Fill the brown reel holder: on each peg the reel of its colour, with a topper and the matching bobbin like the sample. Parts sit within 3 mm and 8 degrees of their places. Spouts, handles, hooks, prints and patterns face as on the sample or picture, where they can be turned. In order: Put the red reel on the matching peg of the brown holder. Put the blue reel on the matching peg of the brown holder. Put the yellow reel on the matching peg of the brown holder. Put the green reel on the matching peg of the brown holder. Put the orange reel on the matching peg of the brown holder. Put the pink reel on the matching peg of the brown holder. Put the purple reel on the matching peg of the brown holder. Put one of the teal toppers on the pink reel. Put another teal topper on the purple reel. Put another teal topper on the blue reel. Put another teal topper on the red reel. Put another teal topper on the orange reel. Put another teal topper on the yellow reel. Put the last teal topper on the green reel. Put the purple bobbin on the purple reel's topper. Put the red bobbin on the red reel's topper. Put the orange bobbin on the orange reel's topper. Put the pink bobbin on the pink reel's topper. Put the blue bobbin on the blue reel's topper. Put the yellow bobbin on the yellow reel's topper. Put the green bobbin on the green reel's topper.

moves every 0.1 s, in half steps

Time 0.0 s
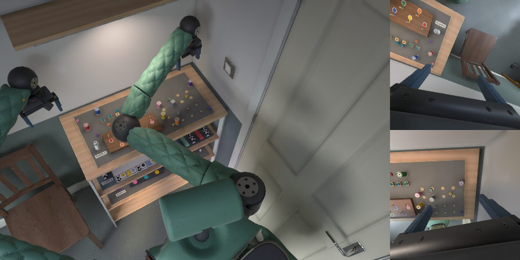C558 R507774515500600500575500567110e447771418 L370757420500600500425500433110e348721297

R503498499 L503498499500500500460
R505492499 L505502503500500500460
R511482497503502499500e498486496 L509512508500500500460
R520460493506506497500e491458488 L517530519500500500460
R530436485512512495500e490452485 L526550531500500500465
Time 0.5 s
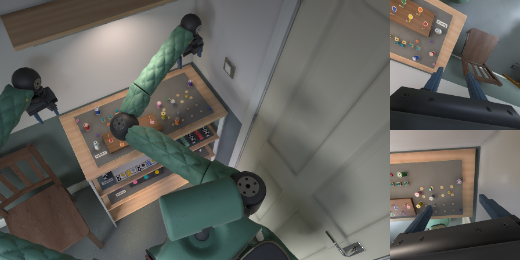C558 R510769514502600503576497564110e446766417 L372762423500600500425500433043e347722298

R536420477515514495500e497466494 L533570539
R543408474516516493500e499474497 L537580549
R546406469516518493500e501474498 L539592552
R545402466516518493500 L539588552502500501500
R549402459517518494500 L542592552
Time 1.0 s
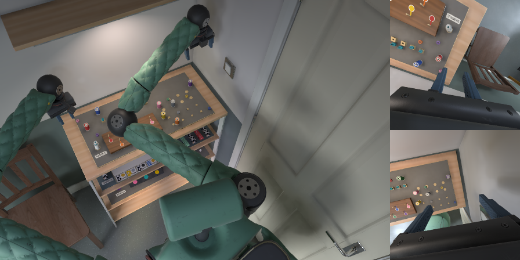C558 R520745506509598517585484551110e446756415 L381785435500600500425500433037e349731311

R548406456517518494500 L538588550e514546568
R548408452516520496500 L535584548e517544567
R547410446516520496500 L532576541e516542560
R546416444517520498500 L525564533
R546416439517520498500e503486502 L520550525
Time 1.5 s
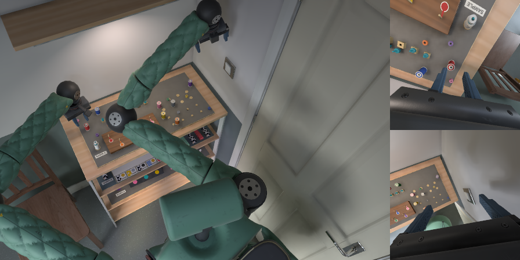C558 R532723493516594530591475532110e446747414 L388805446500600500425500433037e352740324

R547422437515520497500e507496511 L513536514
R548422433515522497500e505494507 L510524510
R545426429517522498500e503488502 L505510503
R545430425519520499500 L503502499
R546432420518520501500
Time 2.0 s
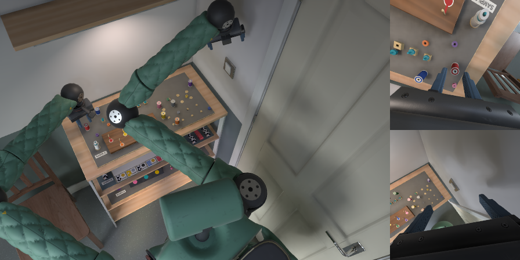C558 R543704475524588541595470509110e448740415 L390810448500600500425500433037e353743327

R545434417518522501500 L503496499
R544442415516524500500
R544446412517524503500
R542450411517522503500
R544454408519522504500
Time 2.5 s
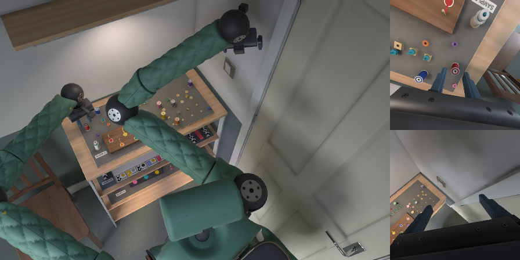C558 R554689452531582549595472485110e449731413 L390810448500600500425500433037e353743327

R544460403518522505500
R541466401517524507500
R540470398517524507500e508490507
R540476398519524506500e515496522
R540482398518524508500e512492516
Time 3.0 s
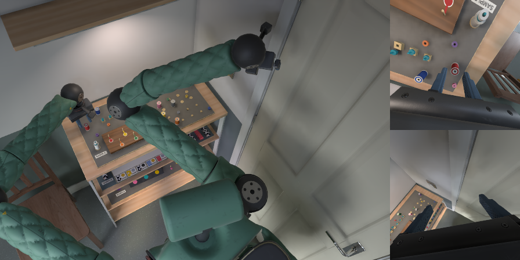C558 R564682426537575555591483462110e452722413 L390810448500600500425500433037e353743327

R535490398517524510500e506486501
R534496397517524510500e502486492
R533500394519524511500e501486494
R530506400519522511500e506488501
R527510409516520512500e524492535
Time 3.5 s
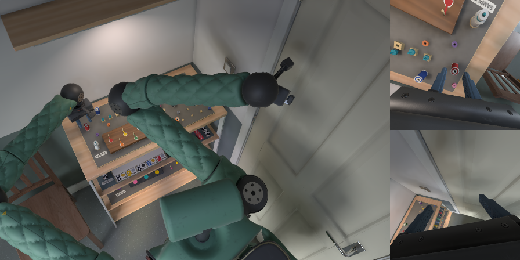C558 R571682399542568560582500443110e455712410 L390810448500600500425500433037e353743328

R522514425513518510500e532498548
R517514445511514509500e521502533
R512510459508510507500
R507506472504506505500
R505502482
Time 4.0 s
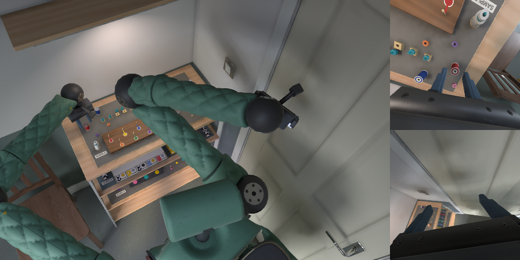C558 R574685388544566561576509436110e461707415 L390810448500600500425500433037e353743328

hold
R504500500500502500500
hold
hold
hold
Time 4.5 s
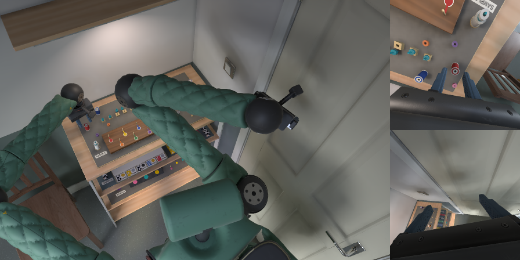C558 R574685388544566561575509435110e461707415 L390810448500600500425500433037e353743328

R506498497
R508496498 L504494498
R508496498 L505494499
hold
hold
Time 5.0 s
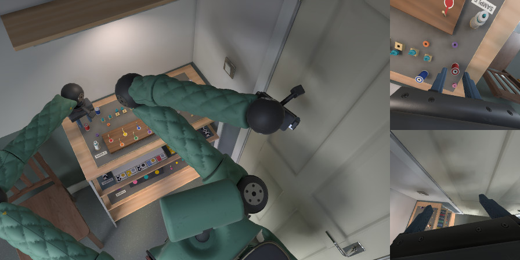C558 R574685387544566561575509435110e461706415 L390810448500600500425500433037e353743328

hold
L501496498
L497496494 B500500498
L491496488500498500500 B500499495
L484498484500496500500 B500499492
L478498478499496502500 B500498490
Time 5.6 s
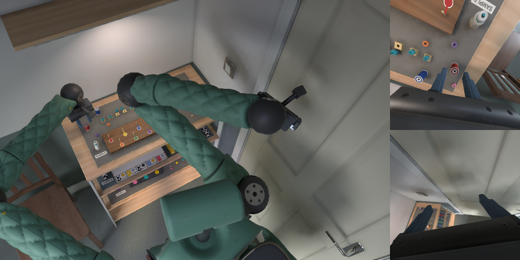C558 R576685387545566560574509434110e463706416 L390810448500600500425500433037e352743327

L472496472499496502500 B500498488
L468496468500494500500 B500497486
L462496462500492500500 B500497483
L458498457500492500500e480504459 B500497480
L455496454500492500500 B500497479
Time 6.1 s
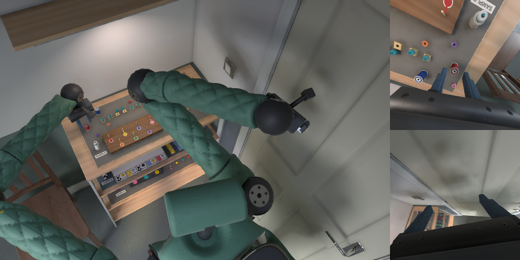C558 R583685384549566557570509429110e471706420 L390810448500600500425500433037e350743328

L452496452500492500500 B500496478
L448498450500490500500 B500495477
L446498449500490500500 B500496476
L445496448499490502500e476508445 B500496476
L444496445499490502500e478504446 B500496476
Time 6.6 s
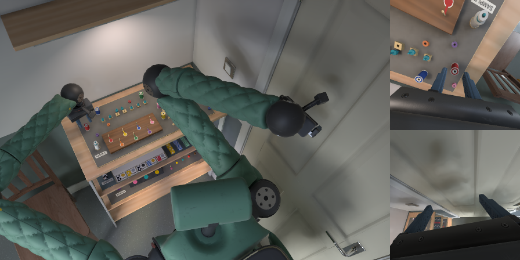C558 R592685381553566553564509424110e483706426 L390810448500600500426500433037e348744329

L446496446500490500500e478506446 B500495476
L449496448500492500500e479510449 B500496476
L450496451500492500500e481508452 B500496477
L451498453500492500500 B500496478
L456498456500492500500 B500496480
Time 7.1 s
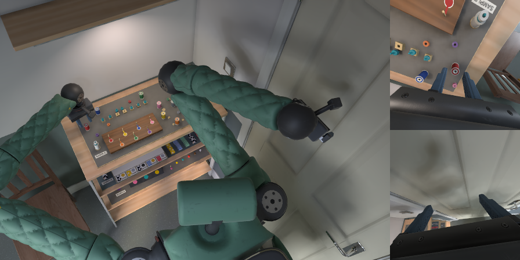C558 R600685377557566548558509419110e496706431 L390810448500600501425501434037e346744330

L460496461499492502500 B500497481
L464496466499494502500 B500498484
L471496470500494500500 B499498486
L475496474 B499498489
L483496481500496500500 B500498491
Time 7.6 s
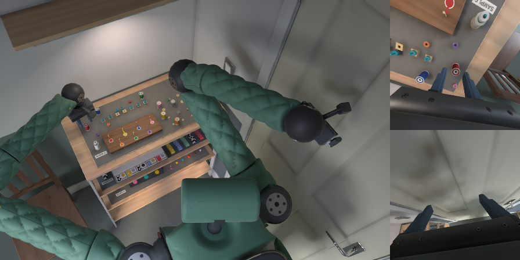C558 R605685374560566545553509416110e505706433 L390809448500600501425500434037e345746330

L489496487 B501499494
L495498493
hold
hold
hold
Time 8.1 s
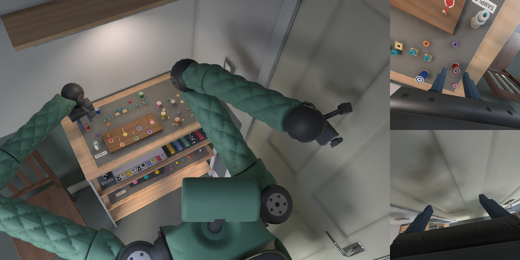C558 R606685373560566545553509416110e507706434 L390810448500600500425500434037e345746330

hold
hold
hold
hold
hold
L499506497
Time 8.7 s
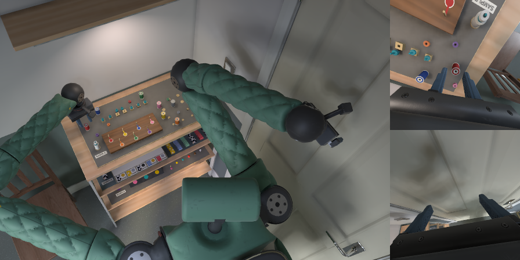C558 R606685374560566545553509416110e507706434 L390810448500600500425500434037e345746330

L498516496
L498526499
L500530500
L503526499
L503514499
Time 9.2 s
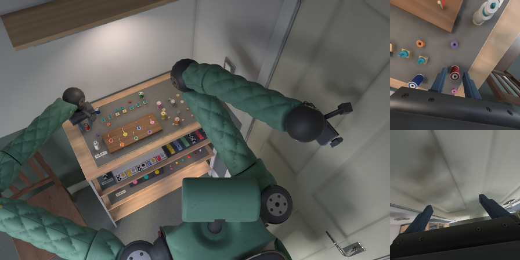C558 R606685374560566545553509416110e507706434 L390817448500600500425500434037e345749331

L503504499
hold
hold
L501496498500500500479
hold
hold
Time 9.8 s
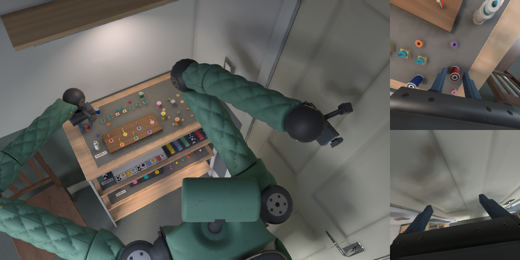C558 R606685374560566545553509416110e507706434 L389817448500600500425500434031e345750330

hold
hold
hold
L505492499500500500495
L506482497
L518470492
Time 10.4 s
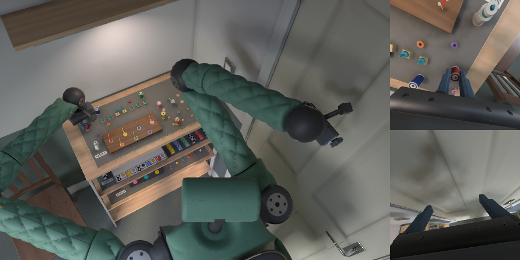C558 R606685374560566545553509416110e507706434 L390815448500600500425500434020e345749330

L539460481
L563456471e504482505
L579456462e507478508
L585462461
L579468462
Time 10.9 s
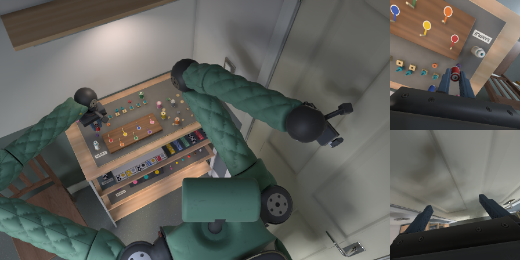C558 R606685373560566545553509415110e507706434 L407806440500600501425500434020e345744330

L566478469
L553486475
L538494482
L525500489
L513502494
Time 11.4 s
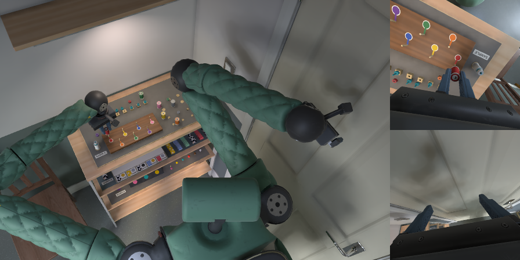C558 R606685374560566545553509416110e507706434 L417804435500600500425500434020e346743331

L506500497
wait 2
L503500499
L502504501
L502506501
L503508499
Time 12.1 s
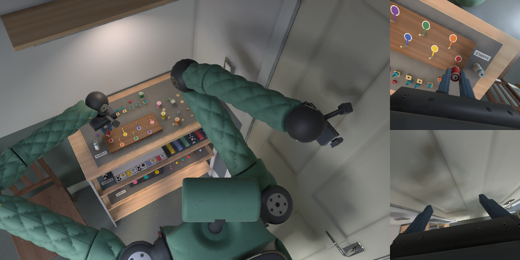C558 R606685374560566545553509416110e507706434 L418806435500600500425500434020e346743332

L503508499e504500509
L501508498e504502509
L503506499
L503506499500500500500
L503506499
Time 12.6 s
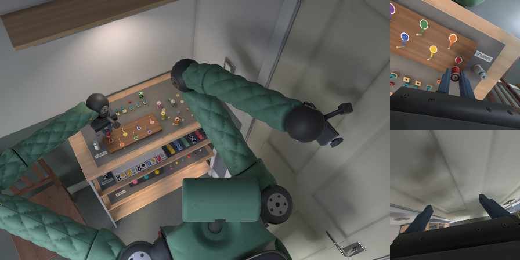C558 R606685374560566545553509416110e507706434 L418808435500600500425500434020e346744332

L503508499
L503508499
L503508499
L503506499
L501506498
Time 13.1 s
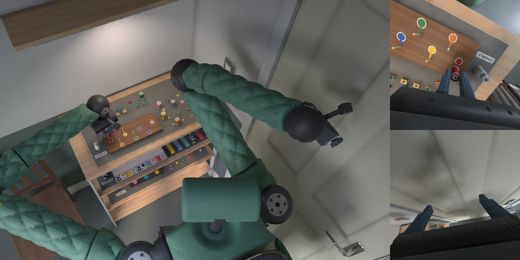C558 R606685374560566545553509416110e507706434 L418811435500600500425500434020e346745332

L501508498
L504508498
L504506498
L503504499
hold
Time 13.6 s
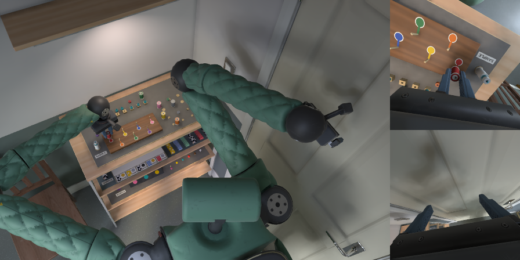C558 R606685373560566545553509416110e507706434 L418812435500600500425500434020e346746333

hold
L503502499
L503500499500500500515
L503498499
hold
hold
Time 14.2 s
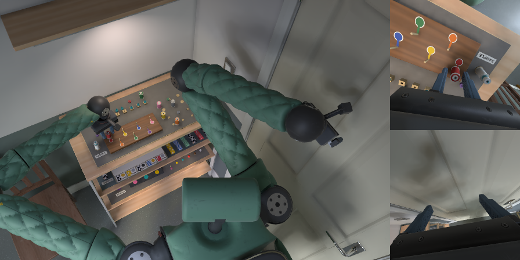C558 R606685374560566545553509416110e507706434 L418813435500600500425500434035e346746333

hold
L502486497
L502476501
L498466508
L493462521
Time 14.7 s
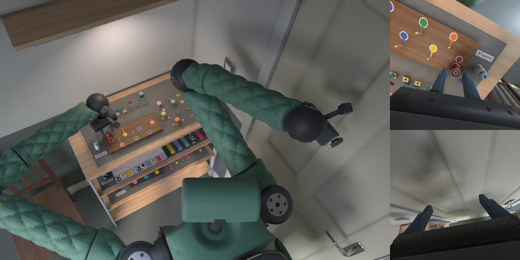C558 R606685373560566545553509416110e507706434 L417808436500600500425500434035e346745333

L479472545500502500500e512490528
L464486571500502500503e518496545
L455498590500504500500e521506556
L451502598500506500500e524512562
L454506591502506501500e526514563
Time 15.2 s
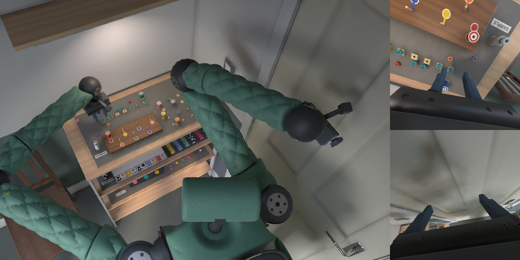C558 R606685374560566545553509416110e507706434 L406807457501600499423500436038e350743342

L457508584502506501500e524518558
L467508566502506501500e523518552
L477512549501506503500e521514544
L486512533
L492510518502504501500
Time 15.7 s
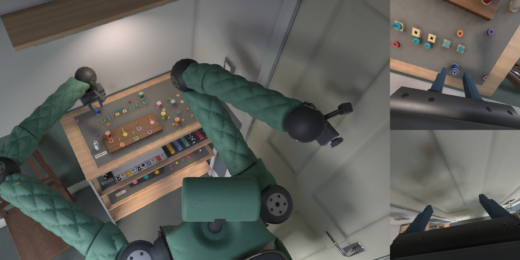C558 R606685374560566545553509416110e507706433 L399810471500600500420500440038e355745353

hold
L500498500
hold
hold
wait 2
L503506499
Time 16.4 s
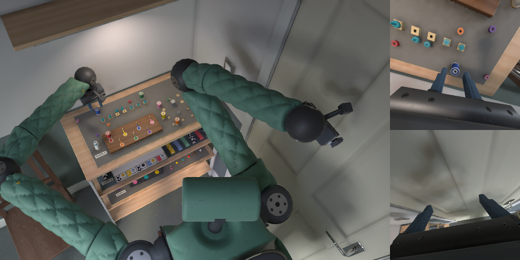C558 R606685374560566545553509416110e507706434 L398811472500600500420500441038e355746353

L504514498
L504522498
L503526499
L503522499
L503512499
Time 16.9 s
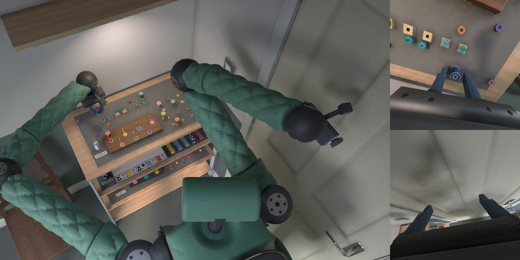C558 R606685374560566545553509416110e507706434 L399817471500600500420500441038e355749353

hold
hold
L501496498500500500478
hold
hold
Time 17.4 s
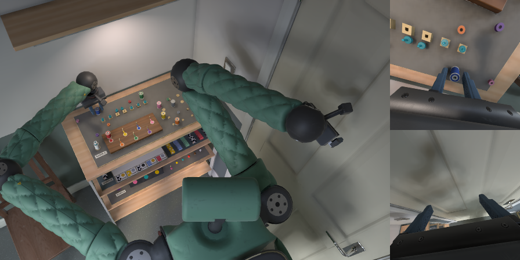C558 R606685374560566545553509416110e507706433 L398817471500600500420500441025e354749353

hold
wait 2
L503494499500500500494
L504486498
L506472497
L520454493
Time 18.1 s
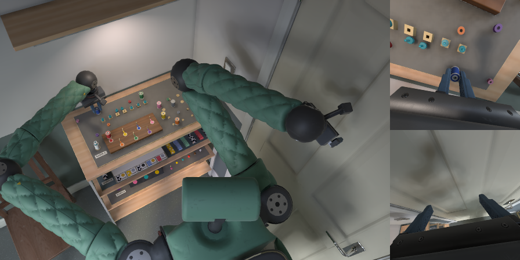C558 R606685374560566545553509416110e507706433 L399815471500600500420500441020e354748353

L538444485
L567446476e510476510
L588460467e513478517
L600472463e514484520
L603484460
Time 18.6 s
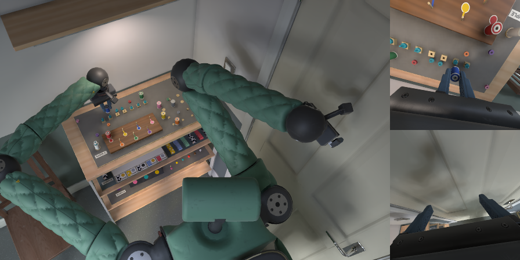C558 R606685373560566545553509415110e507706434 L416804465500600500420500441020e356742354

L605488461
L602490464
L596492465
L581496471e520494530
L568500474
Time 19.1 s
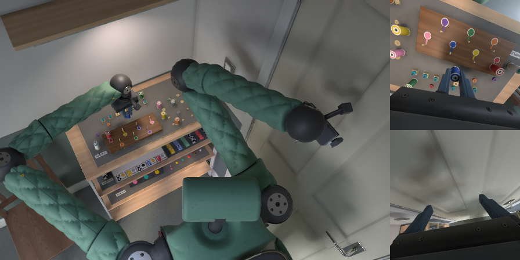C558 R606685374560566545553509416110e507706434 L440803456500600500420500441020e360739360

L550504480
L533508487
L518508492
hold
hold
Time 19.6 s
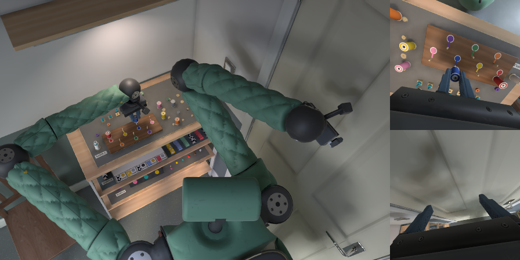C558 R606685374560566545553509416110e506706434 L448805453500600500420500441020e362739362

L503496499
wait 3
L503500499
L503504499
L503506499
L503508499
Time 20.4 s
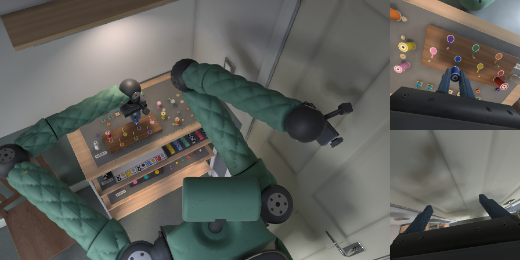C558 R606685374560566545553509416110e506706434 L448806453500600500420500441020e362740362

L503508499
L503508499
L501508498
L501508498
L503510499
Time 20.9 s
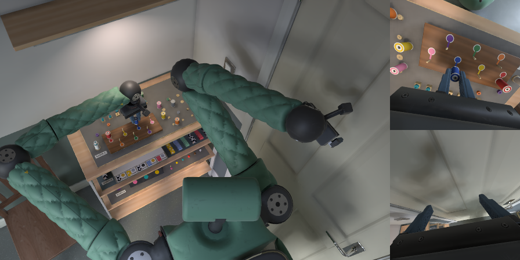C558 R606685374560566545553509416110e506706434 L448809453500600500420500441020e362741363

L503508499
L503508499
L503508499
L504508498
L503508499
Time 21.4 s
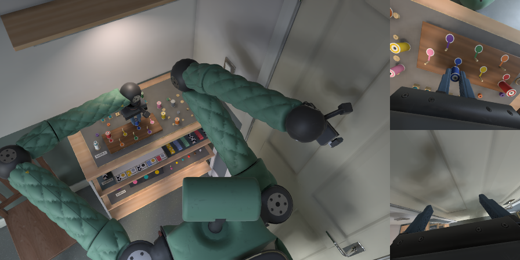C558 R606685374560566545553509416110e506706434 L448812453500600500420500441020e361743363

L503506499
hold
hold
L503498499
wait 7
L503498499500500500515
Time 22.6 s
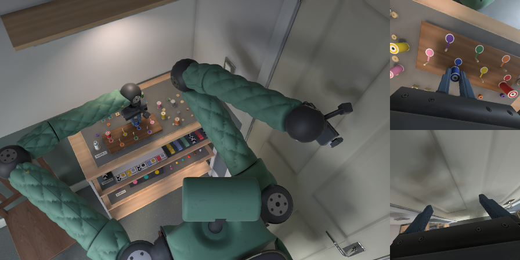C558 R606685374560566545553509416110e506706434 L448813453500600500420500441020e361743363

hold
hold
hold
L501494498
L501486498
L505474499
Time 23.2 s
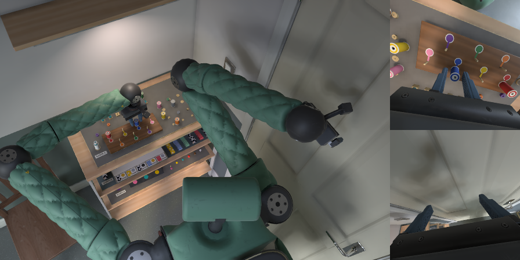C558 R606685374560566545553509416110e506706433 L448812453500600500420500441035e361743363

L512464502
L523460508
L545470519
L568484530500500500503
L586494540e559496573
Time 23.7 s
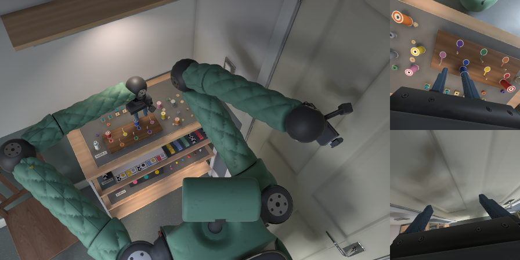C558 R606685373560566545553509415110e507706434 L456805457500600500420500440037e367740369

L595498543e568496578
L590502540
L574510531
L556516523
L541520517
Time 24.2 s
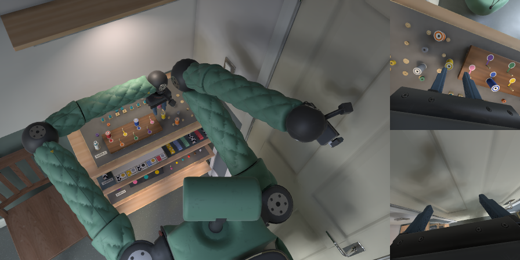C558 R606685374560566545553509416110e506706433 L476807467500600500420500441038e381739385

L523518508
L510514503
hold
L501500498
hold
hold
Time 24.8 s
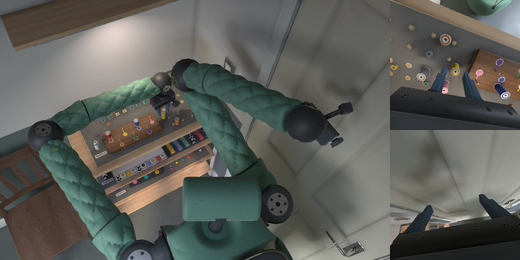C558 R606685374560566545553509416110e506706433 L479811468500600500420500441038e383741388

L501506498
L501514498
L502524497
L502526497
L503522499
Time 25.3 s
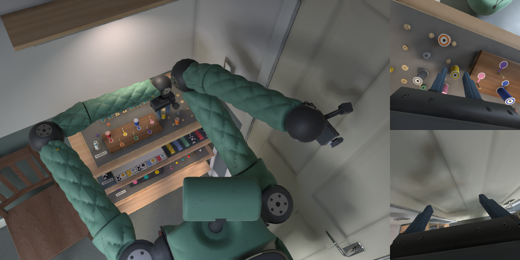C558 R606685374560566545553509416110e506706433 L479815468500600500420500441038e383744388

L502512501
hold
hold
L502496497500500500478
hold
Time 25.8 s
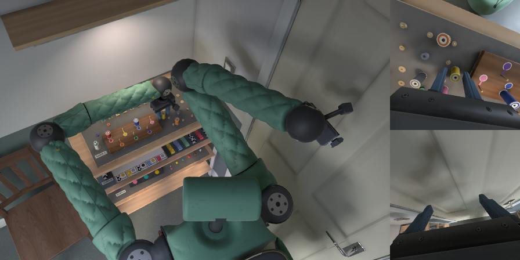C558 R606685374560566545553509416110e506706433 L479817468500600500420500441038e383745389

hold
hold
L500496500
L501486498500500500495e505492503
L499470497e503484499
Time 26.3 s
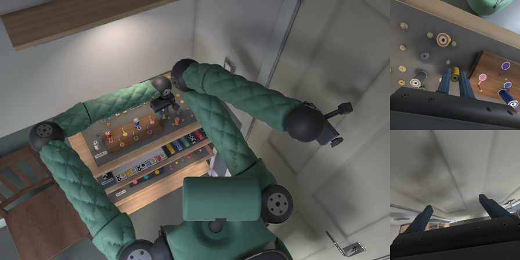C558 R606685374560566545553509416110e506706433 L479816468500600500420500441020e383744388

L491446492e494478490
L474428485e482478478
L448426470
L424438459
L408462452
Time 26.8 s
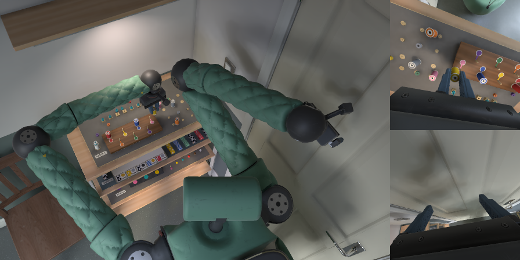C558 R606685374560566545553509416110e506706433 L467800462501600500420501441020e375737379

L401476448499500502500e435500424
L397488446e437504420
L401492448e438508416
R505500499 L408500452e445518423
L418506458e454520432
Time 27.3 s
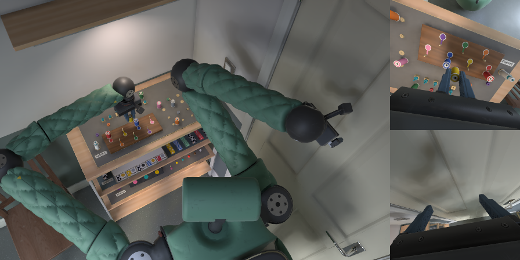C558 R606685373560566545553509416110e507706434 L441799448500600500420500441020e359737356

L440518468
L460526477
L480526486
L492518493
L499508497
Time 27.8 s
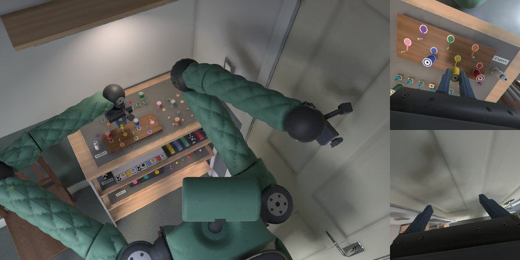C558 R606685374560566545553509416110e507706434 L433805444500600500420500441020e353741348

hold
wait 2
L503500499
L503506499
L503508499
L503508499
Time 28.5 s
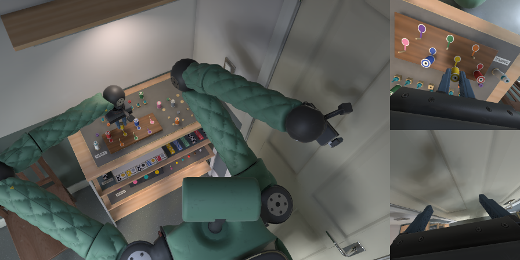C558 R606685374560566545553509416110e506706434 L433806444500600500420500441020e353742348

L503506499
L503508499
L503508499
L503510499
L503508499
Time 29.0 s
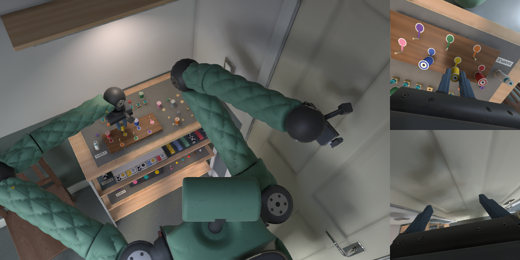C558 R606685374560566545553509416110e507706434 L433809444500600500420500441020e353744348

L503508499
L503508499
L503508499
L503508499
L503506499
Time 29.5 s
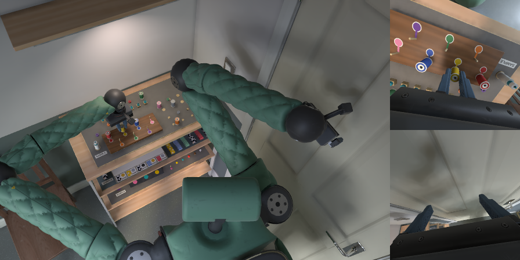C558 R606685374560566545553509416110e507706434 L433812444500600500420500441020e352745348

hold
hold
L503498499
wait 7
L503496499500500500515
hold
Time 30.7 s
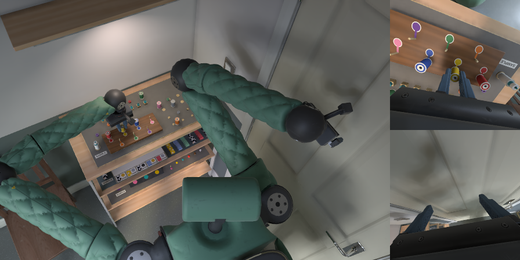C558 R606685374560566545553509416110e507706434 L433812444500600500420500441024e352746348

hold
hold
hold
L501488498
L502478501
L503466506
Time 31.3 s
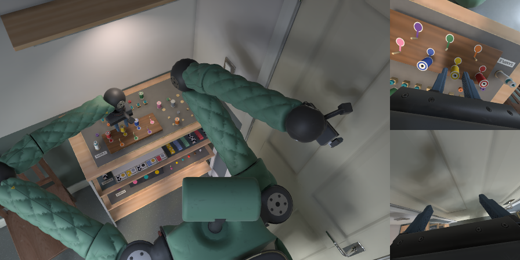C558 R606685374560566545553509416110e507706434 L433810444500600500420500441035e352745348

L509464517
L517472539
L523486564500500500503
L531494587e544502576
L534498598e552502583
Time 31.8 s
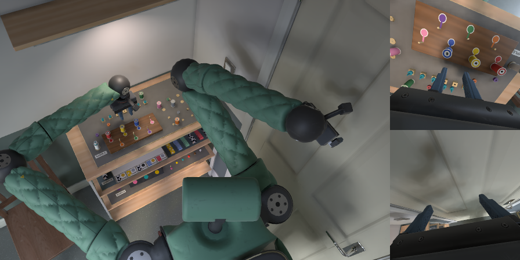C558 R606685374560566545553509416110e507706434 L438805460500600499420500441038e359743359

L536500599e559506587
L534502598e561510583
L534504598
L532504597
L529506586
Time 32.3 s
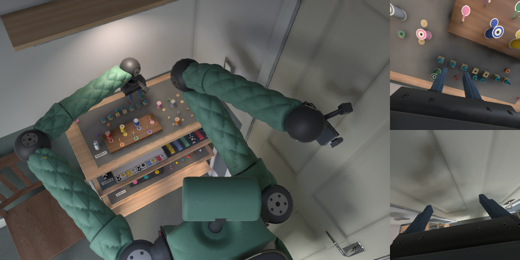C558 R606685374560566545553509416110e506706433 L446807486500600499420500441038e374744379

L525508572
L520508558
L516508544
L511510525
L507510511
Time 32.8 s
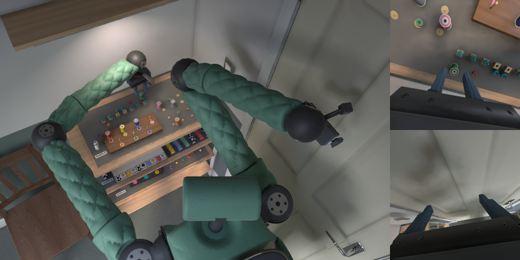C558 R606685374560566545553509416110e506706433 L450810498500600499420500441038e384746390

L502504504
hold
hold
L501498498
L501506498
L501514498
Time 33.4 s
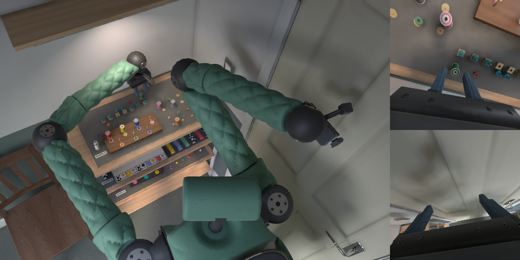C558 R606685374560566545553509416110e506706433 L450812498500600500420500441038e384747390

L501522498
L501524498
L501520498
L503510499
L503504499
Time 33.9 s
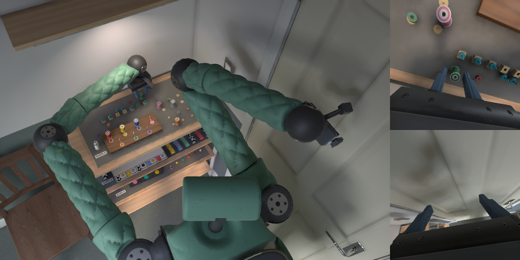C558 R606685374560566545553509416110e506706433 L450817498500600500420500441038e384750390

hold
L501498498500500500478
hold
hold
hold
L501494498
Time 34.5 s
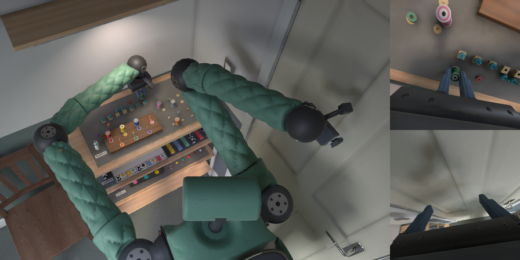C558 R606685374560566545553509416110e506706433 L449817498500600500420500441020e384750390

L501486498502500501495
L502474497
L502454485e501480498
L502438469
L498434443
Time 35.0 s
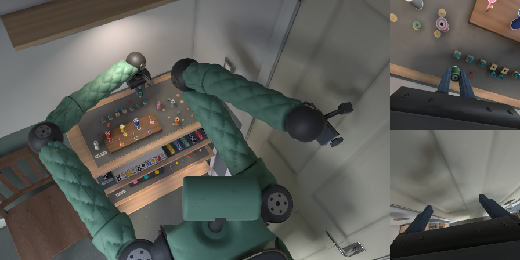C558 R606685374560566545553509416110e506705433 L449808494500600501420500440020e382745388

L497446417498500499504
L493458399
L494474393
L494482390e450490439
L495486391
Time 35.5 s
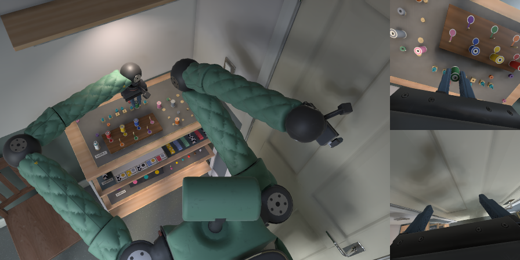C558 R606685374560566545553509416110e506706433 L447800468500600501420501441020e369740372

L497490392
L496494394
L497500404
L497508417e472506456
L498518439
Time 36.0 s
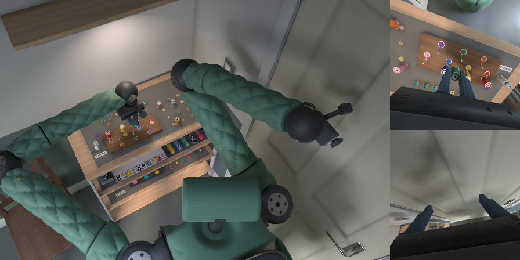C558 R606685373560566545553509416110e506706434 L446800444500600500420500441020e358739356

L502524457
L502524476
L502516489
L501506498
hold
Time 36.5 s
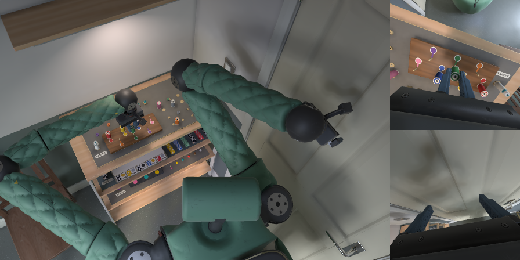C558 R606685374560566545553509416110e507706434 L446805439500600500420500441020e355741353

hold
hold
L503498499
L502504501
L502508501
L503508499
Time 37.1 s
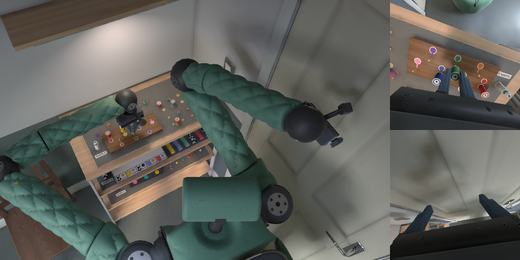C558 R606685374560566545553509416110e506706434 L446806440500600500420500441020e355742353

L503506499
L503508499
L503510499
L502514501
L500508500
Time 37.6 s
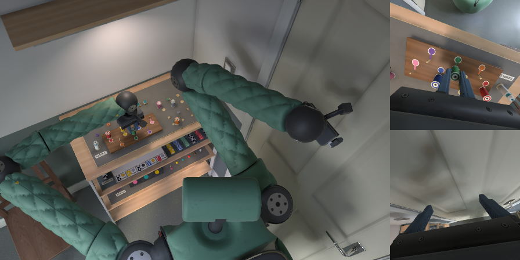C558 R606685374560566545553509416110e506706434 L446809440501600499420500441020e355743353

L500506500
L502508501
L502508501
L502508501
L500508500
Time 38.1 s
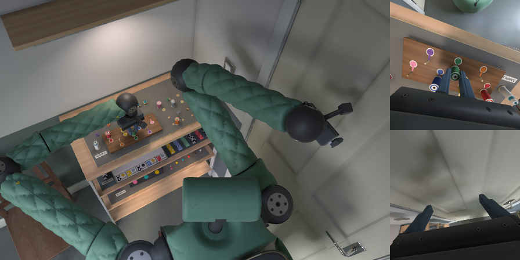C558 R606685374560566545553509416110e506706434 L446812440501600500420500441020e355745353

L500506500
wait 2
L500502500
L500500500501500503515
L500498500
hold
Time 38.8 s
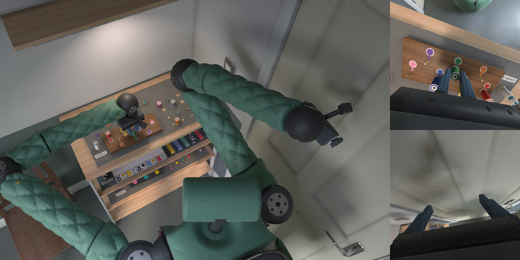C558 R606685374560566545553509416110e506706434 L446812440500600500420500441033e355745354

L500498500500500500500
L504496498
L504486498e504494505
L505478499
L514468503
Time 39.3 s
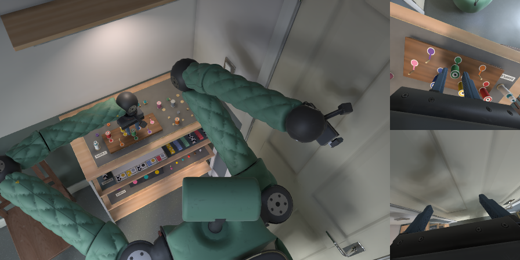C558 R606685373560566545553509416110e506706434 L446809440500600500420500441035e355743353

L529466510
L555474520
L582486531500500500503e547492571
L602496540e562492589
L608500541e571500594
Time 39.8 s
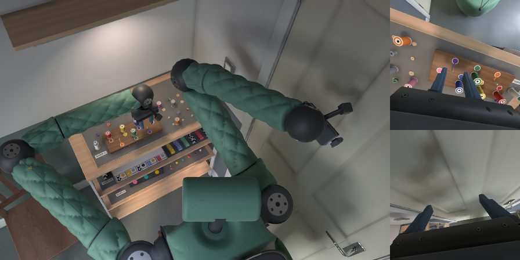C558 R606685374560566545553509416110e507706434 L464806447500600499420500441038e365739367

L610502542e575502591
L611506540e578508589
L600508539e572506576
L590508533
L575510527
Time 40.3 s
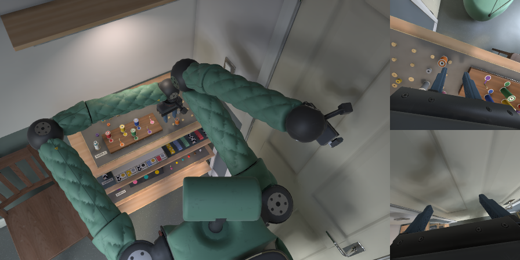C558 R606685374560566545553509416110e506706433 L490808457500600499420499441038e384739388

L557510521
L536512514
L519510506
L507504500
hold
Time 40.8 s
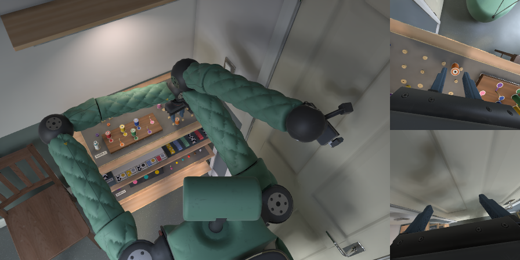C558 R606685374560566545553509416110e506706433 L496811460500600500420500441038e391741394

L501498498
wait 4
L499498497
hold
hold
hold
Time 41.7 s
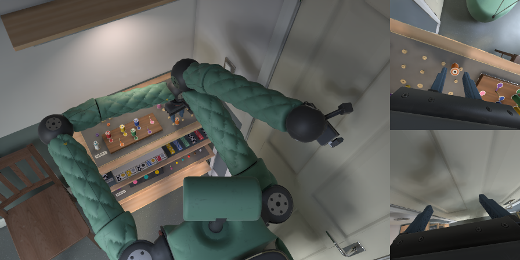C558 R606685374560566545553509416110e506706433 L496811460500600500420500441038e391741394

L501506498
L501514498
L501522498
L501524498
L501520498
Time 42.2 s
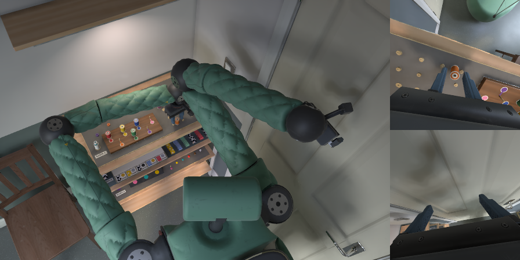C558 R606685374560566545553509416110e506706433 L496816460500600500420500441038e390743395

L501512498
hold
hold
L503498499500500500478
hold
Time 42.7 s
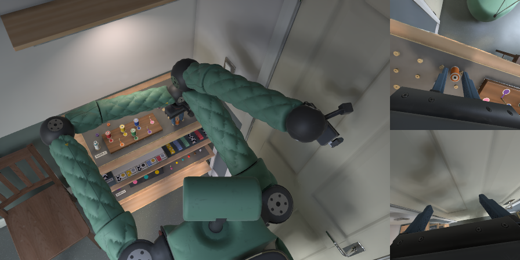C558 R606685374560566545553509416110e506706433 L496817460500600500420500441023e391745395

hold
hold
L499496497
L499486497502500501494
L497474498
L481458489500500500500
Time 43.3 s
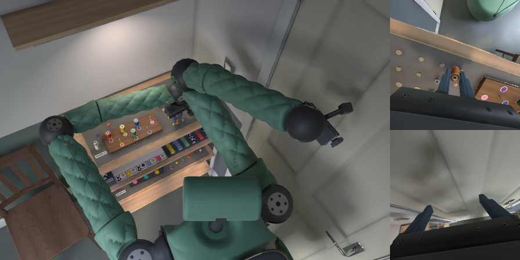C558 R606685374560566545553509416110e506706433 L496814460500600500420500441020e390743394

L459448479
L433448468e445478448
L416460461
L406466455
L406474455
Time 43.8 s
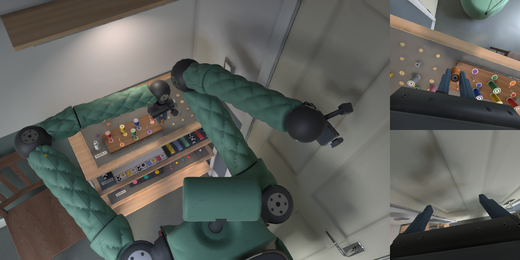C558 R606685373560566545553509416110e506706433 L476804451500600500420500441020e376738380

L406476455e432500422
L404478454e434500418
L404476454e438504416
L404478454e442510416
L406482455e446510414
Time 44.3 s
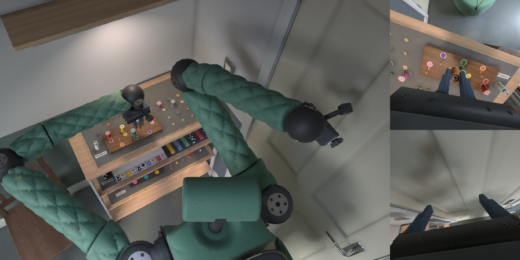C558 R606685373560566545553509416110e506706434 L450799439500600500420500441020e359738357

L407486458e449512413
L416500461e459518426
L431510467e465522436
L452524475e476522457
L471530483
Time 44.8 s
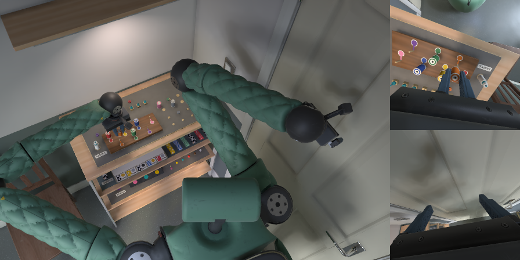C558 R606685373560566545553509416110e507706434 L432802431500600500420500441020e349741338

L488526493
L497516498
L501506498
L503500499
hold
hold
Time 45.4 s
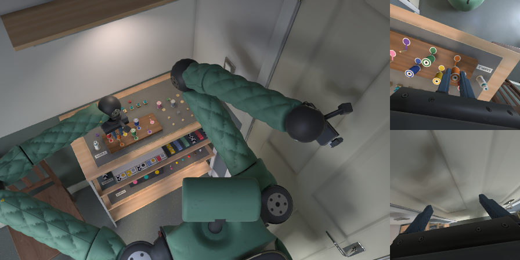C558 R606685374560566545553509416110e507706434 L431805430500600500420500441020e348743336

hold
hold
hold
L504496500
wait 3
L503500499
L504504498
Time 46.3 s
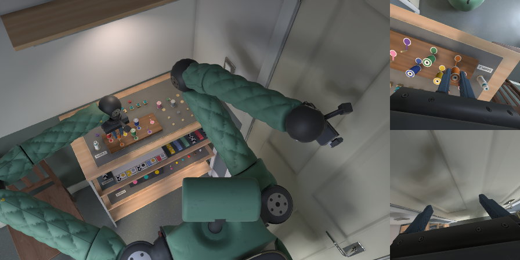C558 R606685374560566545553509416110e507706434 L431805430500600500420500441020e348743337

L504506498
L501506498
L501508498
L503508499
L503508499
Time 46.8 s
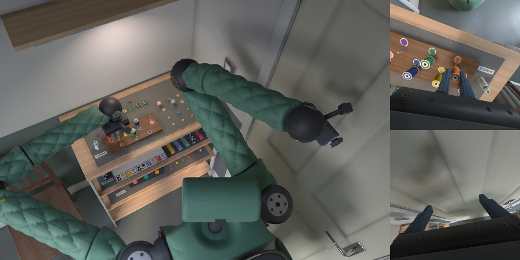C558 R606685374560566545553509416110e507706434 L431808430500600500420500441020e348745337

L503508499
L503508499
L503508499
L503508499
L503508499
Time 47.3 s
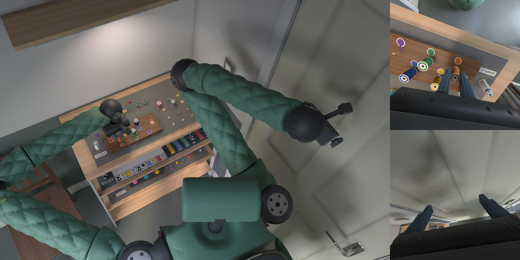C558 R606685374560566545553509416110e507706434 L431811430500600500420500441020e347746337

L503508499
L503508499
L503504499
L503500499
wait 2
L503498499500500500515
hold
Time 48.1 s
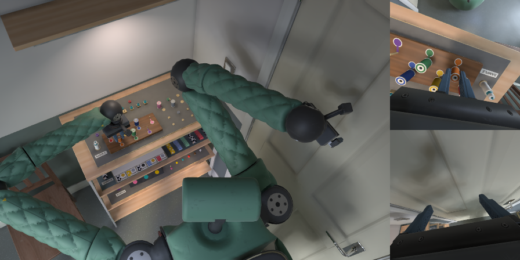C558 R606685374560566545553509416110e507706434 L431813430500600500420500441020e347747337

hold
hold
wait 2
L503498499
hold
L503492499
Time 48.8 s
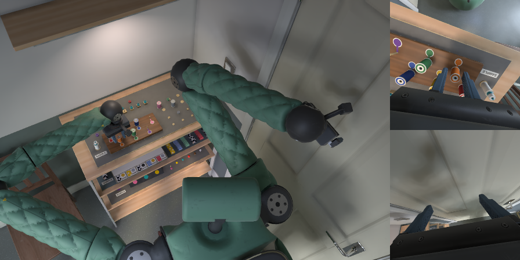C558 R606685374560566545553509416110e507706434 L431813430500600500420500441035e347747337

L501480498
L503466502
L508454507e505482507
L522454522e515478530
L541464544e527482557
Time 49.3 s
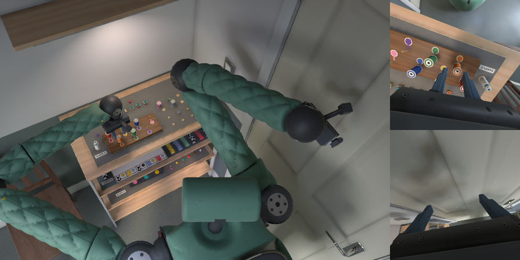C558 R606685373560566545553509416110e507706434 L432805432500600500420500441035e349743339

L557478565500500500503e542488584
L565486579e551492596
L568492583e554498595
L571496585e558502596
L570498584e564504594
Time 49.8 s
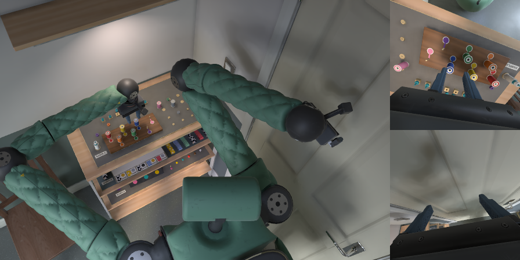C558 R606685374560566545553509416110e506706434 L448802452500600499420500440038e361740362

L573498586e570504595
L571500585
L568502583
L565510579
L558514568
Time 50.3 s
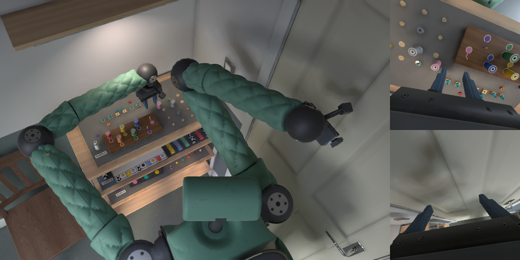C558 R606685374560566545553509416110e506706433 L465803474500600499420500440038e379741384

L547520555
L532526537
L520528521e528518528
L511520509
L503510502
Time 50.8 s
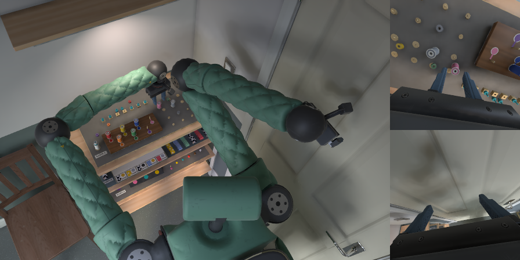C558 R606685374560566545553509416110e506706433 L473810484500600500420500440038e387743392

hold
hold
hold
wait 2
L499496497
hold
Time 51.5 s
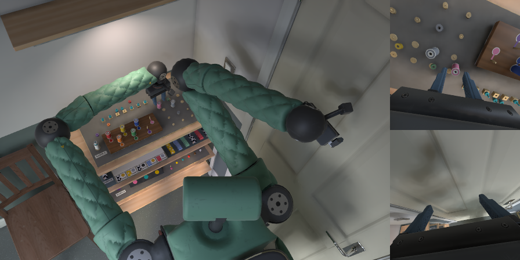C558 R606685374560566545553509416110e506706433 L473811484500600500420500440038e387744392

hold
hold
L501506498
L501516498
L501524498
L501526498
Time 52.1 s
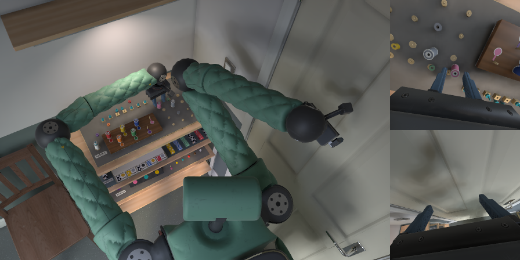C558 R606685374560566545553509416110e506706433 L473814484500600500420500440038e387746392

L501520498
L501512498
L501504498
hold
hold
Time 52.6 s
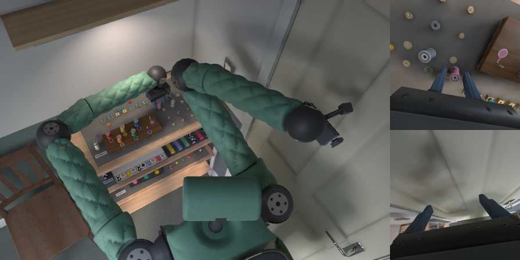C558 R606685374560566545553509416110e506706433 L473817484500600500420500440038e387748392

L501496498500500500478
hold
hold
hold
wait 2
L501492498500500500494
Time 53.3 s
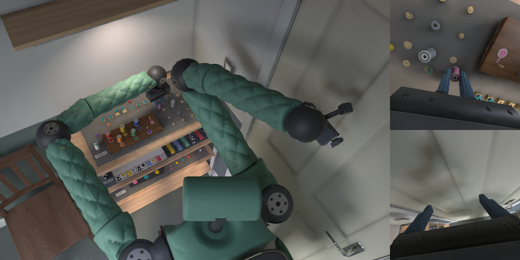C558 R606685374560566545553509416110e506706433 L473817484500600500420500440020e387747392

L500480496
L493466480
L481454457
L472452436
L468456427
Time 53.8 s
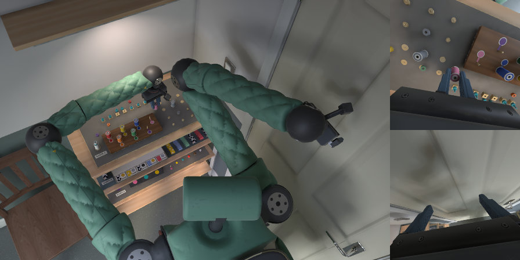C558 R606685374560566545553509416110e506706433 L469808474500600500420500440020e381743386

L469464429
L475476439e465492461
L483490458e479496476
L492500474
L498504487
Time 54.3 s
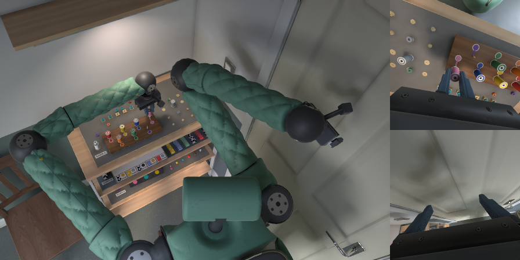C558 R606685374560566545553509415110e506706434 L463805462500600500420500441020e372740376

hold
hold
hold
L501498498
L501504498
L503508499
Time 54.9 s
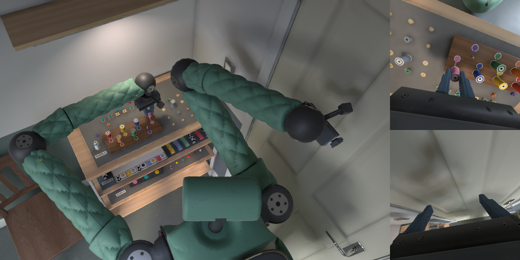C558 R606685374560566545553509416110e506706433 L463806462500600500420500440020e372741376

L503508499
L503508499
L503508499
L503508499
L503508499
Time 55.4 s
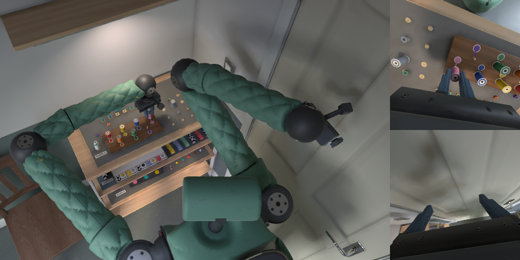C558 R606685374560566545553509416110e506706434 L463809462500600500420500440020e372742376

L503508499
L503508499
L501508498
L501508498
L503508499
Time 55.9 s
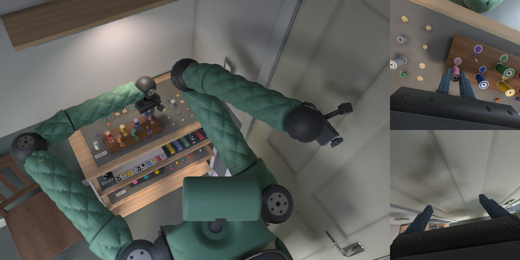C558 R606685374560566545553509416110e506706434 L463812462501600500420500441020e371744377

L503508499
L503504499
hold
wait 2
L501500498500500500515
hold
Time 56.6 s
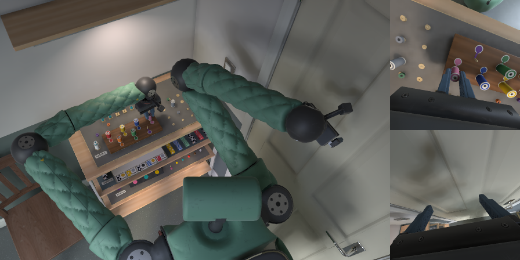C558 R606685374560566545553509416110e506706434 L463812462500600500420500440029e372744377

hold
L503496499
L504492498
L504484498
L504476500
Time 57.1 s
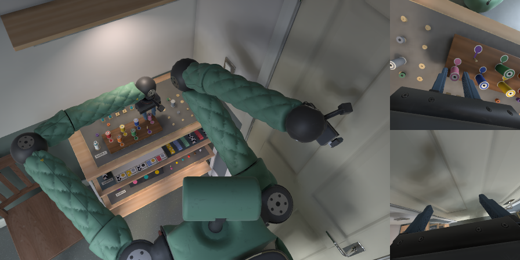C558 R606685374560566545553509416110e506706433 L463811462500600500420500440035e371744377

L509466508
L518464517
L537472540e542492543
L556484562500500500503e560494560
L570494579
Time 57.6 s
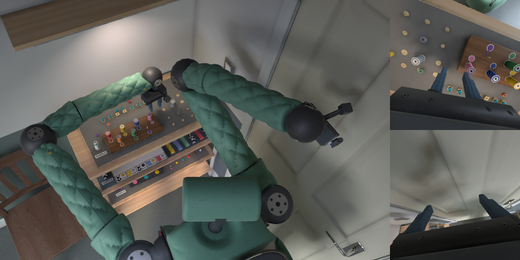C558 R606685374560566545553509416110e506706434 L471805472501600500420500440038e379740384

L573500586
L575502587
L577502588502500501500
L577502588
L577502588
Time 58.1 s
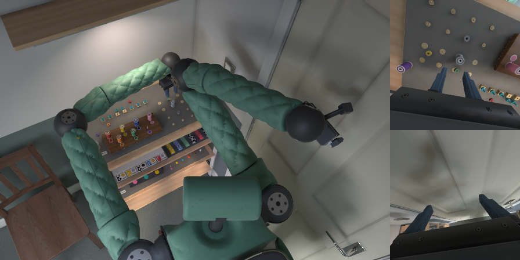C558 R606685374560566545553509416110e506706433 L490806495500600499420500440038e401743402

L577502588
L573504586e614518558
L568506578
L560506569
L547508555
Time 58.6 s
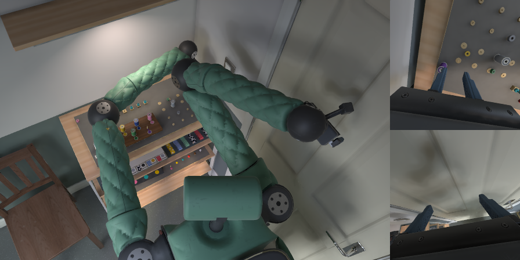C558 R607685374560566545553509416110e506706433 L508808516500600499420499440038e428746415

L536508541
L522508526
L511508513
L502504504
hold
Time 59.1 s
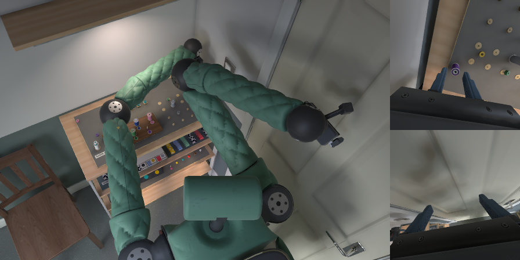C558 R607685374560566545553509416110e506706433 L512811522500600500420500440038e438749419

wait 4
L498498496
hold
L498496496
hold
hold
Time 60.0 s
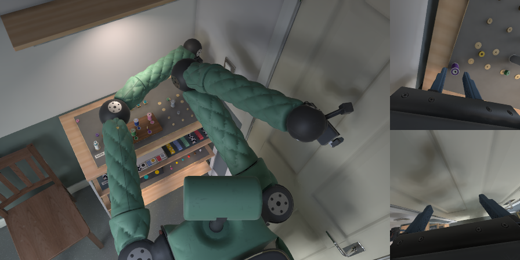C558 R607685374560566545553509416110e506706433 L512811521500600500420500440038e437749419

L499506497
L499514497
L499522497
L499524497
L499520497
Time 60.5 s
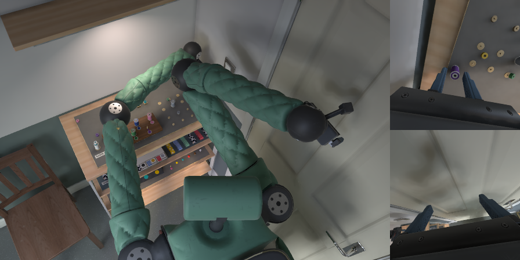C558 R607685374560566545553509416110e506706433 L512816521500600500420500440038e437751419

L499510497
hold
L499498497
L499496497500500500478
hold
hold
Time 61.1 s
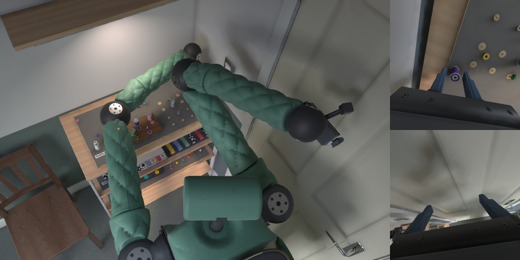C558 R607685374560566545553509416110e506706433 L512817521500600500420500440027e437752419

hold
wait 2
L499494497500500500494
L499484497
L497472494
L487454479
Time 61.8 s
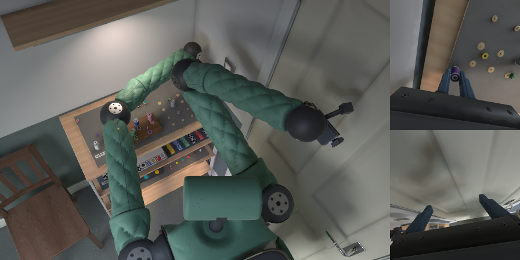C558 R607685374560566545553509416110e506706433 L512815521500600500420500440020e437751419

L474442462
L455442437
L443454419
L435470408
L435482405
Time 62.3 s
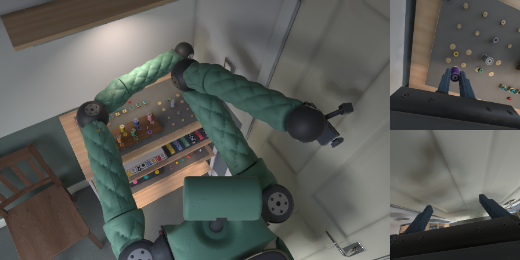C558 R606685374560566545553509416110e506706433 L500803505500600501420500440020e417743410

L436486406e405488448
L436486406
L436486403
L434488402
L434488402
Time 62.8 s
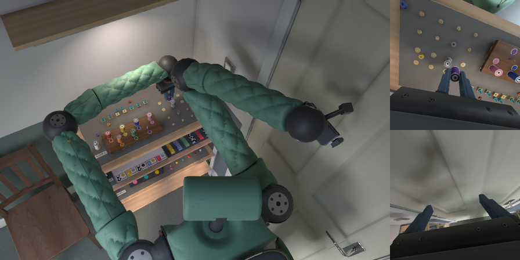C558 R607685374560566545553509416110e506706433 L484801481500600501420500440020e392738395

L433488404
L433488404e422498427
L438492407e430500430
L443500414e435506433
L452508427e444512440
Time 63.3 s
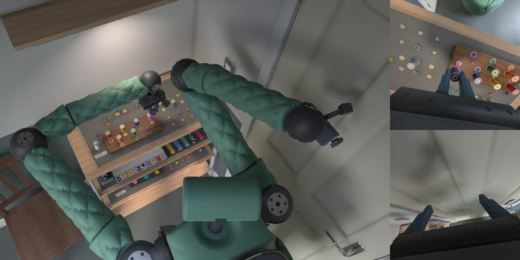C558 R606685373560566545553509416110e506706433 L467799457500600500420500440020e372737375

L462518441
L475524460
L489524480
L496518491
L502508497
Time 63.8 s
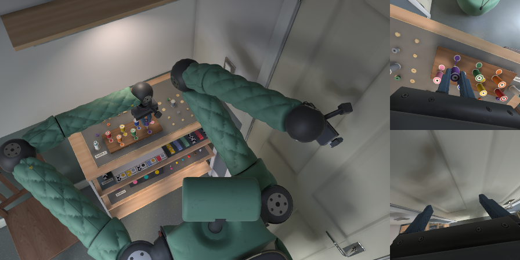C558 R606685374560566545553509416110e506706434 L461805448500600500420500440020e365740368

hold
hold
hold
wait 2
L504498500
L506498501
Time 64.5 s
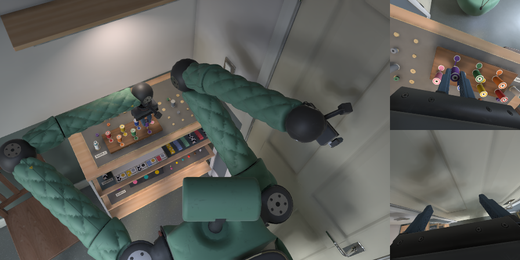C558 R606685374560566545553509416110e506706434 L461805448500600500420500440020e365740368

hold
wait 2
L503500499
L503504499
L503506499
L503508499
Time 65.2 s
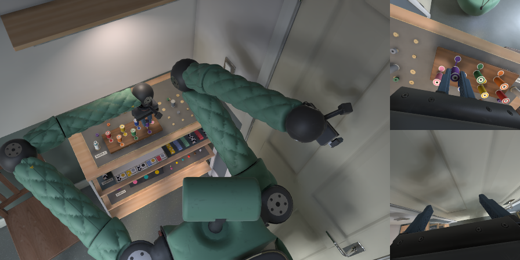C558 R606685374560566545553509416110e506706434 L461806448500600500420500440020e365741368

L503508499
L503508499
L503506499
L503508499
L503506499
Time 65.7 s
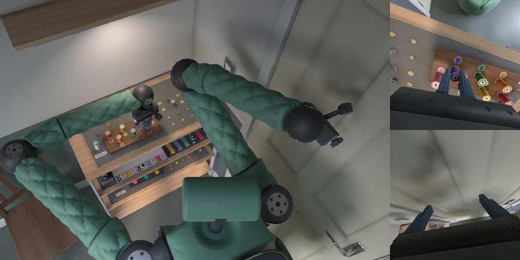C558 R606685374560566545553509416110e506706434 L461809448500600500420500440020e365742369

L503506499
L503506499
L503508499
L503508499
L503510499
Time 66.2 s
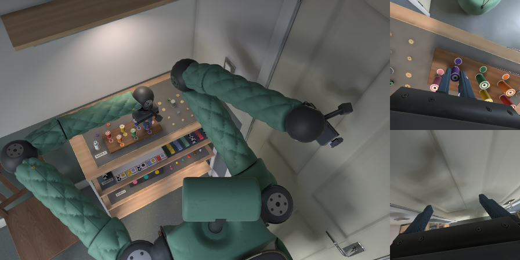C558 R606685374560566545553509416110e506706434 L461812448500600500420500440020e365744369

L503508499
hold
hold
L503498499
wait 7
L503498499500500500515
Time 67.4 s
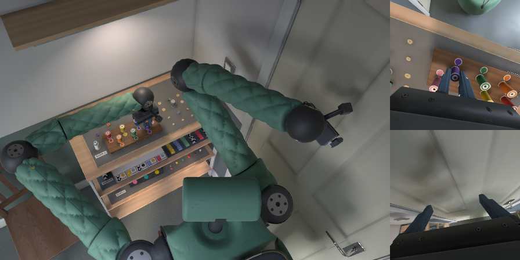C558 R606685374560566545553509416110e506706434 L461812448500600500420500440020e365744369

hold
hold
hold
L503496499
L501488498
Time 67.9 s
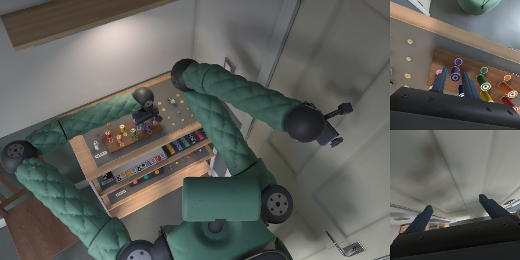C558 R606685374560566545553509416110e506706434 L461812449500600500420500440035e365745369

L503480499
L502468504
L502462513
L496466535
L493478561502500501477
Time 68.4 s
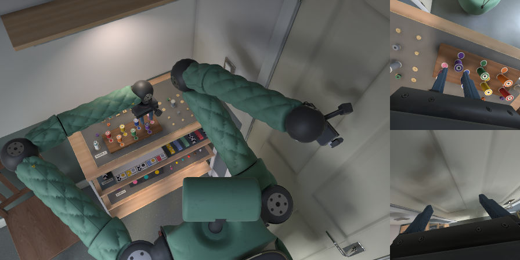C558 R606685373560566545553509416110e506706434 L461805453500600500420500440035e366742370

L488488585e529504537
L486492596500500500500e538506547
L484496599e539510548
L487500599
L489510588
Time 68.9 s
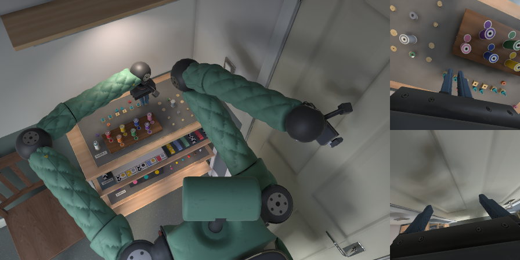C558 R606685374560566545553509416110e506706433 L456805478500600499420500440012e375742380

L489516575
L492524553
L495528536
L499524518
L499516506
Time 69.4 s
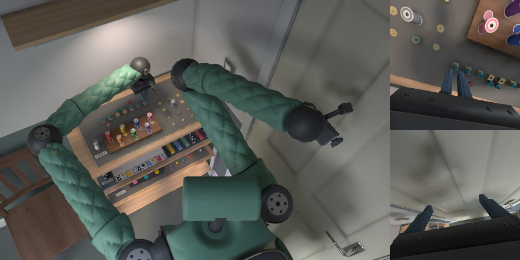C558 R606685374560566545553509416110e506706433 L454811489500600500420500440012e381747387

L502506501
hold
hold
hold
L501504498
L502512497
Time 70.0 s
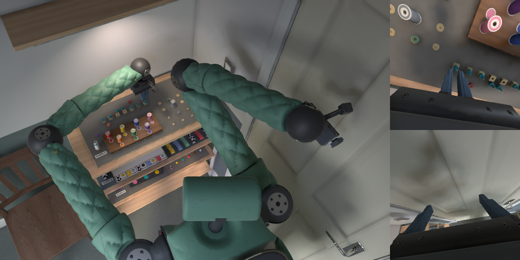C558 R606685374560566545553509416110e506706433 L454813489500600500420500440012e381748387

L502518497
L503518499
L503516499
L503510499
hold
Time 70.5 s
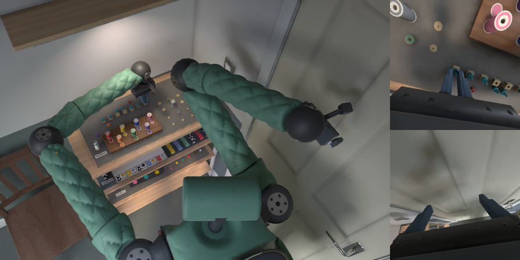C558 R606685374560566545553509416110e506706433 L455817489500600500420500440012e381750388

hold
L501498498500500500488
hold
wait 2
L503496499
L503486499
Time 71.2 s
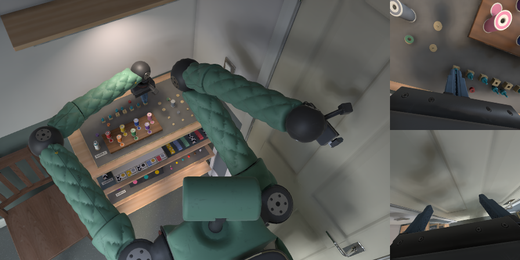C558 R606685374560566545553509416110e506706433 L454817489500600500420500440002e381750387

L502474497
L507460483
L512452468e494476490
L519448442
L523450423
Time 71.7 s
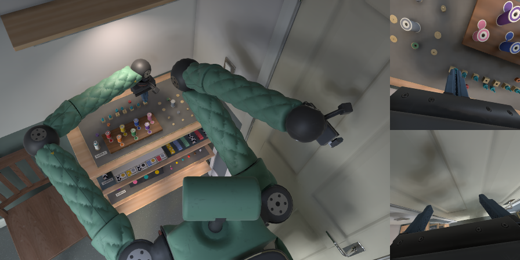C558 R606685374560566545553509416110e506706433 L456808483500600500420500440002e378744384

L526458418
L524468426
L522478437
L517486450
L512496468
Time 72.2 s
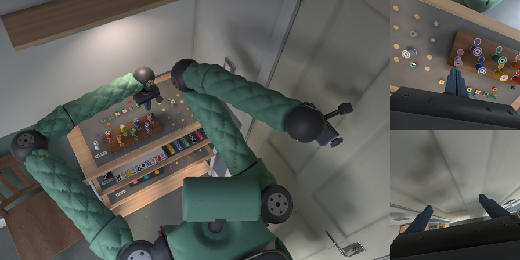C558 R606685374560566545553509416110e506706433 L462801465500600500420500440002e373740377

L508502482
hold
L502500497
hold
hold
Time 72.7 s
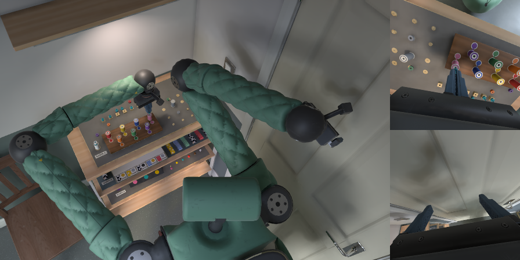C558 R606685374560566545553509416110e506706433 L462802463500600500420500440002e372741376

hold
L503502499
L504506500e505504507
L503508499
L503506499
L501508498
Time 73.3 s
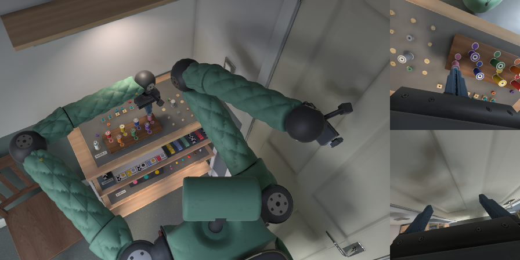C558 R606685374560566545553509416110e506706433 L463804463500600500420500440002e372741376

L503508499
L503510499
L504510498
L504510498
L503508499
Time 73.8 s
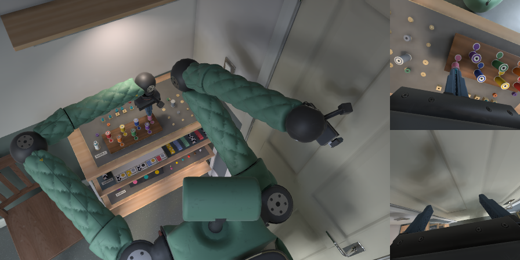C558 R606685374560566545553509416110e506706433 L463806463500600500420500440002e372742377

L503512499
L503514499
L503516499
hold
hold
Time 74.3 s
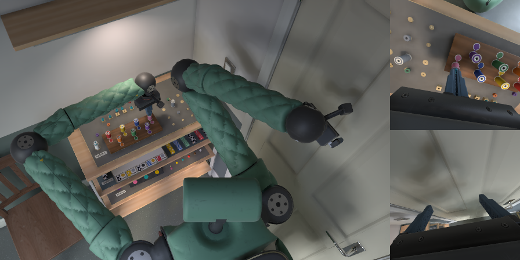C558 R606685373560566545553509416110e506706434 L463806463500600500420500440002e372743377

L503518499
L503520499
L503522499
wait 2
L503510499
L503502499502500501511
L503500499
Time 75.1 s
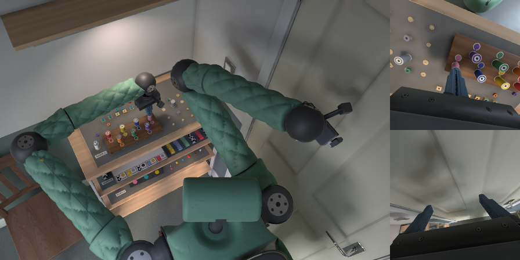C558 R606685374560566545553509416110e506707434 L463806463500600500420500440010e372743377

hold
L502500497500500500500
hold
hold
L503498499
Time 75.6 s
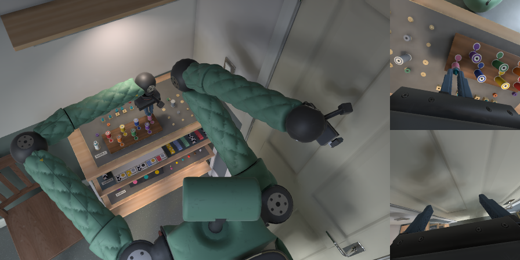C558 R606685374560566545553509416110e506706433 L463806463500600500420500440013e372743377

L503482499
L498466503
L487468518
L476488534
L463510553e510514515
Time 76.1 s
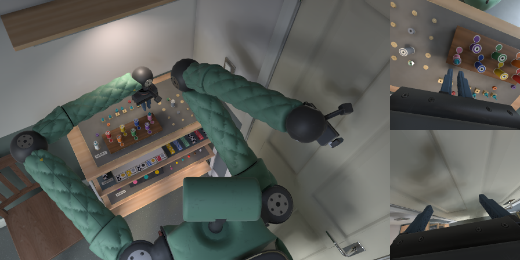C558 R606685373560566545553509416110e506706433 L459802468500600500420500441013e372741377

L454522564e512520519
L454526564e515524522
L458528557
L469524542
L479522529
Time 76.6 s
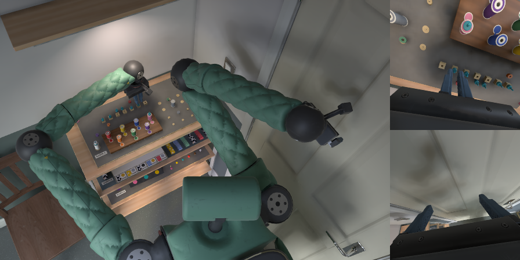C558 R606685374560566545553509416110e506706433 L448809483500600500420500441013e374745380

L487516518
L495512509
L501506503
hold
hold
hold
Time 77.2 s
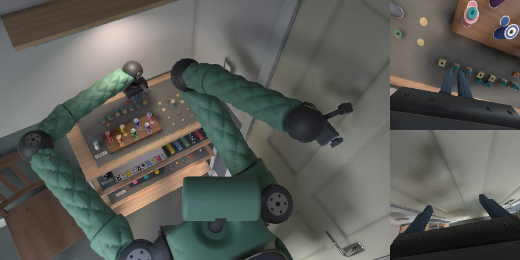C558 R606685374560566545553509416110e506706433 L446812484500600500420500441013e375747381

L501504498
L501510498
L503518499
L503518499
L503514499
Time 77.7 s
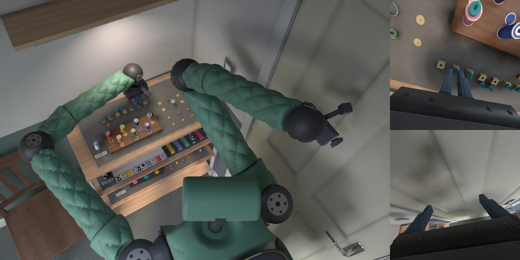C558 R606685374560566545553509416110e506706433 L446816484500600500420500440013e375749381

L503508499
hold
hold
L501498498500500500487
hold
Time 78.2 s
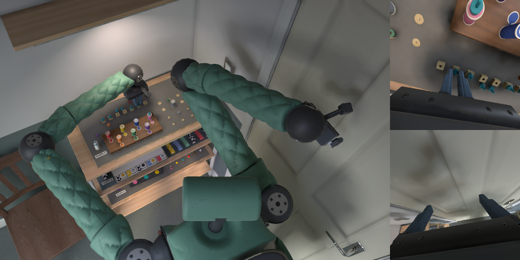C558 R606685374560566545553509416110e506706433 L446817484500600500420500440011e375750381

hold
hold
L503494499
L503486499
L504472498
L507454488
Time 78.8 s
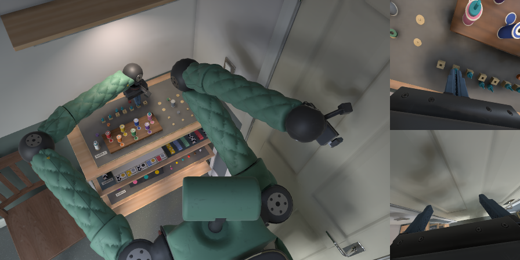C558 R606685374560566545553509416110e506706433 L446815484500600500420500441002e374749381

L512438475
L523438448e489472482
L533448422e483472474
L539458407e478478469
L541468404e481486473
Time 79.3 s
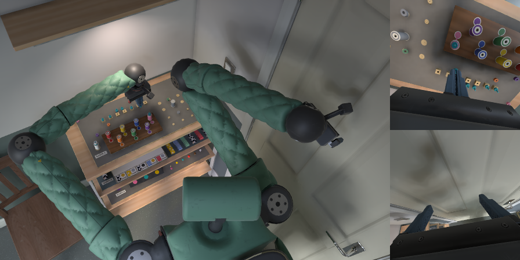C558 R606685373560566545553509416110e506706433 L452802470500600501420500440002e370741374

L541476408
L535486419
L528500435
L521508452
L515512470
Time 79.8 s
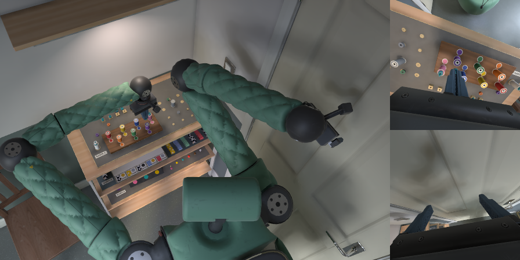C558 R606685374560566545553509416110e506706434 L460800451500600500420500440002e366739368

L510512487
L506508494
hold
hold
hold
L503500499
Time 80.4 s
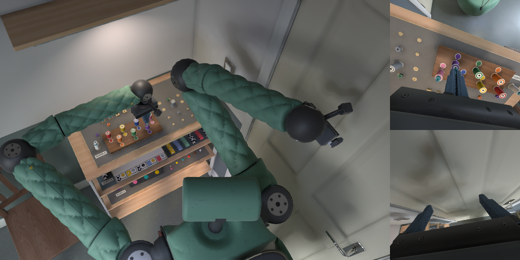C558 R606685374560566545553509416110e506706434 L461802449500600500420500440002e365740368

L503504499
L503508499
L503508499
L503510499
L503508499e505506507
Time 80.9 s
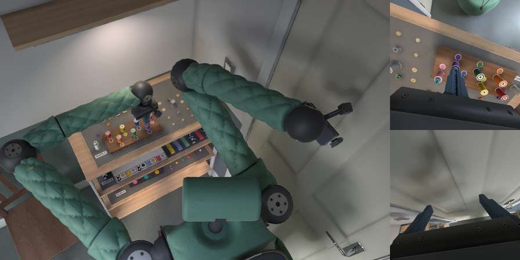C558 R606685374560566545553509416110e506706434 L461804449500600500420500440002e365742368

L503508499
L503508499
L503512499
L503512499
L503514499
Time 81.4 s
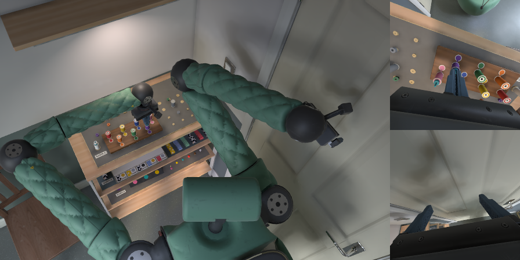C558 R606685373560566545553509416110e506706434 L461806449500600500420500440002e365742368

L503518499
L503520499
hold
hold
L501510498
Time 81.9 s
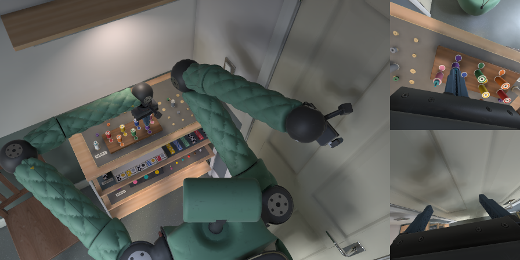C558 R606685373560566545553509416110e506707434 L461806449500600500420500440002e365742369

L501502498500500500511
L503500499
hold
hold
L502498497
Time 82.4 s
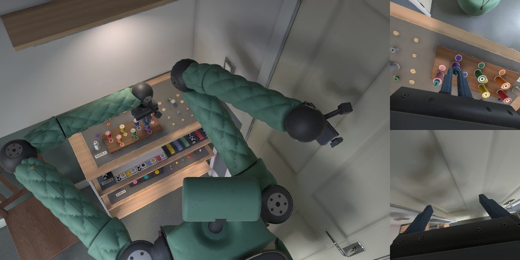C558 R606685374560566545553509416110e506706434 L461806449500600500420500440013e365742368

hold
L500492500
L500478504
L493464512
L478472534e506494506
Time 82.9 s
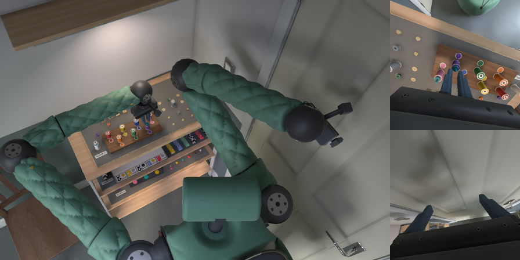C558 R606685374560566545553509416110e506706434 L460803450500600500420500440013e365741368

L461494556e506506510
L447514576e507518516
L438522584
L438526584
L447524573
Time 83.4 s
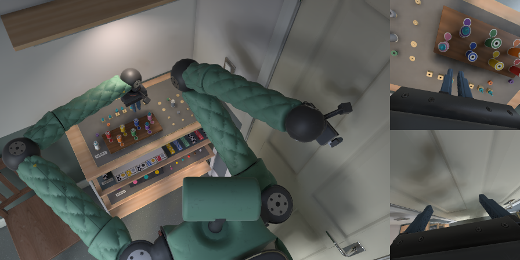C558 R606685374560566545553509416110e506706434 L446806469501600499420500441013e367744371

L460524558
L471522543
L482518527
L489514515
hold
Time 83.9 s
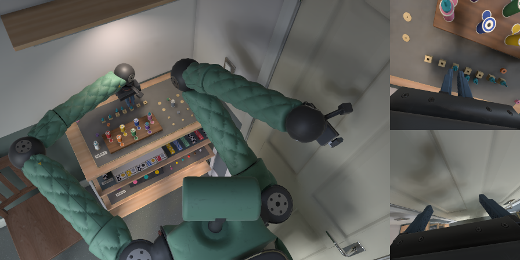C558 R606685374560566545553509416110e506706433 L438812479500600499420500441013e369748374

hold
L503496499
hold
L503498499
L503504499
L503510499
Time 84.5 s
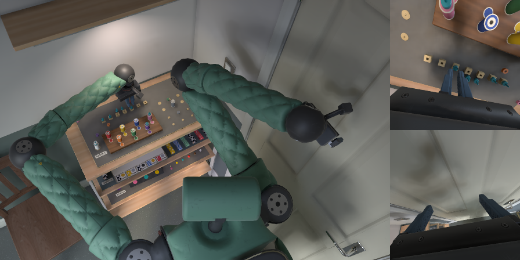C558 R606685374560566545553509416110e506706433 L438813480500600500420500440013e369748375

L503516499
L503518499
L503516499
L503510499e507504508
Le507502508
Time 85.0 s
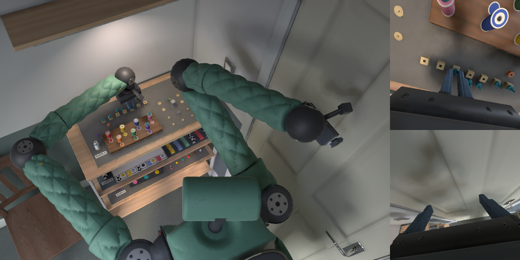C558 R606685374560566545553509416110e506706433 L438817480500600500420500440013e369750375

hold
hold
L501498498502500501487
hold
hold
hold
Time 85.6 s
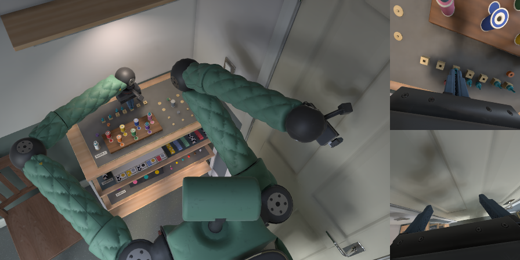C558 R606685374560566545553509416110e506706433 L438817480500600500420500440002e369750375

L503496499
L503486499
L502474497
L506460485
L513452469
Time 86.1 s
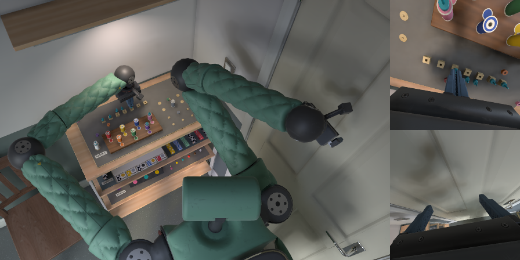C558 R606685374560566545553509416110e506706433 L439812478500600501420500440002e368748374

L523450444
L528452426
L530458420
L528466426e486484476
L525478440
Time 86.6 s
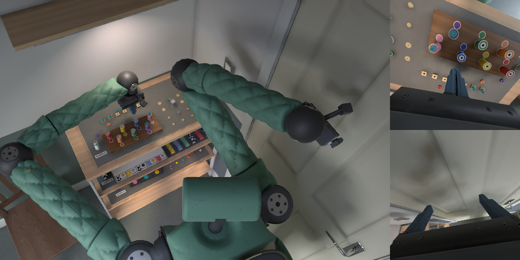C558 R606685373560566545553509416110e506706433 L445802460500600501420500441002e363742365

L521486452
L514498467
L508502482
L505502491
hold
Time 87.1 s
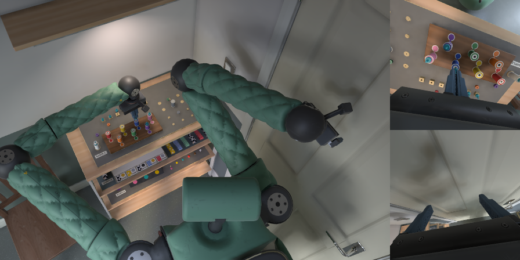C558 R606685374560566545553509416110e506706434 L447802454500600500420500440002e361741362

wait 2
L503500499
L503504499
L503508499
L502508501
L503510499
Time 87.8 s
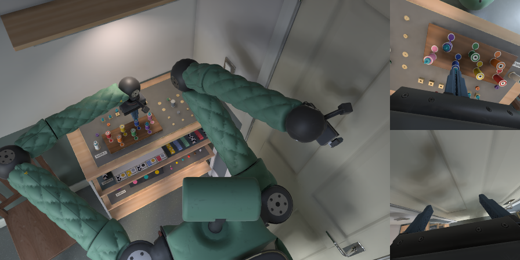C558 R606685374560566545553509416110e506706434 L447804454500600500420500441002e361742363

L503508499
L503508499
L503510499
L503514499
L501516498
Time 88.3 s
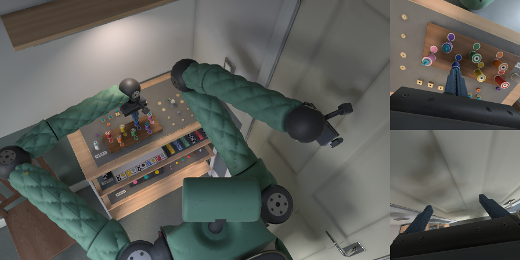C558 R606685373560566545553509416110e506706434 L448806454500600501420500440002e361743363

L501518498
L501518498
L503520499
hold
hold
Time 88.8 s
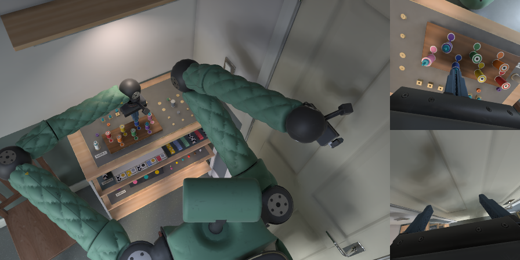C558 R606685373560566545553509416110e506706434 L448806454500600501420500440002e361744363

L501510498
L501502498500500500511
L501500498
hold
hold
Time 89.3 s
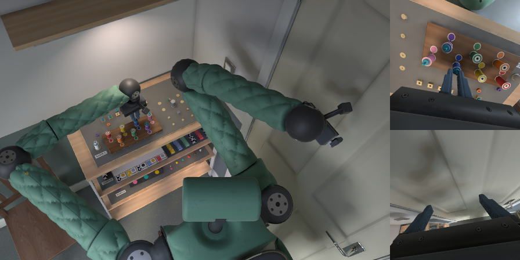C558 R606685374560566545553509416110e506706434 L448806454500600500420500441013e361744363

hold
hold
L501496498
L498480499e503490502
L491464499
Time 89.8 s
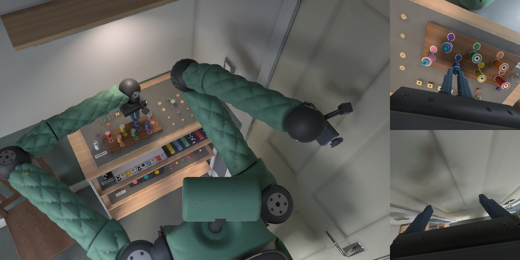C558 R606685374560566545553509416110e506706434 L447805454500600500420500440013e361743363

L473468503
L448488507
L422506511
L407514514
L401518515e478520469
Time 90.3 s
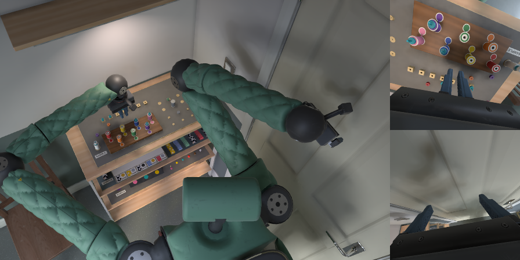C558 R606685374560566545553509416110e506706434 L432803456500600500420501441013e356744355

L401520515
L412520512
L427520511
L442520508
L457518507
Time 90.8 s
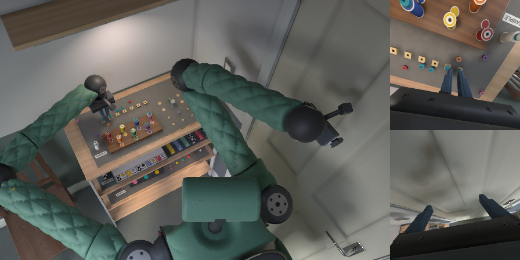C558 R606685373560566545553509416110e507706434 L410809460500600500420501441013e352748348

L473514503
L487508502
L497504501
hold
hold
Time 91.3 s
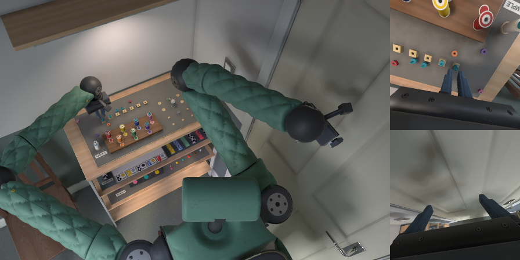C558 R606685374560566545553509416110e507706434 L406812461500600500420500440013e351750347

hold
L502502497
L502510497
L504518498
L503520499
L503514499e505508512
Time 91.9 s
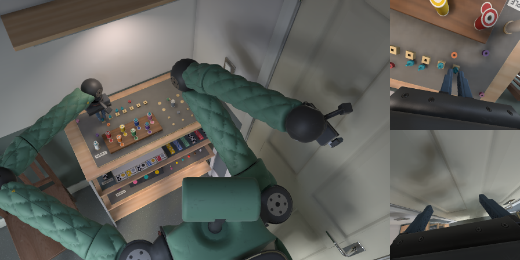C558 R606685374560566545553509416110e507706434 L406816460500600500420500441013e351752347

L503508499e504504509
hold
hold
L501496498500500500487
hold
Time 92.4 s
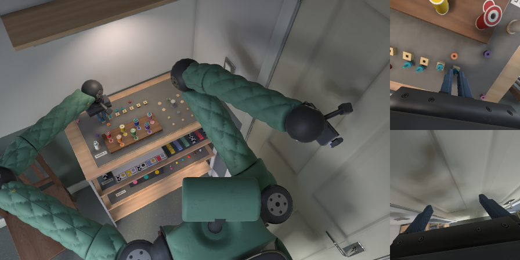C558 R606685374560566545553509416110e507706434 L406817460500600500420500441013e351751347

hold
hold
L503496499
L503486499
L504474498
L508460486
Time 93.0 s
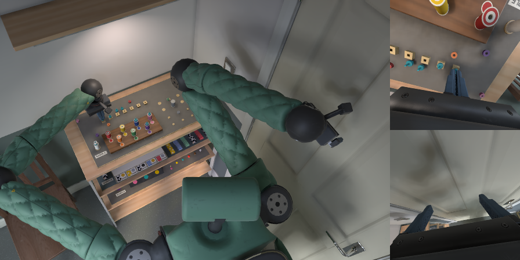C558 R606685374560566545553509416110e507706434 L406815460500600500420500441002e351750347

L515452470
L525450448
L534450429
L538458422e487484463
L534466429e490486469
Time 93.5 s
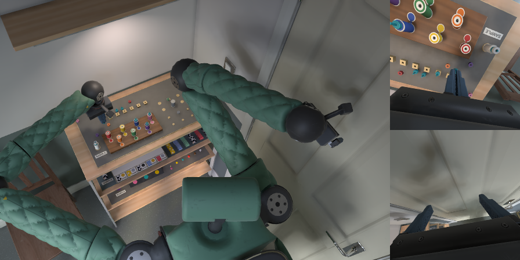C558 R606685373560566545553509416110e507706434 L412804446500600501420501440002e348746338

L529476441e492492474
L524486454
L517496471
L510502483
hold
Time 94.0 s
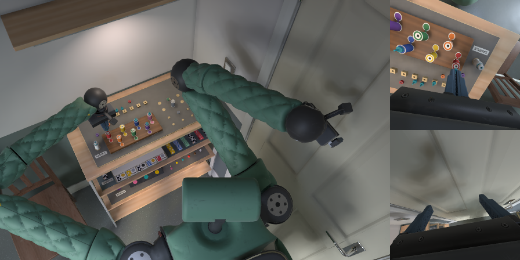C558 R606685374560566545553509416110e507706434 L417801436500600500420500441002e346744332

hold
hold
L503498499
L503502499
L504506498
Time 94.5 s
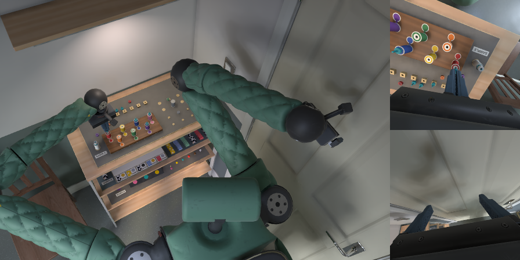C558 R606685374560566545553509416110e507706434 L417802436500600500420500440002e346745332

L503508499
L503508499
L503510499
L501510498
L501508498
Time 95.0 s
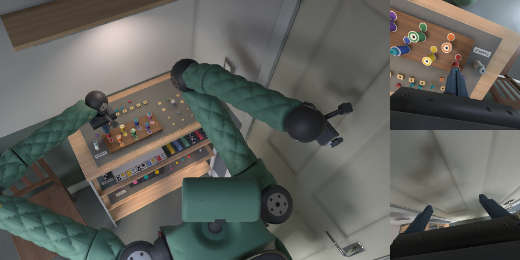C558 R606685374560566545553509416110e507706434 L417805436500600500420500440002e346746332

L503510499
L503510499
L503512499
L503514499
L503518499
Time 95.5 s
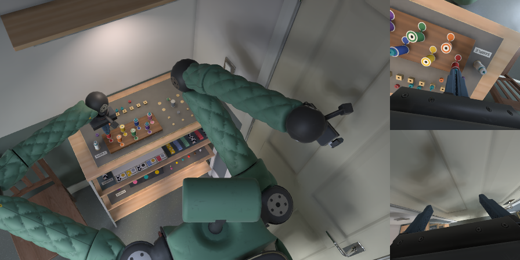C558 R606685373560566545553509416110e507706434 L417806436500600501420500440002e346747333

L503520499
hold
hold
L503510499
L503500499500500500511
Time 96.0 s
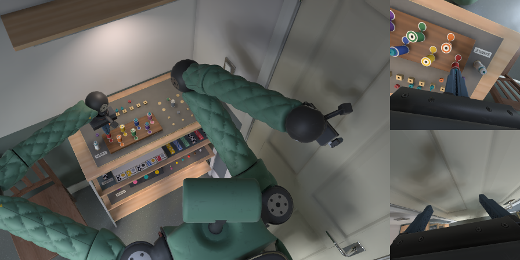C558 R606685374560566545553509416110e506707434 L417806436500600500420500440002e346747333

L503498499
hold
hold
hold
hold
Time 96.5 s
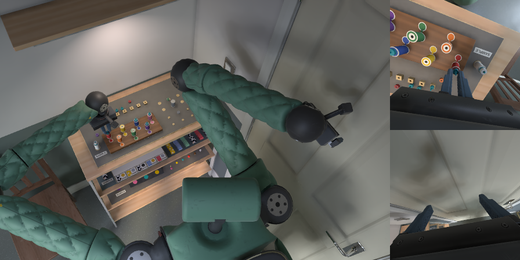C558 R606685374560566545553509416110e507706434 L417806436500600500420500440013e346747333

L503494499
L502478501
L500464507e505484507
L500470528
L499492550
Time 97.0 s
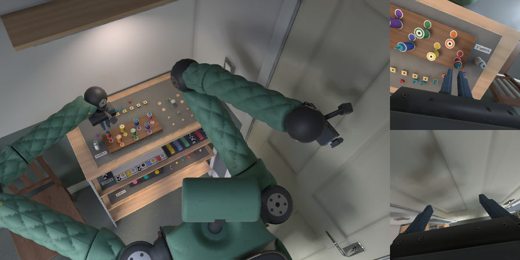C558 R606685373560566545553509415110e507706434 L417802440500600500420500441013e347744334

L497510574
L492522586
L493528584e529516570
L495526573e529512563
L498522556
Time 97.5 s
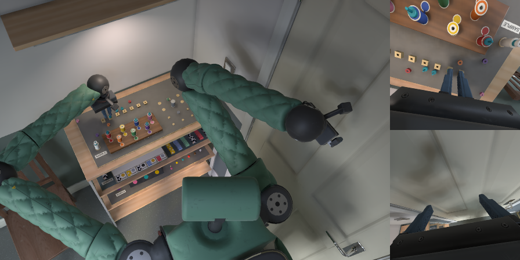C558 R606685374560566545553509416110e507706434 L414808460500600500420500440013e353746349

L499520541
L499518525
L499512513
L501506503
L503500499
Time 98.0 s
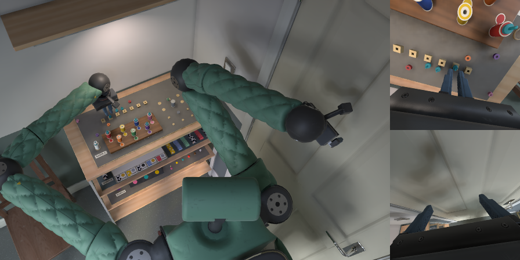C558 R606685374560566545553509416110e507706434 L414812465500600500420500441013e355749354

hold
hold
L503502499
L503510499
L501518498
L501520498
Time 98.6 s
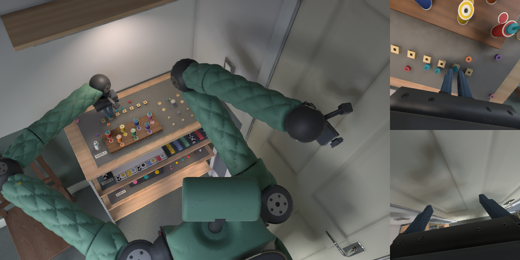C558 R606685374560566545553509416110e507706434 L414814465500600500420500441013e355750354

L503516499
L503508499
hold
hold
L503496499500500500487
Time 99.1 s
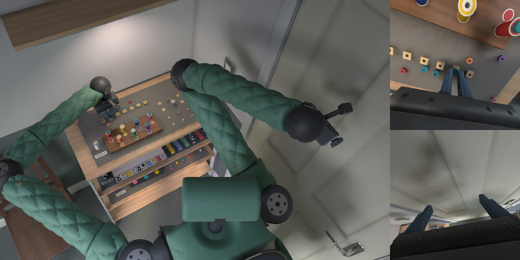C558 R606685374560566545553509416110e507706434 L414817465500600500420500440013e355751354

hold
L503498499
hold
L503496499
L503488499
L505476496
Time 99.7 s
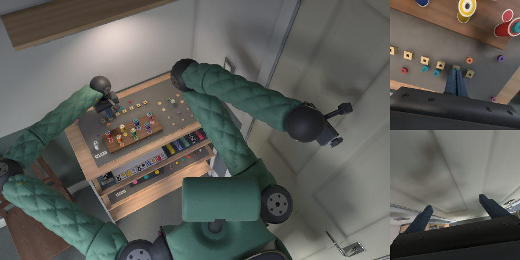C558 R606685374560566545553509416110e507706434 L414816465500600500420500440002e355751354

L509462484
L515456470
L526456446e491482479
L537458427e487480470
L544462415e484484463
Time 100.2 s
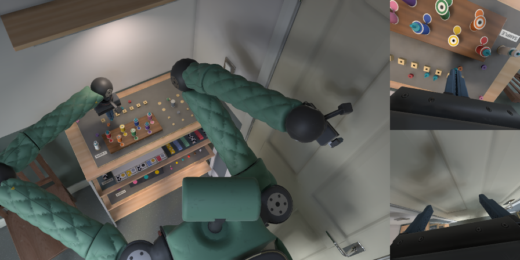C558 R606685373560566545553509416110e507706434 L420806453500600501420500440002e352746348

L545466410
L542472415
L537478427
L532486440
L525492452e496496486
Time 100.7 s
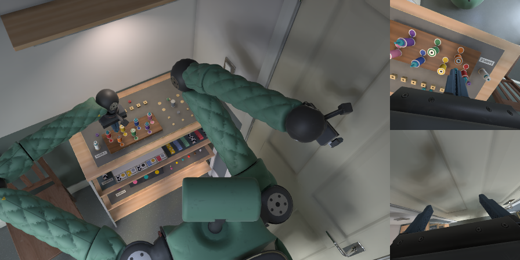C558 R606685374560566545553509416110e507706434 L429801434500600501420500440002e348744338

L518498469
L510502483
hold
hold
hold
hold
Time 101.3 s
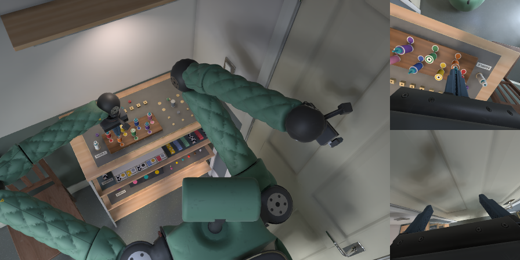C558 R606685374560566545553509416110e507706434 L430802431500600500420500440002e348743336

hold
L503502499
L503506499
L503510499
L503510499
L503510499
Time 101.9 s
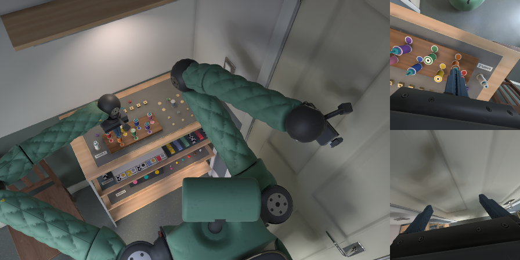C558 R606685374560566545553509416110e507706434 L430804431500600500420500440002e348744337

L503508499
L501508498
L501510498
L503512499
L503512499
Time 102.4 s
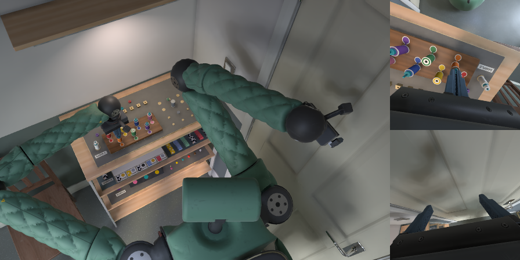C558 R606685373560566545553509416110e507706434 L430806431500600500420500440002e347745337

L503516499
L503522499
hold
hold
L503510499
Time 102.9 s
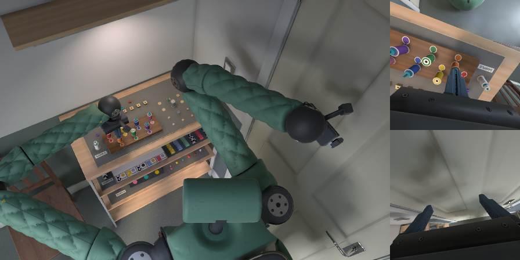C558 R606685373560566545553509416110e506707434 L430806431500600500420500440002e347745337

L503502499500500500511
L503500499
hold
hold
L504496498
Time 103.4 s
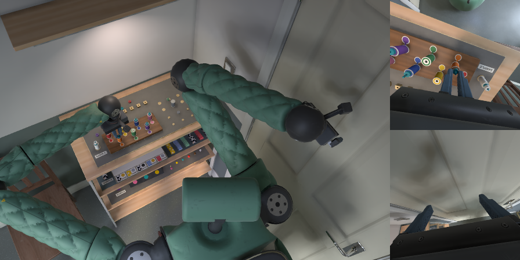C558 R606685374560566545553509416110e507706434 L430806431500600500420500440013e347746337

hold
L503494499
L501480503
L498464511500498500500
L495470532499490502500e510486522
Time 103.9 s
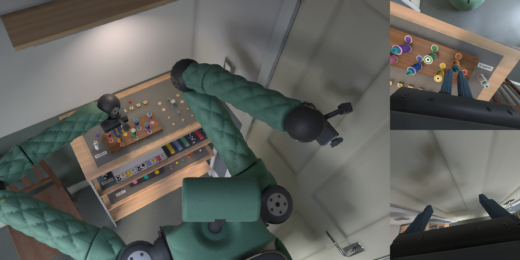C558 R606685374560566545553509416110e507706434 L430803432500600500420500440013e348744337

L490488557499480502500e518492540
L485506583500470500500e524502555
L481516597500462500500e525510561
L479520601502460501500e532514569
L479520601502460501500e533514567
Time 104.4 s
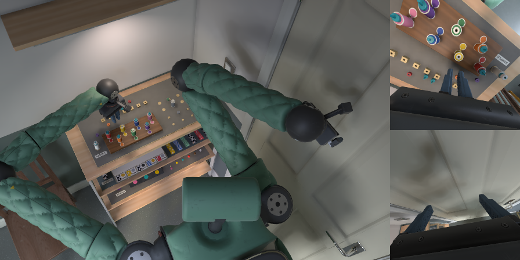C558 R606685374560566545553509416110e507706434 L425805453500600499439500421013e354743350

L482520591502460501500e533512563
L485520579502460501500
L488520562502462501500
L491518548502468501500
L496514528502476501500
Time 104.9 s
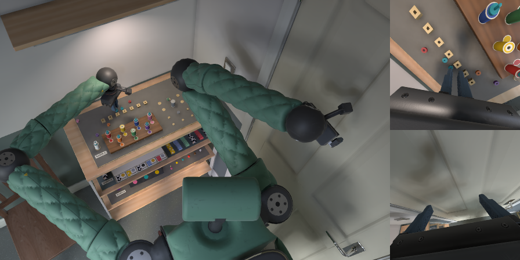C558 R606685374560566545553509416110e507706433 L421811472500600499469500405013e360746362

L499510513502482501500
L500504504502490501500
hold
hold
L503496499500500500500
L503498499
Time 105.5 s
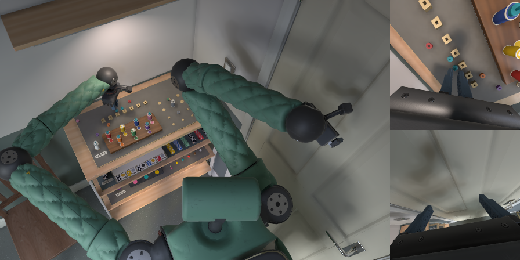C558 R606685374560566545553509416110e507706433 L420812474500600500477500403013e361746363

L503504499
L503510499
L501516498
L501518498
L501516498
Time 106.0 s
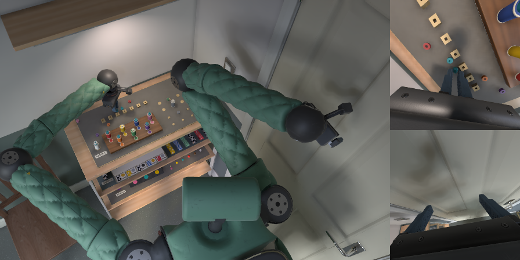C558 R606685374560566545553509416110e507706434 L420817474500600500477500403013e361748363

L503510499
hold
hold
L503496499500500500487
hold
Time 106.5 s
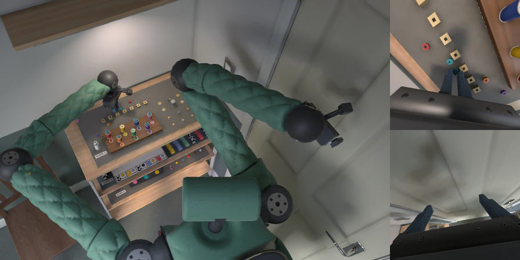C558 R606685374560566545553509416110e507706433 L420818474500600500477500403008e361749364

hold
hold
hold
L502486497
L504474493
L512456475
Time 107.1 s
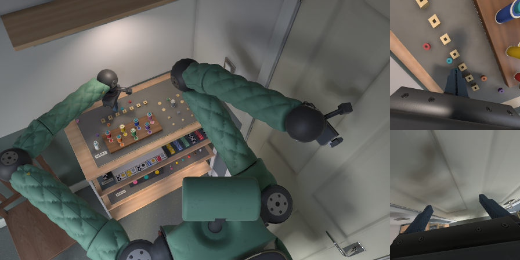C558 R606685374560566545553509416110e507706434 L420815473500600500477500403002e360748363

L521446452e490476478
L530442427
L536450412
L536460412
L533470422
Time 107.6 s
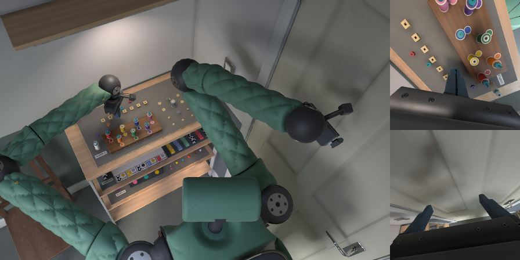C558 R606685373560566545553509416110e507706434 L428803454500600501477501403002e355742353

L528480435e489492475
L522488450e492494482
L517494466
L509502480
L505502491
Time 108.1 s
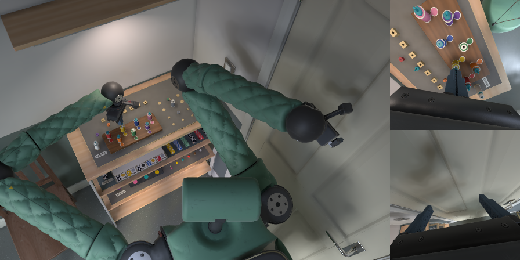C558 R606685374560566545553509416110e507706434 L432802445500600500477500403002e353740347

hold
L503498499
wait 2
L503502499
L503506499
L503510499
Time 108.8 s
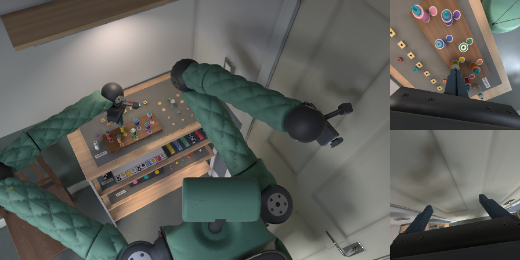C558 R606685374560566545553509416110e507706434 L432803445500600500477500403002e353741347

L501510498
L501510498
L503508499
L503508499
L503510499
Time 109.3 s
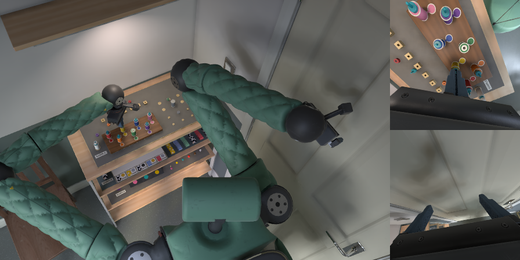C558 R606685373560566545553509416110e507706434 L432806445500600500477500403002e353742347

L501510498
L503510499
L503516499
L503520499
hold
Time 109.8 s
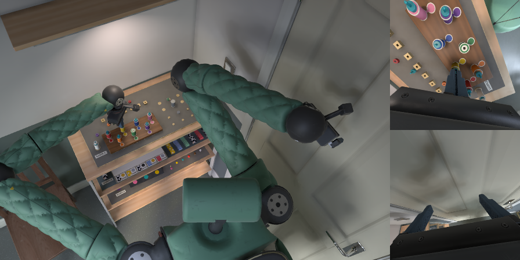C558 R606685373560566545553509416110e506706434 L432806445500600500477500403002e353743348

hold
L501510498
L502500497500500500511
L502498497
hold
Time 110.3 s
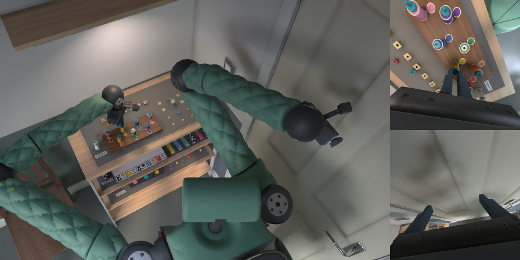C558 R606685374560566545553509416110e506707434 L432806445500600500477500403012e352743347

hold
hold
L503496499
L502492501
L501478505
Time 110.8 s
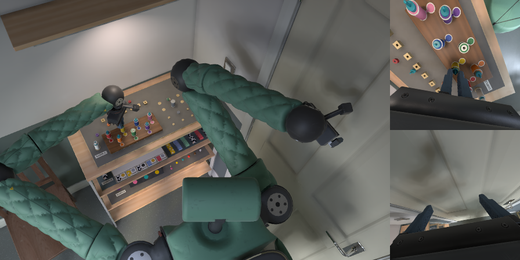C558 R606685374560566545553509416110e507706434 L432806444500600500477500403013e352743347

L502464513e509484512
L498472536
L492488562
L488510585
L486518600
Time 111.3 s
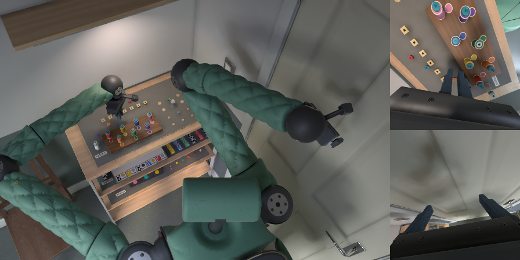C558 R606685373560566545553509416110e507706434 L430802456500600500477500403013e356741354

L486524596e539516569
L489526584
L493526561
L497528542
L499522522
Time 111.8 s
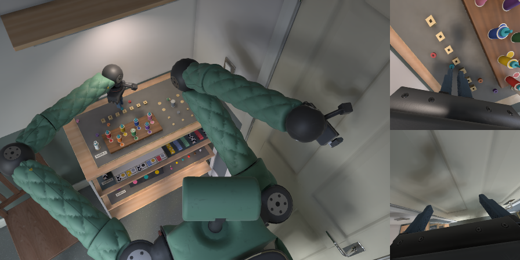C558 R606685374560566545553509416110e506706433 L427810476500600500477500403013e364745367

L498518511
hold
hold
hold
hold
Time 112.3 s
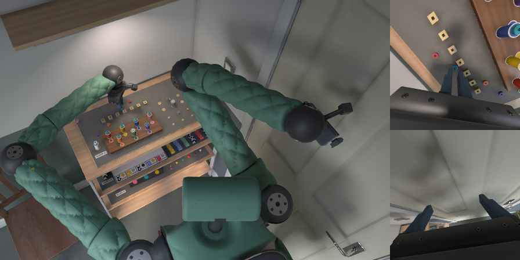C558 R606685374560566545553509416110e507706433 L426812477500600500477500403013e364746368

L503504499
L503512499
L503518499
L503518499
L503516499
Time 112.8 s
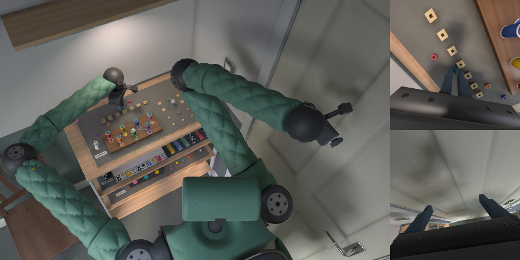C558 R606685374560566545553509416110e507706433 L426817478500600500477500403013e364748368

L503510499
hold
hold
L501496498500500500487
hold
hold
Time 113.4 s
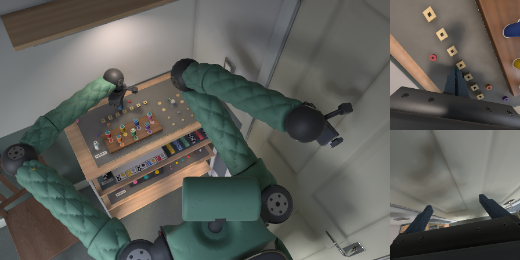C558 R606685374560566545553509416110e507706433 L426818477500600500477500403002e364749368

L503498499
L503496499
L503486499
L505472496
L511452481
L519438463
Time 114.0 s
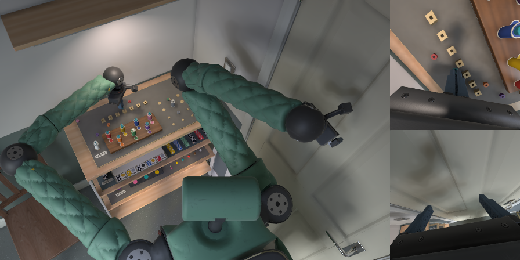C558 R606685374560566545553509416110e507706433 L427813476500600500477500403002e364747367

L531438437e487472474
L542450418e486472471
L550464404
L550476404
L546484411
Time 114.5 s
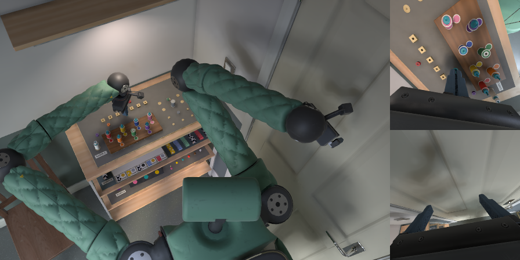C558 R606685373560566545553509416110e507706434 L437802456500600501477501403002e359740357

L541488420e488494477
L533494434
L528498447
L519502467
L513504482
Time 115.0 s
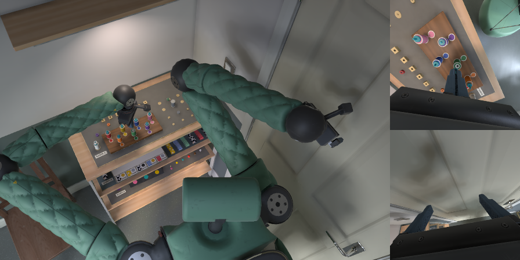C558 R606685373560566545553509416110e507706434 L445801441500600500477500403002e356738352

L507504492
hold
hold
hold
L501498498
L501504498
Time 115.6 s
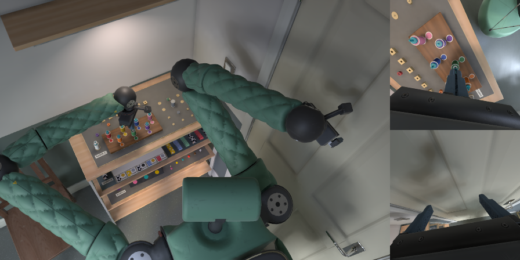C558 R606685374560566545553509416110e506706434 L445802440500600500477500403002e356739352

L502508501
L502510501
L503510499
L504510498
L503508499
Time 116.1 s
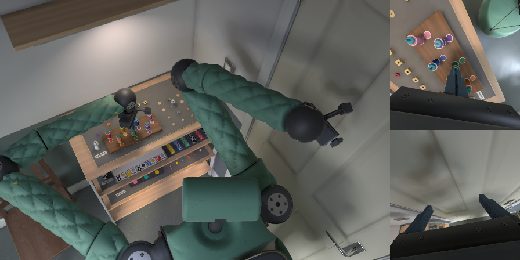C558 R606685374560566545553509416110e506706434 L445805440500600500477500403002e355740352

L503508499
L503510499
L503512499
L503512499
L504518498
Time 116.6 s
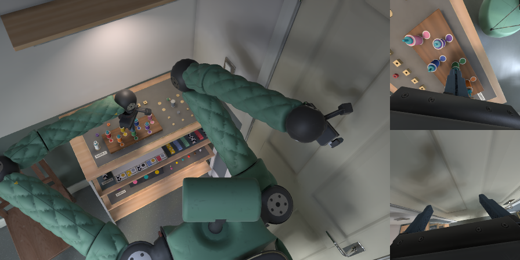C558 R606685373560566545553509416110e506706434 L445806440500600500477500403002e355741352

L503520499
hold
hold
L504510498
L504500498500500500510e504498505
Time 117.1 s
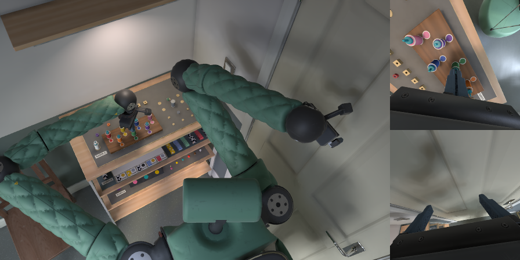C558 R606685374560566545553509416110e506707434 L445806440500600500477500403002e355742352

L504498498
hold
hold
hold
L501496498
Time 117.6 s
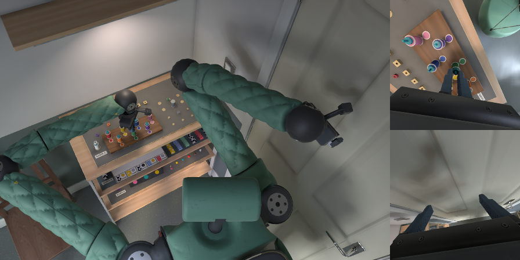C558 R606685374560566545553509416110e507706434 L445806440500600500477500403012e355741352

L500492500
L496474500
L485460498
L455460497
L425472498499500502520
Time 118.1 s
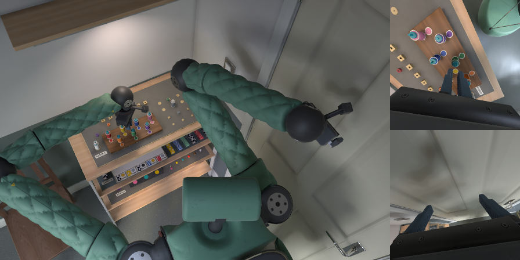C558 R606685374560566545553509416110e506706434 L440800440500600500477500403012e354739348

L403482500e472506445
L392488500
L388498498
L393514498
L410536499
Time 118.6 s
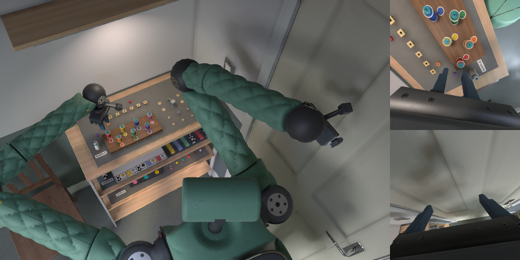C558 R606685373560566545553509416110e507706434 L413800439500600500477500403032e347742333

L436554500e486530476
L463558500e491528488
L484548500502500501500e495526497
L497536498e498522503
L501522498e500514507
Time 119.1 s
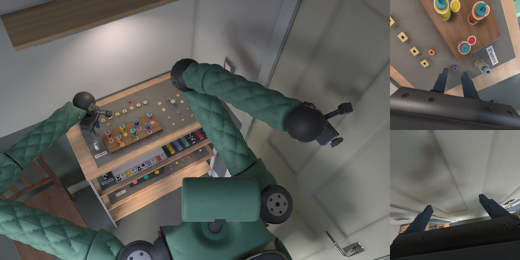C558 R606685374560566545553509416110e507706434 L403813439500600500477500403032e344748328

L503508499
L503500499
hold
hold
L503506499
L503514499
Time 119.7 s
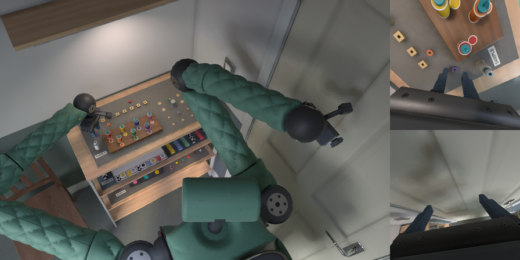C558 R606685374560566545553509416110e507706434 L403815439500600500477500403032e344749328

L503524499
L503526499
L501522498
L501512498
hold
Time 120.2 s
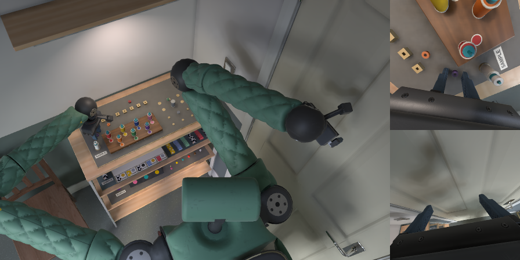C558 R606685374560566545553509416110e507706434 L403821439500600500477500403032e344752329

hold
L503496499500500500479
hold
hold
hold
L503494499
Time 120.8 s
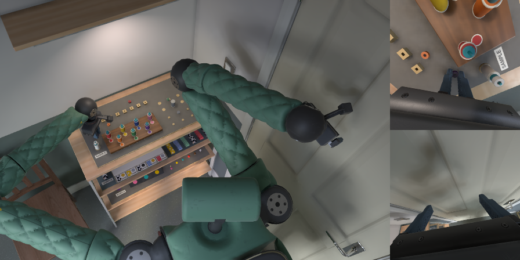C558 R606685374560566545553509416110e507706434 L403821439500600500477500403015e344752329

L503486499500500500495
L503470499
L505444499
L512422500e507470508
L522404501e512458516
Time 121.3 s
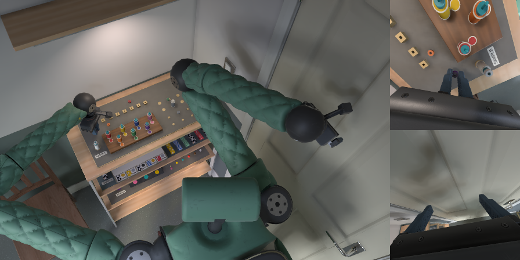C558 R606685374560566545553509416110e507706434 L403811439500600500477500403014e344748328

L536398505
L558406508
L576424512
L594450513e530470561
L607474515e534478570
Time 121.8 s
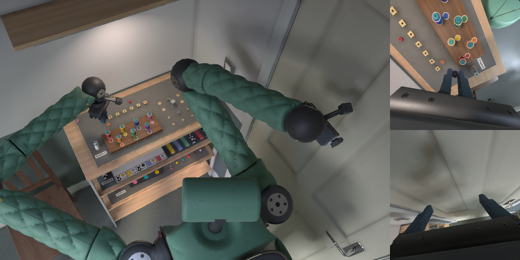C558 R606685374560566545553509416110e507706434 L419791442500600500477500403014e349737337

L616488516e539482577
L616496516e542488579
L614502515e546492581
L609508514e547498580
L599516513e545504574
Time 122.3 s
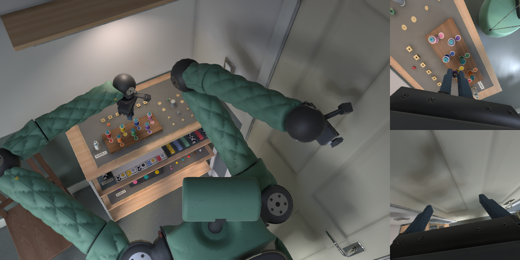C558 R606685374560566545553509416110e506706434 L448791446500600500477500403014e360732357

L582526510e537510560
L561534507
L539536504
L518530501
L509520501
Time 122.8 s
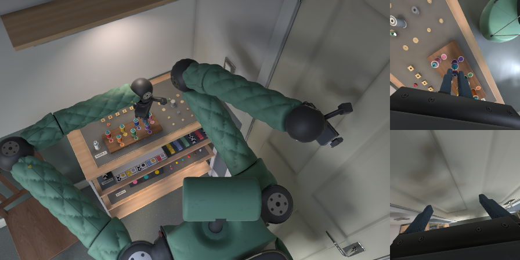C558 R606685374560566545553509416110e506706433 L461799448500600500477500403014e366735367

L504508500
hold
hold
hold
hold
L501502498
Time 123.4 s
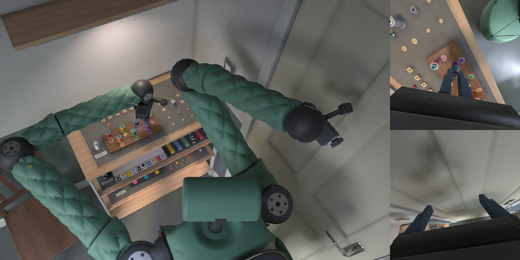C558 R606685374560566545553509416110e506706434 L461801449500600500477500403014e366736367

L503506499
L503508499
L503508499
L502508497
L502508497
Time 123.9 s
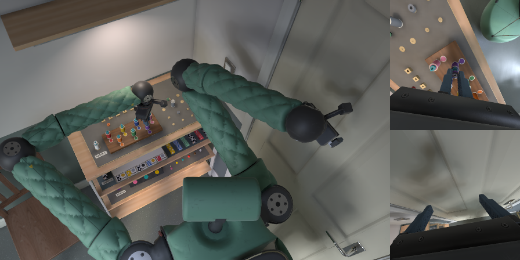C558 R606685374560566545553509416110e506706434 L461803448500600500477500403014e366737367

L503508499
L503510499
L503508499
L501508498
hold
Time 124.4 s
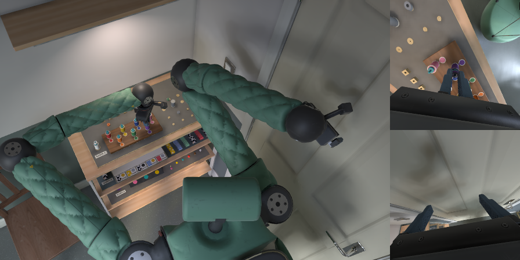C558 R606685374560566545553509416110e506706434 L461806448500600500477500403014e366739368

hold
hold
hold
L503498499499500502516
hold
hold
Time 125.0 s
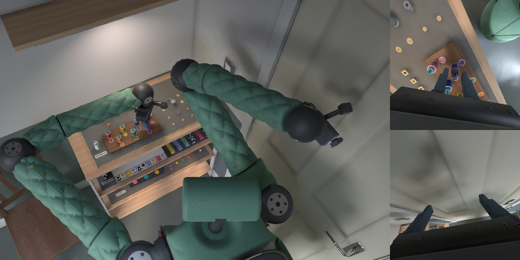C558 R606685374560566545553509416110e506706434 L461806448500600500477500403030e366739368

hold
L501494498
L501486498
L502476501
L496466511500506500500
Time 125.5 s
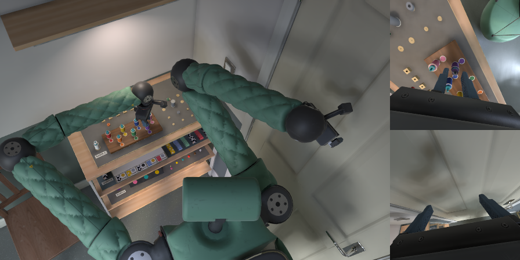C558 R606685374560566545553509416110e506706434 L461803449500600500476500403030e366738368

L486462529500510500503e503488502
L469472554500516500500
L455488574500520500500
L447506589500520500500
L443516592502520501500
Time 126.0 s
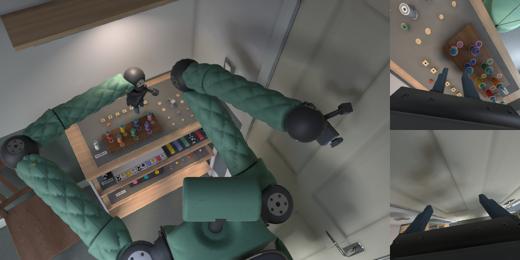C558 R606685374560566545553509416110e506706434 L450800466500600499462499408033e368738370

L445524593502522501500e521530535
L448526587502522501500e525526537
L452532581502520501500
L458534568502520501500
L469538549502520501500
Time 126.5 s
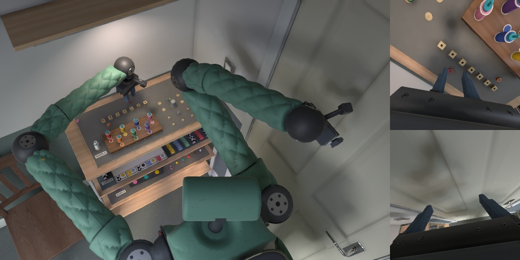C558 R606685374560566545553509416110e506706433 L437809487500600500445500417033e372744378

L481536533502518501500
L493526517502512501500
L499518506500508500500
L503508499500504500500
L503500499
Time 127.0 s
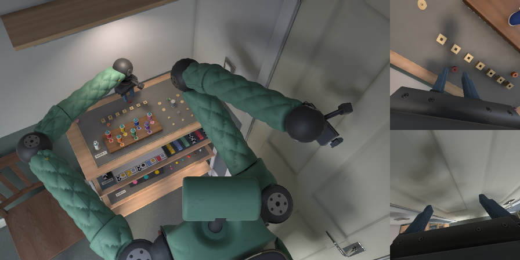C558 R606685374560566545553509416110e506705433 L435814490500600500438500422033e373749380

hold
hold
L503506499
L503516499
L503524499
L501526498
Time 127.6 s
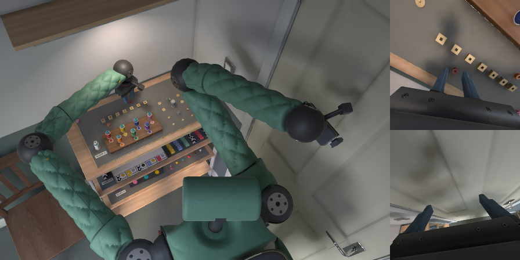C558 R606685374560566545553509416110e506706433 L435818490500600500438500421033e373751380

L501522498
L502514497
hold
L503498499
L503496499502500501478
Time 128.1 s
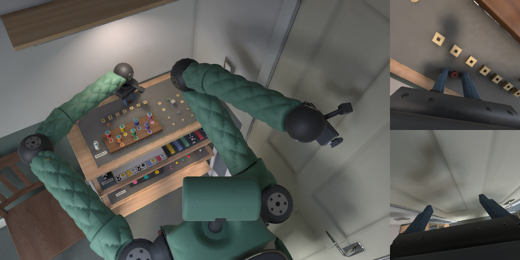C558 R606685374560566545553509416110e506706433 L435821490500600500438500421033e373752380

hold
hold
hold
L503494499
L503484499500500500495
L501472494
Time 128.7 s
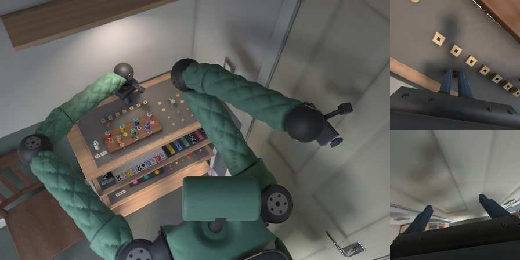C558 R606685374560566545553509416110e506706433 L435820490500600500438500421015e373752380

L494456474
L486444448e475474467
L476442422
L471448405
L469460397
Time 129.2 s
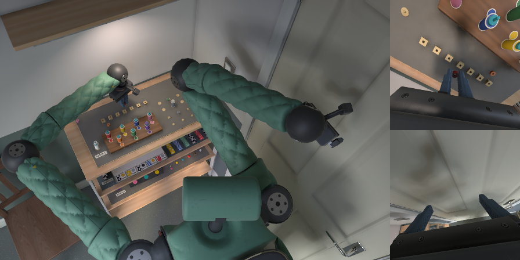C558 R606685373560566545553509416110e506705433 L430808475500600501438501421015e364745367

L467466393
L468470392
L469470393e455490414
L472474403
L475478412
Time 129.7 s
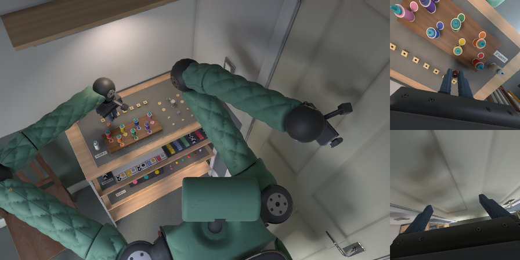C558 R606685373560566545553509415110e507706434 L422801448500600501438501421015e351742344

L479486428
L484492443
L491500463
L496504479
L501502491
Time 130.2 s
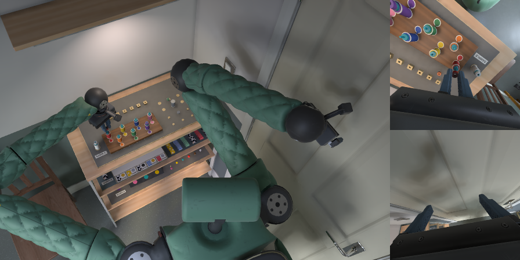C558 R606685374560566545553509416110e507706434 L418800435500600501438500421015e346743332

hold
hold
hold
L501500498
L503504499
L503508499
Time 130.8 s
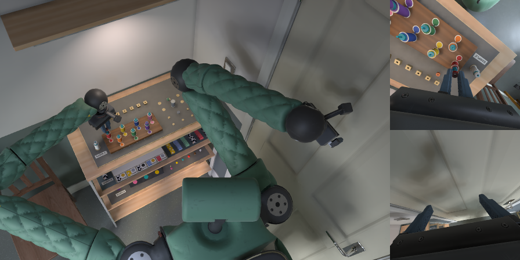C558 R606685374560566545553509416110e507706434 L418801435500600500438500421015e346744332

L503508499
L503508499
L503508499
L503508499
L501508498
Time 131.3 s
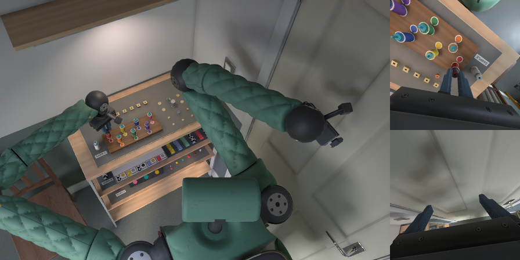C558 R606685374560566545553509416110e507706434 L418804435500600500438500421015e346745332

L501508498
L503508499
L503504499
hold
hold
L504498498500500500516
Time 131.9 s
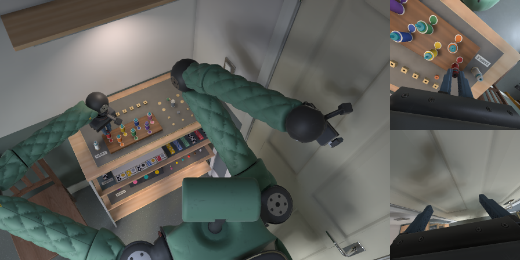C558 R606685374560566545553509416110e507706434 L418806435500600500438500421015e346746332

hold
hold
hold
L503492499
L503482499
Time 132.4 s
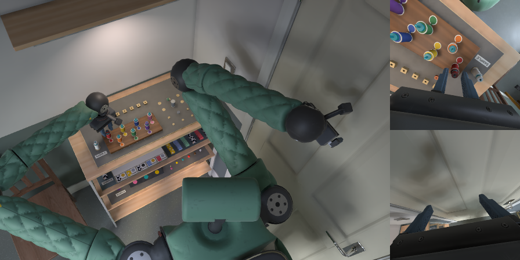C558 R606685374560566545553509416110e507706434 L418806435500600500438500421031e346746332

L500474507e506488510
L499474522499502502500
L493484544499504502500
L489498567500506500500
L487518571500506500500
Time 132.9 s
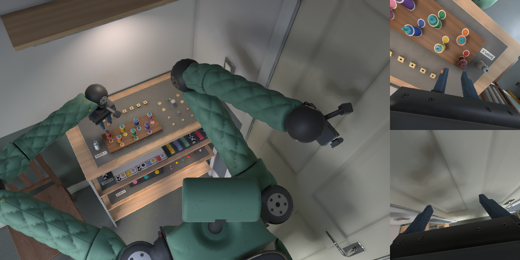C558 R606685374560566545553509416110e507706434 L416802444500600500436500423031e348744338

L489534563500506500500
L494542543500506500500e513520537
L497542526502506501500
L499532509502504501500
L502524501502504501500
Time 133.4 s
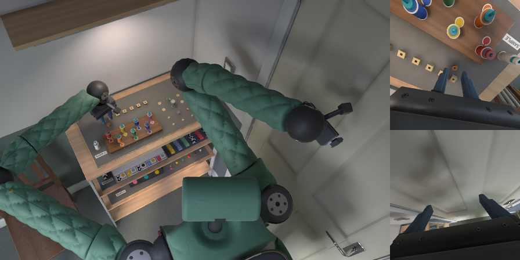C558 R606685374560566545553509416110e507706434 L414813454500600500432500426031e351748345

L502510501
hold
L503498499
hold
hold
hold
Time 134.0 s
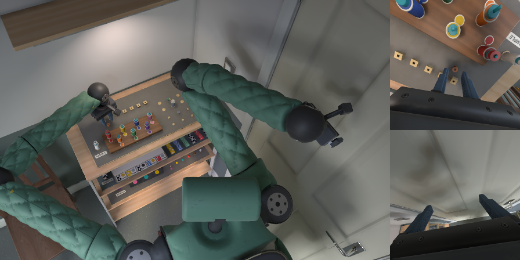C558 R606685374560566545553509416110e507706434 L414814454500600500432500427031e351749346

L503506499
L503516499
L503524499
L501526498
L501520498
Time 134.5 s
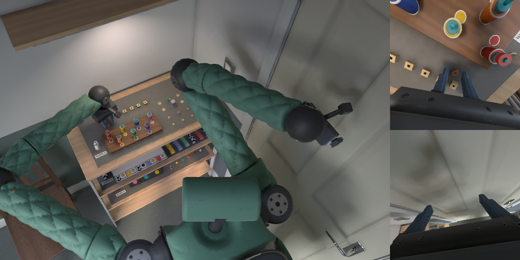C558 R606685374560566545553509416110e507706434 L414820454500600500432500427031e350751346

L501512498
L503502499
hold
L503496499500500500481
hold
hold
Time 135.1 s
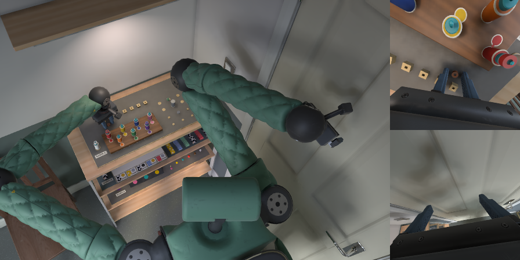C558 R606685374560566545553509416110e507706434 L414821454500600500432500427022e350752346

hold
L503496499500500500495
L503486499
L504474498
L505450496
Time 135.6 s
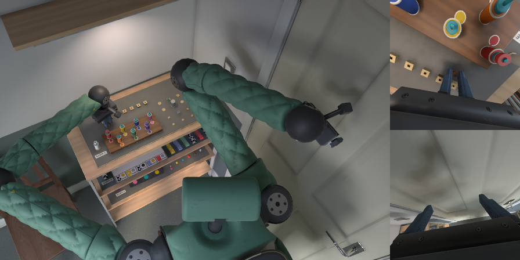C558 R606685374560566545553509416110e507706434 L414818454500600500432500427015e350752346

L508430491e504470500
L517414478
L528416463
L541434445
L549458434
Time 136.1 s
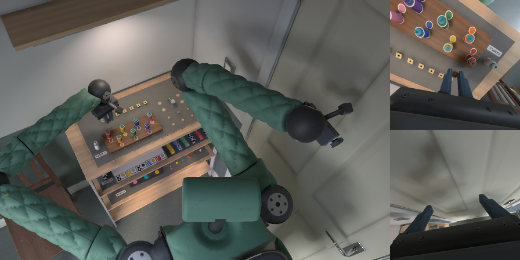C558 R606685373560566545553509416110e507706434 L420800445500600500432500427014e350743342

L552478429e493490480
L547492435e494494483
L540500447e496504491
L533506459e495508493
L519508474
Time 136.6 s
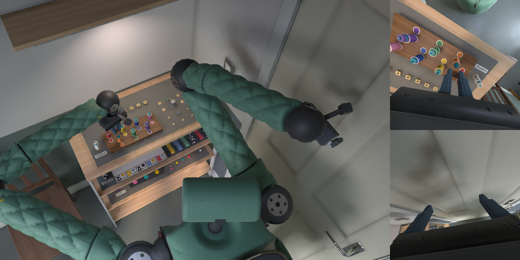C558 R606685374560566545553509416110e507706434 L430799431500600500432500427014e348741337

L511508485
L507504492
L504500498
hold
hold
L503500499
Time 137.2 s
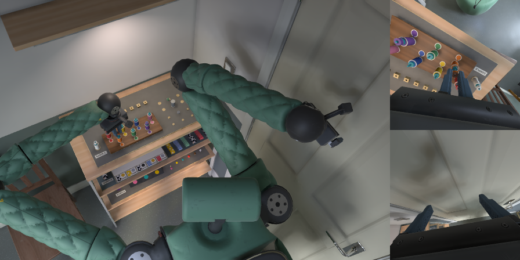C558 R606685374560566545553509416110e507706434 L431801430500600500432500427014e348742336

L503504499
L503506499
L503508499
L503508499
L503508499
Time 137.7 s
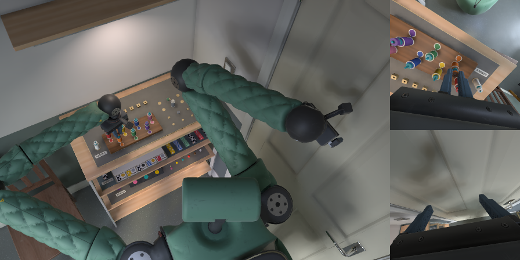C558 R606685374560566545553509416110e507706434 L431803430500600500432500427014e348743336

L503508499
L503508499
L503508499
L503506499
L501504498
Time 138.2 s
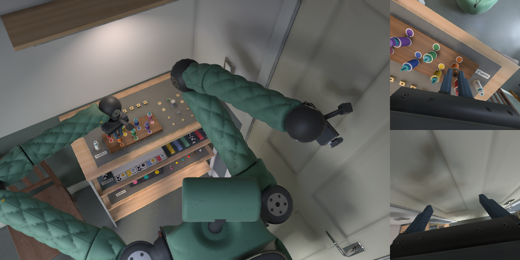C558 R606685374560566545553509416110e507706434 L431806430500600500432500427014e348744337

hold
hold
hold
L503498499
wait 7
L503496499500500500516
hold
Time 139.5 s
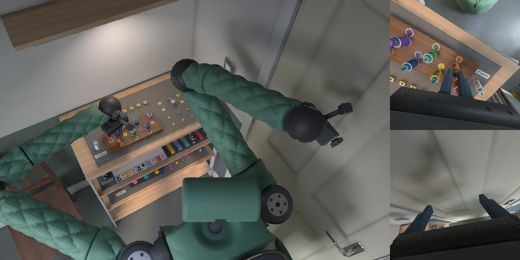C558 R606685374560566545553509416110e507706434 L431806430500600500432500427014e348745337

hold
hold
hold
L503492499
L503482499
L494470503500502500500
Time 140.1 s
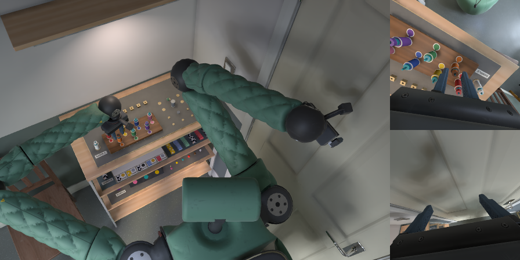C558 R606685374560566545553509416110e507706434 L431805430500600500432500427030e348744337

L481462510500504500503
L458470522500504500500
L434484534499506502500
L415502544499506502500e495512493
L408514548500506500500e496516495
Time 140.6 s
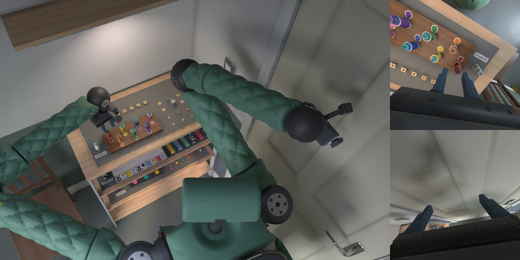C558 R606685374560566545553509416110e507706434 L418800437500600500428500430033e347744334

L405522549502508501500e497518498
L408526548502508501500
L410524548502506501500
L409526547502506501500
L414524545502508501500
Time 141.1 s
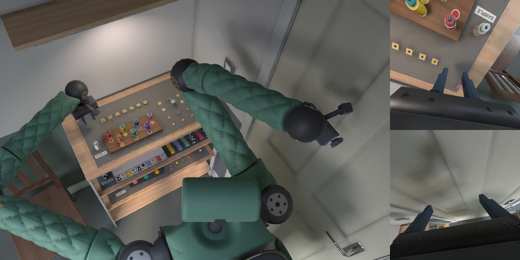C558 R606685374560566545553509416110e507706434 L393807450501600500424500435033e345749333

L427524539499508502500
L438522531499506502500
L454520524502506501500e505514519
L469516517e504510514
L483512509502504501500
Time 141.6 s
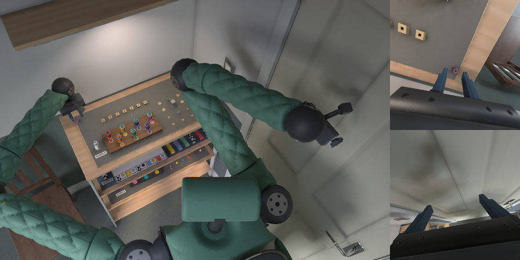C558 R606685374560566545553509416110e507706434 L377813458501600500421500439033e346752335

L494506503
L499502502
hold
hold
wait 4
L504494498
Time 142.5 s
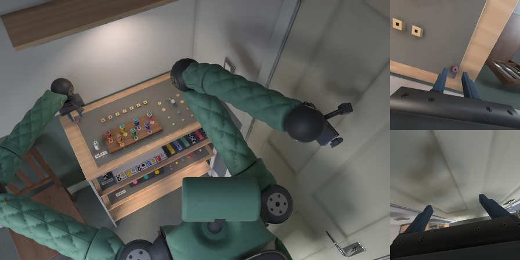C558 R606685374560566545553509416110e507706434 L376814458500600500420500440033e346752336

hold
hold
hold
L501506498
L500516500
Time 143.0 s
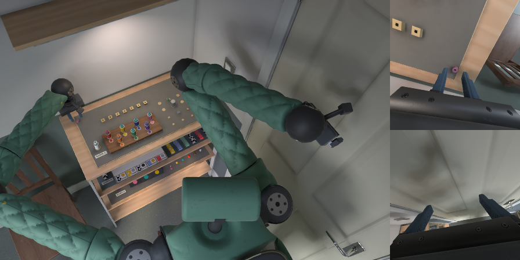C558 R606685374560566545553509416110e507706434 L376815458500600500420500440033e346752335

L501524498
L503526499
L503522499
L503512499
L503502499
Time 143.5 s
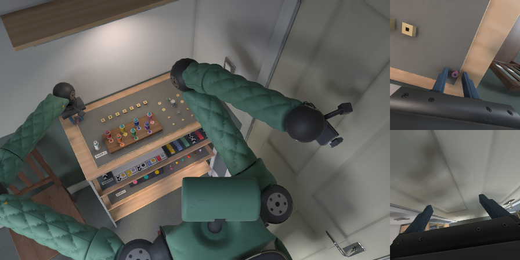C558 R606685374560566545553509416110e507706434 L376821458500600500420500440033e346755336

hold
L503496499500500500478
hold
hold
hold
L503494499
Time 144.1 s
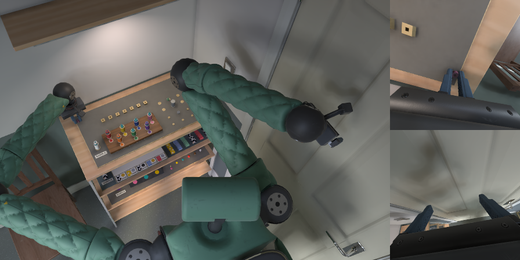C558 R606685374560566545553509416110e507706434 L376821458500600500420500440015e346755336

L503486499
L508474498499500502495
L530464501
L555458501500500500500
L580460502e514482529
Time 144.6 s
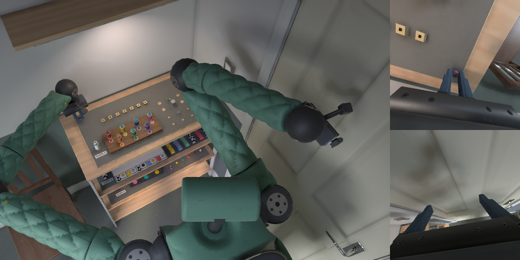C558 R606685374560566545553509416110e507706434 L382815459500600500420500440016e347753337

L597462503
L608468504
L611474504
L609476503e526490552
L609474503e529484554
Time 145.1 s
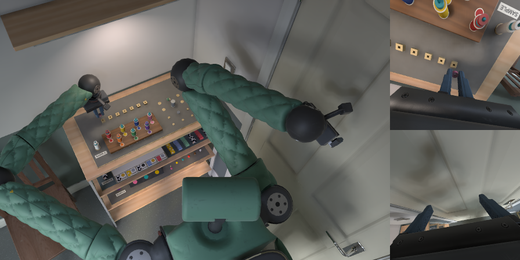C558 R606685374560566545553509416110e507706434 L408808460500600500420500440015e351748347

L609474503
L611476504
L611476504
L609478503e538490559
L607478502e545484563
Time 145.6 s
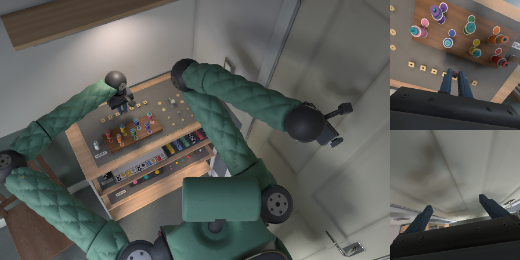C558 R606685374560566545553509416110e507706434 L436803461500600500420500440015e360743361

L605478502
L596480502
L584486502
L568492502
L552498502
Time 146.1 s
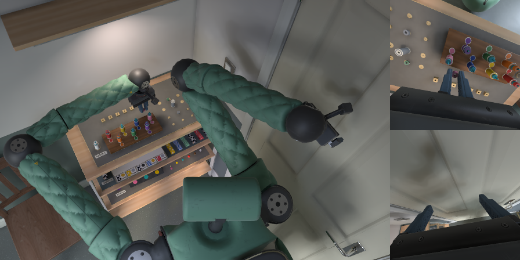C558 R606685374560566545553509416110e506706433 L458799462500600500420500440015e370740373

L535502499
L519504499
L510504499
hold
hold
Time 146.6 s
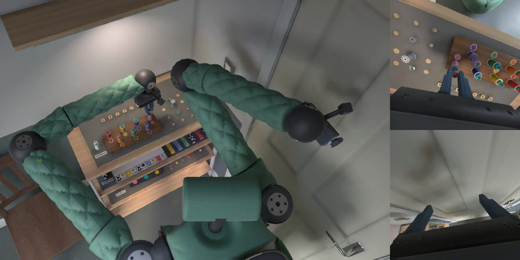C558 R606685374560566545553509416110e506706433 L463800462500600500420500440015e372740376

hold
L503498499
L503502499
L503508499e505506507
L501510498
L503508499
L503508499
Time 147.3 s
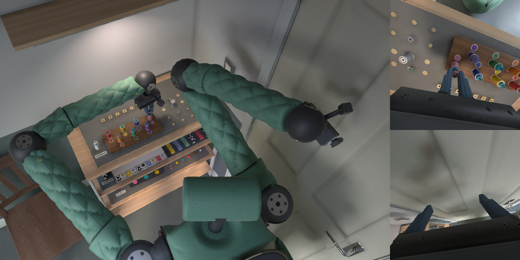C558 R606685374560566545553509416110e506706433 L463803462500600500420500440015e372741376

L503508499
L501508498
L501508498
L503508499
L504506498
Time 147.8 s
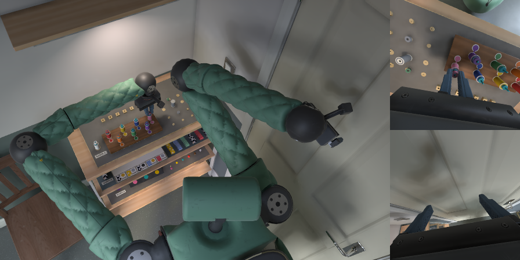C558 R606685374560566545553509416110e506706433 L463806462500600500420500440015e372742376

hold
hold
hold
hold
hold
L503500499
hold
hold
L503498499
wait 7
L503498499500500500516
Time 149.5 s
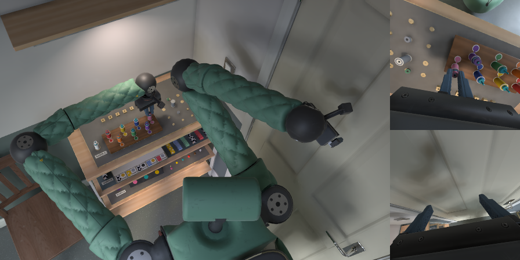C558 R606685374560566545553509416110e506706433 L463806462500600500420500440015e372743376

hold
hold
hold
L501494498
L501486498
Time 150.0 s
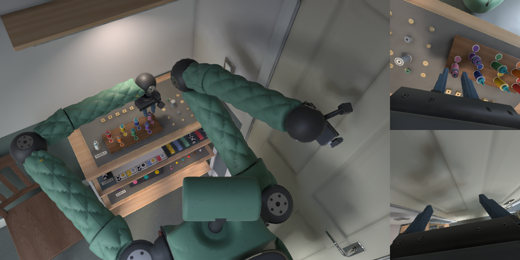C558 R606685374560566545553509416110e506706433 L463806462500600500420500440031e372743376

L507476500
L523470504
L544470511
L574484519
L596498525
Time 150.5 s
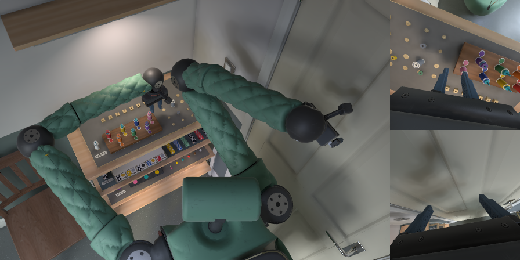C558 R606685373560566545553509415110e507706434 L474801465500600500420500440031e377740382

L608508529e577504572
L609512530e580502569
L610516529
L607518527
L607518527
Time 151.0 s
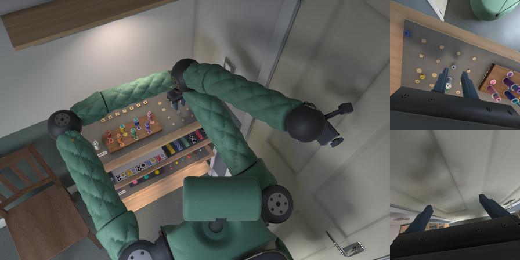C558 R606685374560566545553509416110e506706433 L501805473500600499420500440031e397740399

L609518528
L609518528
L602516526
L593516523
L582518522e577516535
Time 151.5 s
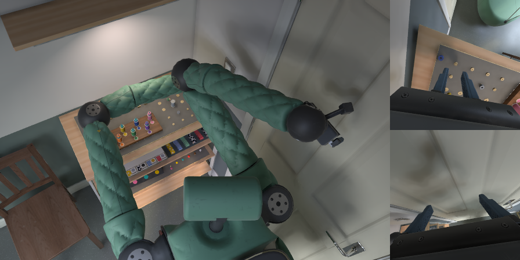C558 R607685374560566545553509416110e506706433 L527810481500600499420500440031e420744412

L564518516
L547514511
L525512505
L513510501
hold
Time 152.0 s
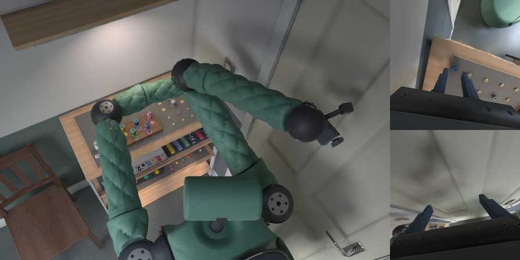C558 R607685374560566545553509416110e506706433 L537815483500600500420500440031e431746416

L501498498
hold
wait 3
L498496496
L495494497
hold
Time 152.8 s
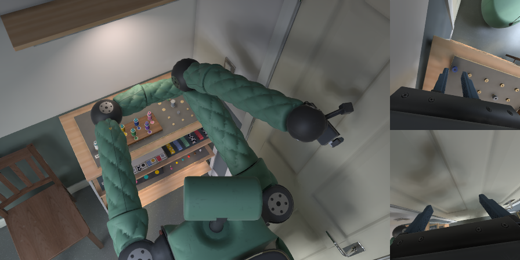C558 R607685374560566545553509416110e506706433 L536814483500600500420500440031e430746416

hold
hold
L500506496
L500516496
L499524497
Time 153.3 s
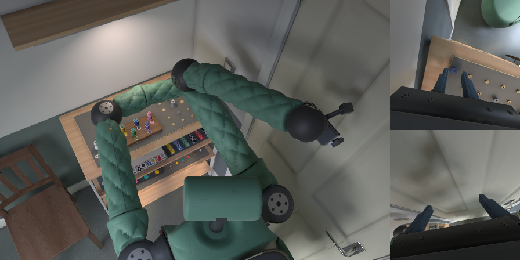C558 R607685374560566545553509416110e506706433 L536817483500600500420500440031e430747416

L499526497
L499522497
L499512497
L499504497
hold
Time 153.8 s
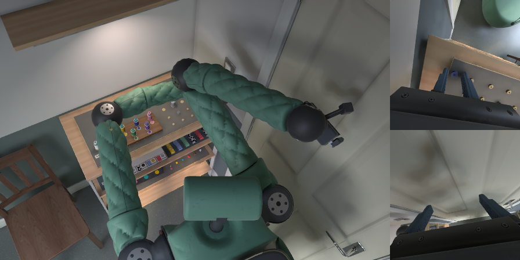C558 R607685374560566545553509416110e506706433 L536821483500600500420500440031e430750417

L499498497500500500481
hold
hold
hold
L498494499500500500495
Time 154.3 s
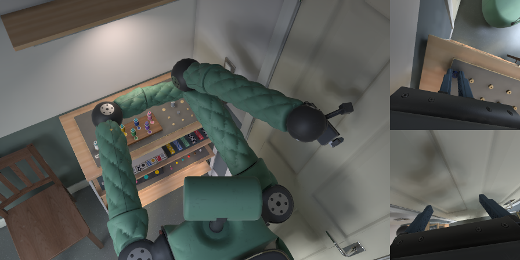C558 R607685374560566545553509416110e506706433 L536821483500600500420500440015e430750417

L495486497
L488474493
L464466486
L438462476
L412462468
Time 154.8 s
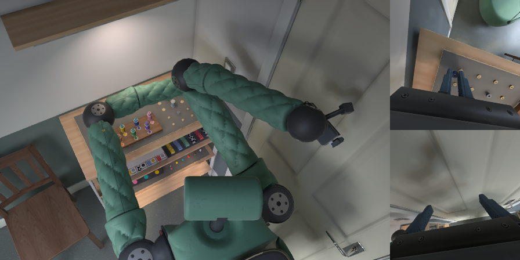C558 R607685374560566545553509416110e506706433 L527815480500600500420500440015e423747414

L400462466
L394464464
L395468463e410486448
L395468463
L393466462
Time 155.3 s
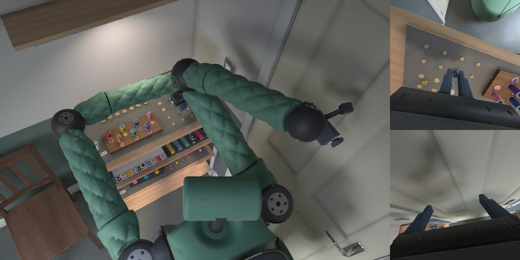C558 R607685374560566545553509416110e506706433 L500807471500600500420500440015e400741401

L393468462
L393470462
L392468463e423494433
L395468463e429494431
L396468464e431496428
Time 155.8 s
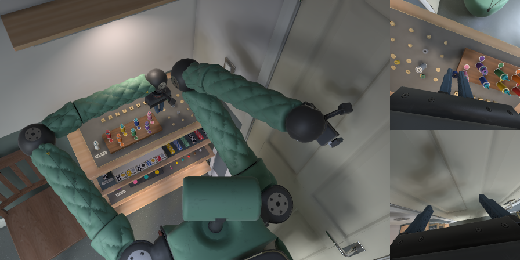C558 R606685374560566545553509416110e506706433 L472799461500600500420500440015e378739382

L396472464e433500427
L404480466
L416490470
L435506477
L454514483
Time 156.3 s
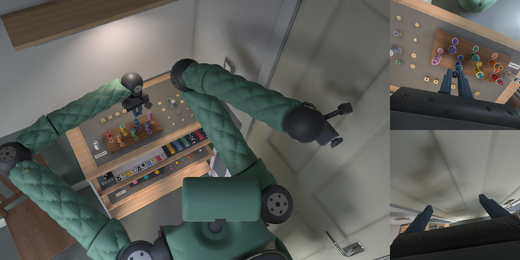C558 R606685373560566545553509416110e506706434 L450797454500600500420500440015e363739365

L475518491
L492516498
L501508498
L503502499
hold
hold
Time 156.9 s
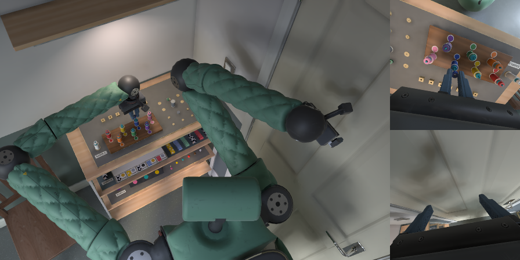C558 R606685374560566545553509416110e506706434 L447800453500600500420500440015e361742362

hold
hold
hold
L507498500
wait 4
L503500499
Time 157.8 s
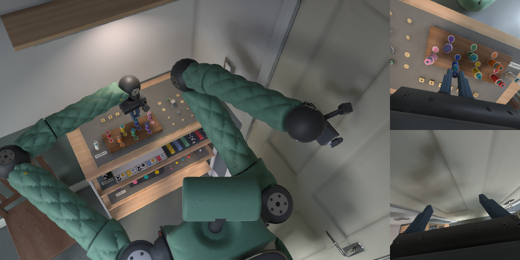C558 R606685374560566545553509416110e506706434 L448801453500600500420500440015e361742363

L503504499
L503506499
L501508498
L501508498e502504504
L504508498
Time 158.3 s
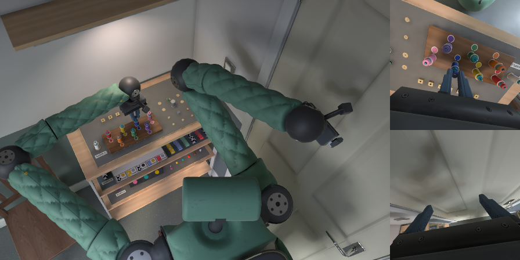C558 R606685374560566545553509416110e506706434 L448803453500600500420500440015e361742363

L505506499
L503508499
L501510498
L501508498
L503504499
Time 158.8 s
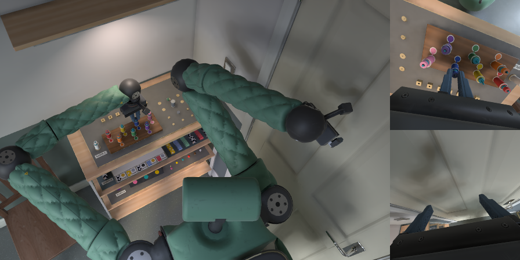C558 R606685374560566545553509416110e507706434 L448806453500600500420500440015e361743363

hold
hold
L503498499500500500516
hold
hold
hold
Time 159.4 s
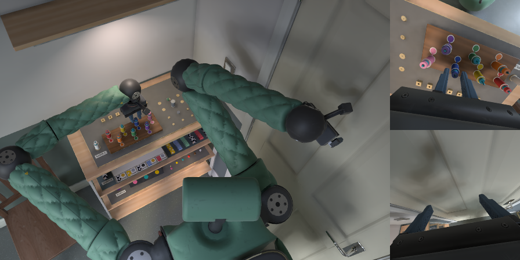C558 R606685374560566545553509416110e507706434 L448806453500600500420500440031e361744363

hold
L504488498
L503476499
L510460506
L523450516
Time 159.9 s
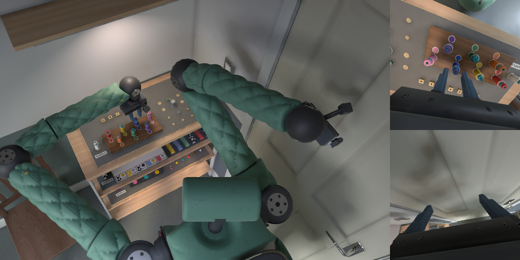C558 R606685373560566545553509416110e507706434 L449801454500600500420500440031e362742363

L547454534
L571474552e556488571
L587496566e572496587
L593510572e577504588
L591520571502500501500
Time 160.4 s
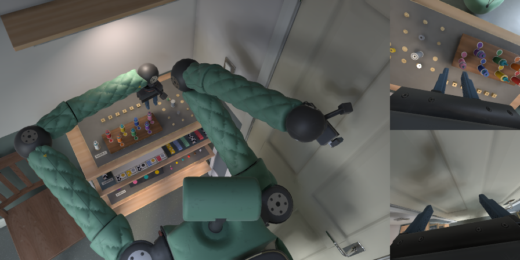C558 R606685374560566545553509416110e506706434 L468798470500600499420500440031e376738380

L589520570
L589520570
L593522572
L591522571
L589524570e596520566
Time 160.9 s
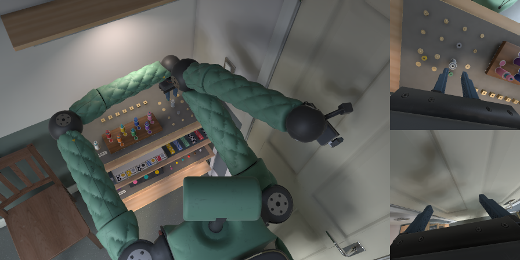C558 R606685374560566545553509416110e506706433 L491805488500600499420500440031e398742399

L585526565
L573524558
L559526545
L541528533
L526526519
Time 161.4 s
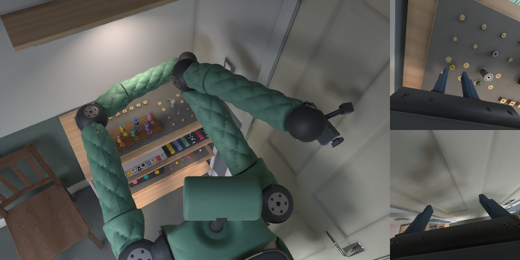C558 R607685374560566545553509416110e506706433 L507813501500600499420499440031e417747411

L511518509
L502508501
hold
hold
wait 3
L498496496
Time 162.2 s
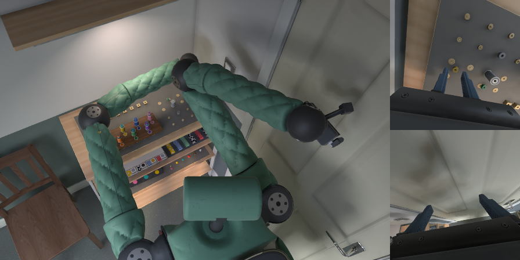C558 R607685374560566545553509416110e506706433 L508815502500600500420500440031e419749412

L496496495
hold
hold
hold
L498504499
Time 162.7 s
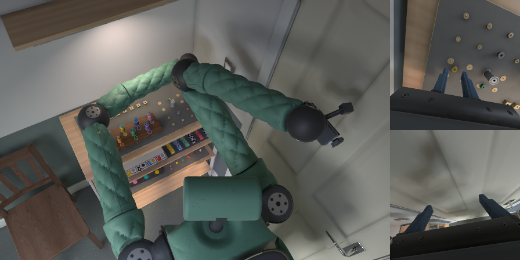C558 R607685374560566545553509416110e506706433 L507815502500600500420500440031e419748412

L498514499
L499522497
L499526497
L499520497
L499510497
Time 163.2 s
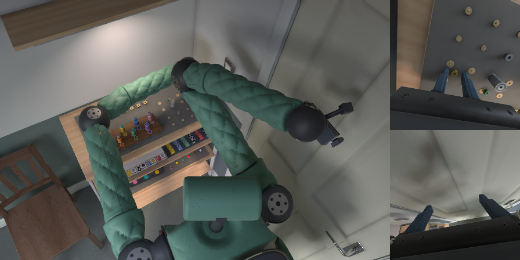C558 R607685374560566545553509416110e506706433 L507821502500600500420500440031e419752413

hold
L499498497
L499496497500500500481
hold
hold
L499496497500500500495
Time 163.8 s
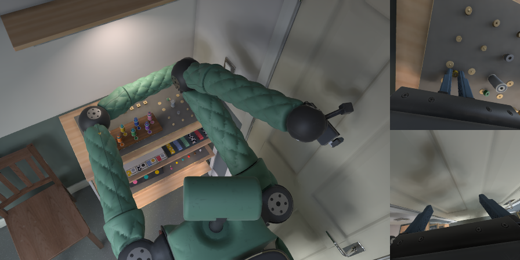C558 R607685374560566545553509416110e506706433 L507821502500600500420500440015e419752413

hold
L499486497
L498472496
L488450489
L475434479
L452432463
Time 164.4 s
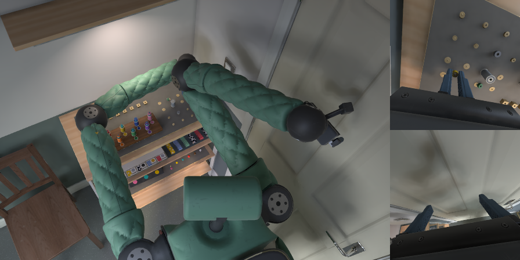C558 R607685374560566545553509416110e506706433 L505812500500600500420500440015e416747411

L435442449
L420456438e418480451
L414468432e415486447
L413476431e414492441
L413480431e418500442
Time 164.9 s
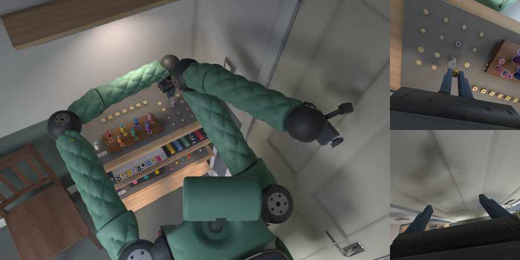C558 R606685374560566545553509416110e506706433 L485802485500600500420500440015e395740397

L414482432e418500434
L413482431e421500432
L414482432e423502428
L414480432e430504430
L415480431e429502423
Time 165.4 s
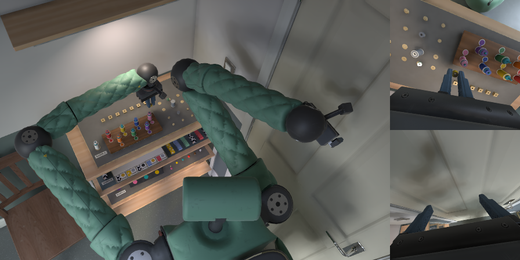C558 R606685374560566545553509416110e506706433 L463798467500600500420500440015e374739378

L414482430e433504420
L414484432e439506421
L419486435e444510422
L427492442e451512428
L437502450e460516438
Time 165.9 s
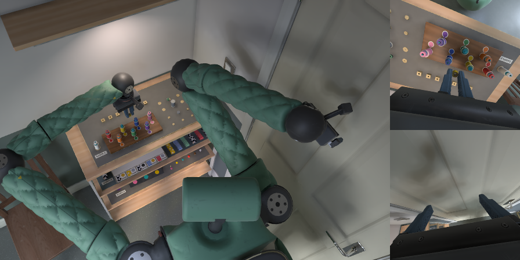C558 R606685373560566545553509416110e507706434 L440795450500600500420500440015e358739356

L453514461e470518453
L469522473
L486520485
L495514493
L501506498
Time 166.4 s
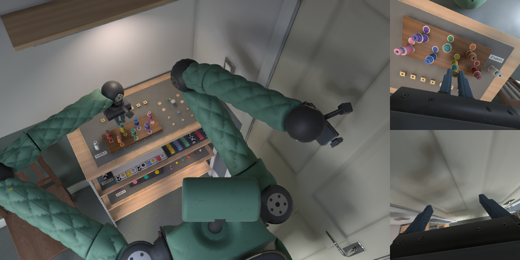C558 R606685374560566545553509416110e507706434 L432800444500600500420500440015e353742347

hold
hold
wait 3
L504496500
L506496501
hold
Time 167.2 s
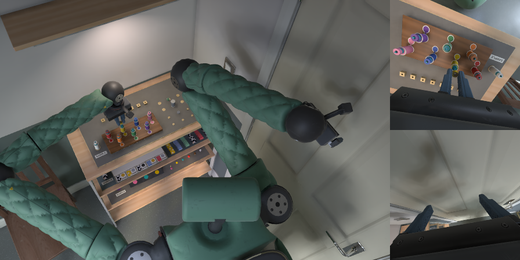C558 R606685374560566545553509416110e507706434 L433800444500600500420500440015e353742348

hold
hold
L501500498
L503504499
L503506499
L503508499
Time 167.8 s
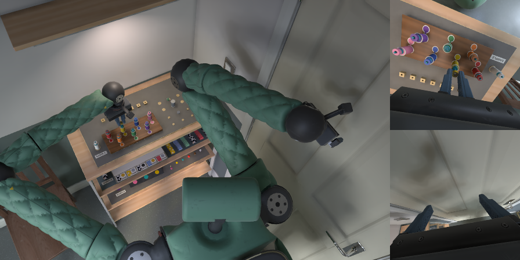C558 R606685374560566545553509416110e507706434 L433801444500600500420500440015e353743348

L503508499
L504508498
L504508498
L501508498
L500508500
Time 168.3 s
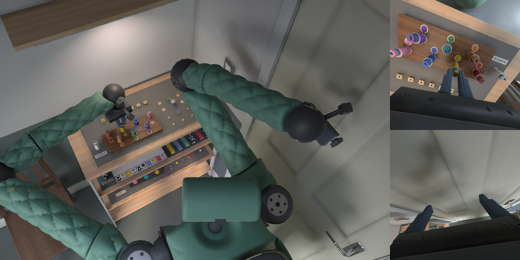C558 R606685374560566545553509416110e507706434 L433804444500600500420500440015e352744348

L502508501
L503506499
hold
hold
L503500499500500500516
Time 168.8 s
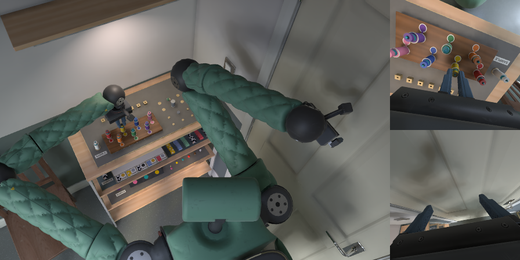C558 R606685374560566545553509416110e507706434 L433806444500600500420500440015e352745348

hold
hold
hold
L503492499
L503480499
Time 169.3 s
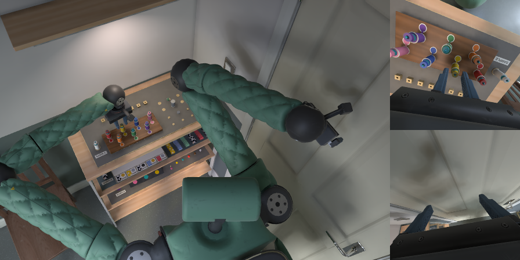C558 R606685374560566545553509416110e507706434 L433805444500600500420500440031e352745348

L506470501500496500500
L515460511501488498500
L528460520501478494494e516486525
L538468531501470491500e521488535
L542482536498466492500
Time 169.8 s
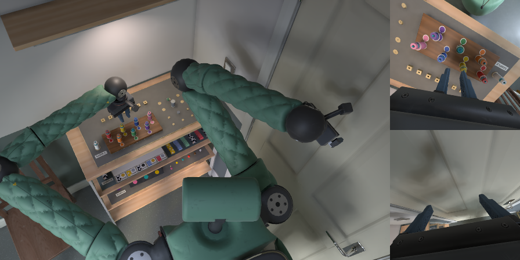C558 R606685374560566545553509416110e507706434 L438797449504600500432503427025e355741352

L543490538501464491500
L546494540501462491500
L545496538501462491500
L547498539501462491500
L544498539501462491500e525504540
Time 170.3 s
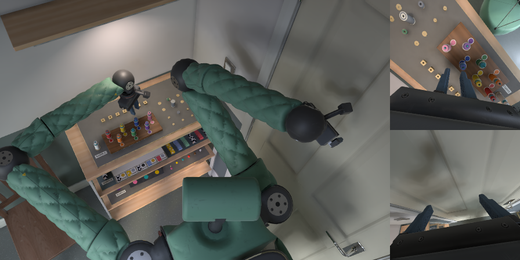C558 R606685374560566545553509416110e506706434 L449797460512599503460507408025e361741361

L546500540501462491500e527504541
L543500541502464489500e525508537
L546502540502464489500
L543500541501462491500
L544500539501462491500
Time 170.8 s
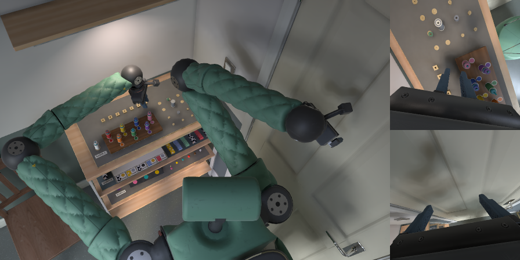C558 R606685374560566545553509416110e506706434 L460798471519598508494509401025e367741371

L544500539501464491500
L546500540501464491500
L543502541501464491500
L543502541501462491500e532506537
L543504538501462491500e531502534
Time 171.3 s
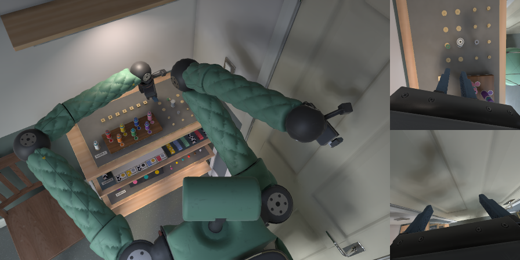C558 R606685374560566545553509416110e506706433 L471799482523596514527508404025e374742379

L543506538501462491500e531506534
L542510540501464491500e531510534
L542514540501464491500
L538520538501462491500
L535528532501464491500
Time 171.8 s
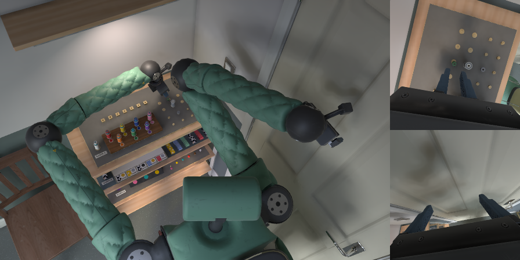C558 R606685374560566545553509416110e506706433 L481803492525594522558504419025e382742387

L526532524502468492500
L517532514501472494500
L508524507501478494500
L503514502502486497500
L501504498501494498500
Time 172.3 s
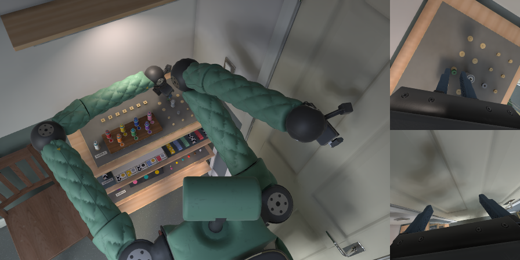C558 R606685374560566545553509416110e506706433 L484810495524593528573501432025e384745389

L503498499500498500500
hold
hold
L504496498503510495508
L504498498504520489500
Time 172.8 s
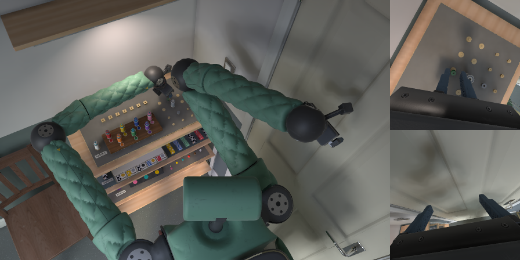C558 R606685374560566545553509416110e506706433 L484810495528592528570500429026e383746389

L501504498504526484500
L499510497503524486500
L501524498502516489500
L501534498
L504536498
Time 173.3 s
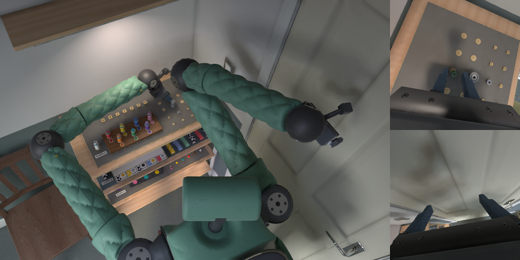C558 R606685374560566545553509416110e506706433 L484816495539589524559496420033e380757387

L504526498e504514505
L504518498e504514505
L501510498e504512505
Le504512505
hold
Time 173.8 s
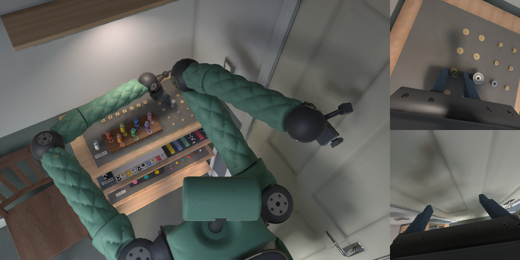C558 R606685374560566545553509416110e506706433 L484820495539589525559496420033e380758387

L503498499502500501479
hold
hold
hold
L501496498
L501486498500500500494
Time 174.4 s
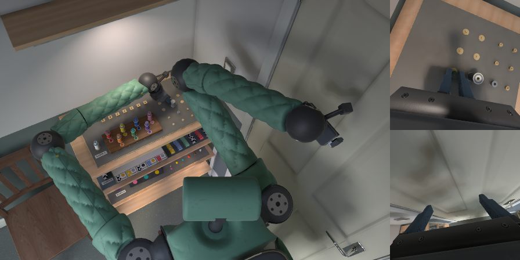C558 R606685374560566545553509416110e506706433 L484820495539589525559497420016e380758387

L501472498
L501450498
L499430495499500502500
L494410487497500505500
L486402476495500509500
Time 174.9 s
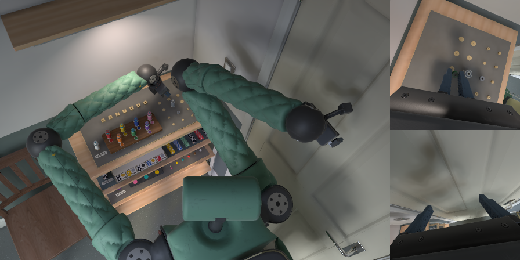C558 R606685374560566545553509416110e506706433 L483804493537590524560497420016e379751386

L475406458492500509500
L464420442490500513500
L452444427489500515500e473452459
L446468418491500516495
L441486411491500516504
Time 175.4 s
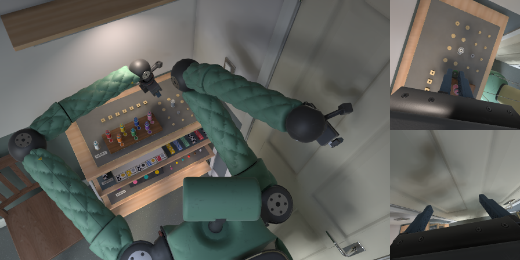C558 R606685374560566545553509416110e506706433 L471789476526595517560498420015e373737376

L437494404489500515500
L439500405489500515500
L438502407489500515500e460488440
L442506409489500515500e466488443
L444512413489500515500e467492444
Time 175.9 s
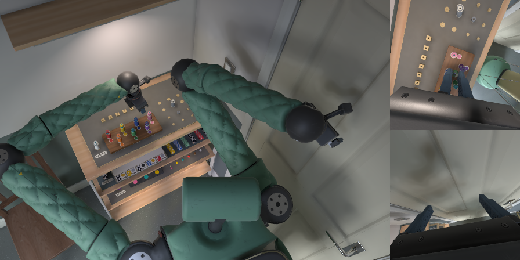C558 R606685373560566545553509416110e506706434 L455790452514599509560499420015e361732359

L449522420490500517500e471502454
L458528437491500516500e482508471
L472536456490500513500e491510488
L484536472491500511500
L492526486494500510500
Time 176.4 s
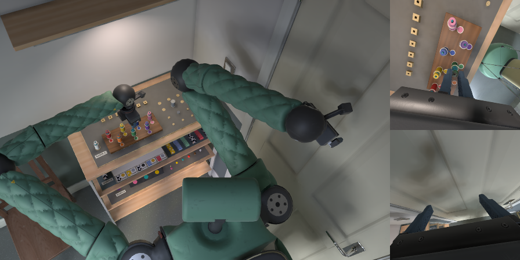C558 R606685374560566545553509416110e507706434 L446799440502600502561500420015e357732350

L497516494495500509500
L502506497
hold
hold
hold
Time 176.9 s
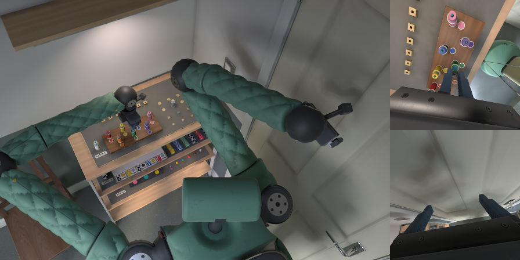C558 R606685373560566545553509416110e506706434 L446800439500600500561500420015e357732351

hold
L503502499
L503506499
L503508499
L503508499
L501512498
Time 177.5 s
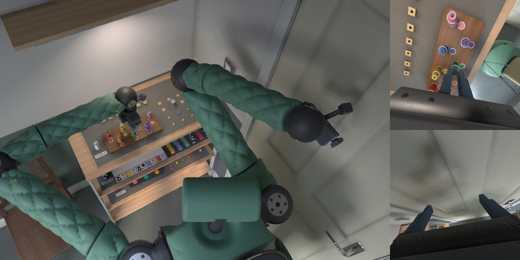C558 R606685373560566545553509416110e506706434 L446801439500600500561500420015e357733352

L501516498
L503498499
hold
hold
hold
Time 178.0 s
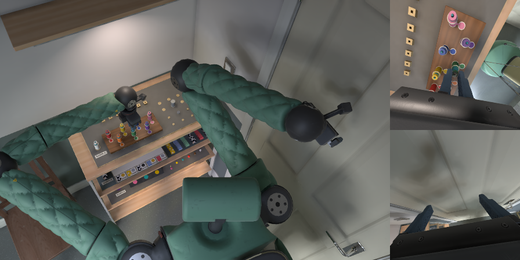C558 R606685374560566545553509416110e506706434 L446802440500600500561500420015e357733352

hold
hold
hold
L501494498
L501490498
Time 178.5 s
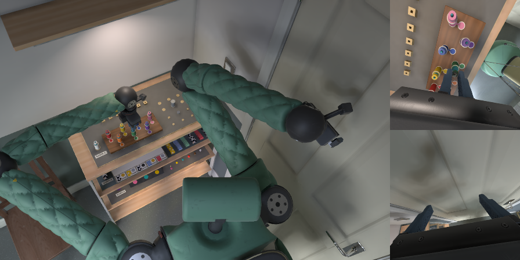C558 R606685374560566545553509416110e506706434 L446801439500600500561500420015e357733352

L503490499
hold
hold
hold
L501498498
L502502497
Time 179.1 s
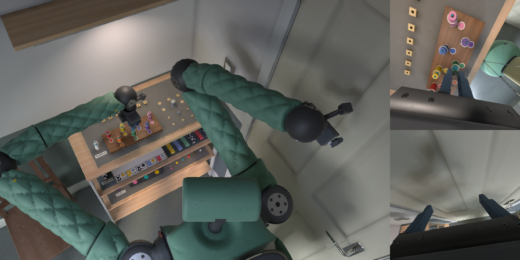C558 R606685374560566545553509416110e507706434 L446801439500600500561500420015e357733351

L502506497
L501508498
L503508499
L503514499
L503518499
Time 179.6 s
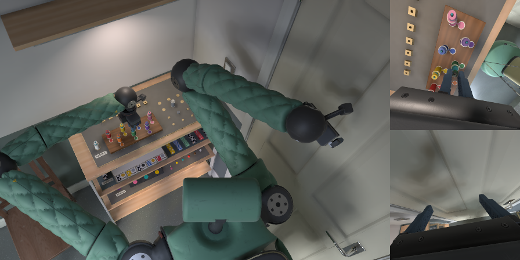C558 R606685373560566545553509416110e506706434 L446801439500600500561500420015e357733351

L501498498
hold
hold
hold
hold
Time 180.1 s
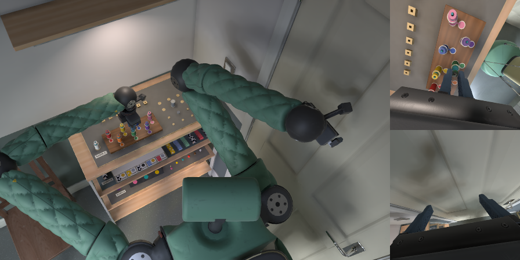C558 R606685374560566545553509416110e506706434 L446801439500600500561500420015e357733351

hold
L503498499
L503496499
L503492499
L503490499
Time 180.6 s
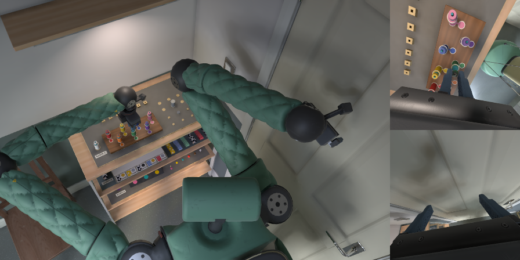C558 R606685374560566545553509416110e506706434 L446801439500600500561500420015e357733351

hold
hold
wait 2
L503500499
L504504500
L504506500
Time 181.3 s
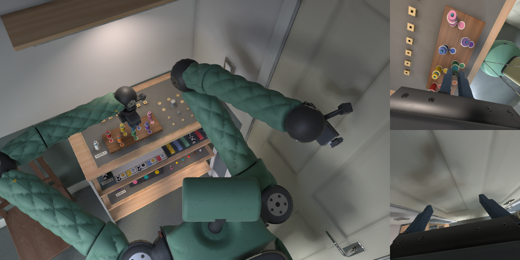C558 R606685374560566545553509416110e507706434 L446801439500600500561500420015e357733352

L504508500
L503510499
L503514499
L503498499
hold
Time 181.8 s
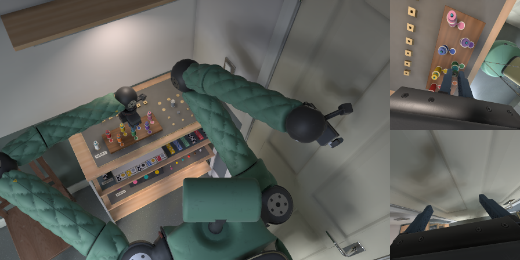C558 R606685374560566545553509416110e506706434 L446801439500600500561500420015e357734352

hold
hold
hold
hold
L503498499
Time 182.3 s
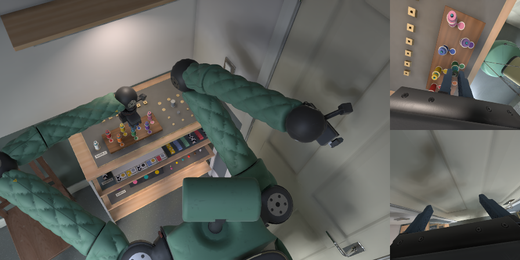C558 R606685373560566545553509416110e507706434 L446801439500600500561500420015e357734352

L504496500504500500500
L504492500512500500500
L504488500520502498500
L504490500522502499500
L503494499519500499500
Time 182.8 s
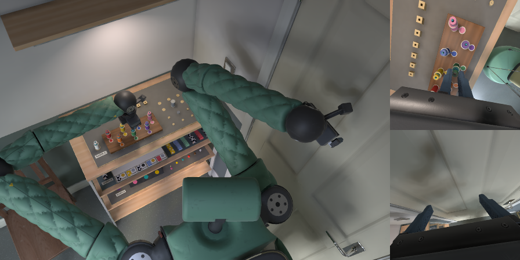C558 R606685373560566545553509416110e507706434 L446800440501599513560510421015e355734348

hold
L502498501503500499500
hold
L503498499
hold
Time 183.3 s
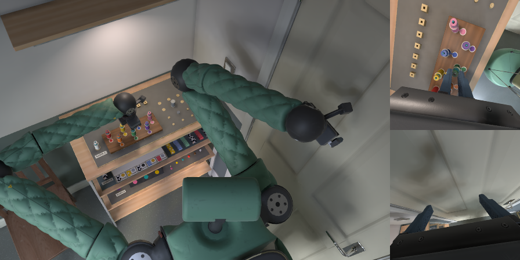C558 R606685374560566545553509416110e507706434 L446800440501599516560512421015e354735347

hold
L502498497
hold
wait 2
L503498499
L501502498
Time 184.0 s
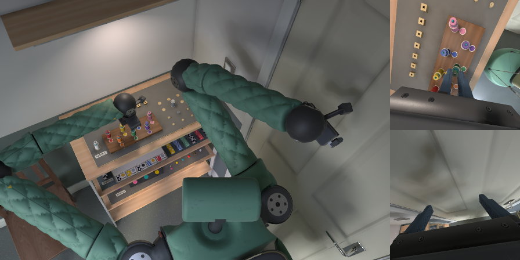C558 R606685374560566545553509416110e507706434 L446801440501599516560512421015e354735346

L501506498
L501510498
L503510499
L503508499
L504508498
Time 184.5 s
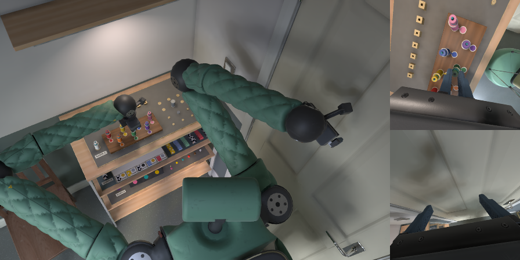C558 R606685374560566545553509416110e507706434 L446803440501599516560512421015e354736347

L504508498
L503506499
L503502499
hold
hold
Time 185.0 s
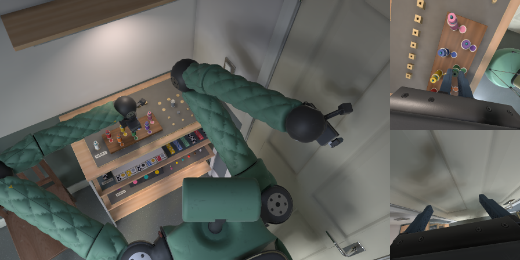C558 R606685374560566545553509416110e507706434 L446805440501599516560512421015e353737347

hold
L501498498500500500515
hold
L503498499
hold
L503496499
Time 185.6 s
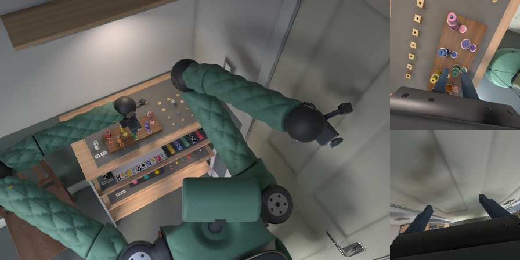C558 R606685374560566545553509416110e507706434 L446805440501599516560512421030e353737347

L501488498
L500476496e503490499
L494456490e498482487
L489438480500500500540e493478473
L478424469
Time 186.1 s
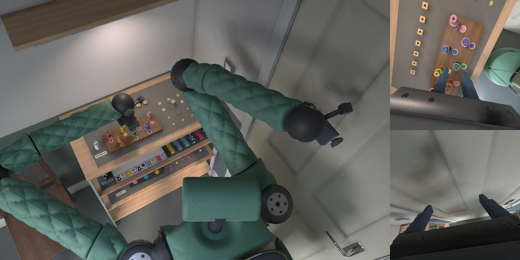C558 R606685374560566545553509416110e506706434 L445797438501599516560512421030e353733343

L474418462
L473424463
L476434465
L481446473e492486466
L485460478
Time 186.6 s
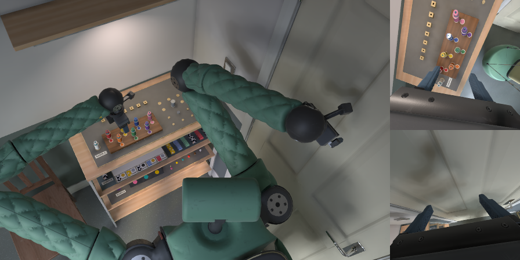C558 R606685373560566545553509416110e507706434 L438780429501599516560512421070e349728331

L490476485
L495488488
L499496495
hold
hold
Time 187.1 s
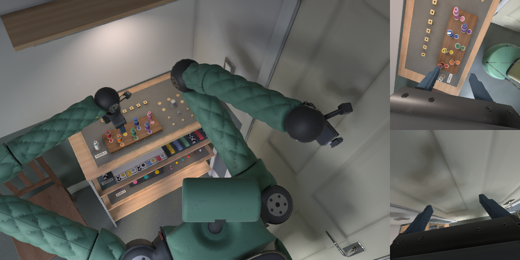C558 R606685374560566545553509416110e507706434 L436777427501599516560512421070e349727327

hold
hold
hold
hold
hold
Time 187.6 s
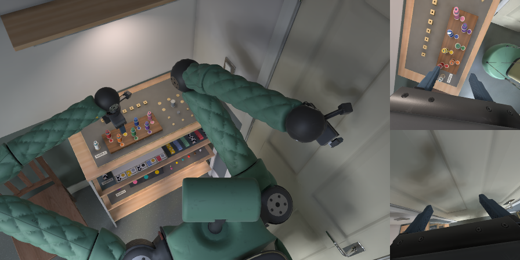C558 R606685374560566545553509416110e507706434 L436777427501599516560512421070e349727327

hold
hold
hold
hold
hold
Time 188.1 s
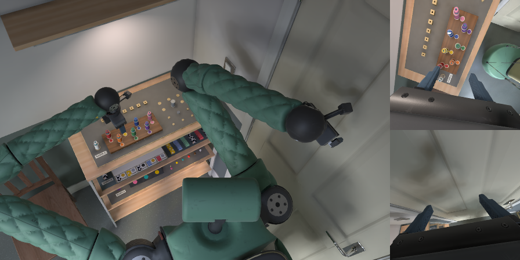C558 R606685374560566545553509416110e507706434 L436777427501599516560512421070e349727327

done
